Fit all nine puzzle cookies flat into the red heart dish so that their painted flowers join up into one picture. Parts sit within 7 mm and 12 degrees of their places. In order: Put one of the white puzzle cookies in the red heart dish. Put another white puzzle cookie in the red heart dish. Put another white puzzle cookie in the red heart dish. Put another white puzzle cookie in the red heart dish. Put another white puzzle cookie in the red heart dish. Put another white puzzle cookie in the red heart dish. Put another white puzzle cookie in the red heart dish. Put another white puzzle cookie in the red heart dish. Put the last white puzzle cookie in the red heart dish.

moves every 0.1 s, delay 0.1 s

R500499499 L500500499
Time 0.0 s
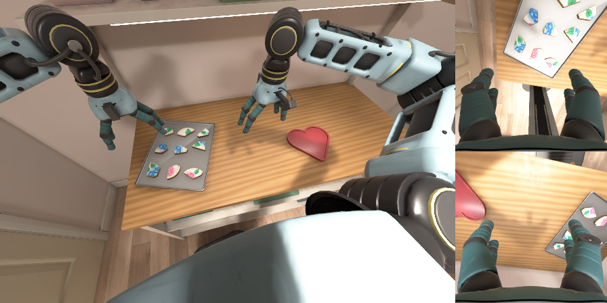C556 R525585337500600500409500459112t519434631i519566631m481566631r481434631e597542312 L437580318500600500591500541111t519566631i519434631m481434631r481566631e393535256 E477556

R500502499 L500502499
R500509499e499509501 L500509498e500510501
R500519498e499517501 L500519498e500518500
R499528498e499526501 L500528498e500527500
R499532499e499530501 L499532499e500531500
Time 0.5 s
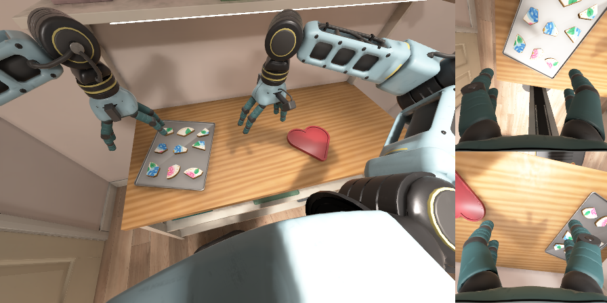C556 R526586338500600500409500459112t519434631i519566631m481566631r481434631e597543312 L437581318500600500591500541111t519566631i519434631m481434631r481566631e393537256 E477556

R499533499e499532501 L499533499e500532501
R500530499e499530501 L500530499e500530501
R500522499e499526501 L500523499e501526501
Re499518501 Le501518501
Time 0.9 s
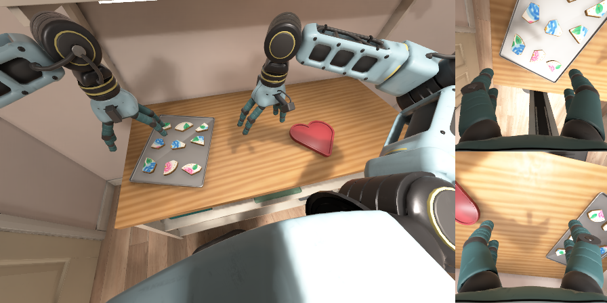C556 R525587337500600500409500459112t519434631i519566631m481566631r481434631e597542312 L437582318500600500591500541111t519566631i519434631m481434631r481566631e393536256 E477556

R500505499
hold
hold
hold
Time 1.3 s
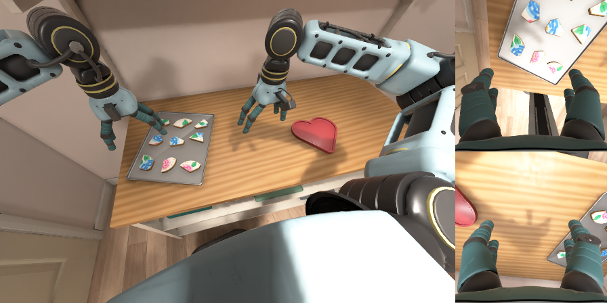C556 R525586338500600500409500459112t519434631i519566631m481566631r481434631e597542312 L437580318500600500591500541111t519566631i519434631m481434631r481566631e393536256 E477556

hold
B500498496
B501494488
B502489477
B503483466
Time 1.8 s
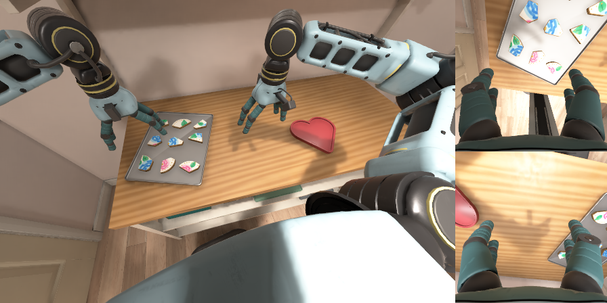C556 R526586338500600500409500459112t519434631i519566631m481566631r481434631e599542312 L437581318500600500591500541111t519566631i519434631m481434631r481566631e395536258 E477556

B504478456
B505473446
R502500499 B505469438
B505465431
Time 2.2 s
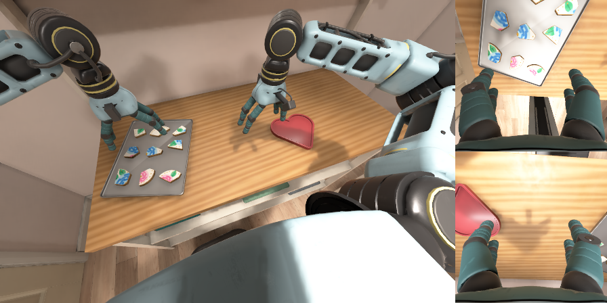C556 R526586338500600500409500459112t519434631i519566631m481566631r481434631e597542312 L437581318500600500591500541111t519566631i519434631m481434631r481566631e393536256 E477556

B505463426
B505461421
B505460419
B505459418
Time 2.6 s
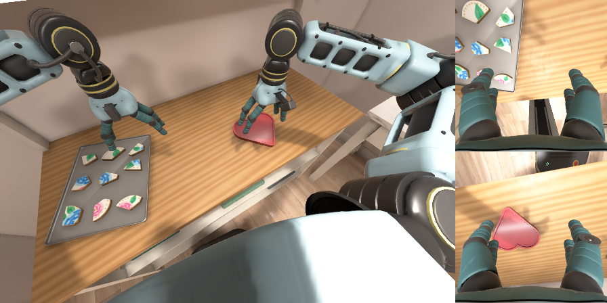C556 R526586337500600500409500459112t519434631i519566631m481566631r481434631e602542310 L437581318500600500591500541111t519566631i519434631m481434631r481566631e396536260 E477556

B505459418
B505460420
B505462424
B505465429
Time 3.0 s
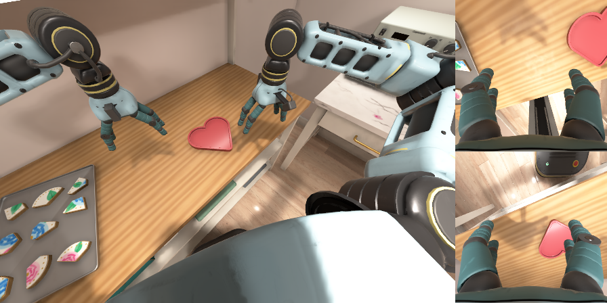C556 R525586337500600500409500459112t519434631i519566631m481566631r481434631e601542310 L437581318500600500591500541111t519566631i519434631m481434631r481566631e395536260 E477556

B505469436
B505473444
B504477453
B503481463
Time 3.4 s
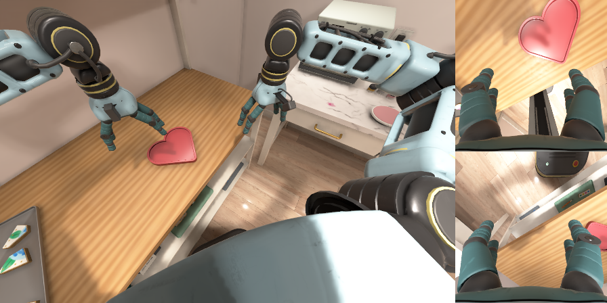C556 R525586337500600500409500459112t519434631i519566631m481566631r481434631e598542311 L437580318500600500591500541111t519566631i519434631m481434631r481566631e394536258 E477556

B502486473
B502492484
hold
hold
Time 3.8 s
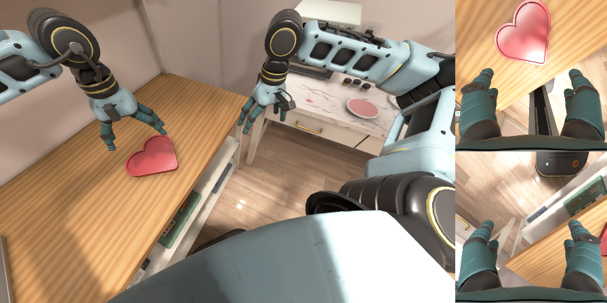C556 R525586337500600500409500459112t519434631i519566631m481566631r481434631e596542312 L437580318500600500591500541111t519566631i519434631m481434631r481566631e392536255 E477556

L498500498
hold
hold
hold
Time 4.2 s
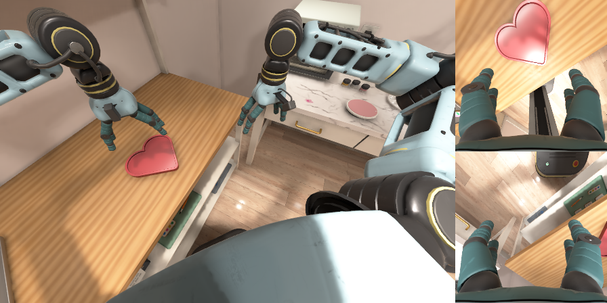C556 R526586338500600500409500459112t519434631i519566631m481566631r481434631e597542312 L437581318500600500591500541111t519566631i519434631m481434631r481566631e393536256 E477556

hold
hold
hold
E511499
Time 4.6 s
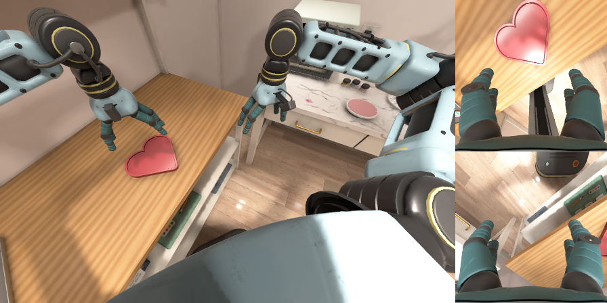C556 R525586338500600500409500459112t519434631i519566631m481566631r481434631e597542312 L437581318500600500591500541111t519566631i519434631m481434631r481566631e393536256 E477556

E534497
E565494
E597491
E625488
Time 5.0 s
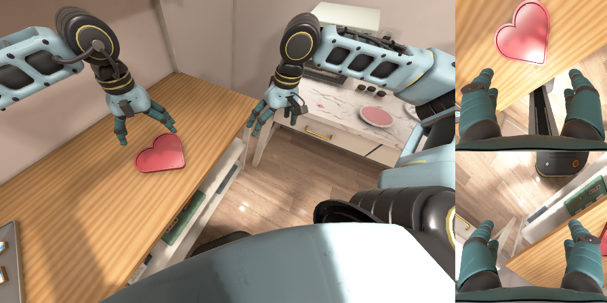C556 R542586332500600500403500474112t519434631i519566631m481566631r481434631e608542296 L451581326500600500597500526111t519566631i519434631m481434631r481566631e398536272 E486555

E646486
E657485
E657486
E646487
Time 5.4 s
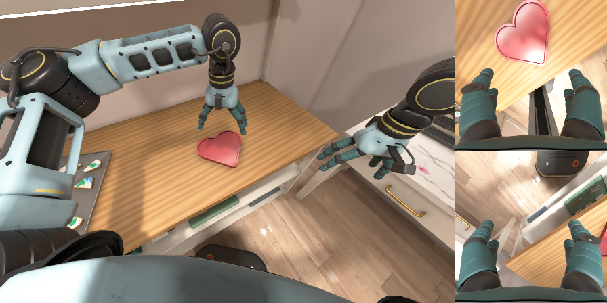C552 R591587290500600500406500534112t519434631i519566631m481566631r481434631e625543222 L513582337500600500594500466111t519566631i519434631m481434631r481566631e438537322 E520552

E626488
E597491
E563494
hold
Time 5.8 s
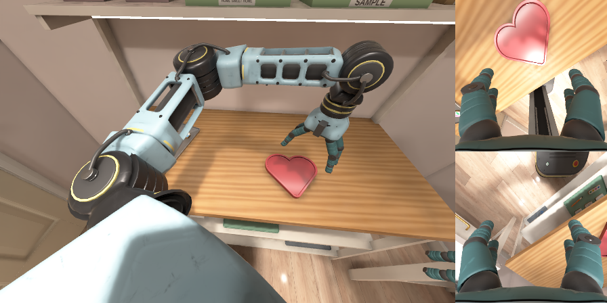C549 R607588237500600500435500576112t519434631i519566631m481566631r481434631e603544161 L563583316500600500565500424111t519566631i519434631m481434631r481566631e492538340 E550549

hold
hold
hold
hold
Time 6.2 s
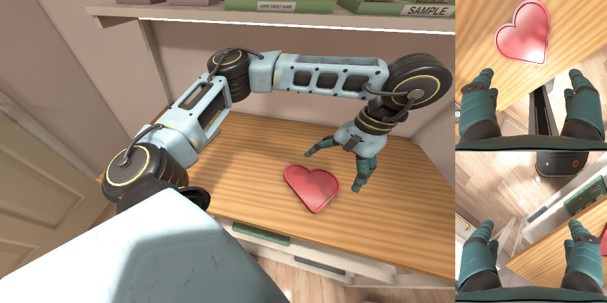C549 R608588228500600500441500581112t519434631i519566631m481566631r481434631e598544153 L570583310500600500559500419111t519566631i519434631m481434631r481566631e500538341 E555549

hold
L493506506500496500500t500498500i500502500m500502500r500497500
L486513514500492500500t500488500i500512500m500512500r500488500
L474522527500484500500t500488500i500512500m500512500r500488500
L463527540500478500500t500489500i500511500m500511500r500489500
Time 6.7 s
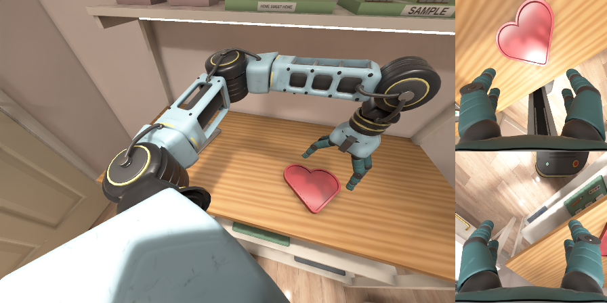C549 R607588228500600500441500581112t519434631i519566631m481566631r481434631e597544153 L567585313500600500563500422102t519559632i519440632m481440632r481560632e498539342 E555549

L452528550500473500500t500489500i500511500m500511500r500489500
L445526556500471500500t500489500i500511500m500511500r500489500
L440522557500469500500t500489500i500511500m500511500r500489500
L436520556500468501500t500489500i500511500m500511500r500489500
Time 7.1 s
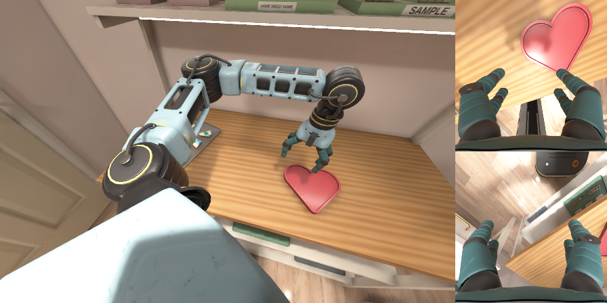C549 R608588228500600500441500581112t519434631i519566631m481566631r481434631e598544153 L551594330501600500584499446072t519543631i519455632m481455631r481545631e477545349 E555549

L433517554500468501500t500489500i500511500m500511500r500489500
L430515551501468501500t500490500i500511500m500511500r500489500
L427514548501468501500t500495500i500505500m500505500r500495500
L424512544501468501500t500497500i500505500m500505500r500495500
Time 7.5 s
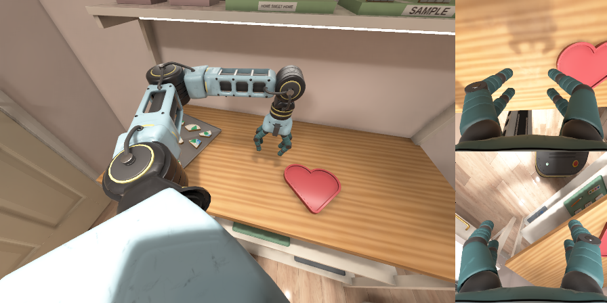C549 R608588228500600500441500581112t519434631i519566631m481566631r481434631e598544153 L531600346501600500597499477049t519532631i519466632m481466632r481534632e454550348 E555549

L421511538500468501500t500496499i500505499m500505499r500495499
L419511533500468501500t500490498i500515497m500515497r500485497
L417510527500468501500t500499500i500502500m500502500r500498500
L415510521500468501500t500503500e437513455
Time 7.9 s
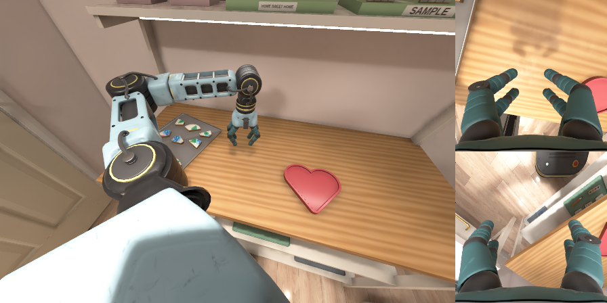C549 R608588228500600500441500581112t519434631i519566631m481566631r481434631e598544153 L506603357501600500599499512034t519525630i519475630m481475630r481525630e431553339 E555549

L413510514500468501500t500505501e440514448
L412510507500468501500i500497500m500497500e444516442
L412510498500468501500e451514437
L413511491500468501500r500501500e456513431
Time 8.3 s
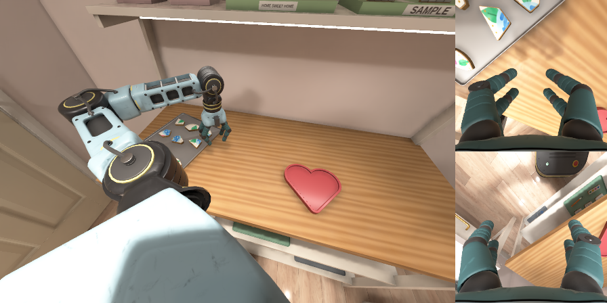C549 R608588228500600500441500581112t519434631i519566631m481566631r481434631e598544153 L480606360501600500590499544044t519530631i519470631m481470631r481529631e413557322 E555549

L415512482500468501500e461510424
L418513475500469501500e469509421
L426518471500470502500e477506424
L437522470500473501500e485497431
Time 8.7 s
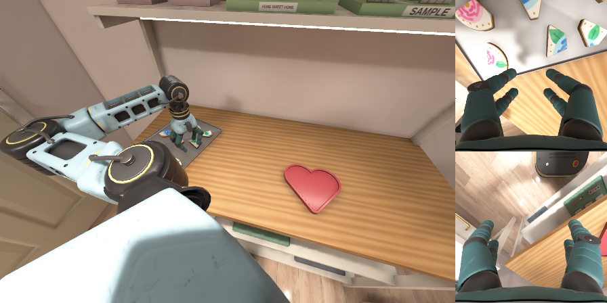C549 R608588228500600500441500581112t519434631i519566631m481566631r481434631e598544154 L455611354501600500570499571044t519530631i519470631m481470631r481530631e403561298 E555549

Re500500500 L454523475500479501500e491462452
L469520481500485501500e499428475
L483513489e503429493
Le505452501
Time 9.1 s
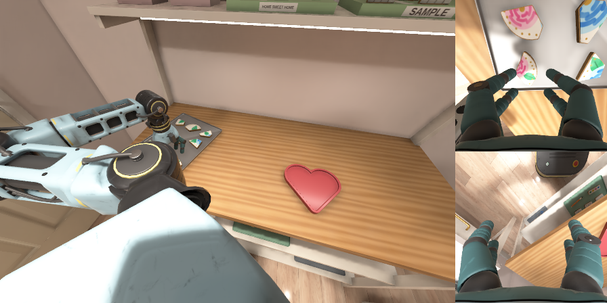C549 R608588229500600500441500581112t519434631i519566631m481566631r481434631e599545154 L443618348500600500555500584044t519530631i519470631m481470631r481530631e401546286 E555549

L497502498500498500500
hold
hold
hold
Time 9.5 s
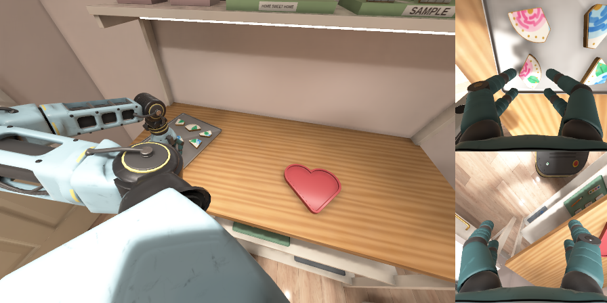C549 R608588228500600500441500581112t519434631i519566631m481566631r481434631e599544154 L442618347500600500553500585044t519530631i519470631m481470631r481530631e402540286 E555549

hold
L500509499
L501519499
L501524499
L500523499
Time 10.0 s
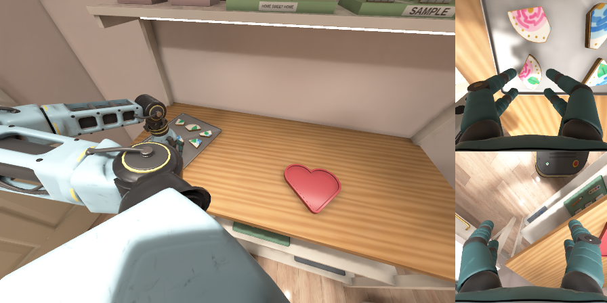C549 R608588229500600500441500581112t519434631i519566631m481566631r481434631e598545154 L442620347500600500553500585044t519530631i519470631m481470631r481530631e402541287 E555549

L500518499
L500512499
hold
hold
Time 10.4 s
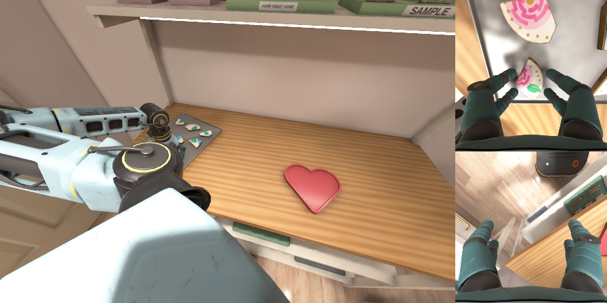C549 R608588228500600500441500581112t519434631i519566631m481566631r481434631e598544154 L442627347500600500553500585044t519530631i519470631m481470631r481530631e402541290 E555549

L499501499
hold
hold
hold
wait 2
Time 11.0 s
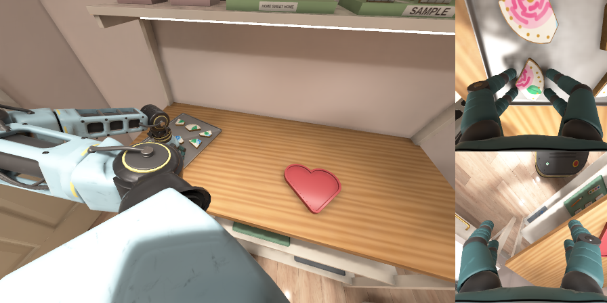C549 R608588228500600500441500581112t519434631i519566631m481566631r481434631e598544154 L442628347500600500553500585044t519530631i519470631m481470631r481530631e402541290 E555549

hold
L499499499
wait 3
Lt500495500i500505500m500505500r500495500
hold
Lt500495500i500505500m500505500r500495500
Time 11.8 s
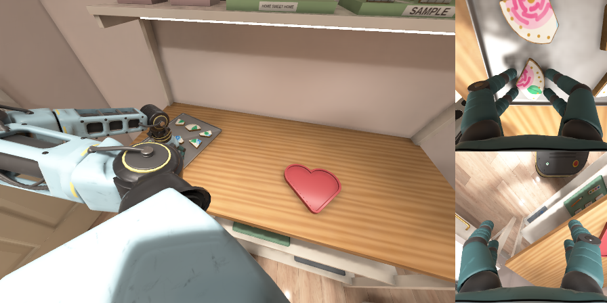C549 R608588228500600500441500581112t519434631i519566631m481566631r481434631e598544154 L442627347500600500553500585038t519527631i519473631m481473631r481527631e402541290 E555549

Lt500495500i500505500m500505500r500494500
Lt500494500i500505500m500505500r500494500
Lt500499500i500505500m500499500r500499500
Lt500497499i500505499m500505499r500495499
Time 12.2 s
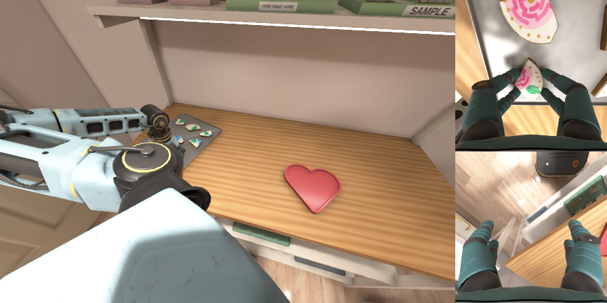C549 R608588228500600500441500581112t519434631i519566631m481566631r481434631e598545154 L442627347500600500553500585031t519523632i519476631m481474631r481524632e402541290 E555549

Lt500494498i500509497m500510497r500491497
Lt500496498i500505498m500508498r500493498
Lt500496499m500506499
hold
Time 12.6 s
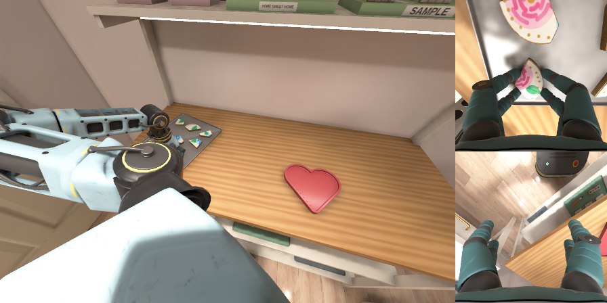C549 R608588228500600500441500581112t519434631i519566631m481566631r481434631e598544154 L442627347500600500553500585030t519523631i519476631m481475631r481523631e402541290 E555549

Li500505499
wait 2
L500492499
L501485501e499500495
L508477507500503500500e499501501
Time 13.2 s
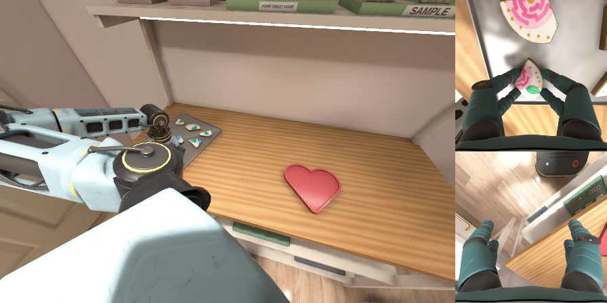C549 R608588228500600500441500581112t519434631i519566631m481566631r481434631e598544154 L442626347500600500553500585030t519523631i519476631m481475631r481523631e402541289 E555549

L518473515500506500500
L534473526500511500500
L549475534500516500500
L564480537500519500500i500506498m500507498e520513568
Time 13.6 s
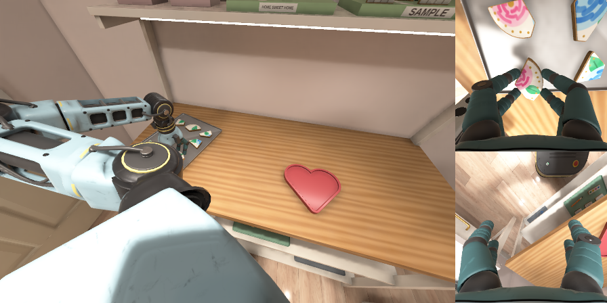C549 R608588229500600500441500581112t519434631i519566631m481566631r481434631e599545154 L450618354500600500561500579030t519523631i519476631m481475631r481523631e403542298 E555549

L575486535500521500500i500507498m500508498
L582491529500522499500t500496499m500509498r500493498
L585496522500523499500t500495499i500508499r500492498
L587498514500523499500
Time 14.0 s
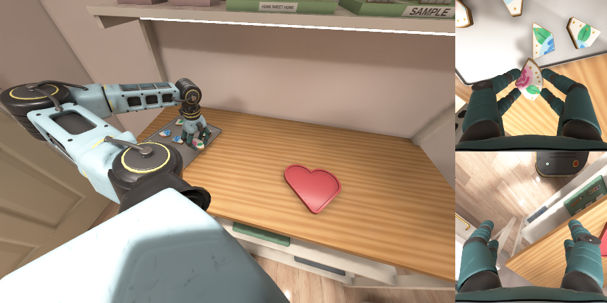C549 R608588228500600500441500581112t519434631i519566631m481566631r481434631e598545153 L474614364500600499578501563030t519523631i519477631m481475631r481523631e413547320 E555549

L588499507501523499500
L589500500501523499500i500508498
L589500493501523499500
L588500486501523499500
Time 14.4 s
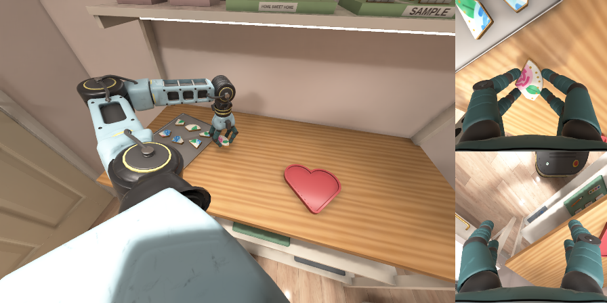C549 R608588228500600500441500581112t519434631i519566631m481566631r481434631e598545153 L501614366499600499591501542030t519523631i519477631m481475631r481523631e430553338 E555549

L587500481501523499500
L586499476500523499500e573516526
L584499471500523499500e577511520
L583499467500523499500e578508513
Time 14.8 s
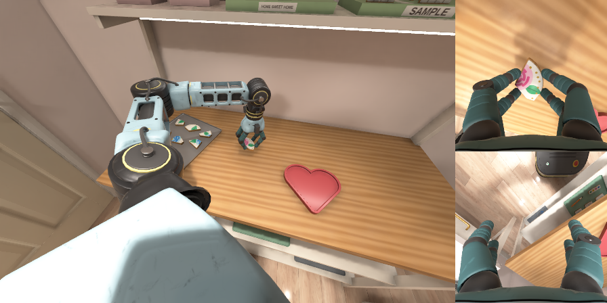C549 R608588228500600500441500581112t519434631i519566631m481566631r481434631e598545153 L528614360499600499598501519030t519523631i519477631m481475631r481523631e452558348 E555549

L581500463501523499500e578507506
L579499460501523499500e577506499
L578500457501523499500e577505492
L577500455500523499500e579505484
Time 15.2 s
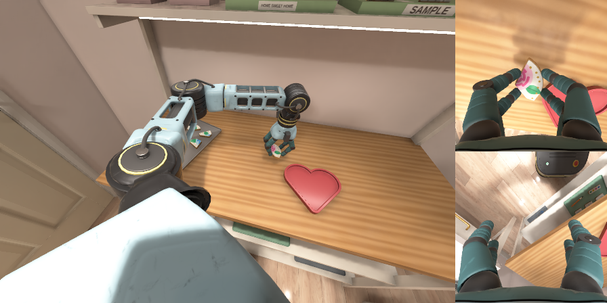C549 R608588228500600500441500581112t519434631i519566631m481566631r481434631e598544153 L553614349499600500600501494030t519523631i519477631m481475631r481523631e477560349 E555549

L576500454500523499500
L575502452500521499500
L573505452501519499500
L569509455501515498500
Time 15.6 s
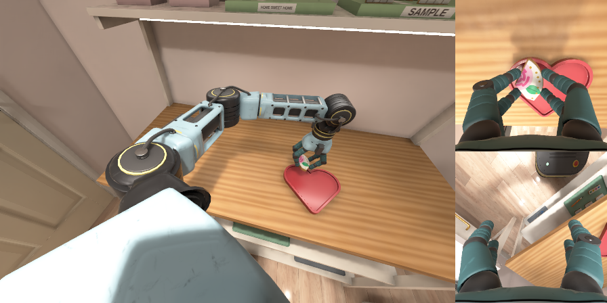C549 R607589228500600500441500581112t519434631i519566631m481566631r481434631e598545153 L577615335499600499596501471030t519523631i519477631m481475631r481523631e501561341 E555549

L562512460501511498500
L549517469
L534519478
L519515488
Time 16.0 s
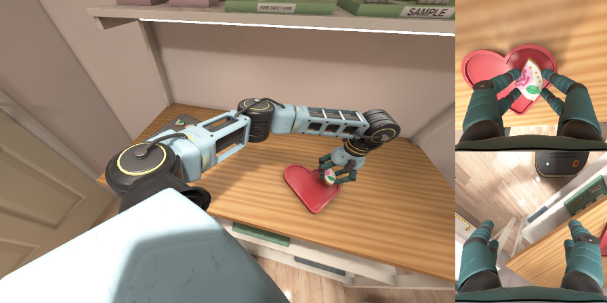C549 R607589228500600500441500581112t519434631i519566631m481566631r481434631e597545153 L593619325499600500593501462030t519523631i519477631m481475631r481523631e515562331 E555549

hold
hold
L500501501
hold
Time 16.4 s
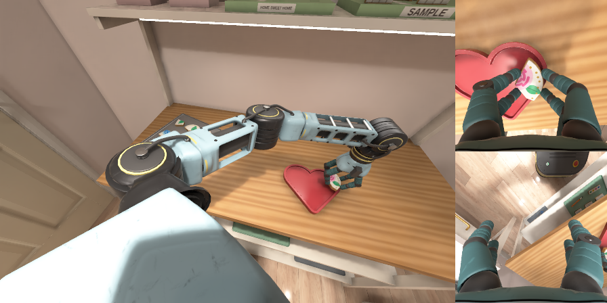C549 R607589228500600500441500581112t519434631i519566631m481566631r481434631e597545153 L597622323500600500593500462030t519523631i519477631m481475631r481523631e520563326 E555549

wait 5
L498499501
hold
hold
L498499500
hold
hold
L497501500
L497503500
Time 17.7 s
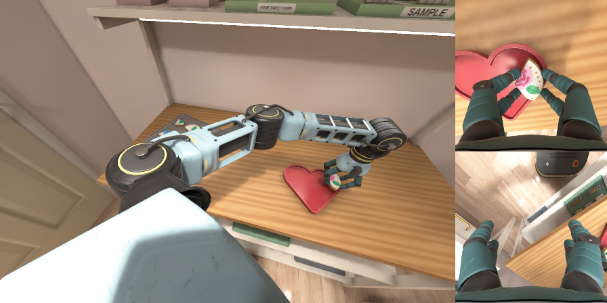C549 R607589228500600500441500581112t519434631i519566631m481566631r481434631e597545153 L597622323500600500593500462030t519523631i519477631m481475631r481523631e520563326 E555549

L497506500
L498509500
L498509500
L499507500
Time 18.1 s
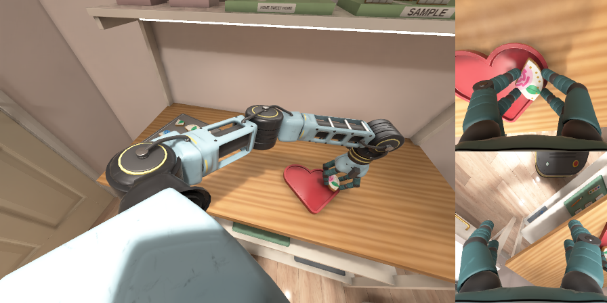C549 R607589228500600500441500581112t519434631i519566631m481566631r481434631e597545153 L596623323500600500593500462030t519523631i519477631m481475631r481523631e519564326 E555549

L500505500
hold
L500501500
hold
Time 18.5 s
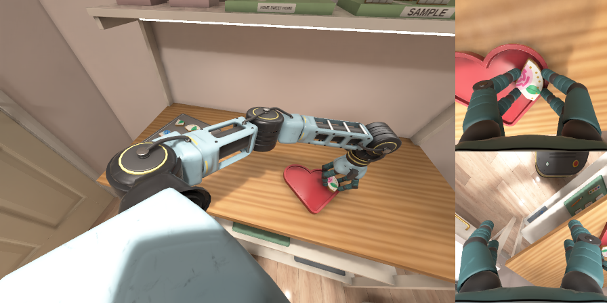C549 R607589228500600500441500581112t519434631i519566631m481566631r481434631e597545153 L597625323500600500593500462030t519523631i519477631m481475631r481523631e520565326 E555549

hold
L499500500
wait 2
Lt500498500i500504499m500505499r500496499
Lt500499500i500499500m500499500r500499500
Lt500502500i500498500m500498500r500502500
Lt500504500i500496500m500496500r500504500
Lt500505500i500496500m500496500r500505500
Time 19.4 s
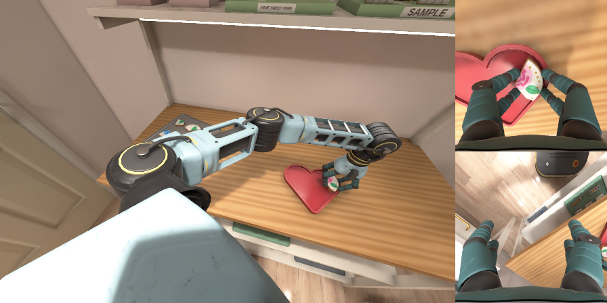C549 R607589228500600500441500581112t519434631i519566631m481566631r481434631e598545153 L597625323500600500593500462033t519524631i519474631m481473631r481524631e520565325 E555549

Li500497500m500497500
Lt500503500m500499500r500503500
Lm500501500r500503500
Lm500501500
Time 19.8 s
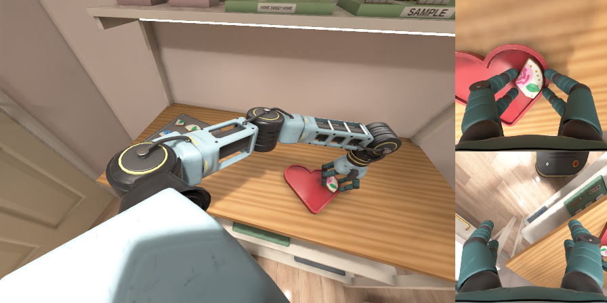C549 R607589228500600500441500581112t519434631i519566631m481566631r481434631e598545153 L597625323500600500593500462040t519528631i519471631m481471631r481528631e520565325 E555549

Lt500501500
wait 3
Lr500499500
hold
hold
L498494500t500504500i500497500m500497500r500502500
L498488500t500505500r500503500
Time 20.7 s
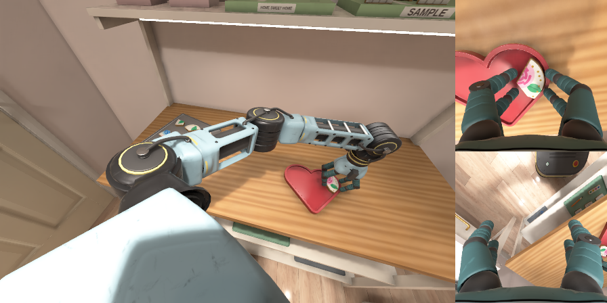C549 R607589228500600500441500581112t519434631i519566631m481566631r481434631e597545153 L597625323500600500593500462041t519529631i519471631m481471631r481529631e520565325 E555549

L499482500t500503500r500502500
L497480501
L489481504500501500500t500499500
L476483509499502501500
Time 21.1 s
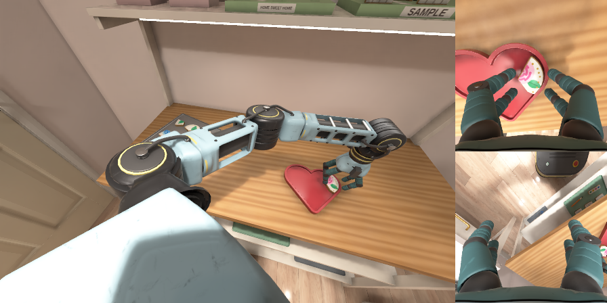C549 R607589228500600500441500581112t519434631i519566631m481566631r481434631e597545153 L596621323500600500593500462047t519533631i519469631m481469631r481531631e519562327 E555549

L458485517499503500500
L440487524499504500500
L426490530500505500500
L417493533500505501500
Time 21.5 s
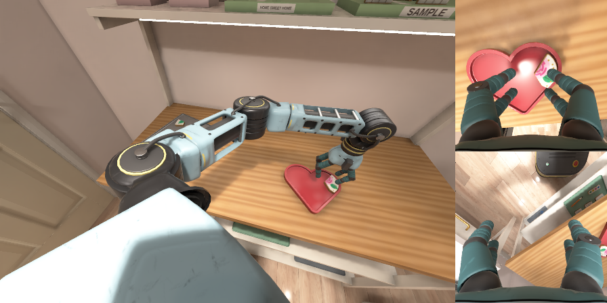C549 R607589228500600500441500581112t519434631i519566631m481566631r481434631e597545153 L584616328501600500591499459047t519532631i519469631m481468631r481531631e504562339 E555549

L414496534500506501500
L412498534500506501500
L412499534499506501500
L412499534499506502500
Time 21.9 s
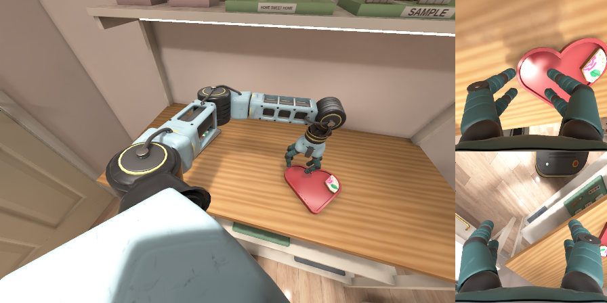C549 R608589228500600500441500581112t519434631i519566631m481566631r481434631e598545153 L559615338501600501589499454047t519532631i519469631m481468631r481531631e478561349 E555549

L412500534499506502500
L412500534500506502500
L412500534500505501500
L412499534500505501500
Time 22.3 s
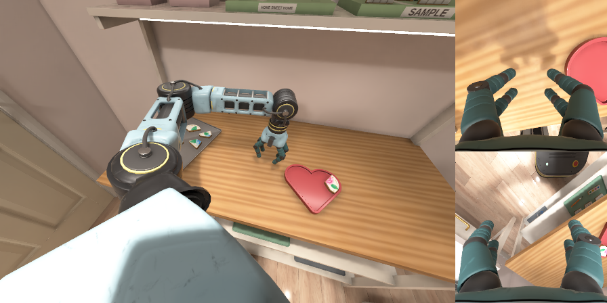C549 R608589228500600500441500581112t519434631i519566631m481566631r481434631e598545153 L535615348501600500586499449047t519532631i519469631m481468631r481531631e458559349 E555549

L412499534500506501500
L412499534500506501500e431483465
L413499533500506501500e437485461
L413499533500506501500
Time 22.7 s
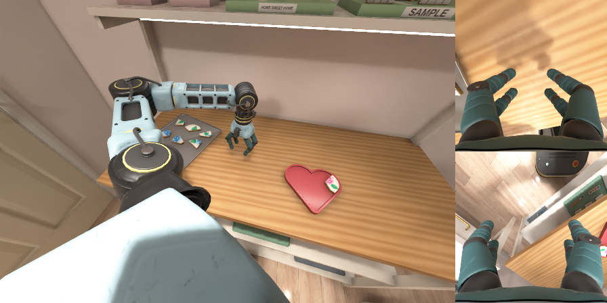C549 R608588228500600500441500581112t519434631i519566631m481566631r481434631e598545153 L505615359501600500582499443047t519532631i519469631m481468631r481531631e429552337 E555549

L413499533500506501500
L413500533500506501500
L413500534500505501500e468491463
L413500534500505501500e475494468
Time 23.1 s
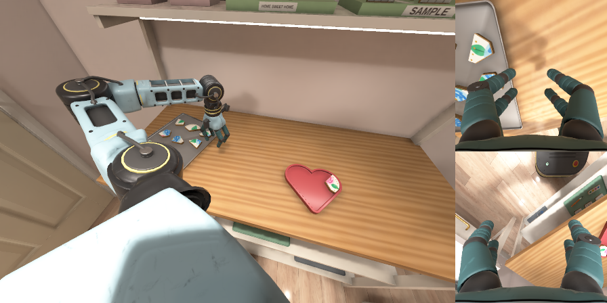C549 R608588228500600500441500581112t519434631i519566631m481566631r481434631e598545153 L479614370501600500578499438047t519532631i519469631m481468631r481531631e416548324 E555549

L413499533500505501500
L413499533500506501500
L413500533500505501500
L414501533501505501500e494501490
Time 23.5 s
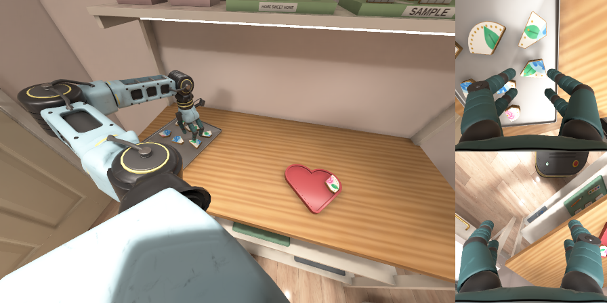C549 R608588228500600500441500581112t519434631i519566631m481566631r481434631e598545153 L452615380501600499575499434047t519532631i519469631m481468631r481531631e410547317 E555549

L419503531501504501500
L426506528
L442508522
L458509516
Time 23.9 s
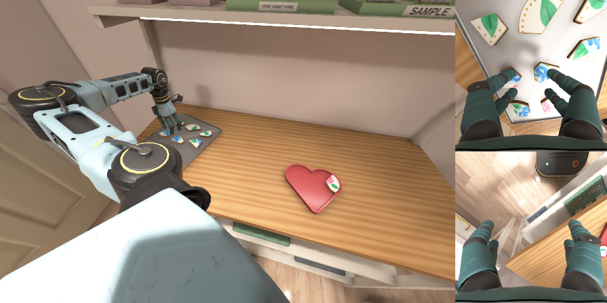C549 R608588228500600500441500581112t519434631i519566631m481566631r481434631e598545153 L430615389501600499572499431047t519532631i519469631m481468631r481531631e410547316 E555549

L476507509
L488504504
hold
hold
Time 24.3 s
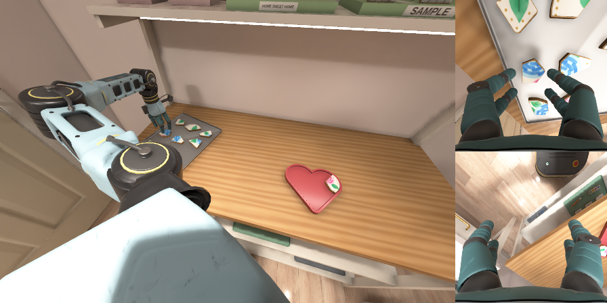C549 R608588228500600500441500581112t519434631i519566631m481566631r481434631e598544153 L420618393500600499572500431047t519532631i519469631m481468631r481531631e411548318 E555549

hold
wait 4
L501499498
hold
hold
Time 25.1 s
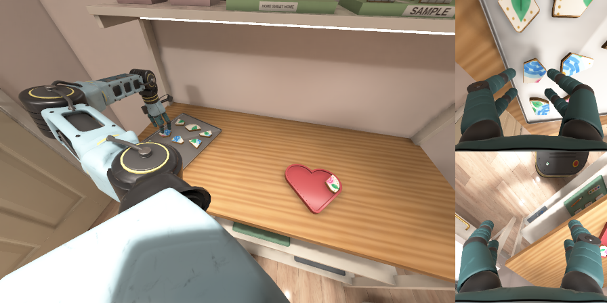C549 R608588228500600500441500581112t519434631i519566631m481566631r481434631e598544153 L420618393500600500572500431047t519532631i519469631m481468631r481531631e411548318 E555549

L500499498
hold
hold
L501509498
L501518499500501500500
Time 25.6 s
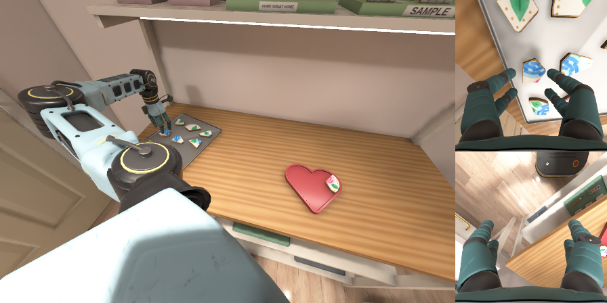C549 R608588228500600500441500581112t519434631i519566631m481566631r481434631e598544153 L420619392500600500572500431047t519532631i519469631m481468631r481531631e411548318 E555549

L501519499
L501515499
L500512499
L500511498
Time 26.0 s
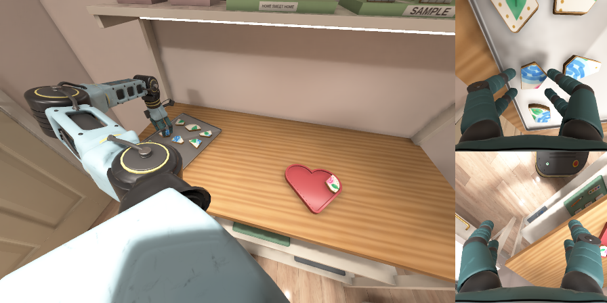C549 R608588228500600500441500581112t519434631i519566631m481566631r481434631e598544153 L420624392500600500571500430047t519532631i519469631m481468631r481531631e412549319 E555549

L500510498
L500508498
L500505499
hold
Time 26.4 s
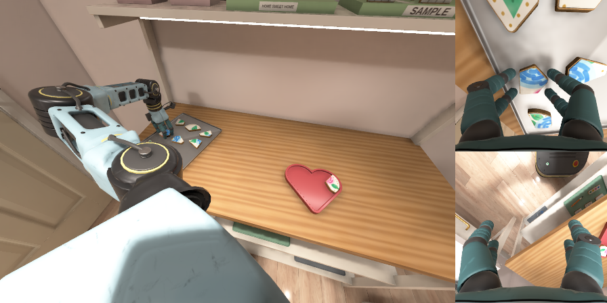C549 R608588228500600500441500581112t519434631i519566631m481566631r481434631e598545153 L420627392500600500571500430047t519532631i519469631m481468631r481531631e412549320 E555549

hold
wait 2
Lt500495500i500505500m500505500r500495500
hold
Lt500495500i500505500m500505500r500495500
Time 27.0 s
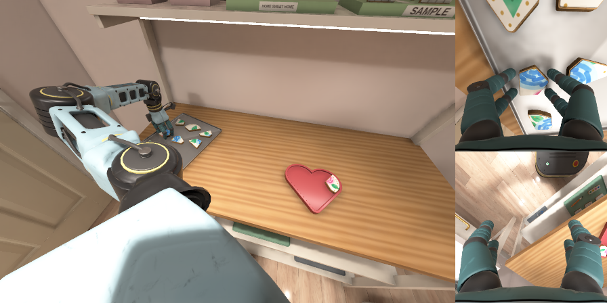C549 R608588228500600500441500581112t519434631i519566631m481566631r481434631e598544153 L420628392500600500571500430045t519531631i519469631m481469631r481531631e412549320 E555549

Lt500495500i500506500m500505500r500495500
Lt500495500i500506500m500505500r500495500
Lt500501500i500501500m500501500r500495500
Lt500498499i500504499m500503499r500497499
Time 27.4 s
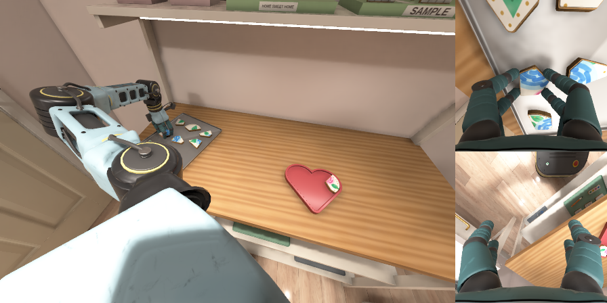C549 R608588228500600500441500581112t519434631i519566631m481566631r481434631e598544153 L420628392500600500571500430035t519526631i519474632m481474632r481525631e412549320 E555549

Lt500494499i500509498m500509498r500493498
Lt500495499i500507498m500507498r500495498
hold
Lr500495499
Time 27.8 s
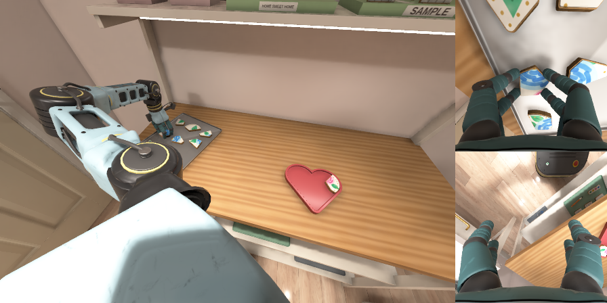C549 R608588228500600500441500581112t519434631i519566631m481566631r481434631e598544153 L420628392500600500571500430033t519525631i519475631m481475631r481524631e412549320 E555549

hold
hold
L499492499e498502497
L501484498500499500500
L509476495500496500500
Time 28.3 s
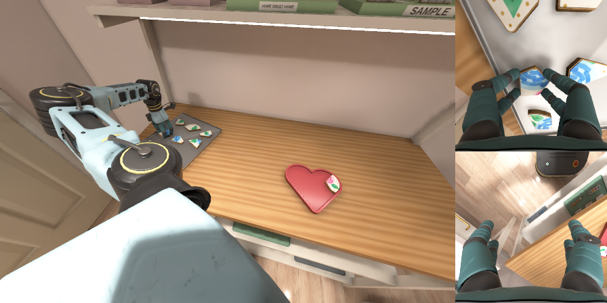C549 R608588228500600500441500581112t519434631i519566631m481566631r481434631e598545153 L420627392500600500571500430033t519525631i519476631m481475631r481525631e412549320 E555549

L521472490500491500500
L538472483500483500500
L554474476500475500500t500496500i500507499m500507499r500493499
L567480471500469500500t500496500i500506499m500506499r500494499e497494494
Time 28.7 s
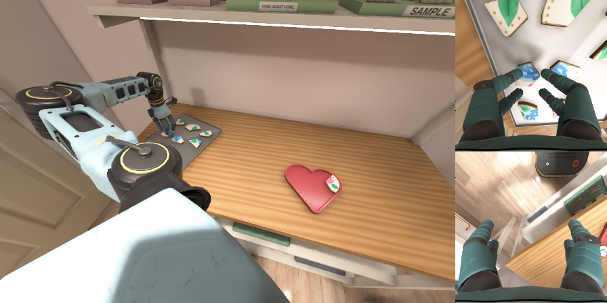C549 R608588228500600500441500581112t519434631i519566631m481566631r481434631e599545153 L430618389500600500581500441024t519521630i519481630m481480630r481520630e410547317 E555549

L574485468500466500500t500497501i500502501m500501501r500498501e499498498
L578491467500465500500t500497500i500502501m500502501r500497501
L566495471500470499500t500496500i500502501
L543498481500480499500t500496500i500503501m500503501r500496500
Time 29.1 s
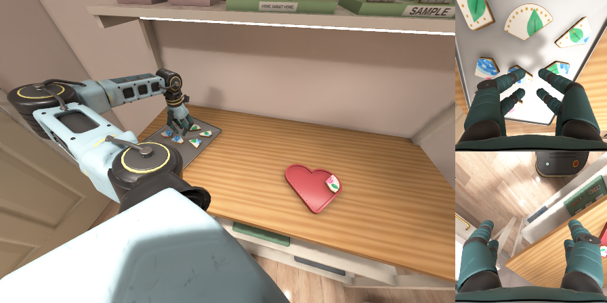C549 R608588228500600500441500581112t519434631i519566631m481566631r481434631e598544154 L452614380499600500596501473016t519517631i519484631m481483630r481516631e411546317 E555549

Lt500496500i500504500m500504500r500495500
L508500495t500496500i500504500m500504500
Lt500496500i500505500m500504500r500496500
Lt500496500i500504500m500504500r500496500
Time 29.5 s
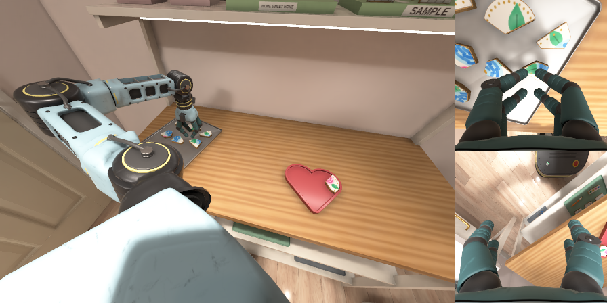C549 R608588228500600500441500581112t519434631i519566631m481566631r481434631e598545153 L458614377500600500598500482008t519513631i519488631m481487631r481512631e411546318 E555549

L500499499t500496500i500504500m500504500r500495500
Lt500496500i500505500m500504500
L498499500500501500500t500507500i500492500m500494500r500508500
L491500502500506500500t500520500i500479500m500481500r500521500
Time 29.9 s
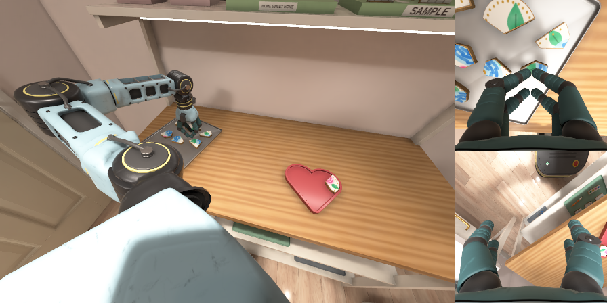C549 R608588228500600500441500581112t519434631i519566631m481566631r481434631e598545153 L458614377500600500598500482000t519508631i519493631m481491631r481507631e411546318 E555549

L482500506500513500500t500522500i500477500m500478500r500523500
L468500512500524500500i500483500m500484500
L455499518500534500500
L444499523500539500500
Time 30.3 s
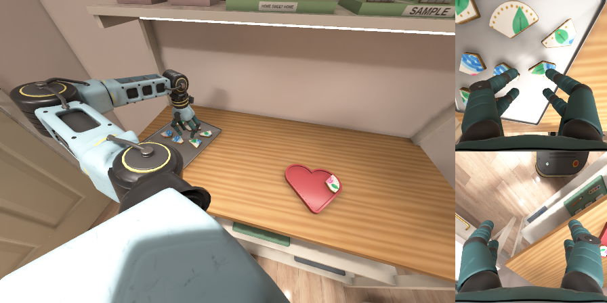C549 R608588228500600500441500581112t519434631i519566631m481566631r481434631e598545153 L450614381500600500592500462044t519531631i519470631m481470631r481530631e410546317 E555549

L439500525500539500500e497505496
L440502524501533500500
L445505522501525500500
L456509517
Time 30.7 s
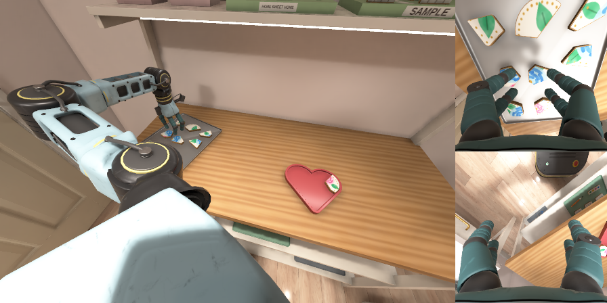C549 R608588228500600500441500581112t519434631i519566631m481566631r481434631e598545153 L434615387501600500574499433046t519531631i519469631m481469631r481531631e410547316 E555549

L468510512
L481508506
hold
L496502500
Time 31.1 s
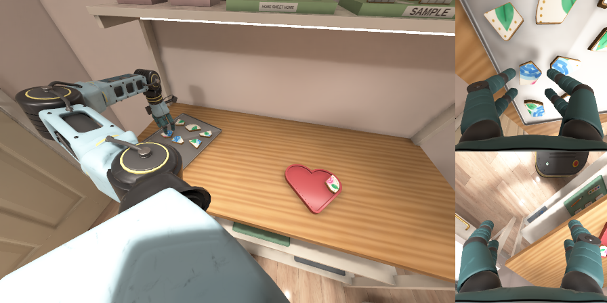C549 R608588228500600500441500581112t519434631i519566631m481566631r481434631e598545153 L424618391500600500568500427046t519531631i519469631m481469631r481531631e411548317 E555549

hold
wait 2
L500499499500501500500
hold
hold
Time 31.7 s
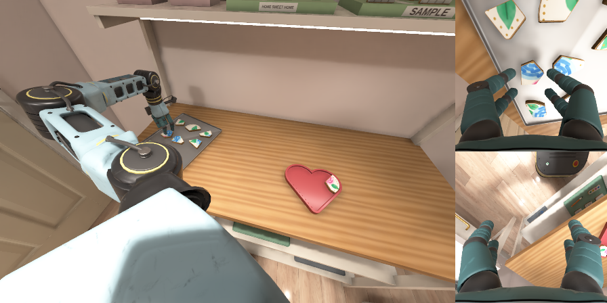C549 R608588228500600500441500581112t519434631i519566631m481566631r481434631e598545153 L424619392500600500568500426046t519531631i519469631m481469631r481531631e411548318 E555549

hold
L498509499
L497518500
L497524500
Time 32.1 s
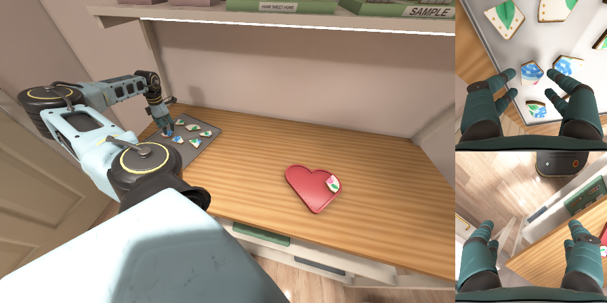C549 R608588228500600500441500581112t519434631i519566631m481566631r481434631e598545153 L423621392500600500567500426046t519531631i519469631m481469631r481531631e411548318 E555549

L498523500
L499517499
L500511499
hold
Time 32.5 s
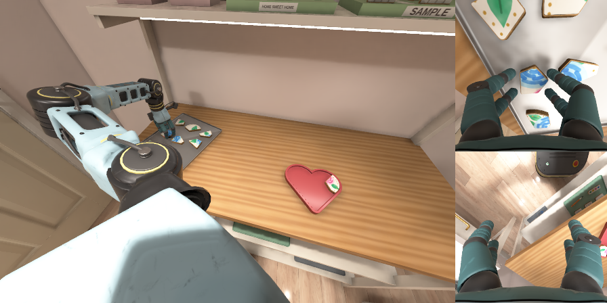C549 R608588228500600500441500581112t519434631i519566631m481566631r481434631e598545153 L423627392500600500567500426046t519531631i519469631m481469631r481531631e412549319 E555549

hold
hold
L499500498
hold
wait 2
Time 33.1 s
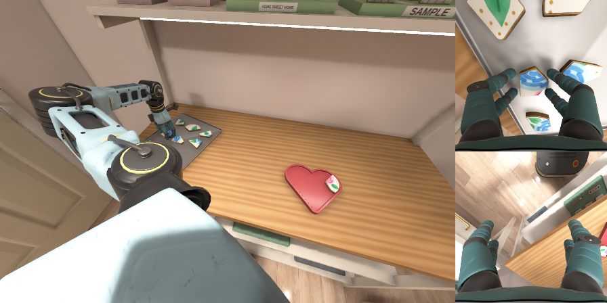C549 R608588228500600500441500581112t519434631i519566631m481566631r481434631e598545153 L423628392500600500567500426046t519531631i519469631m481469631r481531631e412549320 E555549

hold
Lt500495500i500505500m500505500r500495500
hold
Lt500495500i500505500m500505500r500495500
Lt500495500i500505500m500505500r500495500
Lt500495500i500505500m500505500r500495500
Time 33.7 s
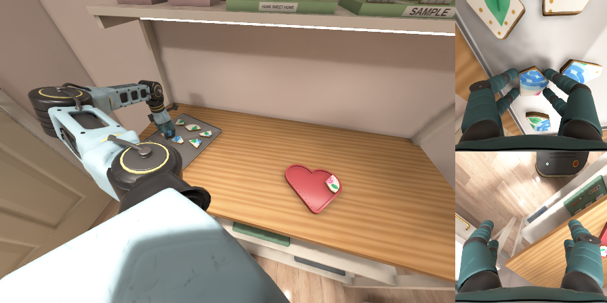C549 R608588228500600500441500581112t519434631i519566631m481566631r481434631e598545153 L423628392500600500567500426037t519526631i519473631m481473631r481527631e412549320 E555549

Lt499500500i500505500m500501500r500495500
L500499499t500498500i500505499m500505499r500495499
Lt500495498i500509497m500509497r500492497
Lt500495499i500507498m500508498r500493498
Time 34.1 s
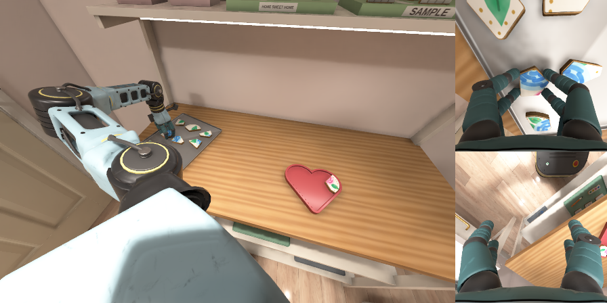C549 R608588228500600500441500581112t519434631i519566631m481566631r481434631e598545153 L423628392500600500567500426033t519525631i519475632m481474631r481525631e412549320 E555549

Lt500497499i500505499m500506499r500495499
Lm500505499
Lr500494499
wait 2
L500491499
L501484498500499500500
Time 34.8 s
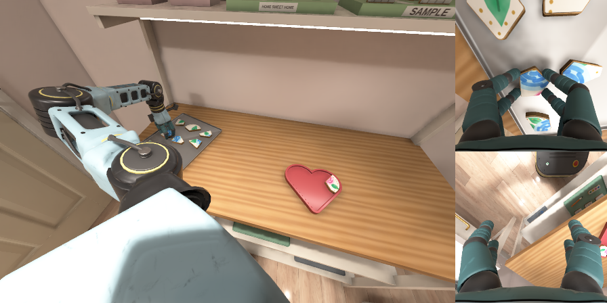C549 R608588228500600500441500581112t519434631i519566631m481566631r481434631e598545153 L423628392500600500567500426032t519524631i519476631m481475631r481525631e412549320 E555549

L510476495500495500500
L522472490500489500500e495496492
L541472482500481500500e494494489
L557474475500473500500t500497499i500506498e495496491
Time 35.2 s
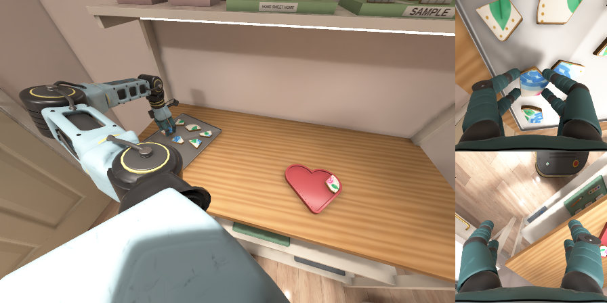C549 R608588228500600500441500581112t519434631i519566631m481566631r481434631e599545153 L429620390500600500574500433032t519524631i519476631m481475631r481525631e411548317 E555549

L571480469500467500500t500496499m500507498r500493498
L579485466500463500500i500507498m500508498r500492498
L583491464500461500500
L584496463500460499500
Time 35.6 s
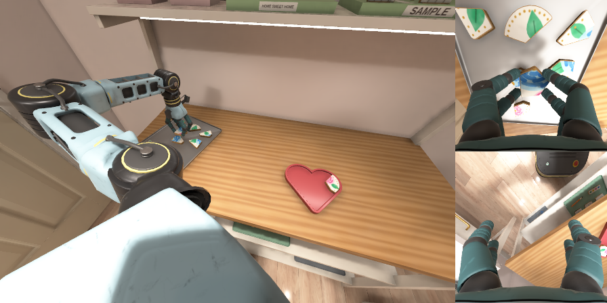C549 R608588228500600500441500581112t519434631i519566631m481566631r481434631e598544154 L451614381499600500593501464032t519524631i519476631m481475631r481525631e411546317 E555549

L585498462500459499500e516507524
L585500462500459499500
L585499462500459499500
L585500462500460499500
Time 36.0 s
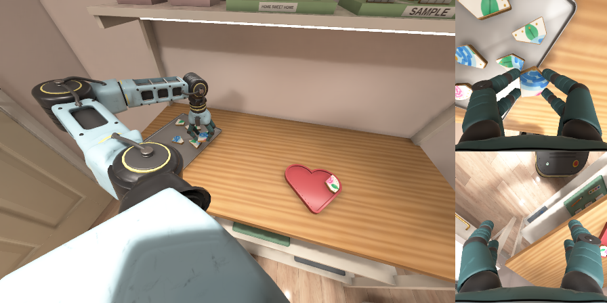C549 R608588228500600500441500581112t519434631i519566631m481566631r481434631e598545153 L478614370499600500600501506032t519524631i519476631m481475631r481525631e417548326 E555549

L585500461500460499500
L585500461500460499500
L584500460500459499500
L583499460500459499500
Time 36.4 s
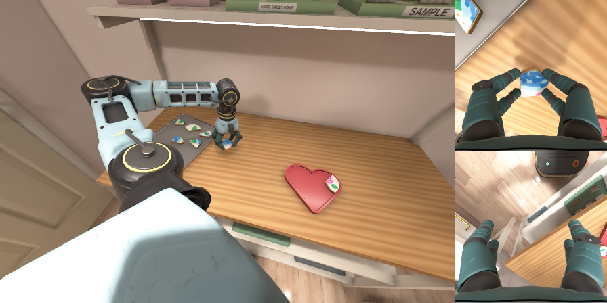C549 R608588228500600500441500581112t519434631i519566631m481566631r481434631e598545153 L504615359499600500588501547032t519524631i519476631m481475631r481525631e431553339 E555549

L583499459500459499500
L583499459500460499500
L583500458500460499500e583517519
L582499458501460499500e585514511
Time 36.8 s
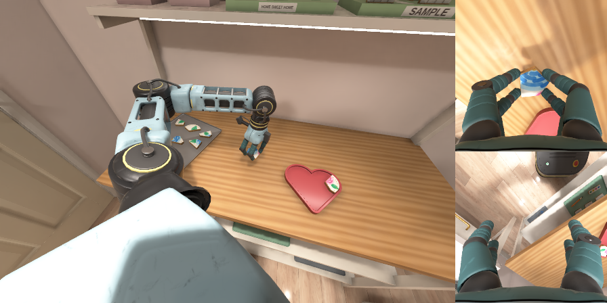C549 R608588228500600500441500581112t519434631i519566631m481566631r481434631e598545153 L527615348499600500565501576032t519524631i519476631m481475631r481525631e448558347 E555549

L582499458501459499500e586511503
L582499458501460499500e587510494
L582501458500462498500e585507486
L580504458500466499500e584507477
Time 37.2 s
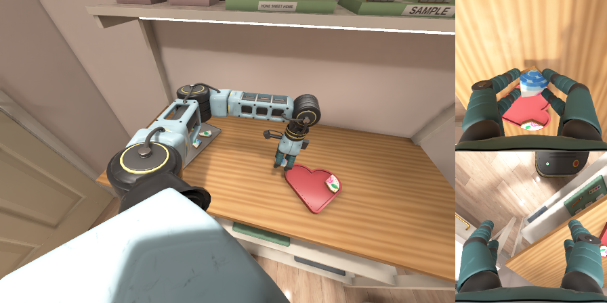C549 R608588228500600500441500581112t519434631i519566631m481566631r481434631e598544153 L552614336499600500527500596032t519524631i519476631m481475631r481525631e474562349 E555549

L575508461500473499500
L568512465501480499500
L553516473
L538518480
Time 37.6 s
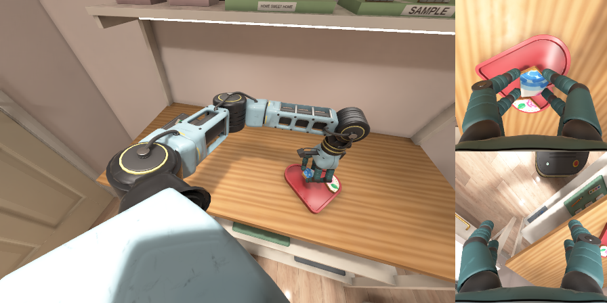C549 R607588228500600500441500581112t519434631i519566631m481566631r481434631e597544153 L578617324498600500497500600032t519524631i519476631m481475631r481525631e503564340 E555549

L521515489
L510509496500499498500
hold
hold
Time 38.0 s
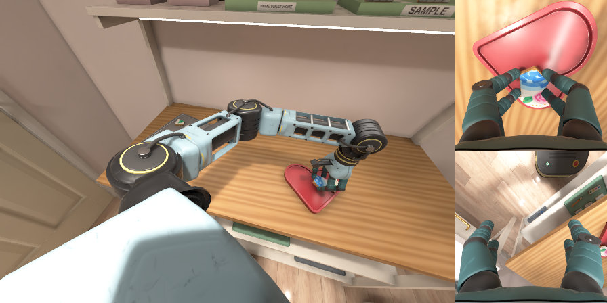C549 R607588228500600500441500581112t519434631i519566631m481566631r481434631e597544153 L584621321499600500496500600032t519524631i519476631m481475631r481525631e508566336 E555549

hold
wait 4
L498500501
hold
L498500501
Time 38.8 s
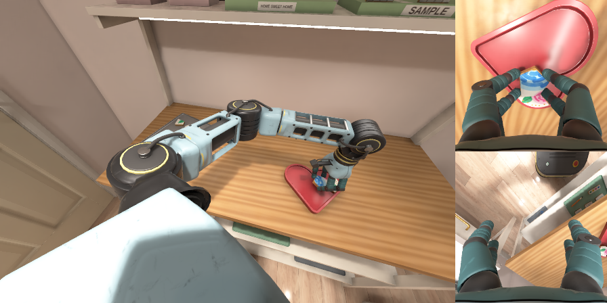C549 R607588228500600500441500581112t519434631i519566631m481566631r481434631e598545153 L584622321500600500495500600032t519524631i519476631m481475631r481525631e508566336 E555549

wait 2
L498503500
L498507499
L498510499
L498511500
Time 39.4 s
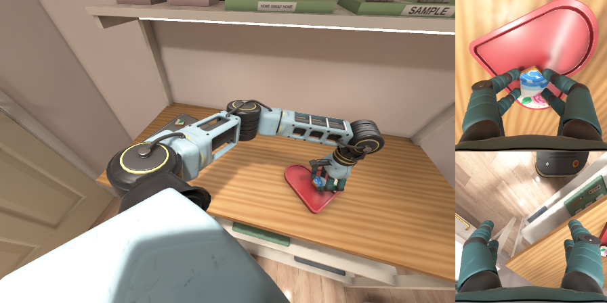C549 R607588228500600500441500581112t519434631i519566631m481566631r481434631e598545153 L583622321500600500495500600032t519524631i519476631m481475631r481525631e508566336 E555549

L499510500
L499508500
L500505500
L501502500
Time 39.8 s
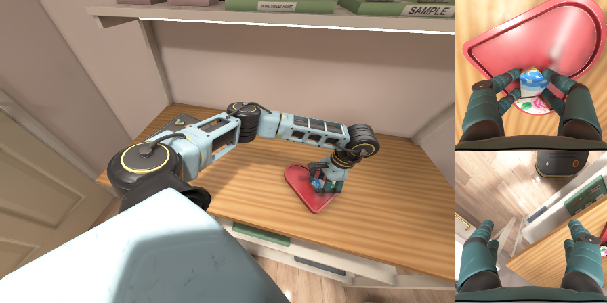C549 R607588228500600500441500581112t519434631i519566631m481566631r481434631e598545153 L583626321500600500495500600032t519524631i519476631m481475631r481525631e508567336 E555549

hold
L500500500
hold
hold
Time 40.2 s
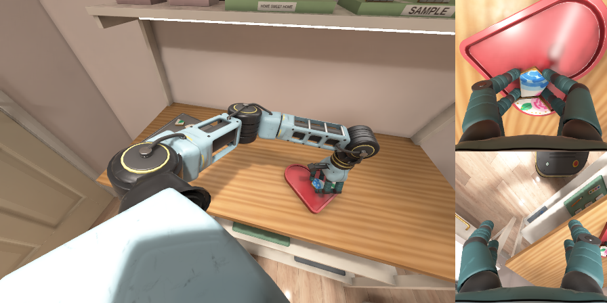C549 R607588228500600500441500581112t519434631i519566631m481566631r481434631e598545153 L584626321500600500495500600032t519524631i519476631m481475631r481525631e508568335 E555549

Lt500498500i500503499m500504499r500496499
Lt499500500i500501500m500499500r500501500
Lt500502500i500498500m500498500r500502500
Lt500502500i500498500m500498500r500502500
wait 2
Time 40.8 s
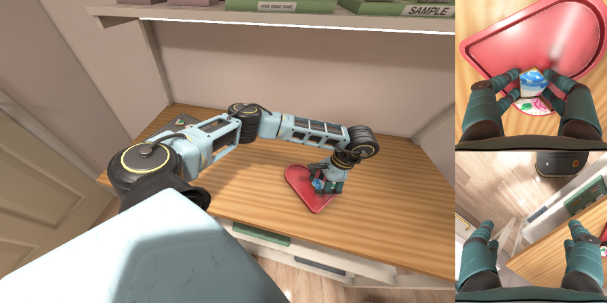C549 R607588228500600500441500581112t519434631i519566631m481566631r481434631e598545153 L584626321500600500495500600036t519526631i519474631m481473631r481527631e508568335 E555549

hold
Li500499500
Lt500501500m500499500
Li500499500
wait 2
L498494500t500509500i500491500m500491500r500509500
L498488500
L499482500i500492500
L498480501
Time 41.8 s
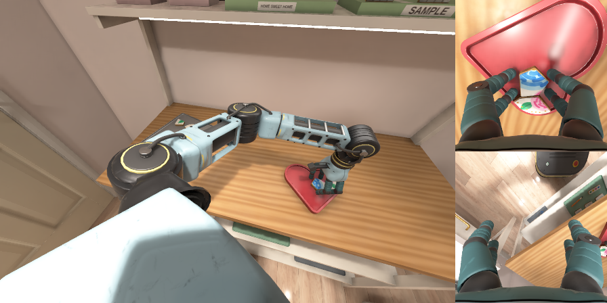C549 R607588228500600500441500581112t519434631i519566631m481566631r481434631e597545153 L584625321500600500495500600050t519534631i519467631m481467631r481533631e508567336 E555549

L490479506
L479480512
L463481523
L448483533
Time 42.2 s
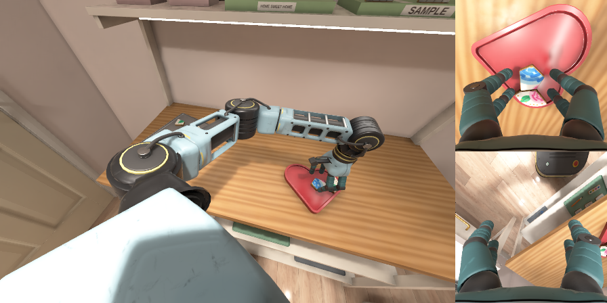C549 R607588228500600500441500581112t519434631i519566631m481566631r481434631e597545153 L580618323500600500495500600056t519536631i519464631m481464631r481536631e503564340 E555549

L437487541
L430491545
L426495547500499501500
L424498547
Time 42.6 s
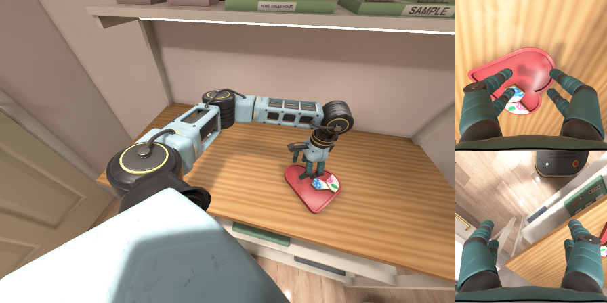C549 R607588228500600500441500581112t519434631i519566631m481566631r481434631e598545153 L565615333501600500495500600056t519536631i519464631m481464631r481536631e489563346 E555549

L424499547
L424499548
L424499548
L424500548
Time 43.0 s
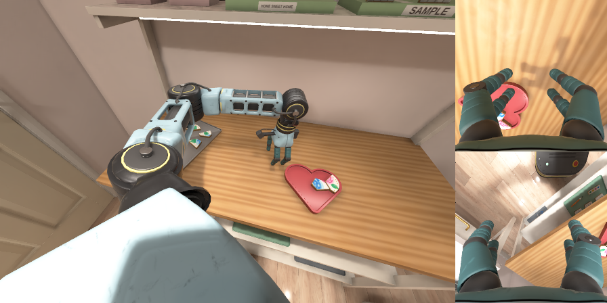C549 R608588228500600500441500581112t519434631i519566631m481566631r481434631e598545153 L539614350501600500495500600056t519536631i519464631m481464631r481536631e459560349 E555549

L424500548
L424500547
L424499547500499501500
L424499546
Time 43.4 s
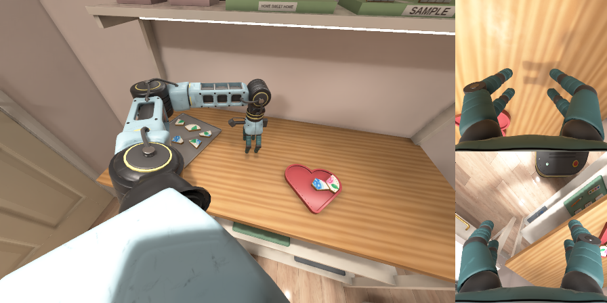C549 R608588228500600500441500581112t519434631i519566631m481566631r481434631e598545153 L516614364501600500495500600056t519536631i519464631m481464631r481536631e440556344 E555549

L425498547
L425499546
L425499547
L425499546e477494484
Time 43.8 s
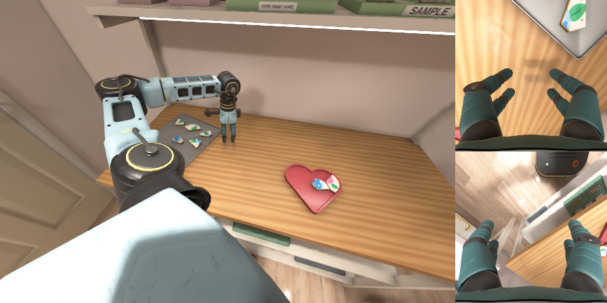C549 R608588228500600500441500581112t519434631i519566631m481566631r481434631e598545153 L496614377501600499494501600056t519536631i519464631m481464631r481536631e430552338 E555549

L425500547
L426501546
L430504543
L437506539
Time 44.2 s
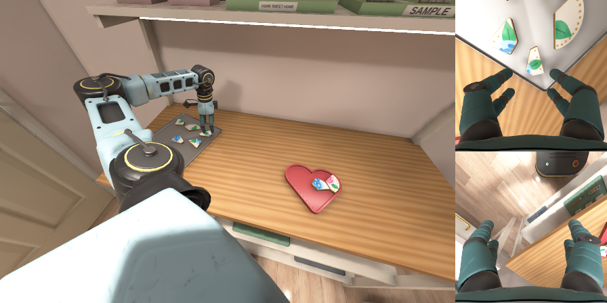C549 R608588228500600500441500581112t519434631i519566631m481566631r481434631e598544153 L470615394501600499494501600056t519536631i519464631m481464631r481536631e424550333 E555549

L450508530
L464509521
L480507512
hold
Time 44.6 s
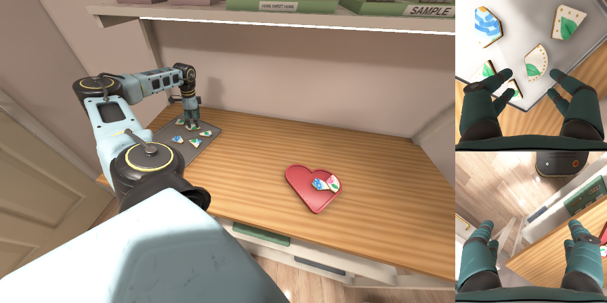C549 R608588228500600500441500581112t519434631i519566631m481566631r481434631e598544153 L454617403501600499494501600056t519536631i519464631m481464631r481536631e424550334 E555549

hold
L499500500
hold
hold
hold
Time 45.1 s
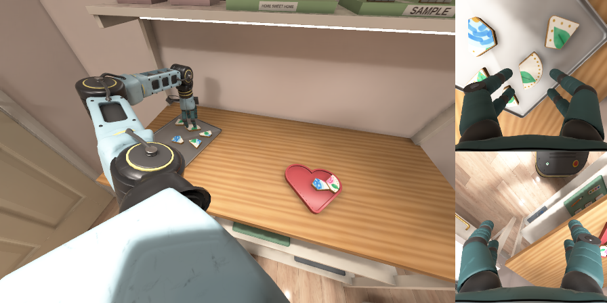C549 R608588228500600500441500581112t519434631i519566631m481566631r481434631e598544153 L453618404500600500494500600056t519536631i519464631m481464631r481536631e425550334 E555549

hold
L500499498
L501499497
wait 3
L501509498
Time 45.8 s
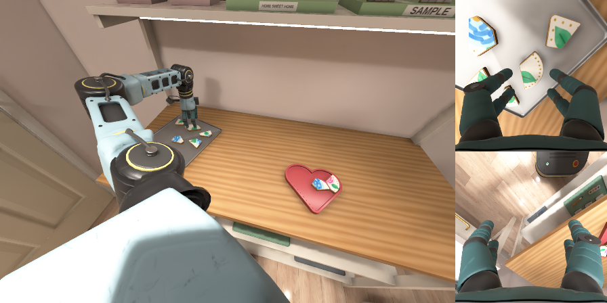C549 R608588228500600500441500581112t519434631i519566631m481566631r481434631e598544153 L453618404500600500494500600056t519536631i519464631m481464631r481536631e424550334 E555549

L502518497
L502523498
L501522498
L500517498
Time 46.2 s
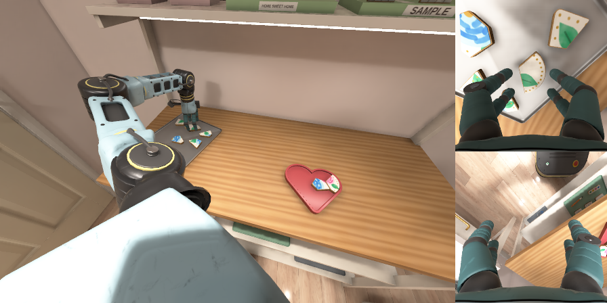C549 R608588228500600500441500581112t519434631i519566631m481566631r481434631e598544153 L454624403500600500494500600056t519536631i519464631m481464631r481536631e425551335 E555549

L500511498
L500506499
hold
hold
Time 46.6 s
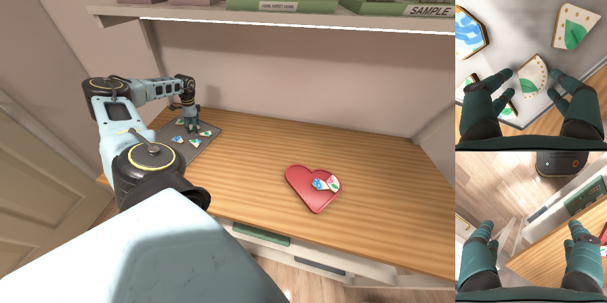C549 R608588228500600500441500581112t519434631i519566631m481566631r481434631e598544153 L454627403500600500494500600056t519536631i519464631m481464631r481536631e426551335 E555549

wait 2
Lt500495500i500505500m500505500r500495500
hold
Lt500495500i500505500m500505500r500495500
Lt500495500i500505500m500505500r500495500
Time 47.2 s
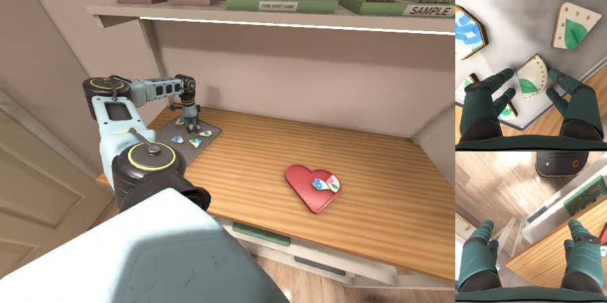C549 R608588228500600500441500581112t519434631i519566631m481566631r481434631e598544153 L454627403500600500494500600048t519532631i519467631m481467631r481533631e426551335 E555549

Lt500495500i500505500m500505500r500495500
Lt500501500i500501500m500505500r500495500
Lt500501500i500499500m500505500r500495500
Lm500505500r500495500
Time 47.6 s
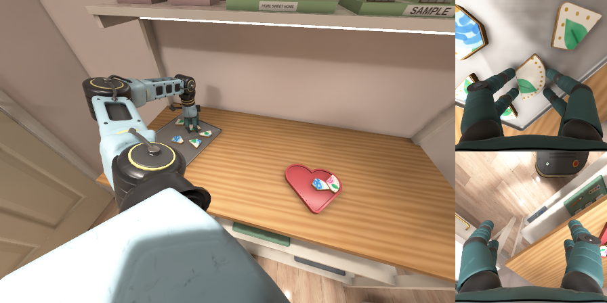C549 R608588228500600500441500581112t519434631i519566631m481566631r481434631e598544153 L454627403500600500494500600045t519530631i519468631m481472631r481528631e426551335 E555549

Lm500505500r500495500
Lm500505500r500495500
Lt500499500i500502500m500502500r500498500
Lt500495499i500508499m500507498r500493498
Lt500494499i500510498m500509497r500491497
Li500508498
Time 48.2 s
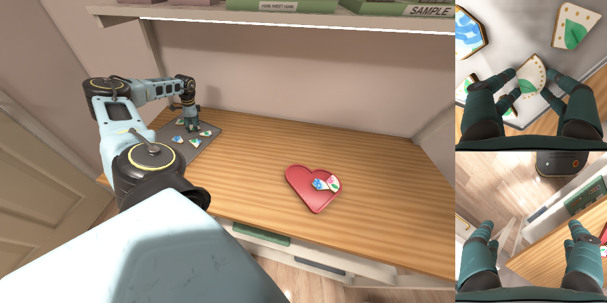C549 R608588228500600500441500581112t519434631i519566631m481566631r481434631e598544153 L454627403500600500494500600044t519530631i519469631m481476631r481523631e426551335 E555549

Lm500508498
Li500507499
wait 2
L499492498
L501484497500499500500
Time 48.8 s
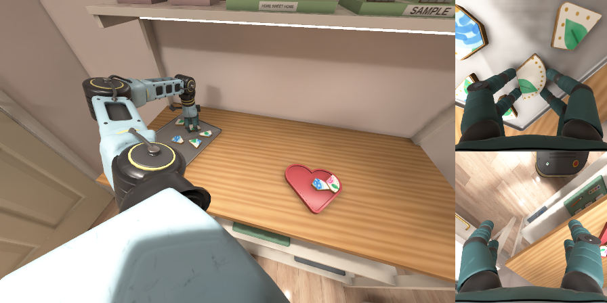C549 R608588228500600500441500581112t519434631i519566631m481566631r481434631e598544153 L454627403500600500494500600044t519530631i519470631m481476631r481523631e426551335 E555549

L509476493500498500500
L520472487500495500500
L537472477500492500500
L552474467500489500500
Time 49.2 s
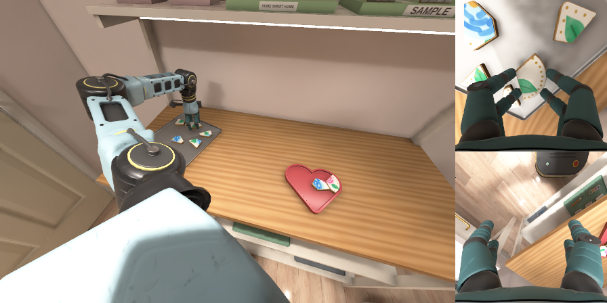C549 R608588228500600500441500581112t519434631i519566631m481566631r481434631e598544153 L459620400500600500489500599044t519530631i519470631m481476631r481523631e424550333 E555549

L565480459500486500500
L572485455500485500500
L576491453500484500500
L578495452500484499500
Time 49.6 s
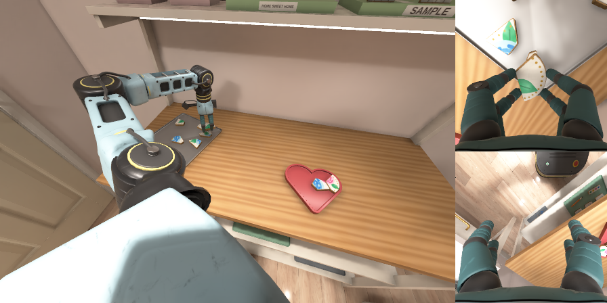C549 R608588228500600500441500581112t519434631i519566631m481566631r481434631e598544153 L480614388499600501475499597044t519530631i519470631m481476631r481523631e426550335 E555549

L578498451499483499500
L578500451499483499500
L578500451499483499500
L578500451500483499500e548515524
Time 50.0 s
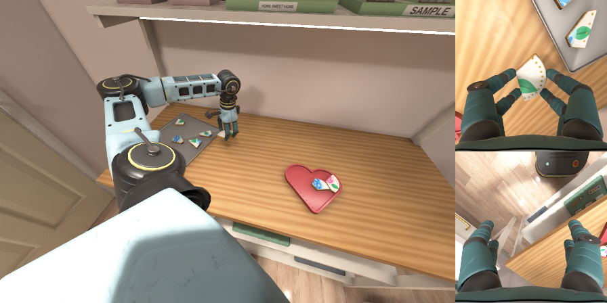C549 R608588228500600500441500581112t519434631i519566631m481566631r481434631e598544153 L501614376499600500460499591044t519530631i519470631m481476631r481523631e432553339 E555549

L578499451500484499500e554513522
L578499451500484499500
L578499451500484499500
L577499452500484499500
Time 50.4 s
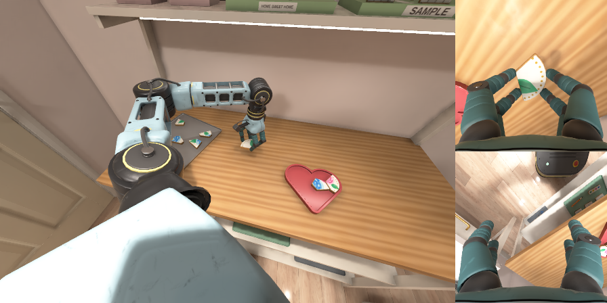C549 R608588228500600500441500581112t519434631i519566631m481566631r481434631e598544153 L528614359499600500442499582044t519530631i519470631m481476631r481523631e453559348 E555549

L577501452500484499500
L576504452500486499500
L572508454500489499500
L565512458500492499500
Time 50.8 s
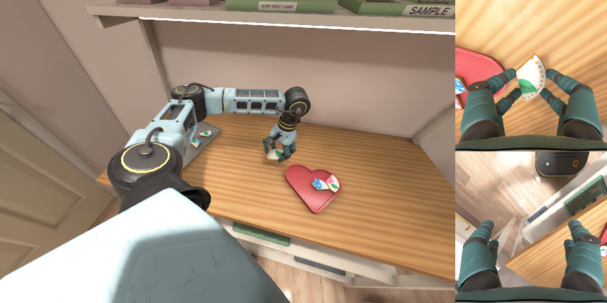C549 R608588228500600500441500581112t519434631i519566631m481566631r481434631e598544153 L552615345499600500430499572044t519530631i519470631m481476631r481523631e476563349 E555549

L551516467
L536518476
L520514486500499499500
L509509494
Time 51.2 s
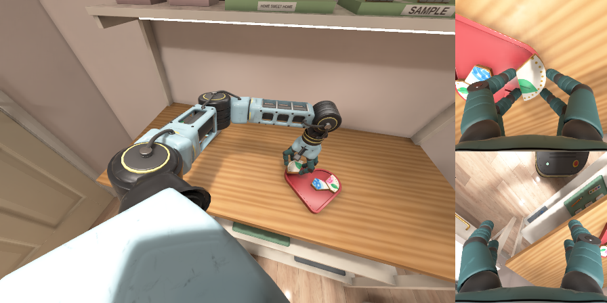C549 R607588228500600500441500581112t519434631i519566631m481566631r481434631e597544153 L565620337499600500428499569044t519530631i519470631m481476631r481523631e488565346 E555549

hold
hold
hold
hold
hold
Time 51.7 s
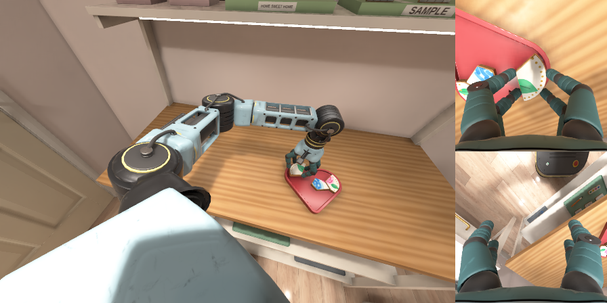C549 R608588228500600500441500581112t519434631i519566631m481566631r481434631e598544153 L567621337500600500427500569044t519530631i519470631m481476631r481523631e491566345 E555549

hold
hold
L498499500
hold
L498500501
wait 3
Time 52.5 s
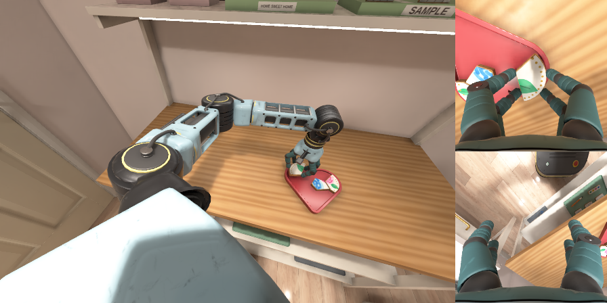C549 R608588228500600500441500581112t519434631i519566631m481566631r481434631e598544153 L567621337500600500427500569044t519530631i519470631m481476631r481523631e491566345 E555549

L499499499
hold
L500500500
L500501501500501500500
L500505501
L500508500
L499509500
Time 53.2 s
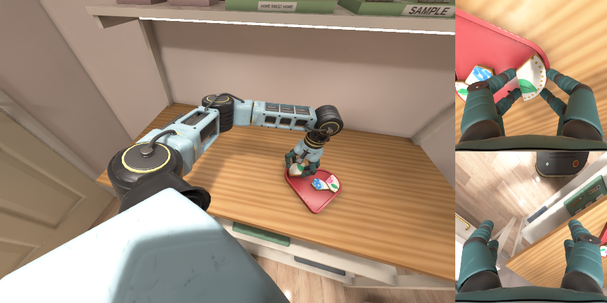C549 R608588228500600500441500581112t519434631i519566631m481566631r481434631e598544153 L567622337500600500428500569044t519530631i519470631m481476631r481523631e491567345 E555549

L499507500
L498505501
L497502502
hold
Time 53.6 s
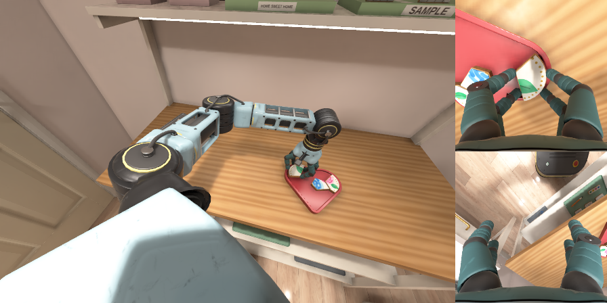C549 R608588228500600500441500581112t519434631i519566631m481566631r481434631e598544153 L567625337500600500428500570044t519530631i519470631m481476631r481523631e491568345 E555549

hold
hold
hold
Lt500498499i500504499m500504499r500497499
Lt500500499i500500499m500500499r500500501
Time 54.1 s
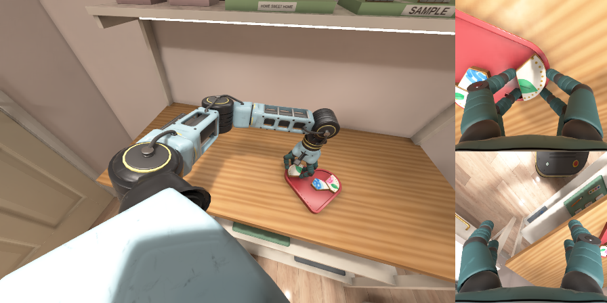C549 R608588228500600500441500581112t519434631i519566631m481566631r481434631e598544153 L567625338500600500428500569044t519530631i519470631m481476631r481523631e490568345 E555549

Lt500502500i500498500m500498500r500502500
Lt500504500i500496500m500496500r500504500
Lt500504500i500496500m500496500r500504499
Lt500502500
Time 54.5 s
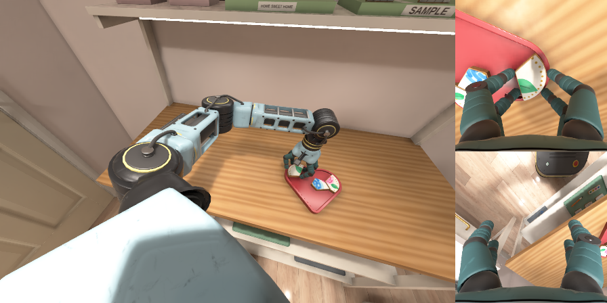C549 R608588228500600500441500581112t519434631i519566631m481566631r481434631e598545153 L567625338500600500428500569051t519533630i519466631m481473631r481526631e490568345 E555549

Li500499500m500494500r500507500
Li500501500
hold
hold
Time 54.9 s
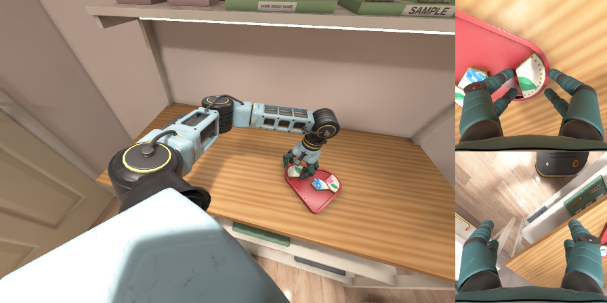C549 R608588228500600500441500581112t519434631i519566631m481566631r481434631e598544153 L567625338500600500428500569052t519534630i519466631m481467631r481533631e490568345 E555549

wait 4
L499494500
L499488500
L499483500
L498480500500501500500e500489502
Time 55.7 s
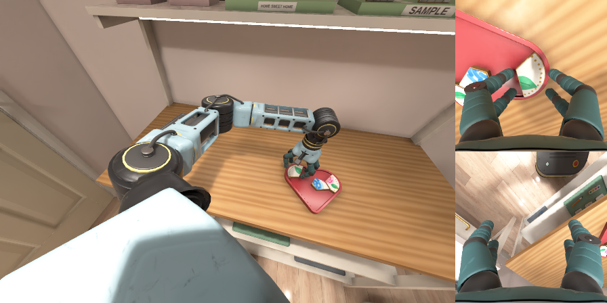C549 R608588228500600500441500581112t519434631i519566631m481566631r481434631e598544153 L567623338500600500428500569052t519534630i519466631m481467631r481533631e490567345 E555549

L490481503500506500500
L478483507500512500500
L459486515500522500500
L443488521500531500500
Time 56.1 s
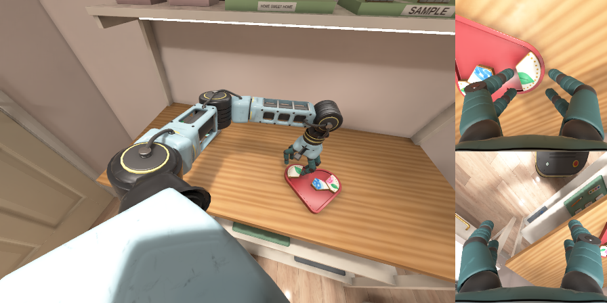C549 R607588228500600500441500581112t519434631i519566631m481566631r481434631e597545153 L563617339500600500433500575051t519534630i519466631m481467631r481533631e485563347 E555549

L430490525499538500500
L422493528499543501500
L419496529500545501500
L417498529500546501500
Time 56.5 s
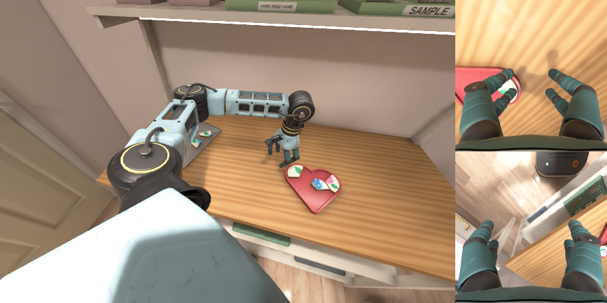C549 R608588228500600500441500581112t519434631i519566631m481566631r481434631e598545153 L543614346501600500467500594051t519534630i519466631m481467631r481533631e463560349 E555549

L417499529500546501500
L416499529500546501500
L416499529500546501500
L416499529500546501500
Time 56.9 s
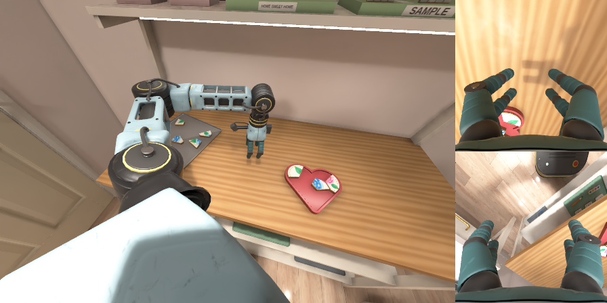C549 R608588228500600500441500581112t519434631i519566631m481566631r481434631e598545153 L517614355501600500516500599051t519534630i519466631m481467631r481533631e438555343 E555549

L417499529500546501500
L417499529500546501500e448482460
L417500528500544501500e456485460
L418501528500539501500e461488460
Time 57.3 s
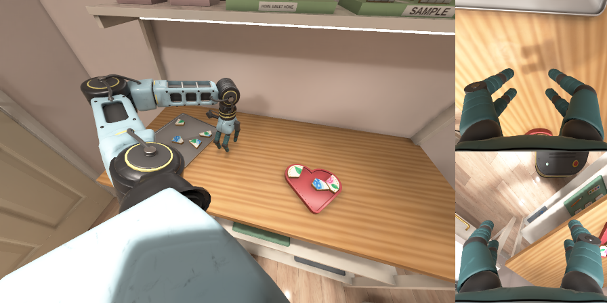C549 R608588228500600500441500581112t519434631i519566631m481566631r481434631e598545153 L495614363501600500555500583051t519534630i519466631m481467631r481533631e425550334 E555549

L423504526500531501500
L431506524500522501500
L445508518500514501500
L460509513
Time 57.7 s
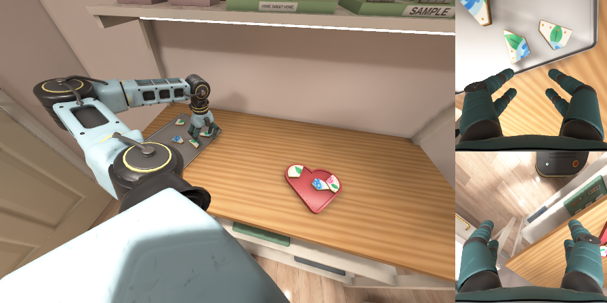C549 R608588228500600500441500581112t519434631i519566631m481566631r481434631e598545153 L469616372500600499583500556051t519534630i519466631m481467631r481533631e413546321 E555549

L476507507501503500500
hold
hold
hold
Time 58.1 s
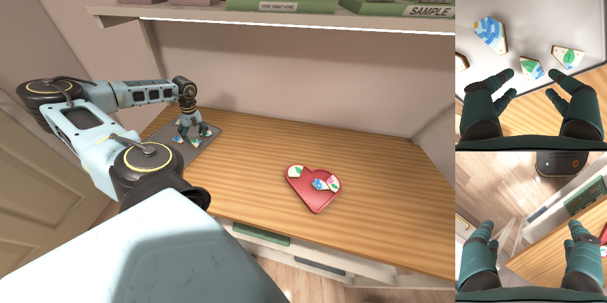C549 R608588228500600500441500581112t519434631i519566631m481566631r481434631e598545153 L461618375500600500585500553051t519534630i519466631m481467631r481533631e412545319 E555549

hold
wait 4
L501499498
hold
hold
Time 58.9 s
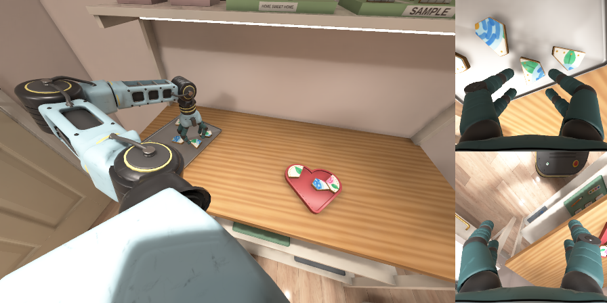C549 R608588228500600500441500581112t519434631i519566631m481566631r481434631e598545153 L461618375500600500585500553051t519534630i519466631m481467631r481533631e412545319 E555549

hold
hold
L500510499
L500519500
L499520500
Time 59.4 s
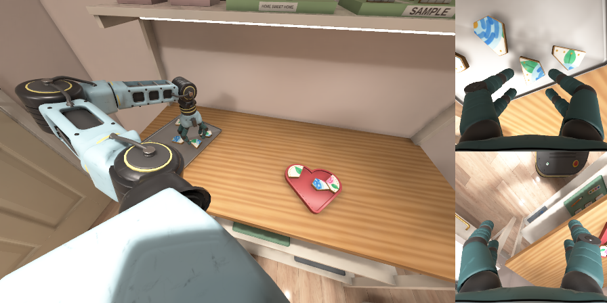C549 R608588228500600500441500581112t519434631i519566631m481566631r481434631e598545153 L461619375500600500585500553051t519534630i519466631m481467631r481533631e412545319 E555549

L500515500
L499512499
L499512499
L499511499
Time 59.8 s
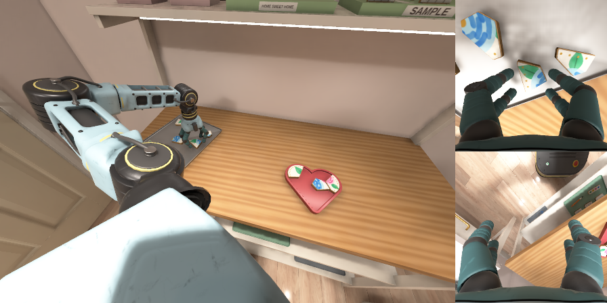C549 R608588228500600500441500581112t519434631i519566631m481566631r481434631e598545153 L461625375500600500585500553051t519534630i519466631m481467631r481533631e413546321 E555549

L500509499
hold
hold
hold
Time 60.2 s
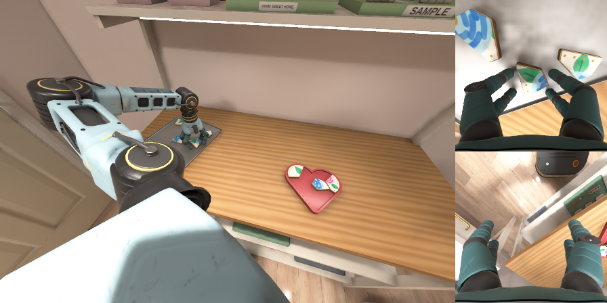C549 R608588228500600500441500581112t519434631i519566631m481566631r481434631e598545153 L461628375500600500585500553051t519534630i519466631m481467631r481533631e413546321 E555549

hold
Lt500495500i500505500m500505500r500495500
hold
Lr500495500
Lt500496500i500504500m500505500r500495500
Lt500496501i500504500m500504500r500495500
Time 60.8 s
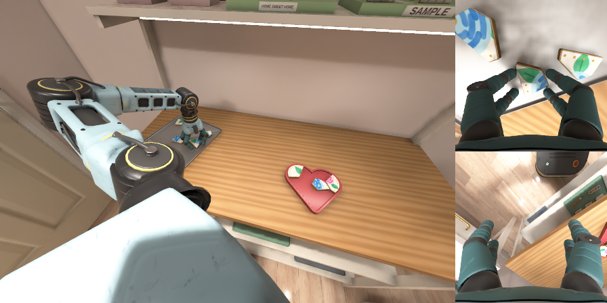C549 R608588228500600500441500581112t519434631i519566631m481566631r481434631e598545153 L461628375500600500585500553042t519529630i519471631m481472631r481528631e413546321 E555549

Lt500496501i500504500m500505500r500495500
Lt500496500i500504500m500504500r500495500
Lt500501500i500499500m500504500r500495500
Lm500504500r500495500
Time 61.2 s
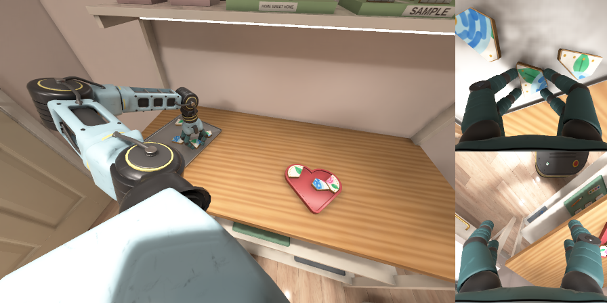C549 R608588228500600500441500581112t519434631i519566631m481566631r481434631e598545153 L461628375500600500585500553037t519526631i519472631m481477631r481522631e413546321 E555549

Lm500504500r500495500
Lm500504500r500500499
Lm500504500r500501500
Lt500498500i500502500m500501500r500497500
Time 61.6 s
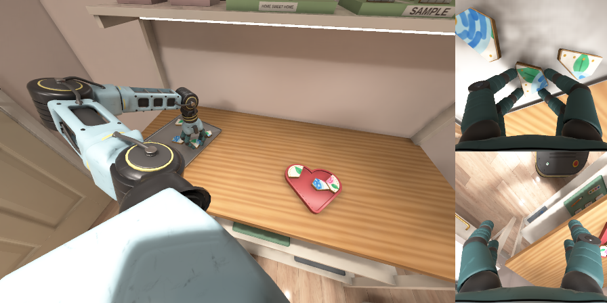C549 R608588228500600500441500581112t519434631i519566631m481566631r481434631e598545153 L461628375500600500585500553040t519528631i519471631m481481631r481521631e413546321 E555549

Lt500496499i500505499m500504499r500493499
hold
Lt500496499i500505499m500505498
Li500506499
Lm500506498
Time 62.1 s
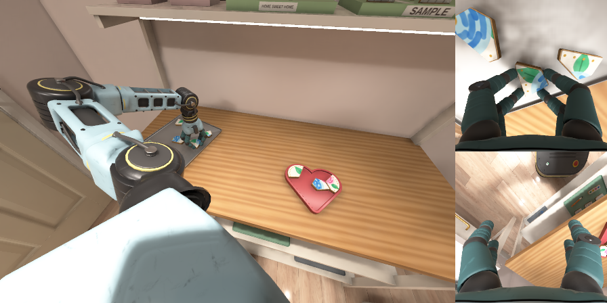C549 R608588228500600500441500581112t519434631i519566631m481566631r481434631e598545153 L461628375500600500585500553037t519526631i519472631m481481631r481518631e413546321 E555549

hold
Lr500495498
Lt500496499i500506499
L499495499
L499489499
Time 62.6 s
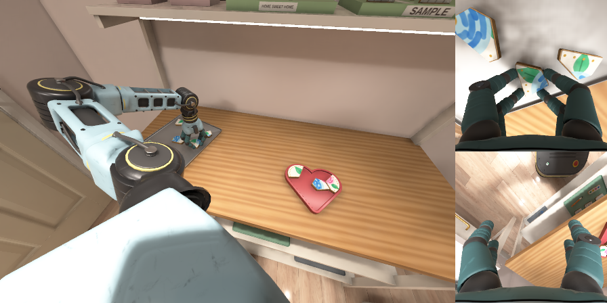C549 R608588228500600500441500581112t519434631i519566631m481566631r481434631e598545153 L461628375500600500585500553037t519526631i519473631m481481631r481518631e413546321 E555549

L505481497i500507499e498501497
L515474493500502500500m500506498r500495498e500503500
L532472487500503500500
L550472481500505500500r500494498
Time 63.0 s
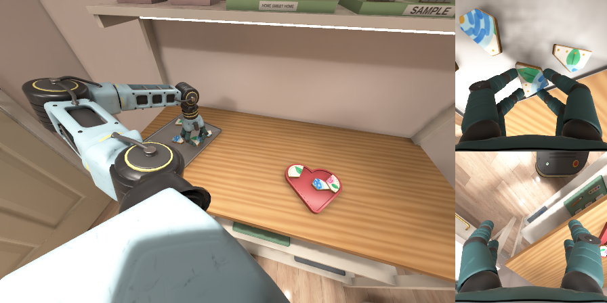C549 R608588228500600500441500581112t519434631i519566631m481566631r481434631e598544153 L465621374500600500586500552036t519526631i519473631m481482630r481518630e413546321 E555549

L566477475500507500500t500495499i500508498m500507498
L576483470500508500500
L581489466500509500500
L583494464500509500500r500493498
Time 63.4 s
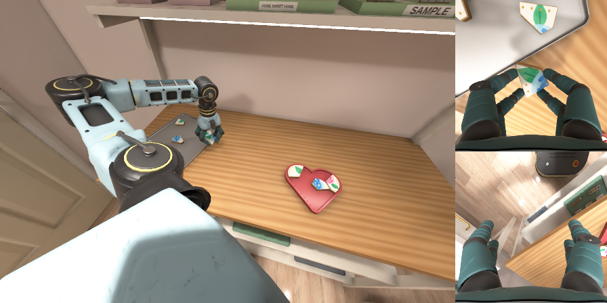C549 R608588228500600500441500581112t519434631i519566631m481566631r481434631e598544153 L487615366500600500589500545036t519526631i519473631m481482630r481518630e420548330 E555549

L583497461500509499500
L582498459500509499500
L581499457500509499500e566519536
L580499455499509499500e572519530
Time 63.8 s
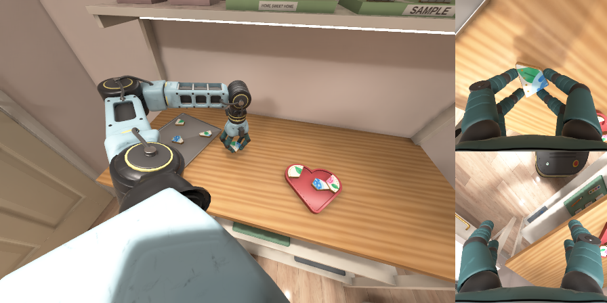C549 R608588228500600500441500581112t519434631i519566631m481566631r481434631e598544153 L512614354499600500593500536036t519526631i519473631m481482630r481517630e437555342 E555549

L579499453500509499500e578517524
L578499451500509499500e581516517
L577500450500508499500e584515509
L576502449500508499500e586513501
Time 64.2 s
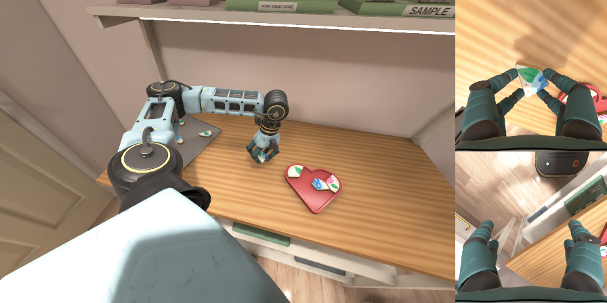C549 R608588228500600500441500581112t519434631i519566631m481566631r481434631e598544153 L534614342499600500596501528036t519526631i519473631m481482630r481517630e455559348 E555549

L572506450500507499500e581511494
L567510452500505499500
L556514459
L542518469500502499500
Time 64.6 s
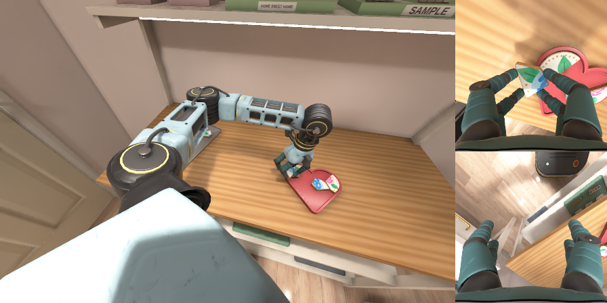C549 R608588228500600500441500581112t519434631i519566631m481566631r481434631e598544153 L556616327499600500598501521036t519526631i519473631m481482630r481517630e480563348 E555549

L527518480
hold
hold
hold
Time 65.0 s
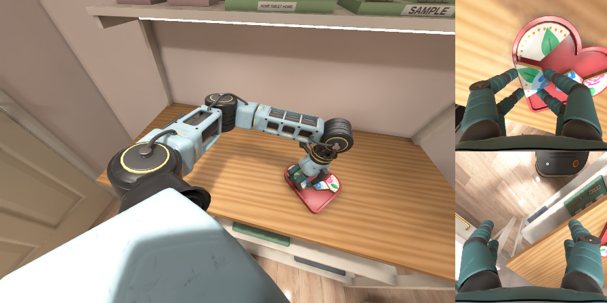C549 R607588228500600500441500581112t519434631i519566631m481566631r481434631e598544153 L566621321499600500598501520036t519526631i519473631m481482630r481517630e493566344 E555549

hold
L499500500
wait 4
L498500501
hold
hold
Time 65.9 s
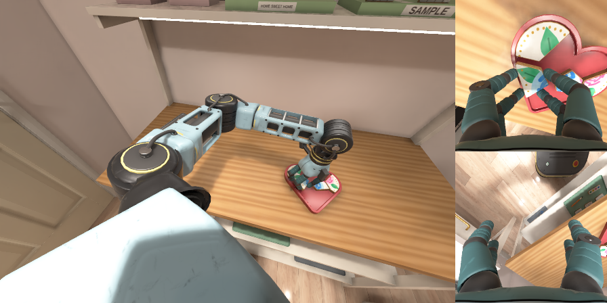C549 R608588228500600500441500581112t519434631i519566631m481566631r481434631e598545153 L566621321500600500598500520036t519526631i519473631m481482630r481517630e493566345 E555549

L499499500
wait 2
L499500500
L499502500
L499505500500499500500
L499508500t499495499i501508498m501506498r501494498
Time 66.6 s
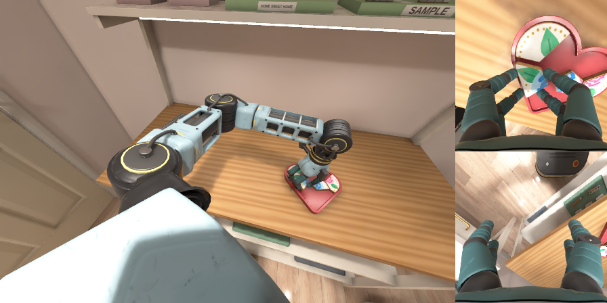C549 R608588228500600500441500581112t519434631i519566631m481566631r481434631e598545153 L566622321500600500598500520036t519526631i519473631m481482630r481517630e493566344 E555549

L499509500
L498508500
L497505501
L496502502
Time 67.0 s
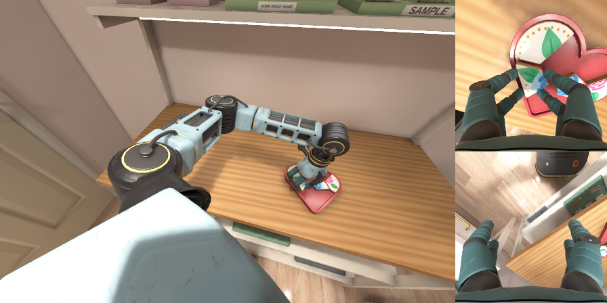C549 R608588228500600500441500581112t519434631i519566631m481566631r481434631e598545153 L566624321500600500598500521036t519526631i519473631m481482630r481517630e493567344 E555549

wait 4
Lt500498499i500504499m500503499r500497499
Lt501500500i500499500m500499500r500499500
Lt500502500i500498500m500498500r500502500
Lt500504500i500496500m500496500r500504500
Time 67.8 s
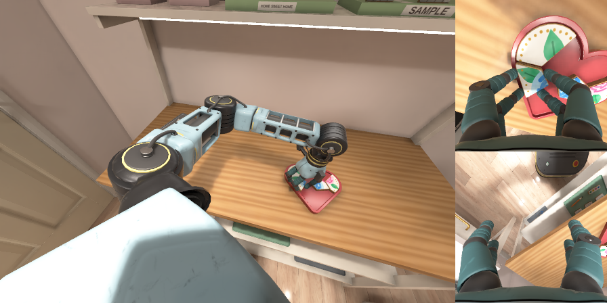C549 R608588228500600500441500581112t519434631i519566631m481566631r481434631e598545153 L565625322500600500598500521038t519526631i519472631m481481631r481518631e492567345 E555549

Lt499504500i500496500m500496500r500505500
Li500497500
Lt500500501i500501500m500493500r500508500
Lt500499500r500507500
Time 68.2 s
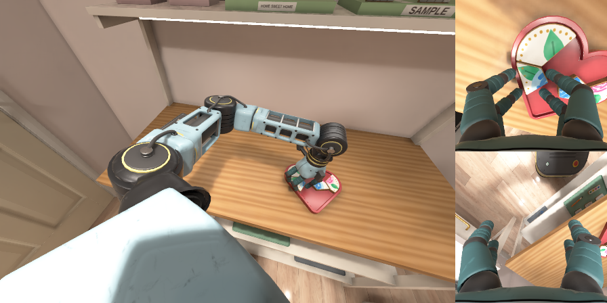C549 R608588228500600500441500581112t519434631i519566631m481566631r481434631e598545153 L565625322500600500598500521045t518530631i519469631m481477631r481523631e492567345 E555549

Lt500499500m500495500
Lr500503500
hold
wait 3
L499494500
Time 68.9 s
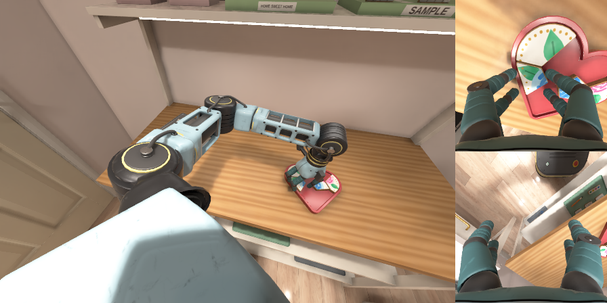C549 R608588228500600500441500581112t519434631i519566631m481566631r481434631e598545153 L565625322500600500598500521043t518529631i519470631m481471631r481529631e492567345 E555549

L499488500
L499482500
L497480501
L490481506500499500500
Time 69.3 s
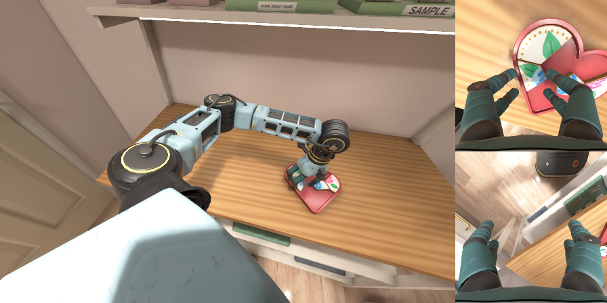C549 R608588228500600500441500581112t519434631i519566631m481566631r481434631e598545153 L565621322500600500598500520043t518529631i519470631m481471631r481529631e492566345 E555549

L480483514500498500500
L464486526500496500500
L449488536500495500500
L436491545500493500500
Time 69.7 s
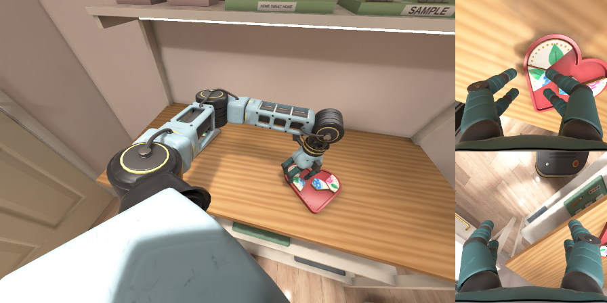C549 R607588228500600500441500581112t519434631i519566631m481566631r481434631e597545153 L558616327500600500597500523043t518529631i519470631m481471631r481529631e487564347 E555549

L429493549500493500500
L426496552500492500500
L425498552500492501500
L424499553500492501500
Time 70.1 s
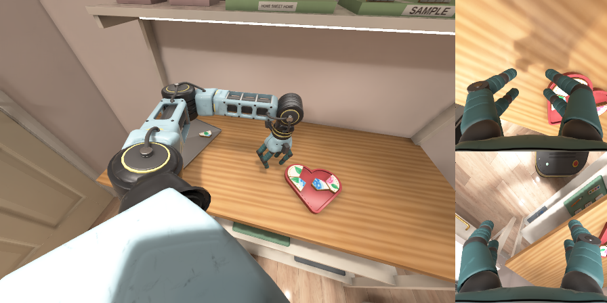C549 R608588228500600500441500581112t519434631i519566631m481566631r481434631e598545153 L538614341501600500595499530043t518529631i519470631m481471631r481529631e464561350 E555549

L424499553500492501500
L424499552500492501500
L424499552500491501500
L424499552500491501500
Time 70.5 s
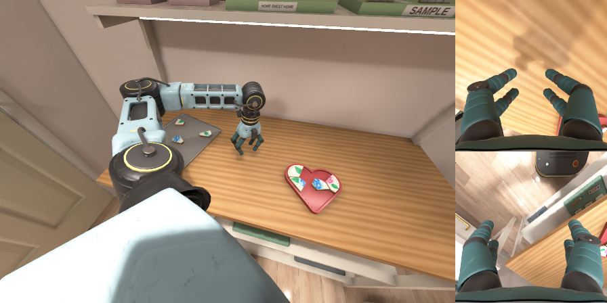C549 R608588228500600500441500581112t519434631i519566631m481566631r481434631e598545153 L512614360501600500592500540043t518529631i519470631m481471631r481529631e437555342 E555549

L425499553500492501500
L425499553501492501500e466489477
L425499552501492501500
L425499552501492500500
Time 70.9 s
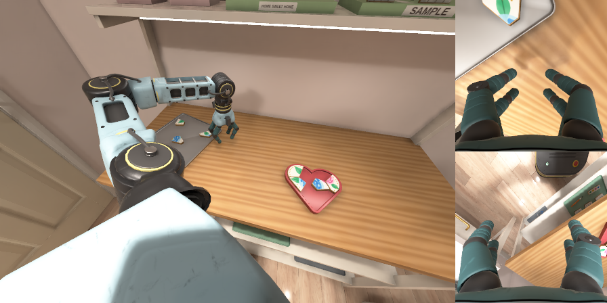C549 R608588228500600500441500581112t519434631i519566631m481566631r481434631e598545153 L488614376500600499588500548043t518529631i519470631m481471631r481529631e425550334 E555549

L425500552501492500500
L425500552501492501500
L425499552501492501500
L425500552501492501500
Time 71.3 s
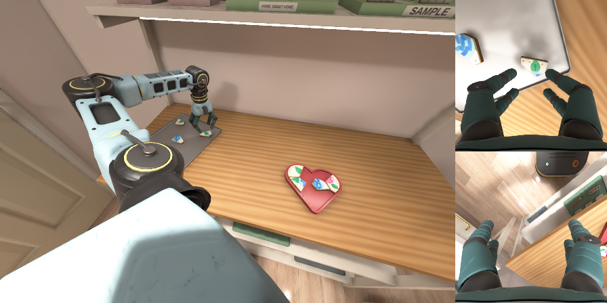C549 R608588228500600500441500581112t519434631i519566631m481566631r481434631e598545153 L465615392501600499583500555043t518529631i519470631m481471631r481529631e421549331 E555549

L426501551501493501500
L431504548501494501500
L438506543
L452508534
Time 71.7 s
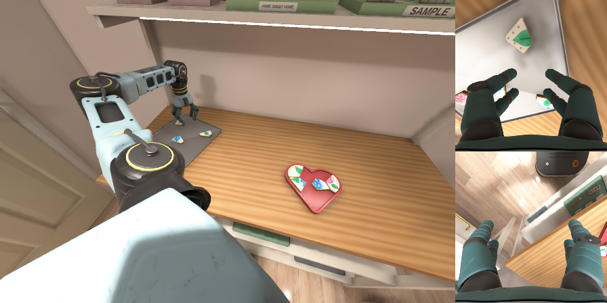C549 R608588228500600500441500581112t519434631i519566631m481566631r481434631e598545153 L443615408501600499579500561043t518529631i519470631m481471631r481529631e425550334 E555549

L465510524501499501500
L480508514
hold
L497501502
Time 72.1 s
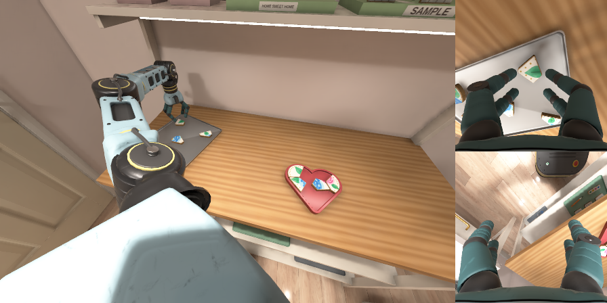C549 R608588228500600500441500581112t519434631i519566631m481566631r481434631e598545153 L434618414500600499579500561043t518529631i519470631m481471631r481529631e430553338 E555549

hold
L500499499
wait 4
L501499498
hold
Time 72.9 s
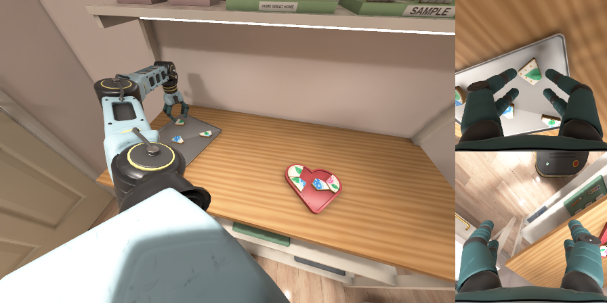C549 R608588228500600500441500581112t519434631i519566631m481566631r481434631e598545153 L434618414500600500579500561043t518529631i519470631m481471631r481529631e430553338 E555549

L501499498
hold
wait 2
L499509499
L499518499
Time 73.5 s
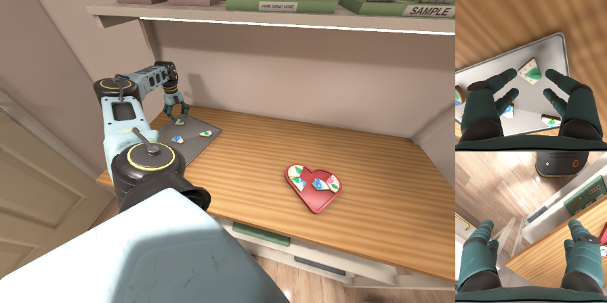C549 R608588228500600500441500581112t519434631i519566631m481566631r481434631e598545153 L434618414500600500579500561043t518529631i519470631m481471631r481529631e430553338 E555549

L499524499
L500523499
L500517499
L500511499
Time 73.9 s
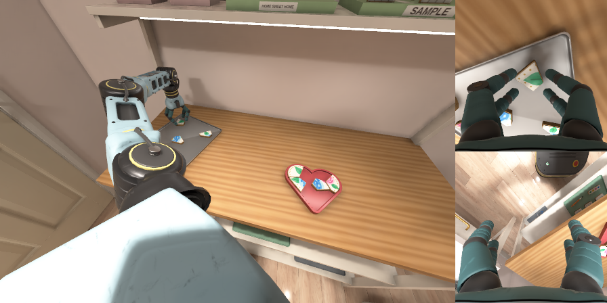C549 R608588228500600500441500581112t519434631i519566631m481566631r481434631e598544153 L434625414500600500579500561043t518529631i519470631m481471631r481529631e432554339 E555549

L500505499
hold
hold
hold
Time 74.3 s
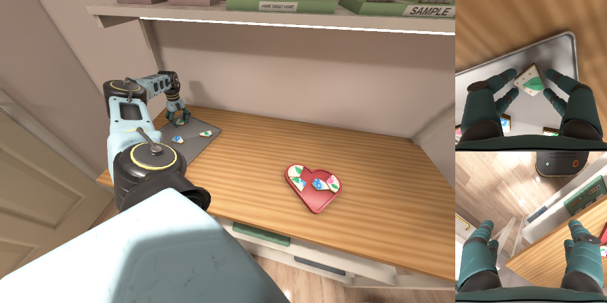C549 R608588228500600500441500581112t519434631i519566631m481566631r481434631e598545153 L434628414500600500579500561043t518529631i519470631m481471631r481529631e432555339 E555549

Lt500495500i500504500m500504500r500496500
hold
Lt500495500i500504500m500504500r500496500
Lt500495500i500504500m500504500r500496500
Lt500496500i500504500m500504500r500496500
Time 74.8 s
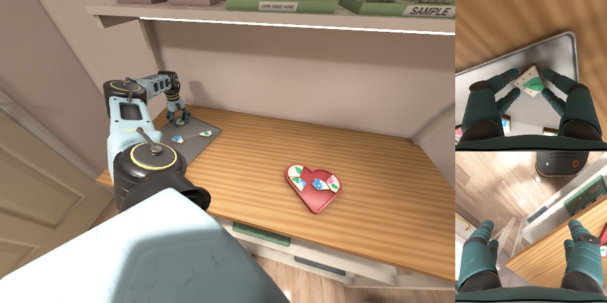C549 R608588228500600500441500581112t519434631i519566631m481566631r481434631e598545153 L434628414500600500579500561034t518524631i519474631m481475631r481526631e432555339 E555549

Lt500496500i500504500m500504500r500496500
Lt500496500i500504500m500504500r500496500
Lt500496500i500499500m500504500r500501500
Lt500501500m500504500
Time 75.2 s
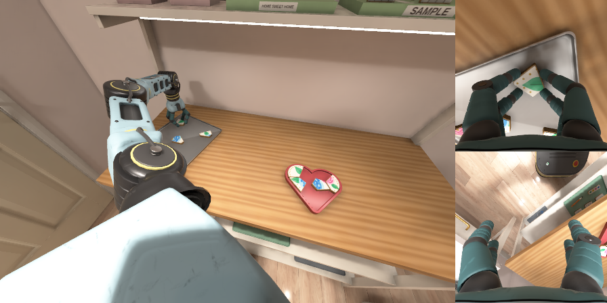C549 R608588228500600500441500581112t519434631i519566631m481566631r481434631e598545153 L434628414500600500579500561027t518520631i519476631m481479631r481522631e432555339 E555549

Lt500499500i500503500m500501500r500498500
Lt500496498i500508498m500505498r500492498
Lt500496499i500506499m500503499r500494499
Lt500496499
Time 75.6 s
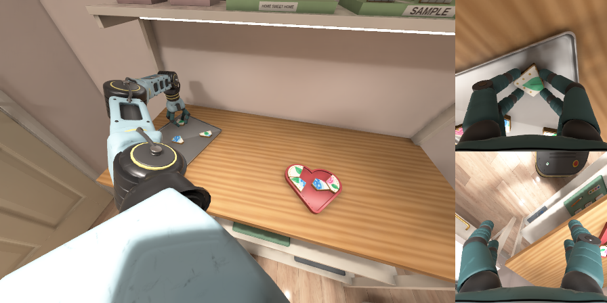C549 R608588228500600500441500581112t519434631i519566631m481566631r481434631e598545153 L434628414500600500579500561026t518519631i519477631m481480631r481522631e432555339 E555549

Li500505499m500504499
hold
hold
L499492499
L501484498
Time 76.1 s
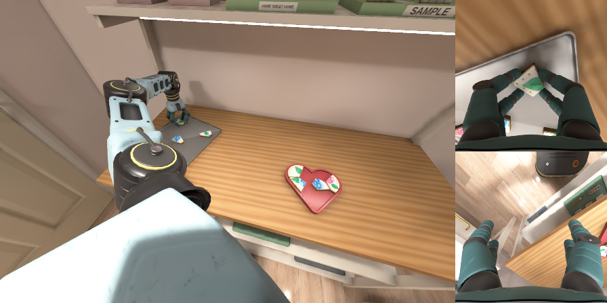C549 R608588228500600500441500581112t519434631i519566631m481566631r481434631e598544153 L434627414500600500579500561025t518518631i519477631m481480631r481522631e432555339 E555549

L508476492500499500500
L519472484500498500500
L535472471500495500500e473489481
L550474460500493500500i500506499m500505499r500495499
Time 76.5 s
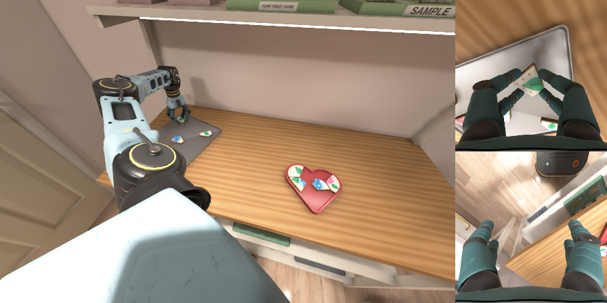C549 R608588228500600500441500581112t519434631i519566631m481566631r481434631e598545153 L439620411500600500578500563025t518518631i519477631m481480631r481522631e427552336 E555549

L561479451500492499500t500496499i500507498m500506498r500494498
L568485445500491499500i500508498m500507498r500493498
L571490442500490499500
L573495441499490499500m500506498
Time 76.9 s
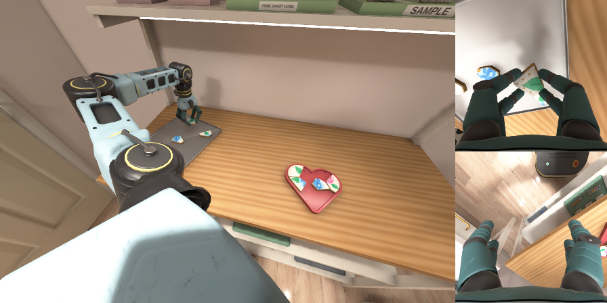C549 R608588228500600500441500581112t519434631i519566631m481566631r481434631e598544153 L459614396500600501572500570024t519518631i519478631m481481630r481521631e421548330 E555549

L574498441499490500500
L574499440499490499500
L574500440499490499500
L573500440499490499500
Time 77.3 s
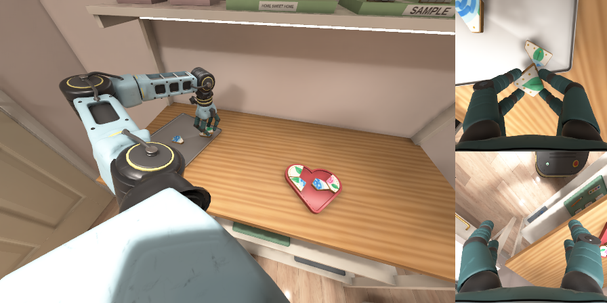C549 R608588228500600500441500581112t519434631i519566631m481566631r481434631e598544153 L479614381499600501565500576024t519518631i519478631m481481630r481521631e421548330 E555549

L574500440499490499500
L574500441499490499500
L574500441499490499500
L573499441499490499500e553520530
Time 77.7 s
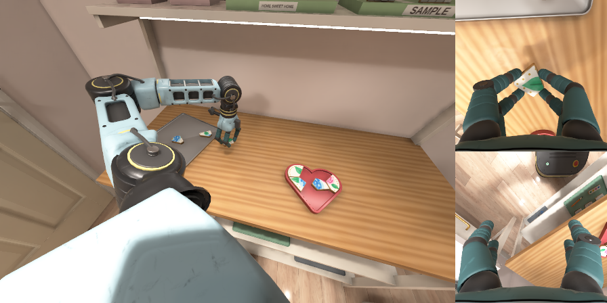C549 R608588228500600500441500581112t519434631i519566631m481566631r481434631e598544153 L502614363499600501556500583024t519518631i519478631m481481630r481521631e428551337 E555549

L573500440499490499500e561518528
L573499440500490499500
L572499440500490499500
L572499441500490499500
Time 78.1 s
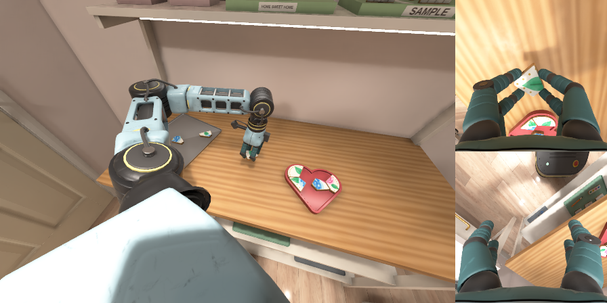C549 R608588228500600500441500581112t519434631i519566631m481566631r481434631e598545153 L527614343499600500546500589024t519518631i519478631m481481630r481521631e451559348 E555549

L572499440500490499500
L572500440500490499500
L572501440499490499500e587511489
L571504440499491499500e585508481
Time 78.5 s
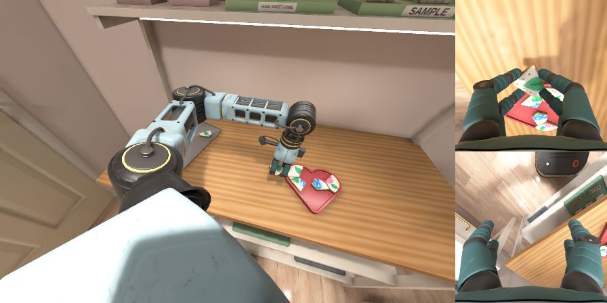C549 R608588228500600500441500581112t519434631i519566631m481566631r481434631e598545153 L550615325499600500536500593024t519518631i519478631m481481630r481521631e478564349 E555549

L566508444500493499500
L560512449
L547516460
L533518471
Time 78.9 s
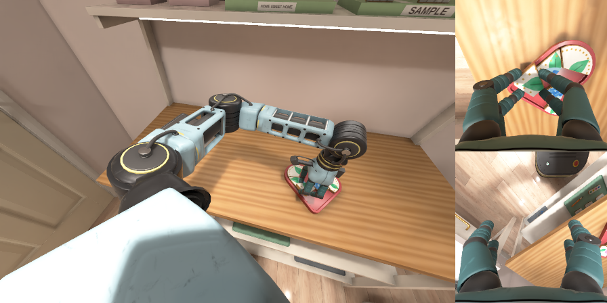C549 R607588228500600500441500581112t519434631i519566631m481566631r481434631e598544153 L568617311499600501530500595024t519518631i519478631m481481630r481521631e496565343 E555549

L519514483
hold
hold
Lt500497499i500505498m500503499r500496499
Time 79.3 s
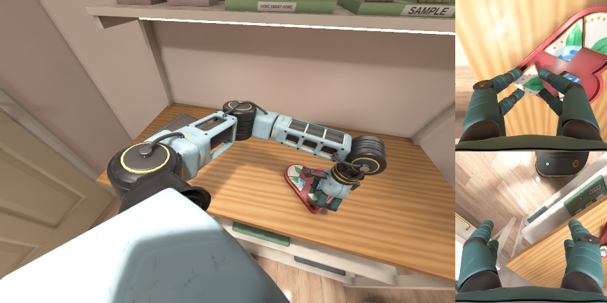C549 R607588228500600500441500581112t519434631i519566631m481566631r481434631e598545153 L575621306500600501530500595024t519518631i519478631m481481630r481521631e505567338 E555549

L499501500
hold
Li500505499
hold
hold
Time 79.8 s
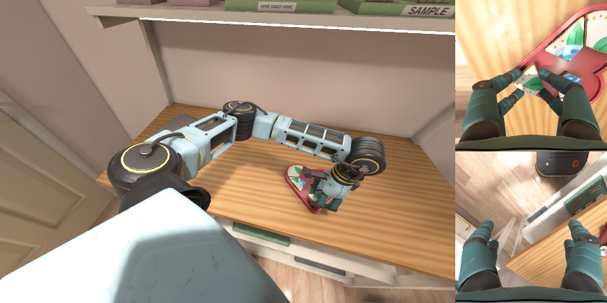C549 R608588228500600500441500581112t519434631i519566631m481566631r481434631e598545153 L575621306500600501530500595024t519518631i519477631m481481630r481521631e505568338 E555549

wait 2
L498499501
L497499502
hold
L498500501
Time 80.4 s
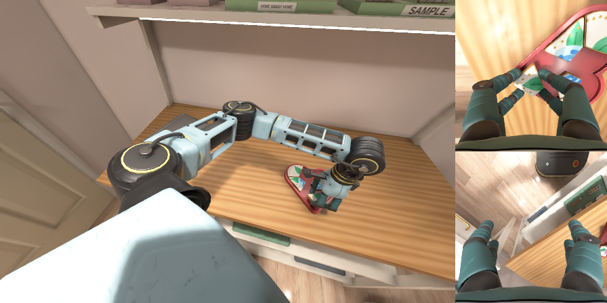C549 R607588228500600500441500581112t519434631i519566631m481566631r481434631e598545153 L574621306500600500530500595024t519518631i519477631m481481630r481521631e505567338 E555549

hold
hold
L500501500
L500502501500501500500
L500506501
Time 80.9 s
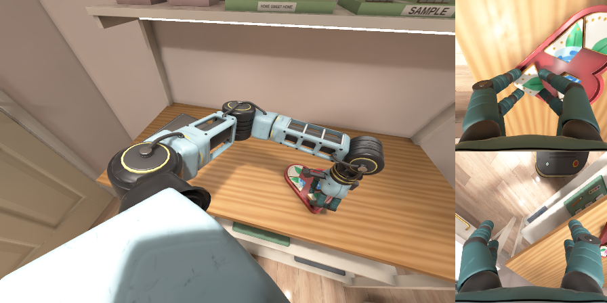C549 R608588228500600500441500581112t519434631i519566631m481566631r481434631e598545153 L574622306500600500530500595024t519518631i519477631m481481630r481521631e505568338 E555549

L500508501
L499509500
L499507500
L498505499
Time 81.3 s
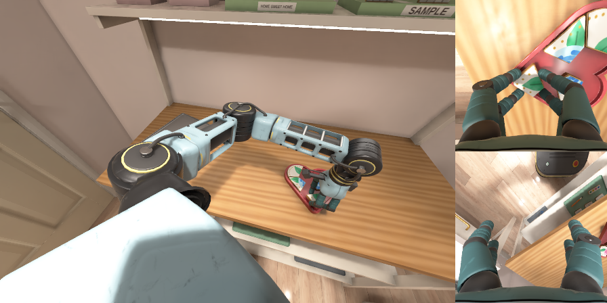C549 R608588228500600500441500581112t519434631i519566631m481566631r481434631e598545153 L575624306500600500531500595024t519518631i519477631m481481630r481521631e505569338 E555549

L498502498
hold
L498500499
hold
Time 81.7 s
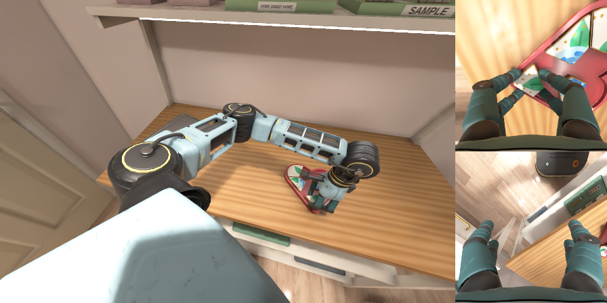C549 R608588228500600500441500581112t519434631i519566631m481566631r481434631e598545153 L574625306500600500531500595024t519518631i519477631m481481630r481521631e505569338 E555549

hold
Lt500498499i500504499m500503499r500497499
Lt500499500i500501500m500501500r500499500
Lt500501500i500499500m500499500r500501500
Lt500503500i500497500m500497500r500503500
Lt500504500i500495500m500495500r500504500
hold
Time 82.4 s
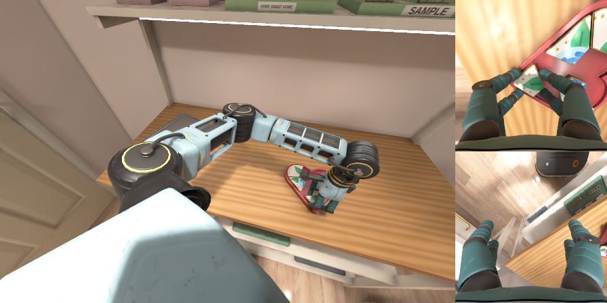C549 R608588228500600500441500581112t519434631i519566631m481566631r481434631e598545153 L574625306500600500531500595028t519520631i519476631m481479630r481523631e505569338 E555549

Lt500502500
Li500498500r500499500
Li500498500r500499500
hold
Li500499500
Li500501500
Li500501500
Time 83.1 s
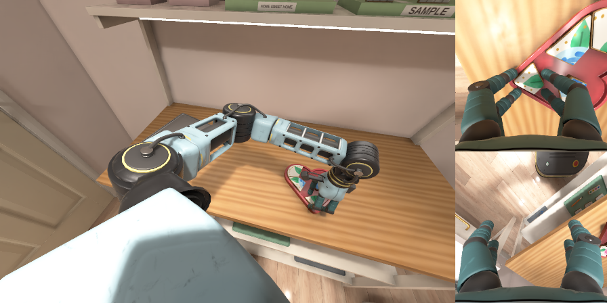C549 R608588228500600500441500581112t519434631i519566631m481566631r481434631e598545153 L574625306500600500531500595035t519523631i519472631m481476630r481525631e505569338 E555549

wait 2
L499494500t500507500i500495500m500495500r500505500
L499488500m500494500
L499482500i500497500
L497480501i500501500
L490481507499501500500
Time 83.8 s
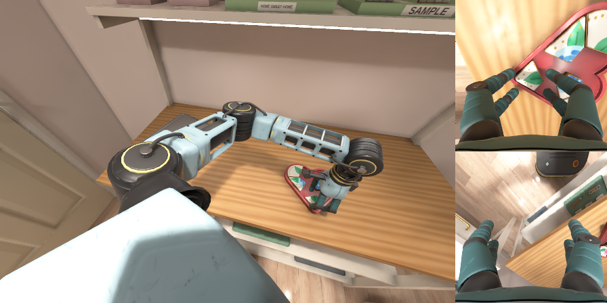C549 R607588228500600500441500581112t519434631i519566631m481566631r481434631e598545153 L574621306500600501531499595045t519530631i519468631m481470630r481529631e505567338 E555549

L481483516r500501500
L467485530500502500500
L453487542500503500500
L442490551500504500500
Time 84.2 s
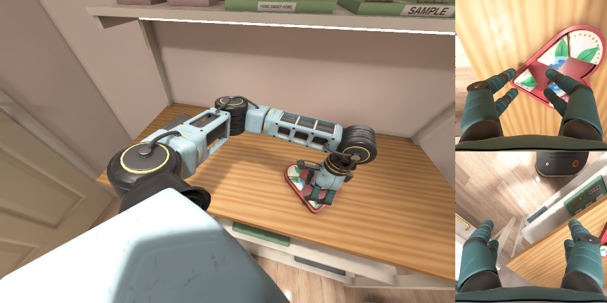C549 R607588228500600500441500581112t519434631i519566631m481566631r481434631e597545153 L568616311500600500532500595044t519530631i519470631m481470630r481530631e500566341 E555549

L435493556500504500500
L431496558500504501500
L430498558500505501500
L428499558500505501500
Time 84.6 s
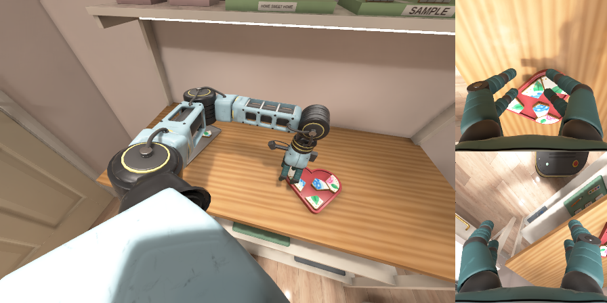C549 R608588228500600500441500581112t519434631i519566631m481566631r481434631e598545153 L547614330501600500537500593044t519530631i519470631m481470630r481530631e472563349 E555549

L427500556500505501500
L425500554500504501500
L423500552501504501500
L422500549501504501500
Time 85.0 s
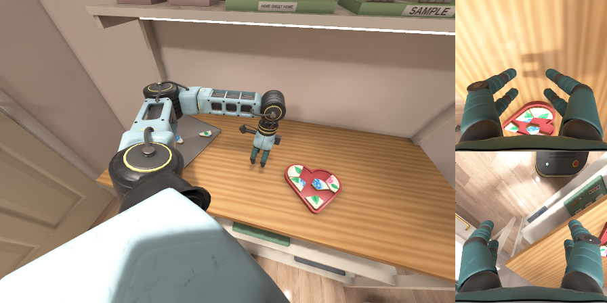C549 R608588228500600500441500581112t519434631i519566631m481566631r481434631e598545153 L524614347501600499541500591044t519530631i519470631m481470630r481530631e447558346 E555549

L420499546501504501500
L419499543500505501500
L417499540500505501500e446480463
L416499537500505501500e451483460
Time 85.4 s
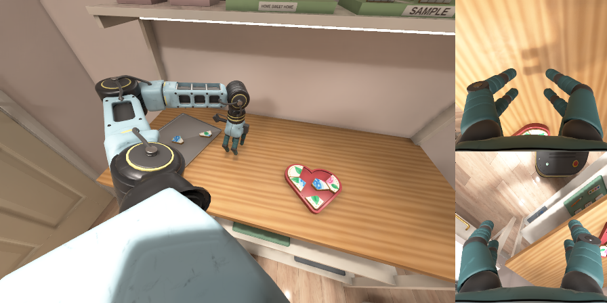C549 R608588228500600500441500581112t519434631i519566631m481566631r481434631e598545153 L500614361501600499546500589044t519530631i519470631m481470630r481530631e427551336 E555549

L416499534501504501500
L414499531500504501500
L414499529501504501500
L413500527500504501500
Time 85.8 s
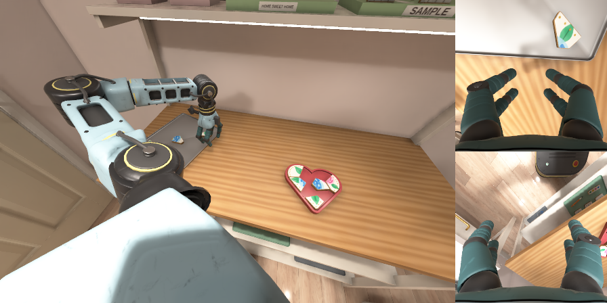C549 R608588228500600500441500581112t519434631i519566631m481566631r481434631e598545153 L477614370501600499549500587044t519530631i519470631m481470630r481530631e417547326 E555549

L414501525501504501500e479493468
L418503523
L426506520
L441509515500501501500
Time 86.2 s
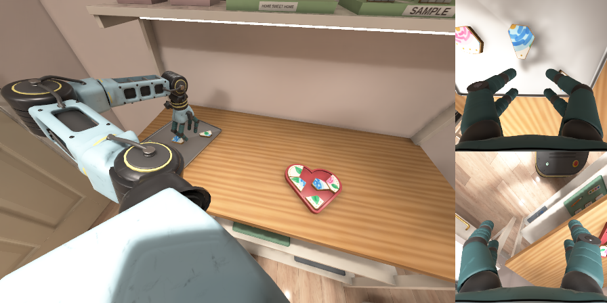C549 R608588228500600500441500581112t519434631i519566631m481566631r481434631e598545153 L451615378501600500553500585044t519530631i519470631m481470630r481530631e410544316 E555549

L458510511
L475507506
hold
L495501500
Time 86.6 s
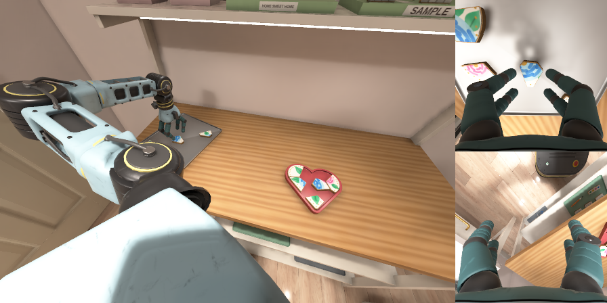C549 R608588228500600500441500581112t519434631i519566631m481566631r481434631e598544153 L437618381500600499553500585044t519530631i519470631m481470630r481530631e409544313 E555549

hold
hold
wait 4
L501499498
hold
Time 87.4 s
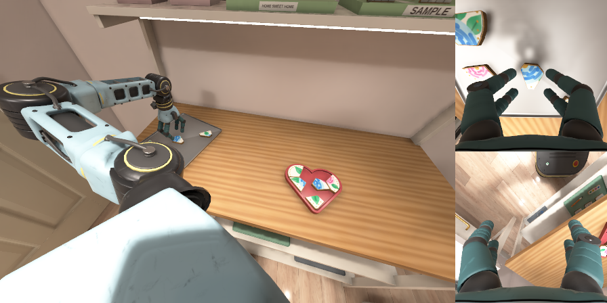C549 R608588228500600500441500581112t519434631i519566631m481566631r481434631e598544153 L437618382500600500553500585044t519530631i519470631m481470630r481530631e409544313 E555549

L501499498
hold
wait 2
L499509499
L499518499
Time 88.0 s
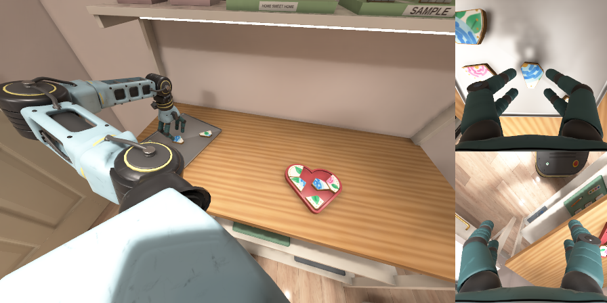C549 R608588228500600500441500581112t519434631i519566631m481566631r481434631e598544153 L437618381500600500553500585044t519530631i519470631m481470630r481530631e409544313 E555549

L499519500
L499515499
L500512499
L500512498
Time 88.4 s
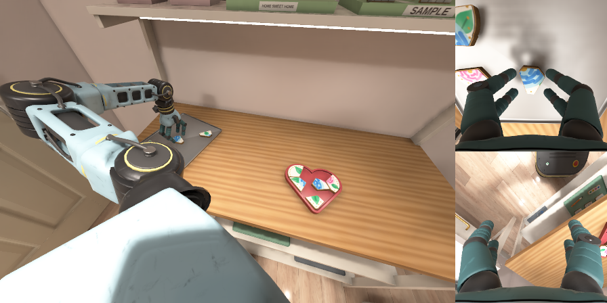C549 R608588228500600500441500581112t519434631i519566631m481566631r481434631e598544153 L437624381500600499553501585044t519530631i519470631m481470630r481530631e410544315 E555549

L500510499e500505501
L499508499
L499505499
hold
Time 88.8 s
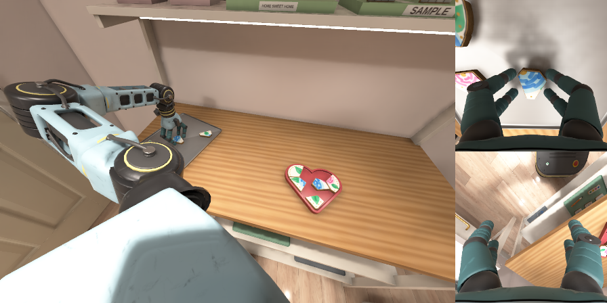C549 R608588228500600500441500581112t519434631i519566631m481566631r481434631e598544153 L437627381500600500553500585044t519530631i519470631m481470630r481530631e410545315 E555549

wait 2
L500499499
hold
Lt500495500i500505500m500504500r500495500
hold
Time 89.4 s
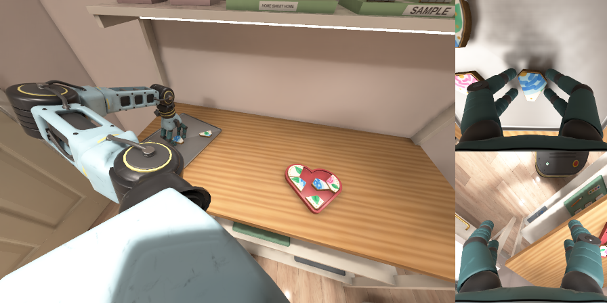C549 R608588228500600500441500581112t519434631i519566631m481566631r481434631e598544153 L437627381500600500553500585042t519529631i519471631m481470630r481529631e410546315 E555549

hold
Lt500496500i500504500m500504500r500496500
Lt500496500i500504500m500504500r500496500
Lt500496500i500499500r500501500
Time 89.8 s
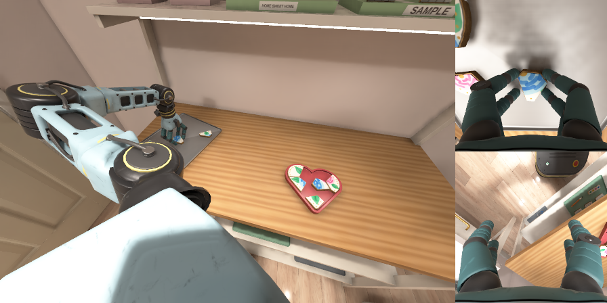C549 R608588228500600500441500581112t519434631i519566631m481566631r481434631e598544153 L437627381500600500553500585033t519524631i519474631m481474630r481525631e410546315 E555549

Lt500501500i500499500m500504501r500501500
Lm500504501
Lm500504500
Lm500502500
Lt500496499i500505499m500505498r500495499
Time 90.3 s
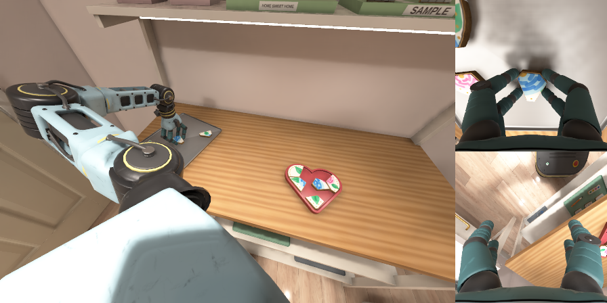C549 R608588228500600500441500581112t519434631i519566631m481566631r481434631e598544153 L437627381500600500553500585034t519524631i519473631m481479631r481526631e410546315 E555549

Li500506499r500494499
Li500505499
hold
Lm500505499r500495499
Li500504499
Lr500494499
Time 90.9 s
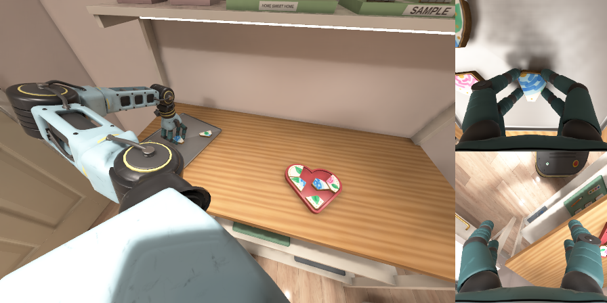C549 R608588228500600500441500581112t519434631i519566631m481566631r481434631e598544153 L437627381500600500553500585030t519522630i519476631m481480631r481525631e410546315 E555549

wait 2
L500492499r500495499
L501484499500501500500
L510476496500505500500
L521472492500510500500
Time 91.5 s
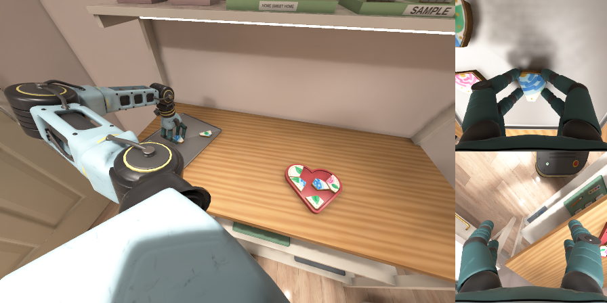C549 R608588228500600500441500581112t519434631i519566631m481566631r481434631e598544153 L437626381500600500553500585030t519522630i519476631m481480631r481525631e410545315 E555549

L540472486500517500500
L556475481500524500500r500494498
L569480477500530499500t500497499i500505499m500506498r500493498e508503514
L577486474500533499500t500496499i500506499m500507498e512508521
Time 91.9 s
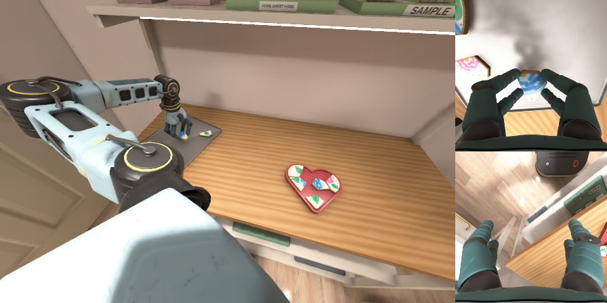C549 R608588228500600500441500581112t519434631i519566631m481566631r481434631e599544154 L450617378499600500568500573030t519522630i519476631m481480631r481525631e410544316 E555549

L580491473500535499500r500492498
L581496471500536499500m500508498
L581498470500536500500
L581499468499536499500
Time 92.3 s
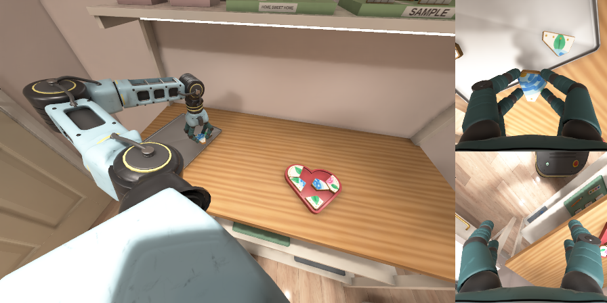C549 R608588228500600500441500581112t519434631i519566631m481566631r481434631e598545153 L474615370499600501590500543029t519522630i519476631m481480631r481524631e416547325 E555549

L581499466499536499500
L580500464499536499500
L579500462500536499500
L578499461500536499500
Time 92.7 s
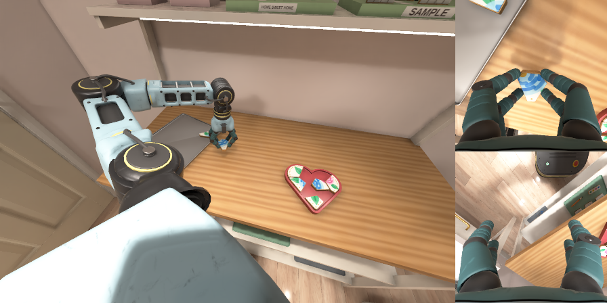C549 R608588228500600500441500581112t519434631i519566631m481566631r481434631e598545153 L500615360499600500600501506029t519522630i519476631m481480631r481524631e430552338 E555549

L577499459500535499500
L576499458500535499500
L575499455499536499500e574517521
L574499454499536499500
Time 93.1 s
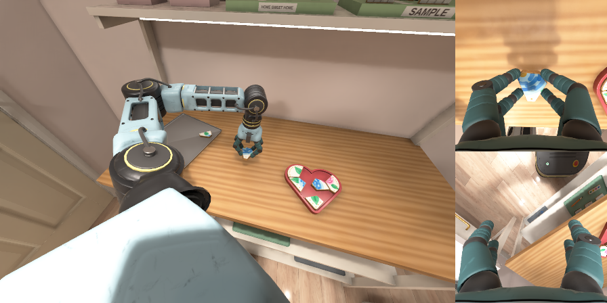C549 R608588228500600500441500581112t519434631i519566631m481566631r481434631e598545153 L524615348499600500595501468029t519522630i519476631m481480631r481524631e450559347 E555549

L573499453500536499500
L572500452500535499500
L572501451500533499500
L571504451500530499500
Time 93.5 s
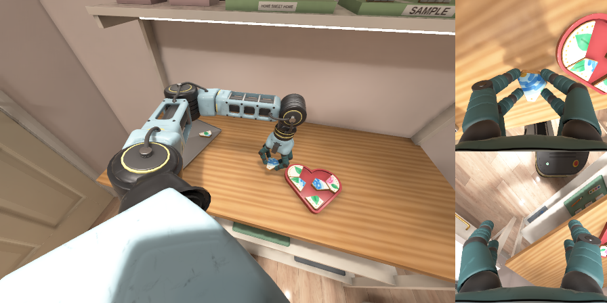C549 R608588228500600500441500581112t519434631i519566631m481566631r481434631e598544153 L547614334499600500576501435029t519522630i519476631m481480631r481524631e475562349 E555549

L566508453500524499500
L559512458500517499500
L546516467500510499500
L533518477
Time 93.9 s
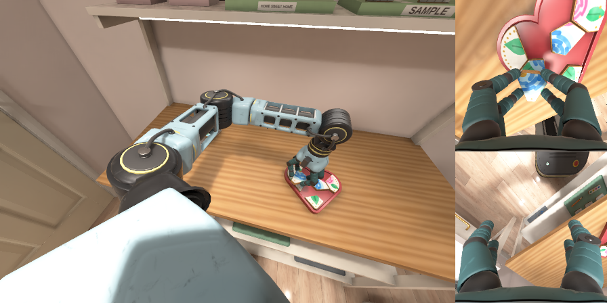C549 R607588228500600500441500581112t519434631i519566631m481566631r481434631e598544153 L567617321499600500557501418029t519522630i519476631m481480631r481524631e496565343 E555549

L518515487
L508509494
hold
Lt500499500i500504499m500505499r500495499
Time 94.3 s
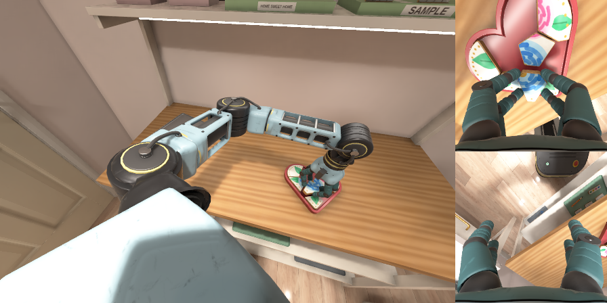C549 R607588228500600500441500581112t519434631i519566631m481566631r481434631e597545153 L574621316499600500554501416029t519522630i519476631m481480631r481524631e501566340 E555549

L499500501500500499500
hold
Li500503499
hold
hold
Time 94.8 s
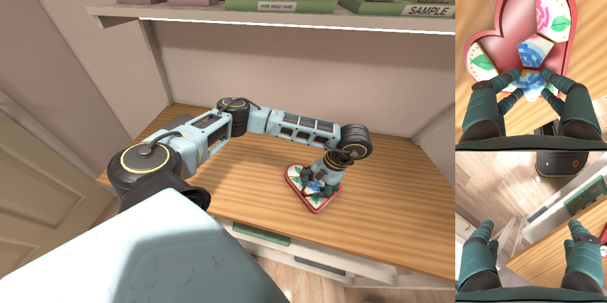C549 R608588228500600500441500581112t519434631i519566631m481566631r481434631e598545153 L574621316500600500554500416030t519522630i519476631m481480631r481525631e501566340 E555549

hold
Li500504499
L498500501
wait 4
L498499500
hold
L498501501
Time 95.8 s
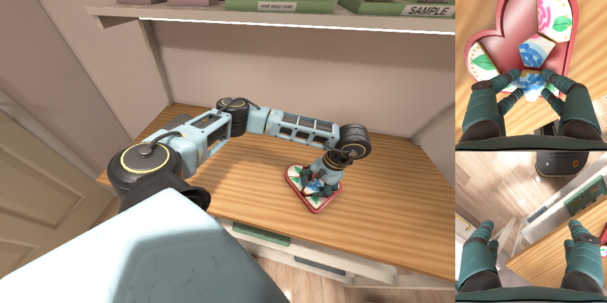C549 R607588228500600500441500581112t519434631i519566631m481566631r481434631e598545153 L574621317500600500554500416030t519522630i519476631m481480631r481525631e501567341 E555549

L498504501
L498506500
L499506500
L499504500
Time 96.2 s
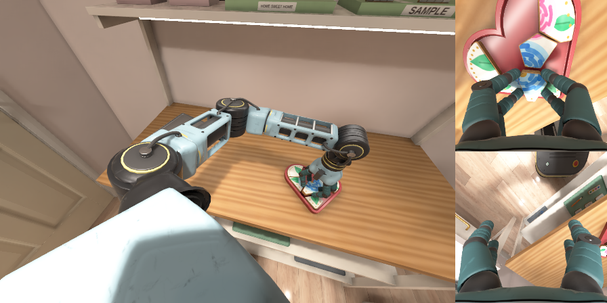C549 R608588228500600500441500581112t519434631i519566631m481566631r481434631e598545153 L573623317500600500554500416030t519522630i519476631m481480631r481525631e500567341 E555549

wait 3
Li500503499m500504499r500496499
Lt500499500i500501500m500501500r500499500
Lt500501500i500499500m500499500r500501500
Lt500503500i500497500m500497500r500503500
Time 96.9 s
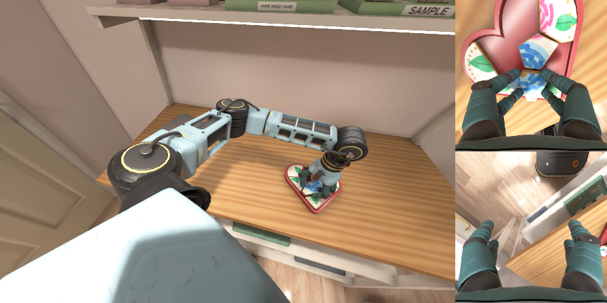C549 R608588228500600500441500581112t519434631i519566631m481566631r481434631e598545153 L573623317500600500554500416031t519523631i519475631m481479631r481526631e500567341 E555549

Lt500505500i500496500m500496500r500504500
hold
Li500499500m500495500r500501500
Li500499500
Lt500501500
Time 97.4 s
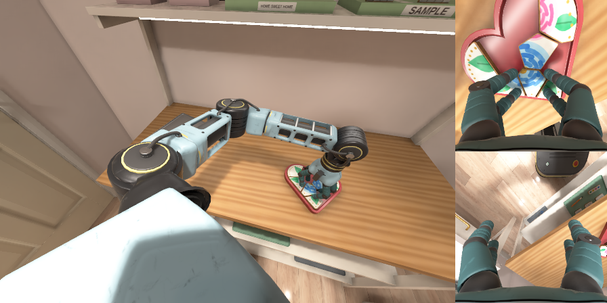C549 R608588228500600500441500581112t519434631i519566631m481566631r481434631e598545153 L573623317500600500554500416039t519527631i519472631m481473631r481529631e500567341 E555549

Lm500498500
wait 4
L499493500t500506500i500494500m500494500r500505500
L497487501500499500500
L490481506500498500500r500505500
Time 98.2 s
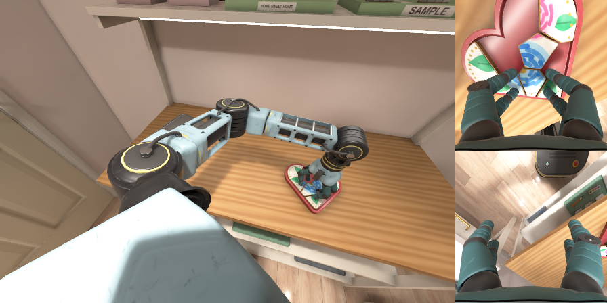C549 R608588228500600500441500581112t519434631i519566631m481566631r481434631e598544153 L573623317500600500554500416045t519531631i519469631m481469631r481530631e500567341 E555549

L480480513500497500500
L464481524500495500500
L450484534500494500500
L439488543500492500500
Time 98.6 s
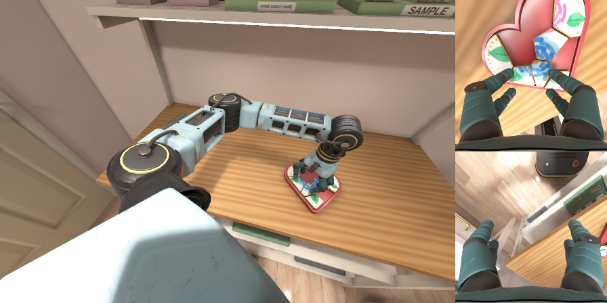C549 R607588228500600500441500581112t519434631i519566631m481566631r481434631e597545153 L565616323501600500558500419051t519534631i519466631m481466631r481534631e491564345 E555549

L432491548500491501500
L428495549500490501500
L426497549500490501500
L425499548500490501500
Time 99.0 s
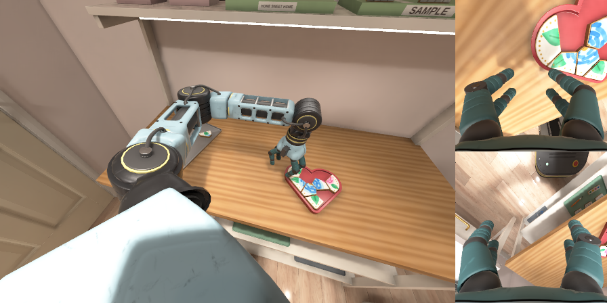C549 R608588228500600500441500581112t519434631i519566631m481566631r481434631e598545153 L544614337501600500566500425051t519534631i519466631m481466631r481534631e468562350 E555549

L424500546500491501500
L423500545500491501500
L422500542500491501500
L420499539500490501500
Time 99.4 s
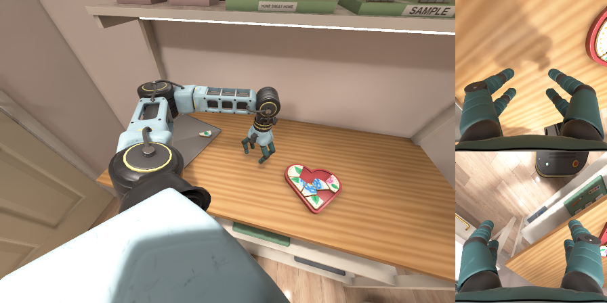C549 R608588228500600500441500581112t519434631i519566631m481566631r481434631e598545153 L521614351501600500573499432051t519534631i519466631m481466631r481534631e444557345 E555549

L419499536500490501500
L417499532500490501500e441480463
L416499529500490501500
L415499525500490501500
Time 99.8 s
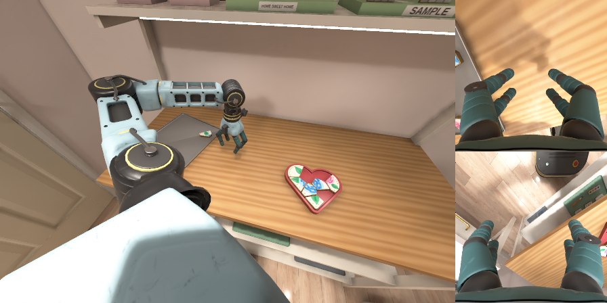C549 R608588228500600500441500581112t519434631i519566631m481566631r481434631e598545153 L499614361501600500579499439051t519534631i519466631m481466631r481534631e429552337 E555549

L415499521500490501500
L414499517501491501500
L413499513501491501500e467487452
L413499510500491501500e470490451
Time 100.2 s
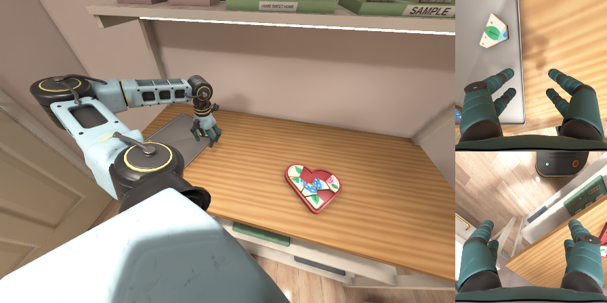C549 R608588228500600500441500581112t519434631i519566631m481566631r481434631e598544153 L470614368501600500586499448051t519534631i519466631m481466631r481534631e412545319 E555549

L412499507500490501500
L413499505500490501500
L412499503500490501500
L412500501500491501500e488497466
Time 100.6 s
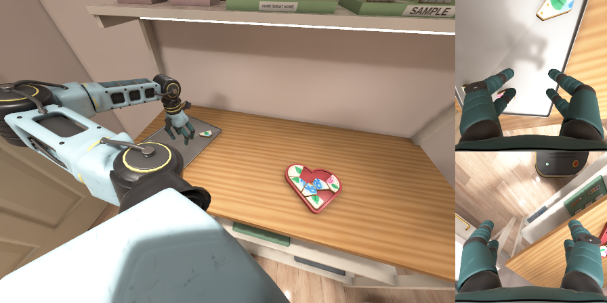C549 R608588228500600500441500581112t519434631i519566631m481566631r481434631e598544153 L446614370501600500590499456051t519534631i519466631m481466631r481534631e407543308 E555549

L413501500500492501500e490501470
L418504499500494501500
L426506499500495501500
L442509499
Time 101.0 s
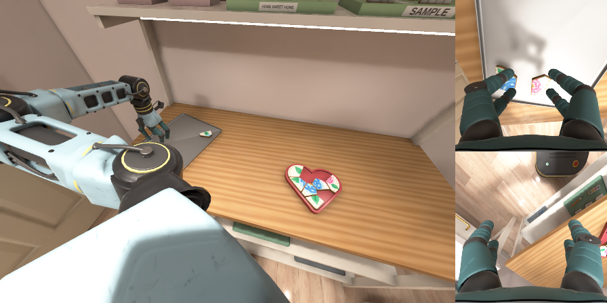C549 R608588228500600500441500581112t519434631i519566631m481566631r481434631e599545154 L417616370501600499593499464051t519534631i519466631m481466631r481534631e403543297 E555549

L458509500
L475508500
hold
hold
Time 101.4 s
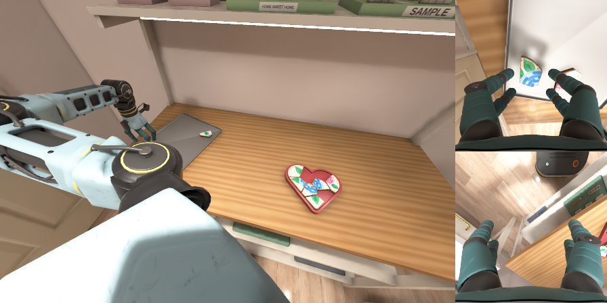C549 R608588228500600500441500581112t519434631i519566631m481566631r481434631e599545153 L406618370500600499594500466051t519534631i519466631m481466631r481534631e403544296 E555549

hold
L500499499
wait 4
L501499499
L501499498
hold
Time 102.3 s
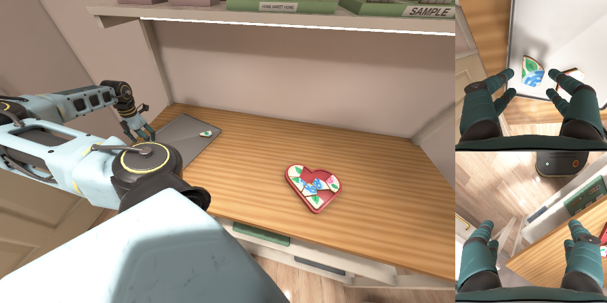C549 R608588228500600500441500581112t519434631i519566631m481566631r481434631e599545154 L406618370500600500594500466051t519534631i519466631m481466631r481534631e403543296 E555549

hold
hold
L500510500
L500518500
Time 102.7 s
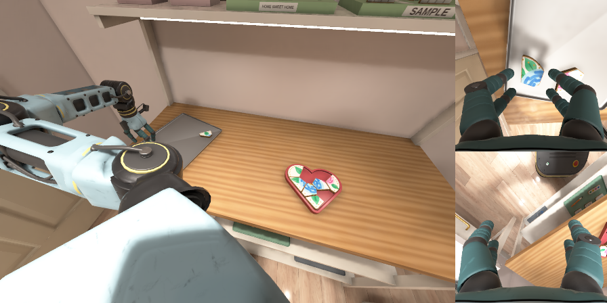C549 R608588228500600500441500581112t519434631i519566631m481566631r481434631e599545154 L406619370500600500594500466051t519534631i519466631m481466631r481534631e403543296 E555549

L500520500
L500515499
L500512499
L500511499e499508500
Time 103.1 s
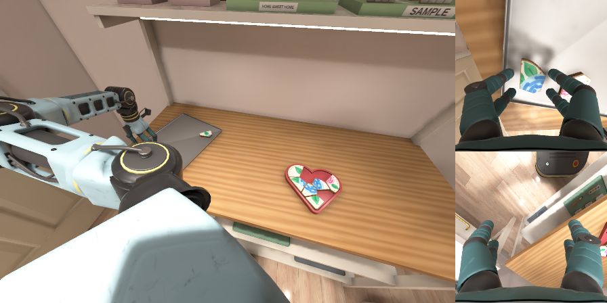C549 R608588228500600500441500581112t519434631i519566631m481566631r481434631e599545153 L406624370500600499594500466051t519534631i519466631m481466631r481534631e403545298 E555549

L500511499e499508500
L500509499e500505501
hold
hold
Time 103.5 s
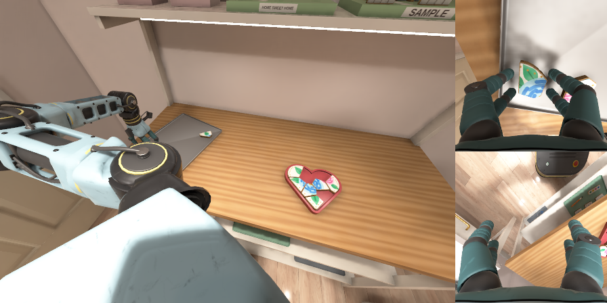C549 R608588228500600500441500581112t519434631i519566631m481566631r481434631e599544153 L406628370500600500594500466051t519534631i519466631m481466631r481534631e403547298 E555549

L500500499
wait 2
Lt500495500i500505500m500505500r500495500
hold
Lm500505500r500495500
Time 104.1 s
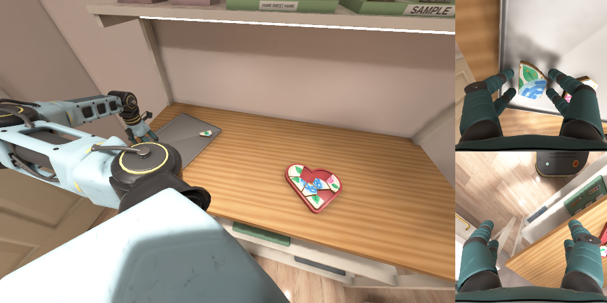C549 R608587228500600500441500581112t519434631i519566631m481566631r481434631e599544154 L406627370500600500594500466047t519532631i519468631m481468631r481532631e403546298 E555549

Lt500496500i500505500m500505500r500495500
Lt500496500i500505500m500505500r500495500
Lt500496500m500501500r500499500
Lt500496501i500504501r500501500
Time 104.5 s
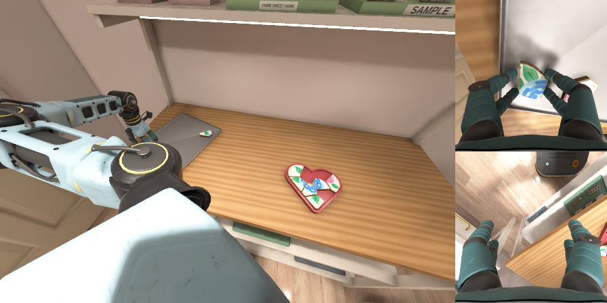C549 R608588228500600500441500581112t519434631i519566631m481566631r481434631e599544154 L406627370500600500594500466037t519527631i519473631m481471632r481529631e403546298 E555549

Lt500496500i500504500
Lt500498500i500504499m500507499r500494499
Lt500498499i500505498m500509498r500492499
hold
Lt500497499r500494499
Lm500506499
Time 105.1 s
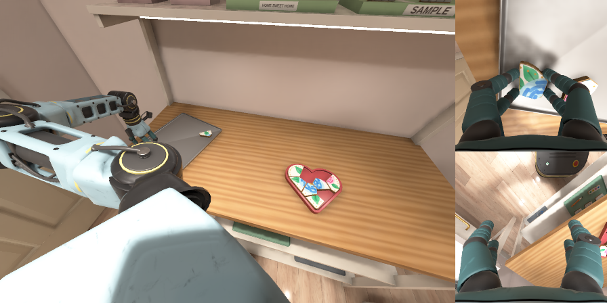C549 R608588228500600500441500581112t519434631i519566631m481566631r481434631e599544154 L406627370500600500594500466033t519525631i519475631m481472631r481529631e403546298 E555549

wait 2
L500492499
L502484499
L511477499
L524473498501501499500
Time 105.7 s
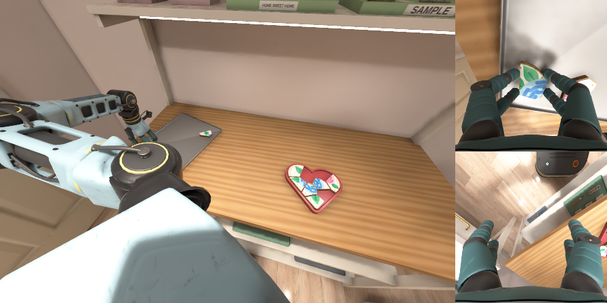C549 R608587228500600500441500581112t519434631i519566631m481566631r481434631e599544154 L407625370500600500594500466033t519525631i519475630m481472631r481529631e403545297 E555549

L545472498e501491500
L563474497500502500500e502493505
L577480497500502500500t500496499i500505499m500508498r500492498
L585486496500502500500i500506499r500491498
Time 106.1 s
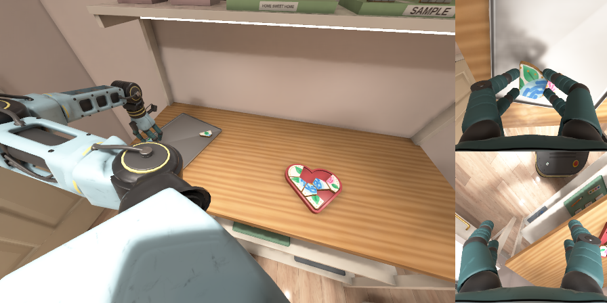C549 R608588228500600500441500581112t519434631i519566631m481566631r481434631e599544154 L420617370500600500593500464033t519525631i519475630m481472631r481529631e403543298 E555549

L590492496500502500500i500507499m500509498
L592496494500503499500e514504538
L592499492e518507543
L592499491500503499500e522511547
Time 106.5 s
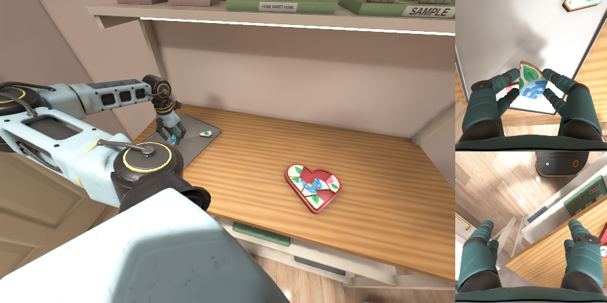C549 R608588228500600500441500581112t519434631i519566631m481566631r481434631e598545154 L444614369499600500593501463033t519525631i519476631m481473631r481528631e406542306 E555549

L592500488e528513551
L592500486500502499500e534516553
L591500483500502499500
L591499480500503499500
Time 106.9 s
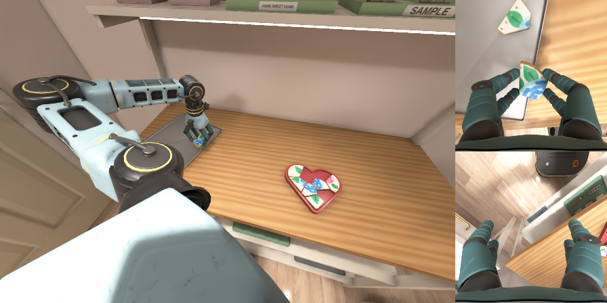C549 R608588228500600500441500581112t519434631i519566631m481566631r481434631e598544153 L476614366499600500592501460032t519525631i519476631m481473631r481528631e416547325 E555549

L589499477
L589499474500503499500
L588499472
L587500469500502498500
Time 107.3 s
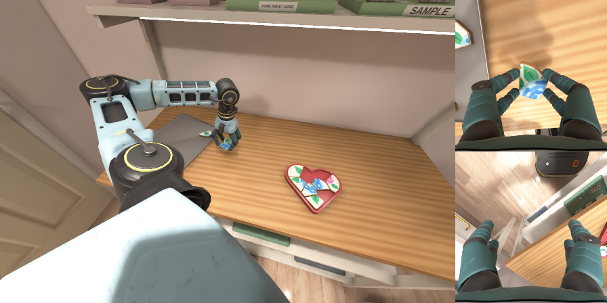C549 R608588228500600500441500581112t519434631i519566631m481566631r481434631e598544153 L500614361499600500591501458032t519525631i519476631m481473631r481528631e429552337 E555549

L586499467500502498500e577519529
L586499465500502499500
L585499463500503499500
L585499463
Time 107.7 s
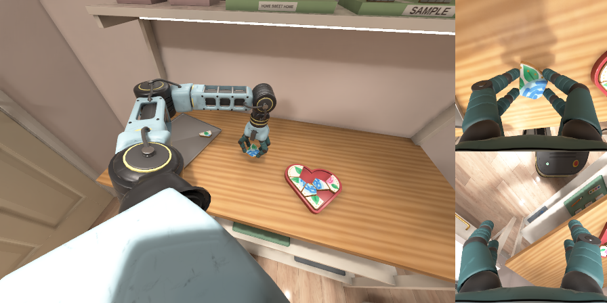C549 R608588228500600500441500581112t519434631i519566631m481566631r481434631e598544153 L531614350499600500590501456032t519525631i519476631m481473631r481528631e458560349 E555549

L584501462501502499500
L583504462501502499500
L578508464
L570512468
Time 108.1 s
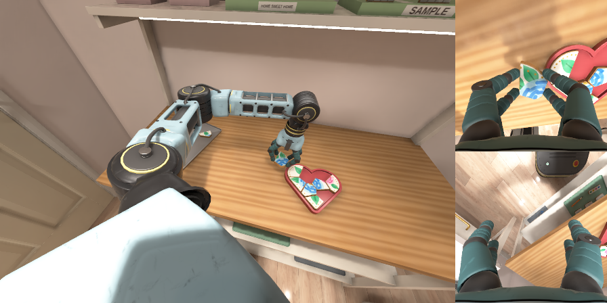C549 R608588228500600500441500581112t519434631i519566631m481566631r481434631e598544153 L557615339499600500589501453032t519525631i519476631m481473631r481528631e484563347 E555549

L555516475
L539518482
L522515490
hold
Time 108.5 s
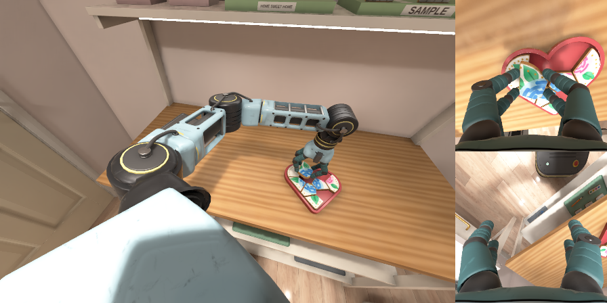C549 R607588228500600500441500581112t519434631i519566631m481566631r481434631e597545153 L573619332499600500588501453032t519525631i519476631m481473631r481528631e497565343 E555549

L502504499500501499500
hold
L499500501
L499499501500500499500
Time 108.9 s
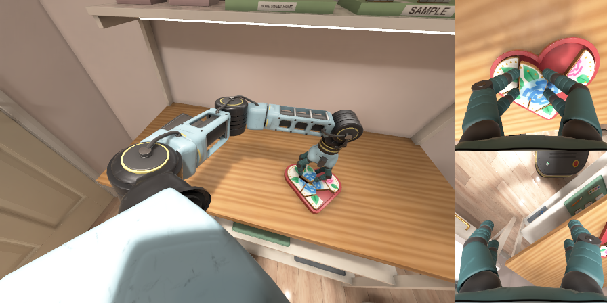C549 R607588228500600500441500581112t519434631i519566631m481566631r481434631e598545153 L576621331500600500588501452032t519525631i519476631m481473631r481528631e500566341 E555549

hold
L499499500
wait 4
L498500501
hold
hold
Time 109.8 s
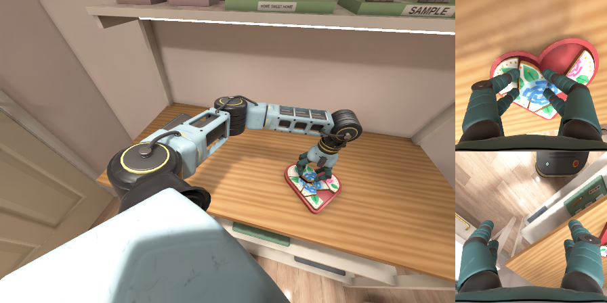C549 R607588228500600500441500581112t519434631i519566631m481566631r481434631e598545153 L576621331500600500588500452032t519525631i519476631m481473631r481528631e499566341 E555549

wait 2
L498499500500499500500
L498499501
L498502501
L498504501
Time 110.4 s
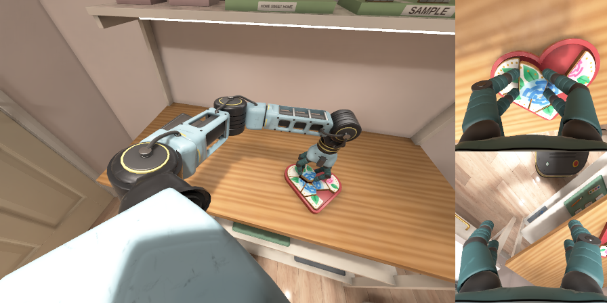C549 R607588228500600500441500581112t519434631i519566631m481566631r481434631e598545153 L576621332500600500588500453032t519525631i519476631m481473631r481528631e499566341 E555549

L499506500
L499506500
hold
hold
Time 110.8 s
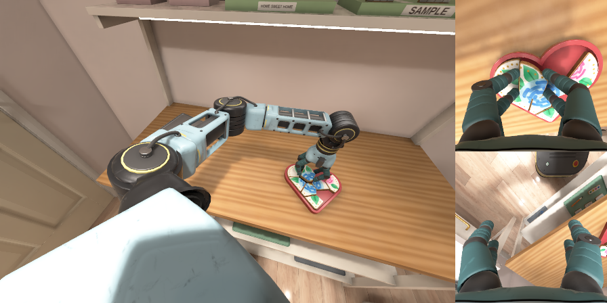C549 R607588228500600500441500581112t519434631i519566631m481566631r481434631e598545153 L576623332500600500588500453032t519525631i519476631m481473631r481528631e499567341 E555549

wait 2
Li500505499m500506499r500494499
Lt500499500i500502500m500502500r500498500
Lt500501500i500499500m500499500r500501500
Lt500503500i500497500m500497500r500503500
Lt500505500i500495500m500495500r500505500
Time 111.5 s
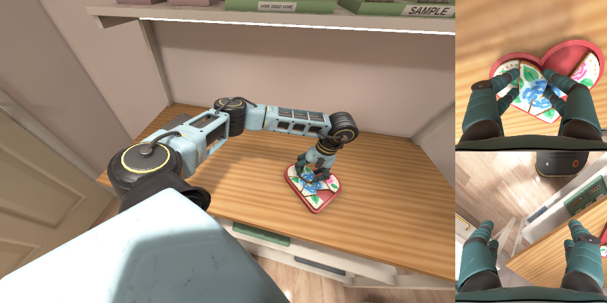C549 R608588228500600500441500581112t519434631i519566631m481566631r481434631e598545153 L576624332500600500588500453036t519526631i519474631m481471631r481530631e499567341 E555549

hold
hold
hold
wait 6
L499493500t500499500i500501500m500501500r500499500
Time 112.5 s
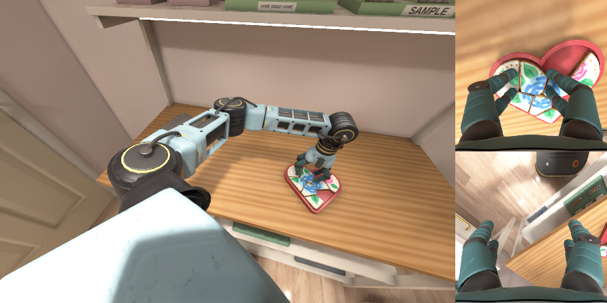C549 R607588228500600500441500581112t519434631i519566631m481566631r481434631e598545153 L576624332500600500588500453043t519530631i519470631m481467631r481533631e499567341 E555549

L497486501
L489481505500501500500t500501500i500499500r500498500
L478480510500502500500m500501500r500498500
L460481520500504500500
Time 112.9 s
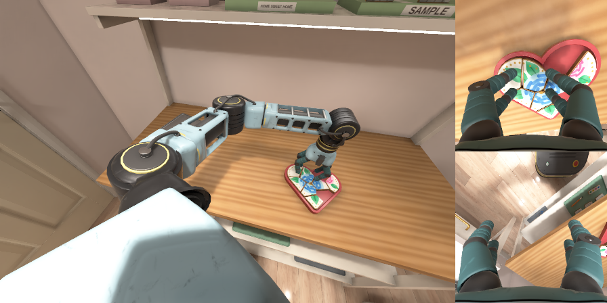C549 R607588228500600500441500581112t519434631i519566631m481566631r481434631e597545153 L574620333500600500588500453043t519530631i519470631m481468631r481532631e498566342 E555549

L444484528500505500500i500499500
L431488535500507500500
L423491538500508501500
L419494539500508501500
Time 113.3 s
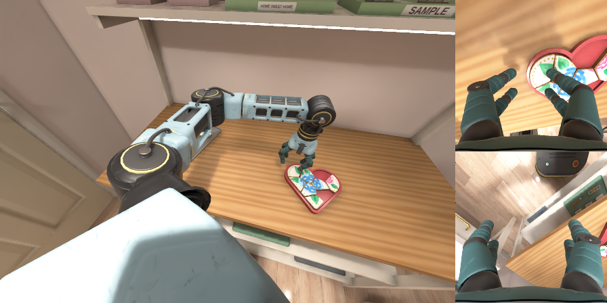C549 R608588228500600500441500581112t519434631i519566631m481566631r481434631e598545153 L555615342501600501585499447045t519531631i519470631m481468631r481532631e478563349 E555549

L418497539500508501500
L417499537499508501500
L415499536499508501500
L414500533500508501500
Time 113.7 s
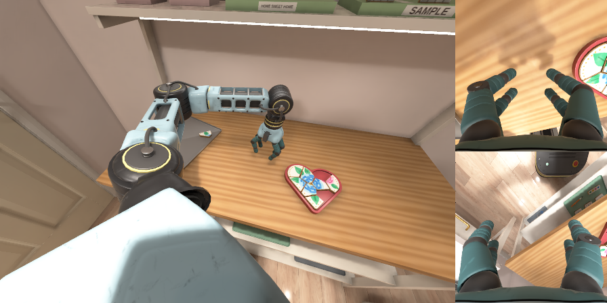C549 R608588228500600500441500581112t519434631i519566631m481566631r481434631e598545153 L533614352501600500581499441045t519531631i519470631m481468631r481531631e459560349 E555549

L413500530500509501500
L412499526500509501500
L411499523500509501500
L410499518500508501500e439477455
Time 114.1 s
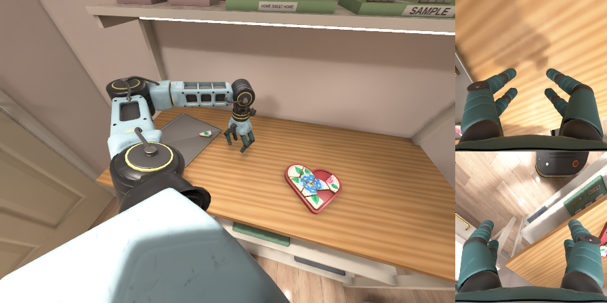C549 R608588228500600500441500581112t519434631i519566631m481566631r481434631e598545153 L503614363501600500574499433045t519531631i519470631m481468631r481531631e430552338 E555549

L410499514500508501500e445480451
L409499509500508501500e452482448
L409499504500508501500e457482444
L409499499500508501500e462483441
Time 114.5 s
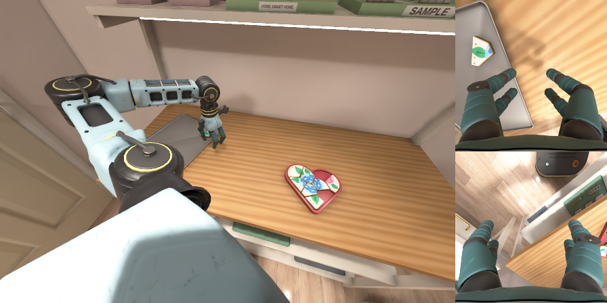C549 R608588228500600500441500581112t519434631i519566631m481566631r481434631e598545153 L475614366501600500568500426045t519531631i519470631m481468631r481531631e414546322 E555549

L409499494500508501500e467486439
L410500490500508501500e473488440
L411502486500507501500e479489441
L417504483500506501500e484493445
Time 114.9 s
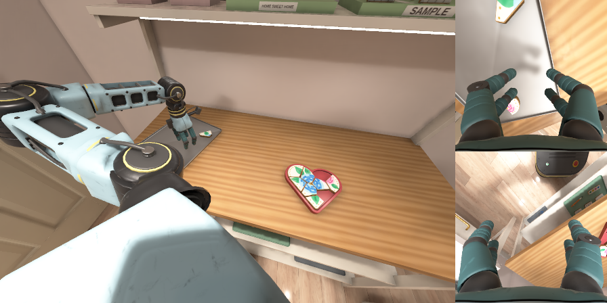C549 R608588228500600500441500581112t519434631i519566631m481566631r481434631e598545154 L448615364501600500561500421045t519531631i519470631m481468631r481531631e405542303 E555549

L426506482e489496453
L442508484
L458510488
L475508492
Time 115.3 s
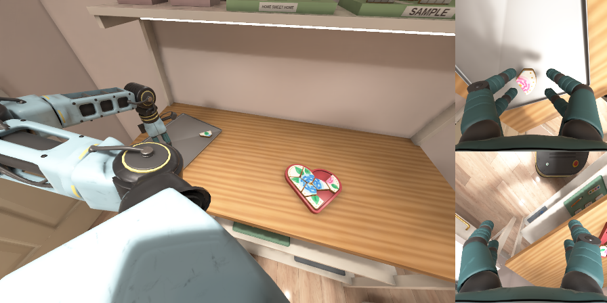C549 R608588229500600500441500581112t519434631i519566631m481566631r481434631e599545154 L428617359501600501559500419045t519531631i519470631m481468631r481531631e402541290 E555549

hold
hold
hold
hold
hold
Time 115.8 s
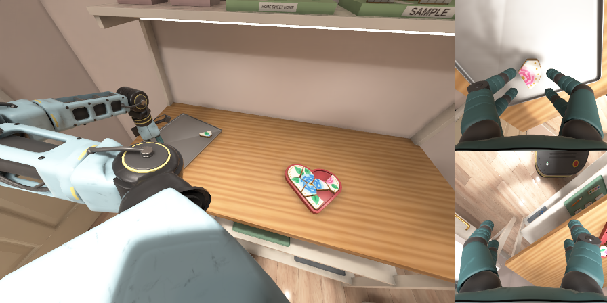C549 R608588228500600500441500581112t519434631i519566631m481566631r481434631e598545154 L425618358500600500559500419045t519531631i519470631m481468631r481531631e402541289 E555549

hold
hold
hold
L501499499
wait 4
L500510499
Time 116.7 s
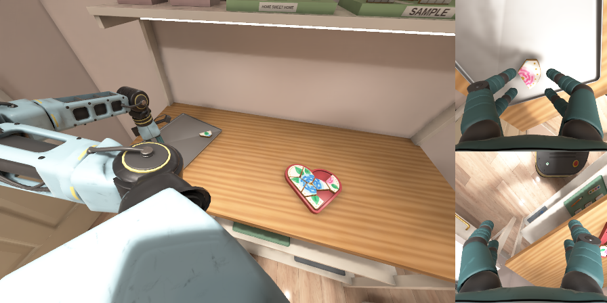C549 R608588228500600500441500581112t519434631i519566631m481566631r481434631e598545154 L425618358500600500559500419045t519531631i519470631m481468631r481531631e402541289 E555549

L500519499
L500520500
L500516500
L500512500
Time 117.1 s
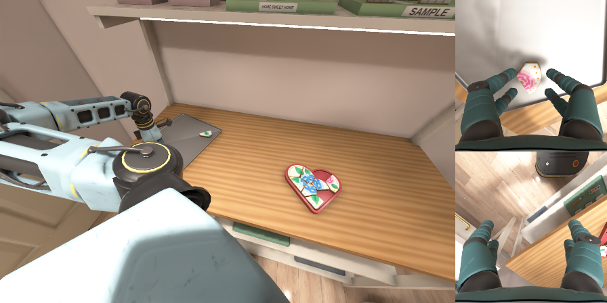C549 R608588228500600500441500581112t519434631i519566631m481566631r481434631e599545154 L425624358500600500559500419045t519531631i519470631m481468631r481531631e402542290 E555549

L500512499
L500511499
L500509499
Le500505502
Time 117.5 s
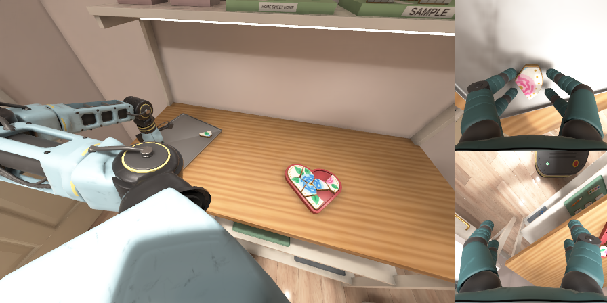C549 R608588228500600500441500581112t519434631i519566631m481566631r481434631e598545154 L425627358500600500559500419045t519531631i519470631m481468631r481531631e402542291 E555549

hold
hold
hold
hold
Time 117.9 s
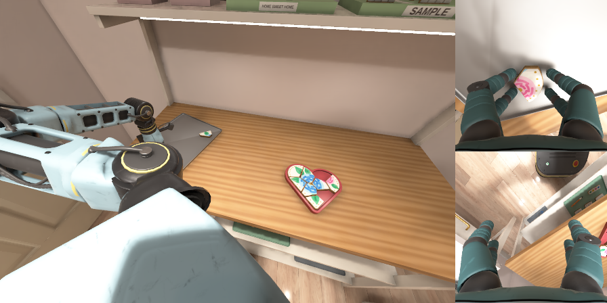C549 R608588228500600500441500581112t519434631i519566631m481566631r481434631e598545154 L425628358500600500559500419045t519531631i519470631m481468631r481531631e402543292 E555549

Lt500495500i500505500m500505500r500495500
hold
Lt500495500i500505500m500505500r500495500
Lt500495500i500505500m500506500r500495500
Lt500495500i500505500m500506500r500494500
Lt500496500i500505500m500506500r500494500
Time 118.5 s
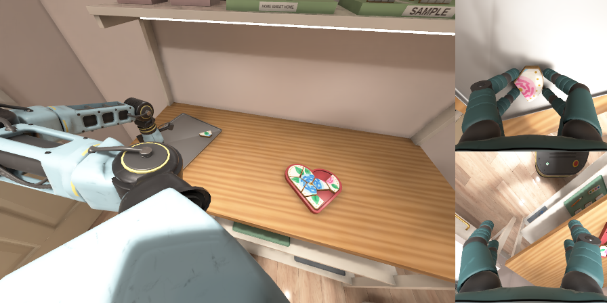C549 R608588228500600500441500581112t519434631i519566631m481566631r481434631e599544154 L425628358500600500559500419033t519524631i519475631m481475631r481525631e402543292 E555549

Lt500499500i500501500m500502500r500498500
Lt500497499i500506498m500507498r500494498
Lt500495498i500509497m500510497r500491497
hold
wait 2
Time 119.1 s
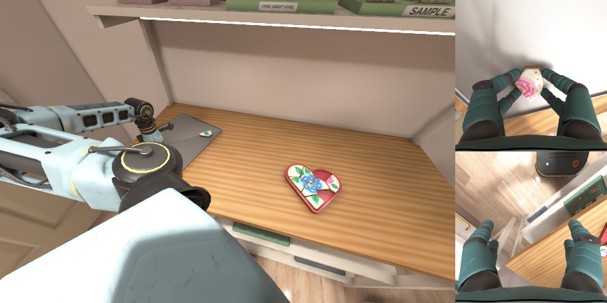C549 R608588228500600500441500581112t519434631i519566631m481566631r481434631e599545154 L425628358500600500559500419029t519523630i519477631m481476631r481523631e402543292 E555549

L500492499
L501485500
L510477502500495500500
L523473505500489500500
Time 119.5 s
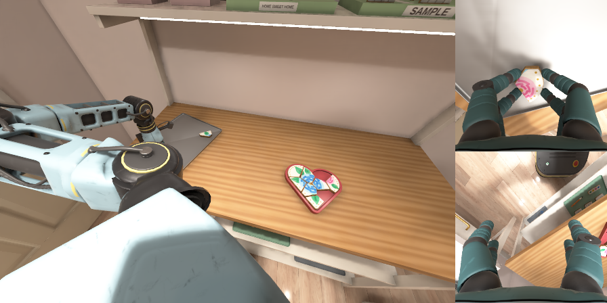C549 R608588228500600500441500581112t519434631i519566631m481566631r481434631e599545154 L426624359500600500559501420029t519523630i519477631m481477631r481523631e402542291 E555549

L542472510500479500500e504497519
L560475514500471500500e508500534
L574480515500464499500e512503545
L582486515500460499500e518506555
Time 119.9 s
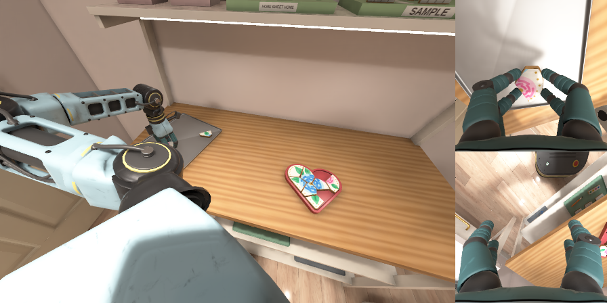C549 R608588228500600500441500581112t519434631i519566631m481566631r481434631e599545154 L441616363499600500578501438029t519523630i519477631m481477631r481523631e404541299 E555549

L587492512500458499500e523509559
L589496508501457499500e528512560
L590498503501456499500e533515559
L590499499501456499500e539518558
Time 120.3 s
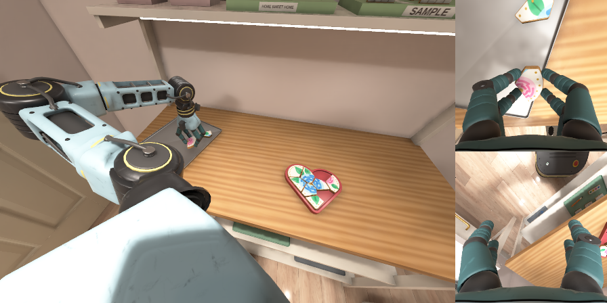C549 R608588228500600500441500581112t519434631i519566631m481566631r481434631e598545153 L468614366500600500598500478029t519523630i519477631m481477631r481523631e411544318 E555549

L589499495501456499500
L589499491501456499500
L589500486500456499500
L588500482500456499500
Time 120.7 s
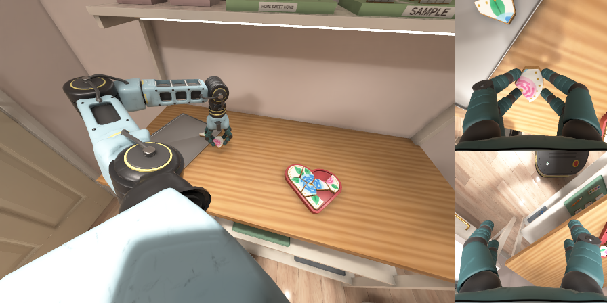C549 R608588228500600500441500581112t519434631i519566631m481566631r481434631e598545153 L496615365499600500597501525029t519523630i519477631m481477631r481523631e426551335 E555549

L588499478500456499500
L587499475501456499500
L586499472501456499500
L585499469501456500500
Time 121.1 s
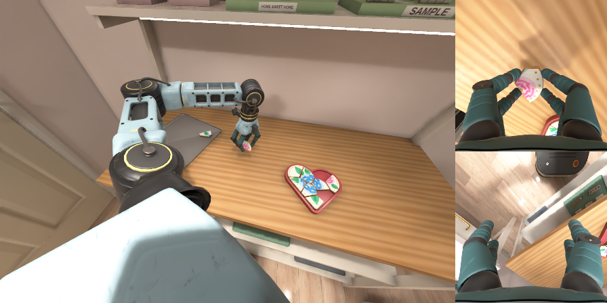C549 R608588228500600500441500581112t519434631i519566631m481566631r481434631e598545153 L520615360500600500579501561029t519523630i519477631m481477631r481523631e442556344 E555549

L584499467501456499500
L583499465500456499500e584512503
L583499465501456499500e582507496
L582500464500456499500
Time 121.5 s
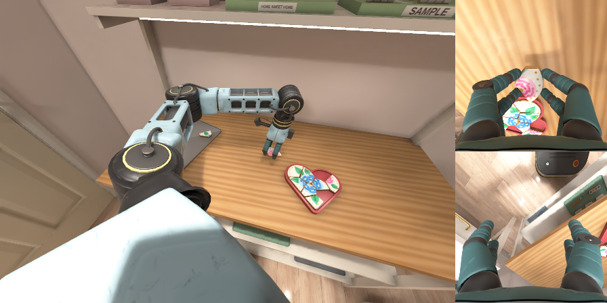C549 R608588228500600500441500581112t519434631i519566631m481566631r481434631e598545153 L549615349499600500538501593029t519523630i519477631m481477631r481523631e473563349 E555549

L582501464501459499500
L581503464501463499500
L576508466501471499500
L569513470501479499500
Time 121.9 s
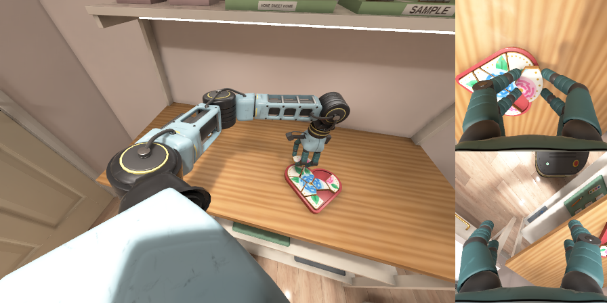C549 R607588228500600500441500581112t519434631i519566631m481566631r481434631e598544153 L574615338499600500498500600029t519523630i519477631m481477631r481523631e498564342 E555549

L554517477501487499500
L538518484
L521515491
L509509497
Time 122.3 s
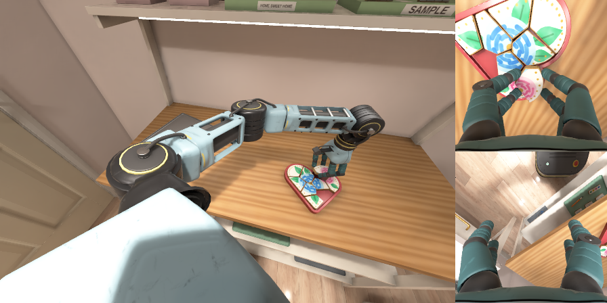C549 R607588228500600500441500581112t519434631i519566631m481566631r481434631e597544153 L589620332499600500486500599029t519523630i519477631m481477631r481523631e513565333 E555549

hold
hold
hold
hold
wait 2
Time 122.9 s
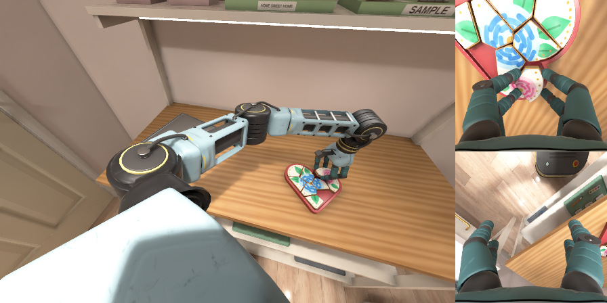C549 R607588228500600500441500581112t519434631i519566631m481566631r481434631e597544153 L590621332500600500486500599029t519523630i519477631m481477631r481523631e514565332 E555549

hold
L498499501
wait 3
L498499501
L498500501
L498501501
L498504500
L498505500
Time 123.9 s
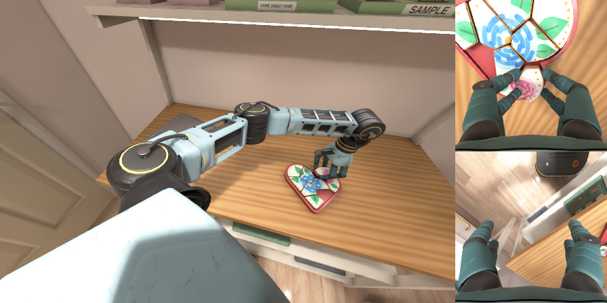C549 R607588228500600500441500581112t519434631i519566631m481566631r481434631e597544153 L590622333500600500486500599029t519523630i519477631m481477631r481523631e513565332 E555549

L498505500
L498504500
hold
hold
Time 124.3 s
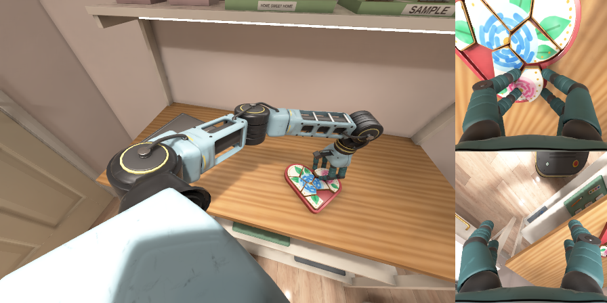C549 R607588228500600500441500581112t519434631i519566631m481566631r481434631e598544153 L590623333500600500486500599029t519523630i519477631m481477631r481524631e513566332 E555549

hold
L499500500
Lt500497499i500505499m500507498r500494498
Lt500499500i500502500m500502500r500498500
Lt500501500i500499500m500499500r500501500
Lt500503500i500497500m500497500r500503500
Lm500497500
hold
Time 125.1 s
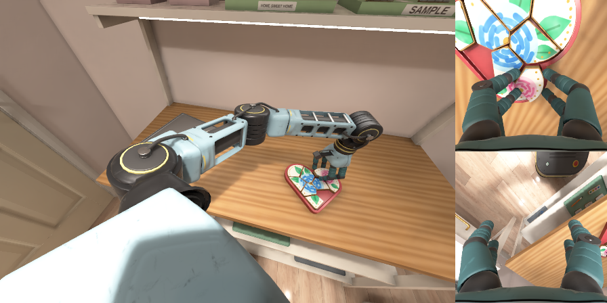C549 R607588228500600500441500581112t519434631i519566631m481566631r481434631e598544153 L590623333500600500486500599035t519526631i519475631m481475631r481526631e513566332 E555549

hold
Lm500498500
Lm500497500
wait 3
L498493500
L497486501m500499501
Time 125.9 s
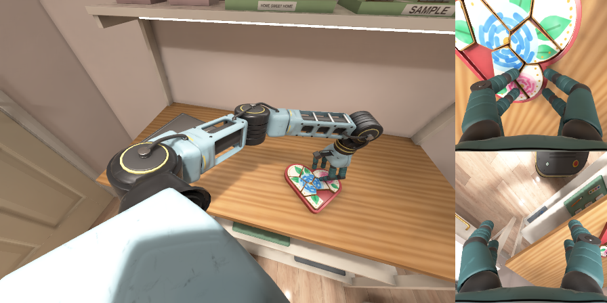C549 R607588228500600500441500581112t519434631i519566631m481566631r481434631e598544153 L590623333500600500486500599036t519526630i519474631m481473631r481527631e513566332 E555549

L489481505i500499500
L478480511500499500500
L460482521500498500500m500501500
L444484529499496500500t500501500i500499500
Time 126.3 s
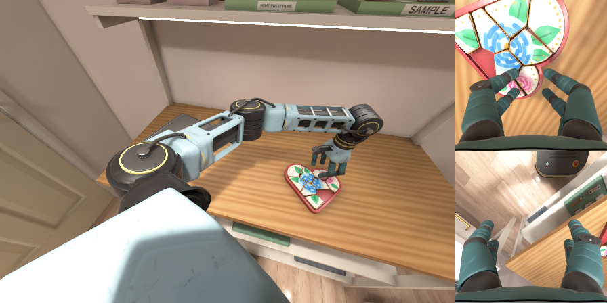C549 R607588228500600500441500581112t519434631i519566631m481566631r481434631e597544153 L585617335500600501486499599036t519526630i519474631m481472632r481527631e508564337 E555549

L430488536499495500500
L423491540499495500500
L419494541500495500500
L417497541500495501500
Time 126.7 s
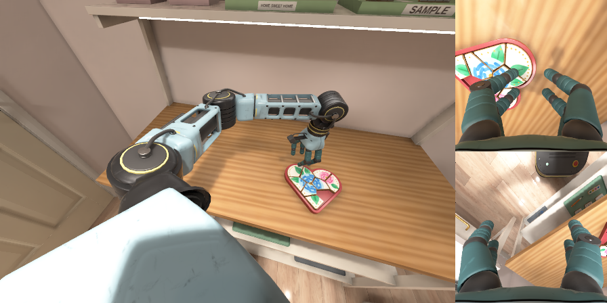C549 R608588228500600500441500581112t519434631i519566631m481566631r481434631e598544153 L563614346501600500481500598038t519527630i519473631m481473632r481527631e486564347 E555549

L417499541500494501500
L417500541500494501500
L417500542500494501500
L417499542500494501500
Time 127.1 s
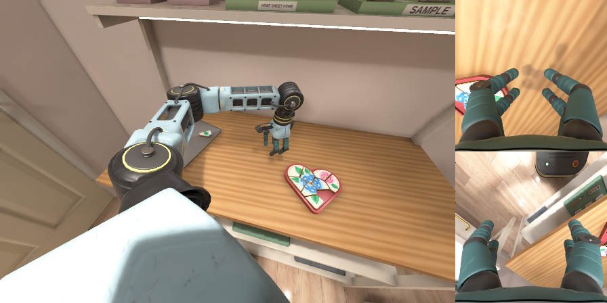C549 R608588228500600500441500581112t519434631i519566631m481566631r481434631e598544153 L538614359501600500475500597038t519527630i519473631m481473632r481527631e461561349 E555549

L417499542499494501500
L418499541500495501500
L418499541500495501500
L418499541500495501500
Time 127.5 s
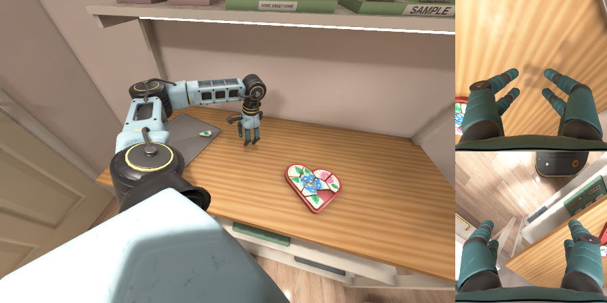C549 R608588228500600500441500581112t519434631i519566631m481566631r481434631e598544153 L513614372501600500469500595038t519527630i519473631m481473632r481527631e441556344 E555549

L418500541500495501500
L419501540500495501500
L424503538
L431506534501497501500
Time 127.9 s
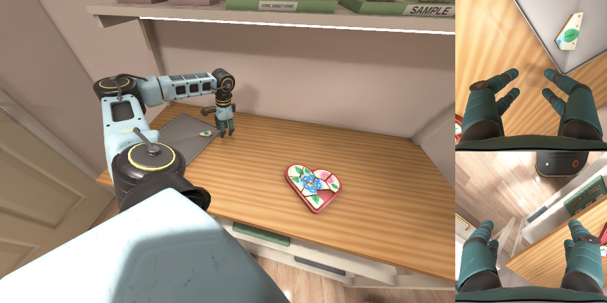C549 R608588228500600500441500581112t519434631i519566631m481566631r481434631e598544153 L488615384501600499464501593038t519527630i519473631m481473632r481527631e429551337 E555549

L446508526
L461509518
L477507510
hold
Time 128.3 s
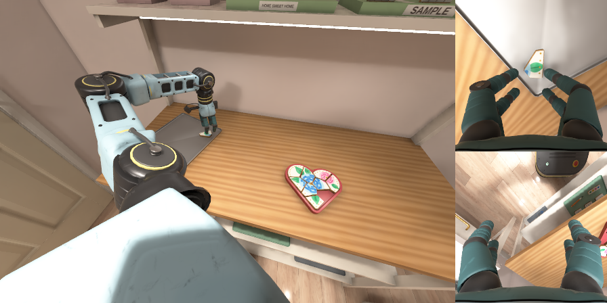C549 R608588228500600500441500581112t519434631i519566631m481566631r481434631e598544153 L474618392500600500463500593038t519527630i519473631m481473632r481527631e425549334 E555549

hold
hold
hold
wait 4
L501499498
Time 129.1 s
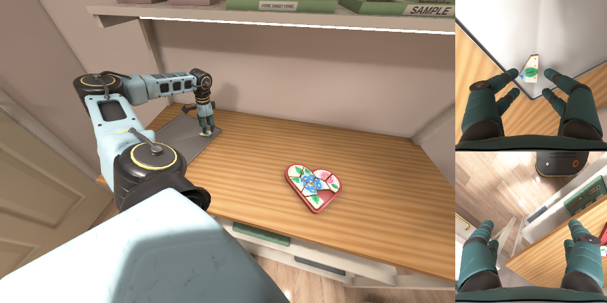C549 R608588228500600500441500581112t519434631i519566631m481566631r481434631e598544153 L473618392500600500463500593038t519527630i519473631m481473632r481527631e425549334 E555549

hold
L501499498
hold
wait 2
L499509499
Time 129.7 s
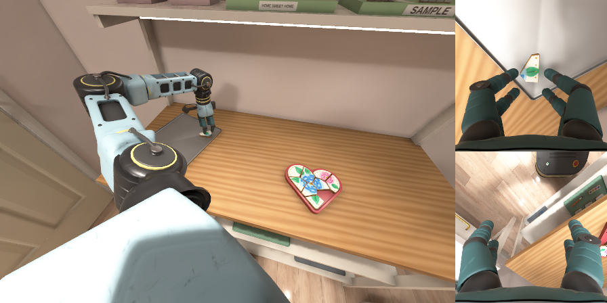C549 R608588228500600500441500581112t519434631i519566631m481566631r481434631e598544153 L473618392500600500463500593038t519527630i519473631m481473632r481527631e425549334 E555549

L499518499500501500500
L499519499
L499515499
L499511499
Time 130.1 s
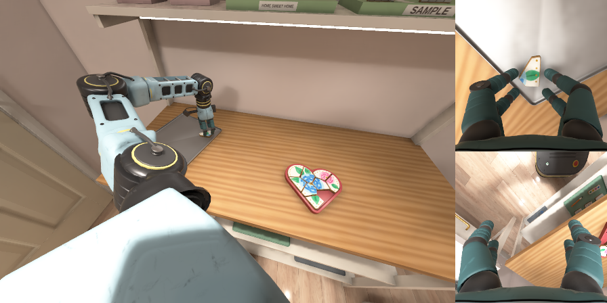C549 R608588228500600500441500581112t519434631i519566631m481566631r481434631e598544153 L473623392500600500464500593038t519527630i519473631m481473632r481527631e425549335 E555549

L499511499
L500510499
L500509499
hold
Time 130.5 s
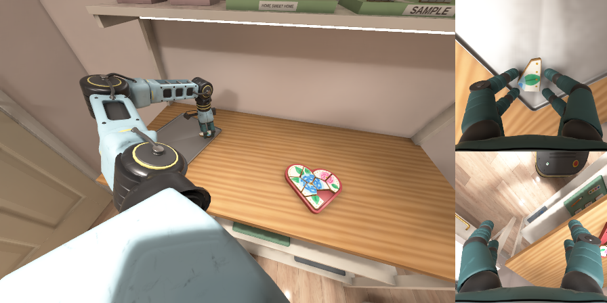C549 R608588228500600500441500581112t519434631i519566631m481566631r481434631e598544153 L473627392500600500464500593038t519527630i519473631m481473632r481527631e426550335 E555549

hold
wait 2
Lt500496501i500505500m500506500r500495500
hold
Lt499496500m500506499r500495500
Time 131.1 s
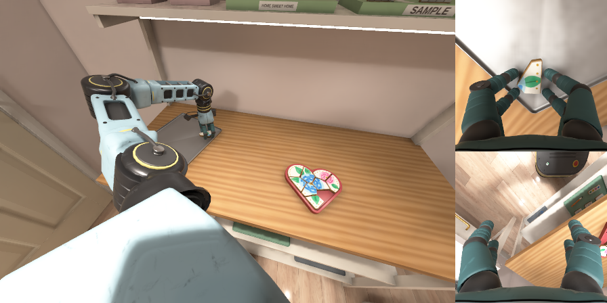C549 R608588228500600500441500581112t519434631i519566631m481566631r481434631e598544153 L473627392500600500464500593034t519526631i519475631m481475631r481525631e426550335 E555549

Lt499495500i500505500m500506500r500495500
Lt500495500m500506500r500495500
Lt500499500i500505500m500501500r500500499
Lt500498499i500503499m500505498r500496498
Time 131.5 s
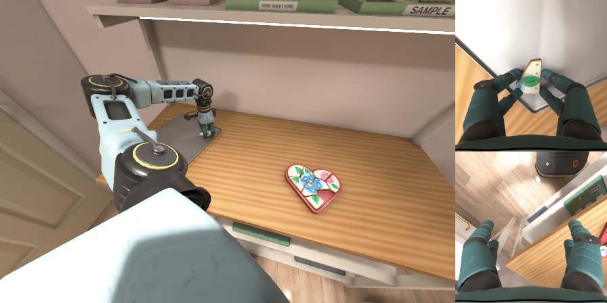C549 R608588228500600500441500581112t519434631i519566631m481566631r481434631e598544153 L473627392500600500464500593026t519522632i519479631m481479632r481522632e426550335 E555549

Lt500494498i500508498m500510497r500490497
hold
Li500507498m500509497
hold
Lr500492498
hold
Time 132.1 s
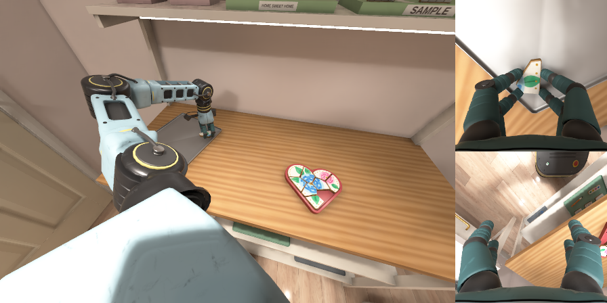C549 R608588228500600500441500581112t519434631i519566631m481566631r481434631e598544153 L473627392500600500464500593025t519521631i519480631m481479631r481521631e426550335 E555549

hold
L500492499
L501484498500501500500
L507476494500506500500
L514472487500512500500
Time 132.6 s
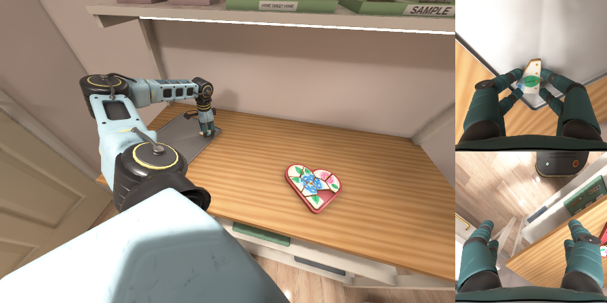C549 R608588228500600500441500581112t519434631i519566631m481566631r481434631e598544153 L473625392500600500464500593025t519521631i519480631m481479631r481521631e426550335 E555549

L527472478500523500500e499503501
L539475470500532500500
L549480463500540500500
L554485459499544500500
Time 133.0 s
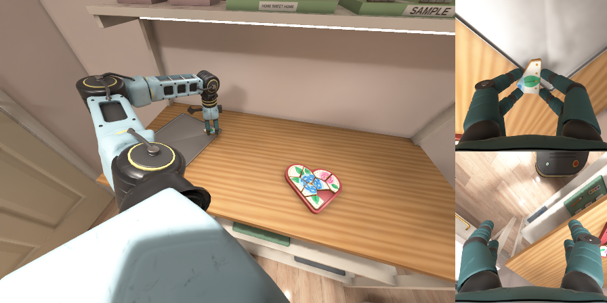C549 R608588228500600500441500581112t519434631i519566631m481566631r481434631e598544153 L484616384500600501493499600025t519521631i519480631m481479631r481521631e426550335 E555549

L556491457499546500500
L556495456499547500500
L557498455499547499500
L557499455500548499500
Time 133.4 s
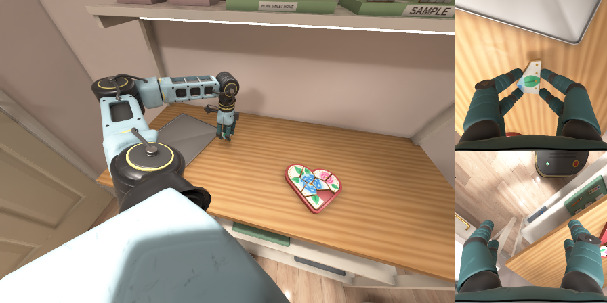C549 R608588228500600500441500581112t519434631i519566631m481566631r481434631e598544153 L502614371499600500542500591025t519521631i519480631m481479631r481521631e432553340 E555549

L557499455500548499500
L557499455500548500500
L557499456499547500500
L557500456499547500500
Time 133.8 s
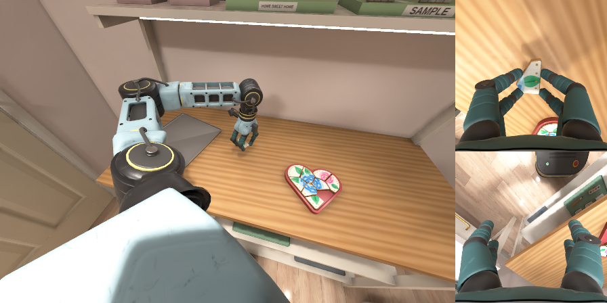C549 R608588228500600500441500581112t519434631i519566631m481566631r481434631e598544153 L520614358499600500582500558025t519521631i519480631m481479631r481521631e444558346 E555549

L557500456499547499500e554511513
L557499455499547499500e558511509
L557499455500547499500e560508506
L557499455500548499500i500508497e561509502
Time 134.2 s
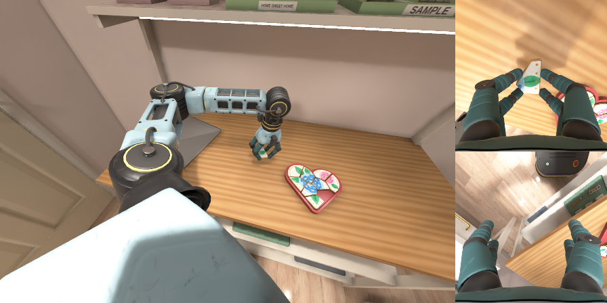C549 R608588228500600500441500581112t519434631i519566631m481566631r481434631e598545153 L538614344499600500599501511025t519521631i519480631m481479631r481521631e462562349 E555549

L557499456500548499500
L556499456500548499500
L556499456500547499500
L556500455500547499500
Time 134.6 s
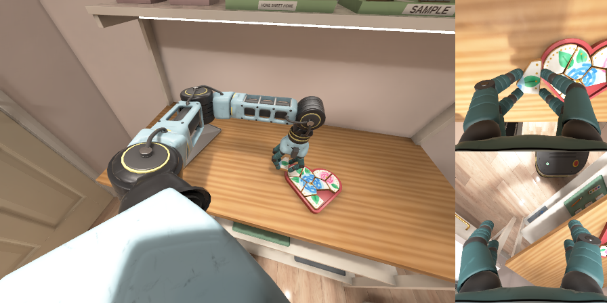C549 R608588228500600500441500581112t519434631i519566631m481566631r481434631e598544153 L556614331499600500592501460024t519521631i519480631m481479631r481521631e481563348 E555549

L557501455500544499500
L556503456499540499500
L553508459499531499500
L547512463500522499500
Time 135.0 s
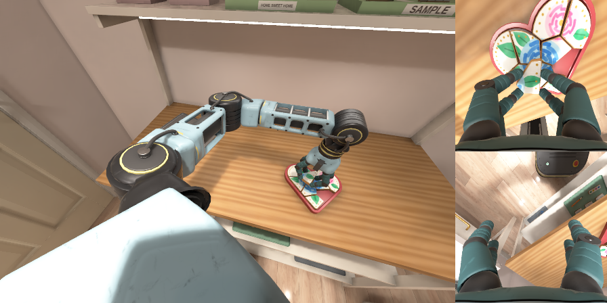C549 R608588228500600500441500581112t519434631i519566631m481566631r481434631e598544153 L571614320499600500568501427024t519521631i519480631m481479631r481521631e496564343 E555549

L537516471500513499500
L526518479
L514515488
L506509495
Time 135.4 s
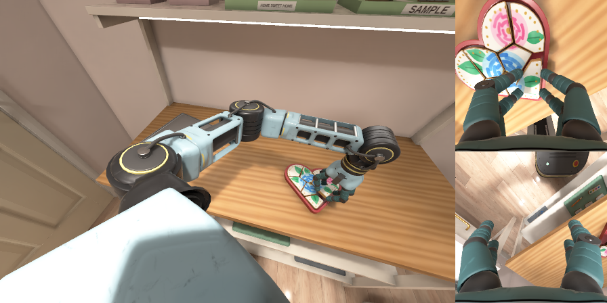C549 R607588228500600500441500581112t519434631i519566631m481566631r481434631e597544153 L583620310499600500556501417024t519521631i519480631m481479631r481521631e511566334 E555549

hold
hold
hold
hold
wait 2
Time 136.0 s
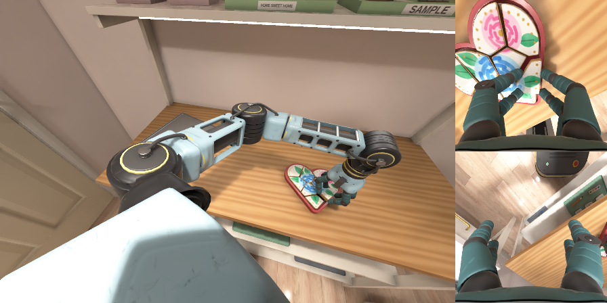C549 R607588228500600500441500581112t519434631i519566631m481566631r481434631e598544153 L584621310500600500556500417024t519521631i519480631m481479631r481521631e511566334 E555549

hold
L498500501
L497500502
hold
L498499501
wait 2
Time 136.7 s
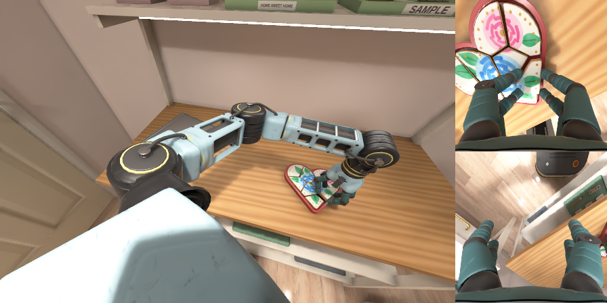C549 R607588228500600500441500581112t519434631i519566631m481566631r481434631e598544153 L584621310500600500556500417024t519521631i519480631m481479631r481521631e511566334 E555549

L499499501
L498500502
L498502502
L498504501
L499506500
L499506500
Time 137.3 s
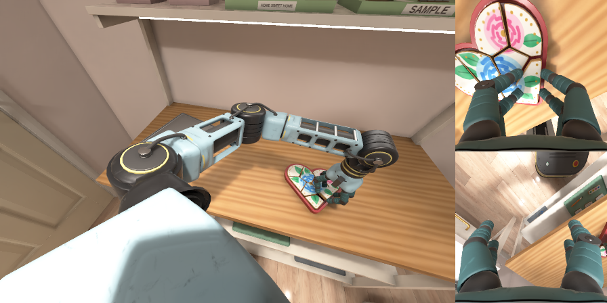C549 R607588228500600500441500581112t519434631i519566631m481566631r481434631e598544153 L584622311500600500556500417024t519521631i519480631m481479631r481521631e511567334 E555549

hold
hold
hold
hold
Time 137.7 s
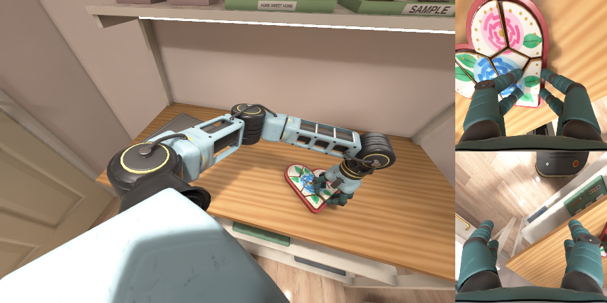C549 R607588228500600500441500581112t519434631i519566631m481566631r481434631e598544153 L584623311500600500556500417024t519521631i519480631m481479631r481521631e511567334 E555549

Lt500496499i501505499m501506499r501494499
Lt500499500i500502500m500502500r500498500
Lt500501500i500499500m500499500r500501500
Lt500503500i500497500m500497500r500503500
hold
Lt500502500
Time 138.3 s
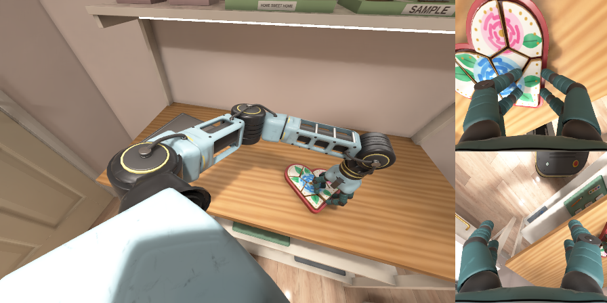C549 R607588228500600500441500581112t519434631i519566631m481566631r481434631e598544153 L584623311500600500556500417029t519523631i519478631m481477631r481523631e511567334 E555549

hold
hold
Lm500499500
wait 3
L499494500t500511500i500488500m500488500r500511500
L499488500t500523500i500476500m500476500r500523500
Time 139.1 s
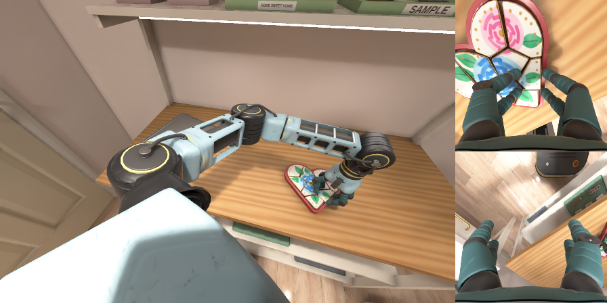C549 R607588228500600500441500581112t519434631i519566631m481566631r481434631e598544153 L584623311500600500556500417035t519527631i519475631m481474631r481526631e511567334 E555549

L499482500t500526500i500472500m500473500r500527500
L497478501
L491473507
L483469514
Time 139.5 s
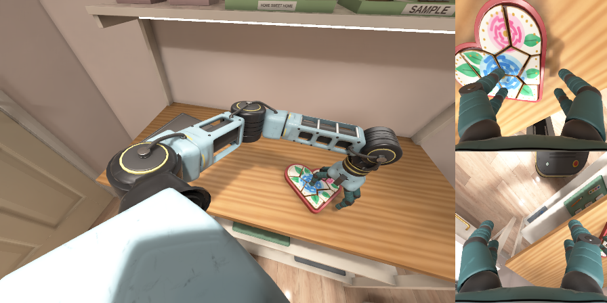C549 R607588228500600500441500581112t519434631i519566631m481566631r481434631e597544153 L583617311500600500556500417087t519552631i519449631m481449632r481551632e510565335 E555549

L469470526
L457473536
L447480544
L442487549
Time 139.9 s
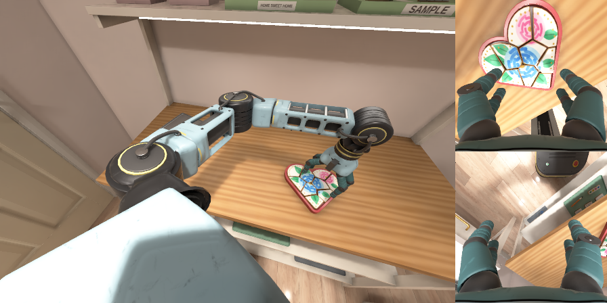C549 R607588228500600500441500581112t519434631i519566631m481566631r481434631e597544153 L573608320501600500556500417089t519552631i519447631m481448631r481553631e499561342 E555549

L439489551
L438488551
L441485549
L447484544
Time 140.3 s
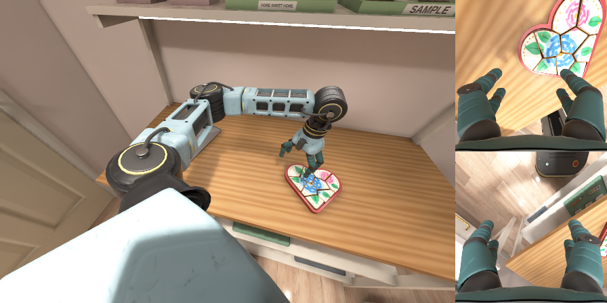C549 R608588228500600500441500581112t519434631i519566631m481566631r481434631e598544153 L554605336501600500556499417089t519552631i519447631m481447631r481553631e479560349 E555549

L458486534
L469489525
L481493514
L490496507
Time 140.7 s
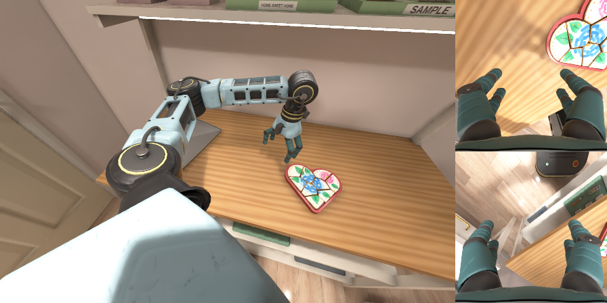C549 R608588228500600500441500581112t519434631i519566631m481566631r481434631e598544153 L543601345500600500556500417089t519552631i519447631m481447631r481553631e468558350 E555549

hold
hold
hold
hold
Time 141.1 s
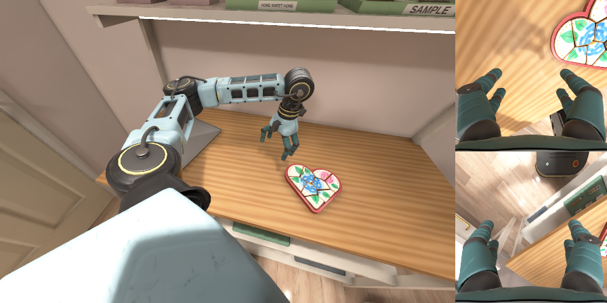C549 R608588228500600500441500581112t519434631i519566631m481566631r481434631e598544153 L542601345500600500556500417089t519552631i519447631m481447631r481553631e467558350 E555549

hold
L500500499
hold
hold
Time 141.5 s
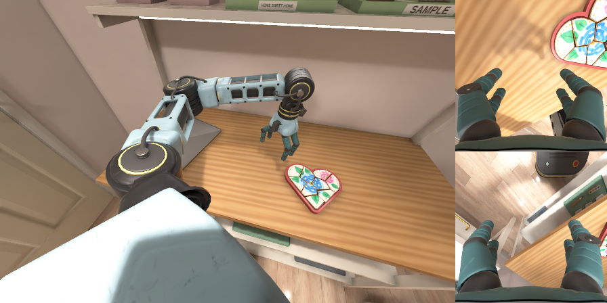C549 R608588228500600500441500581112t519434631i519566631m481566631r481434631e598544153 L543601345500600500556500417089t519552631i519447631m481447631r481553631e467558350 E555549

hold
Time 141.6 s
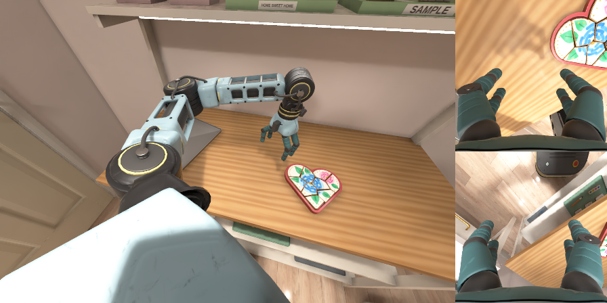C549 R608588228500600500441500581112t519434631i519566631m481566631r481434631e598544153 L543601345500600500556500417089t519552631i519447631m481447631r481553631e467558350 E555549

hold
L499499499
done
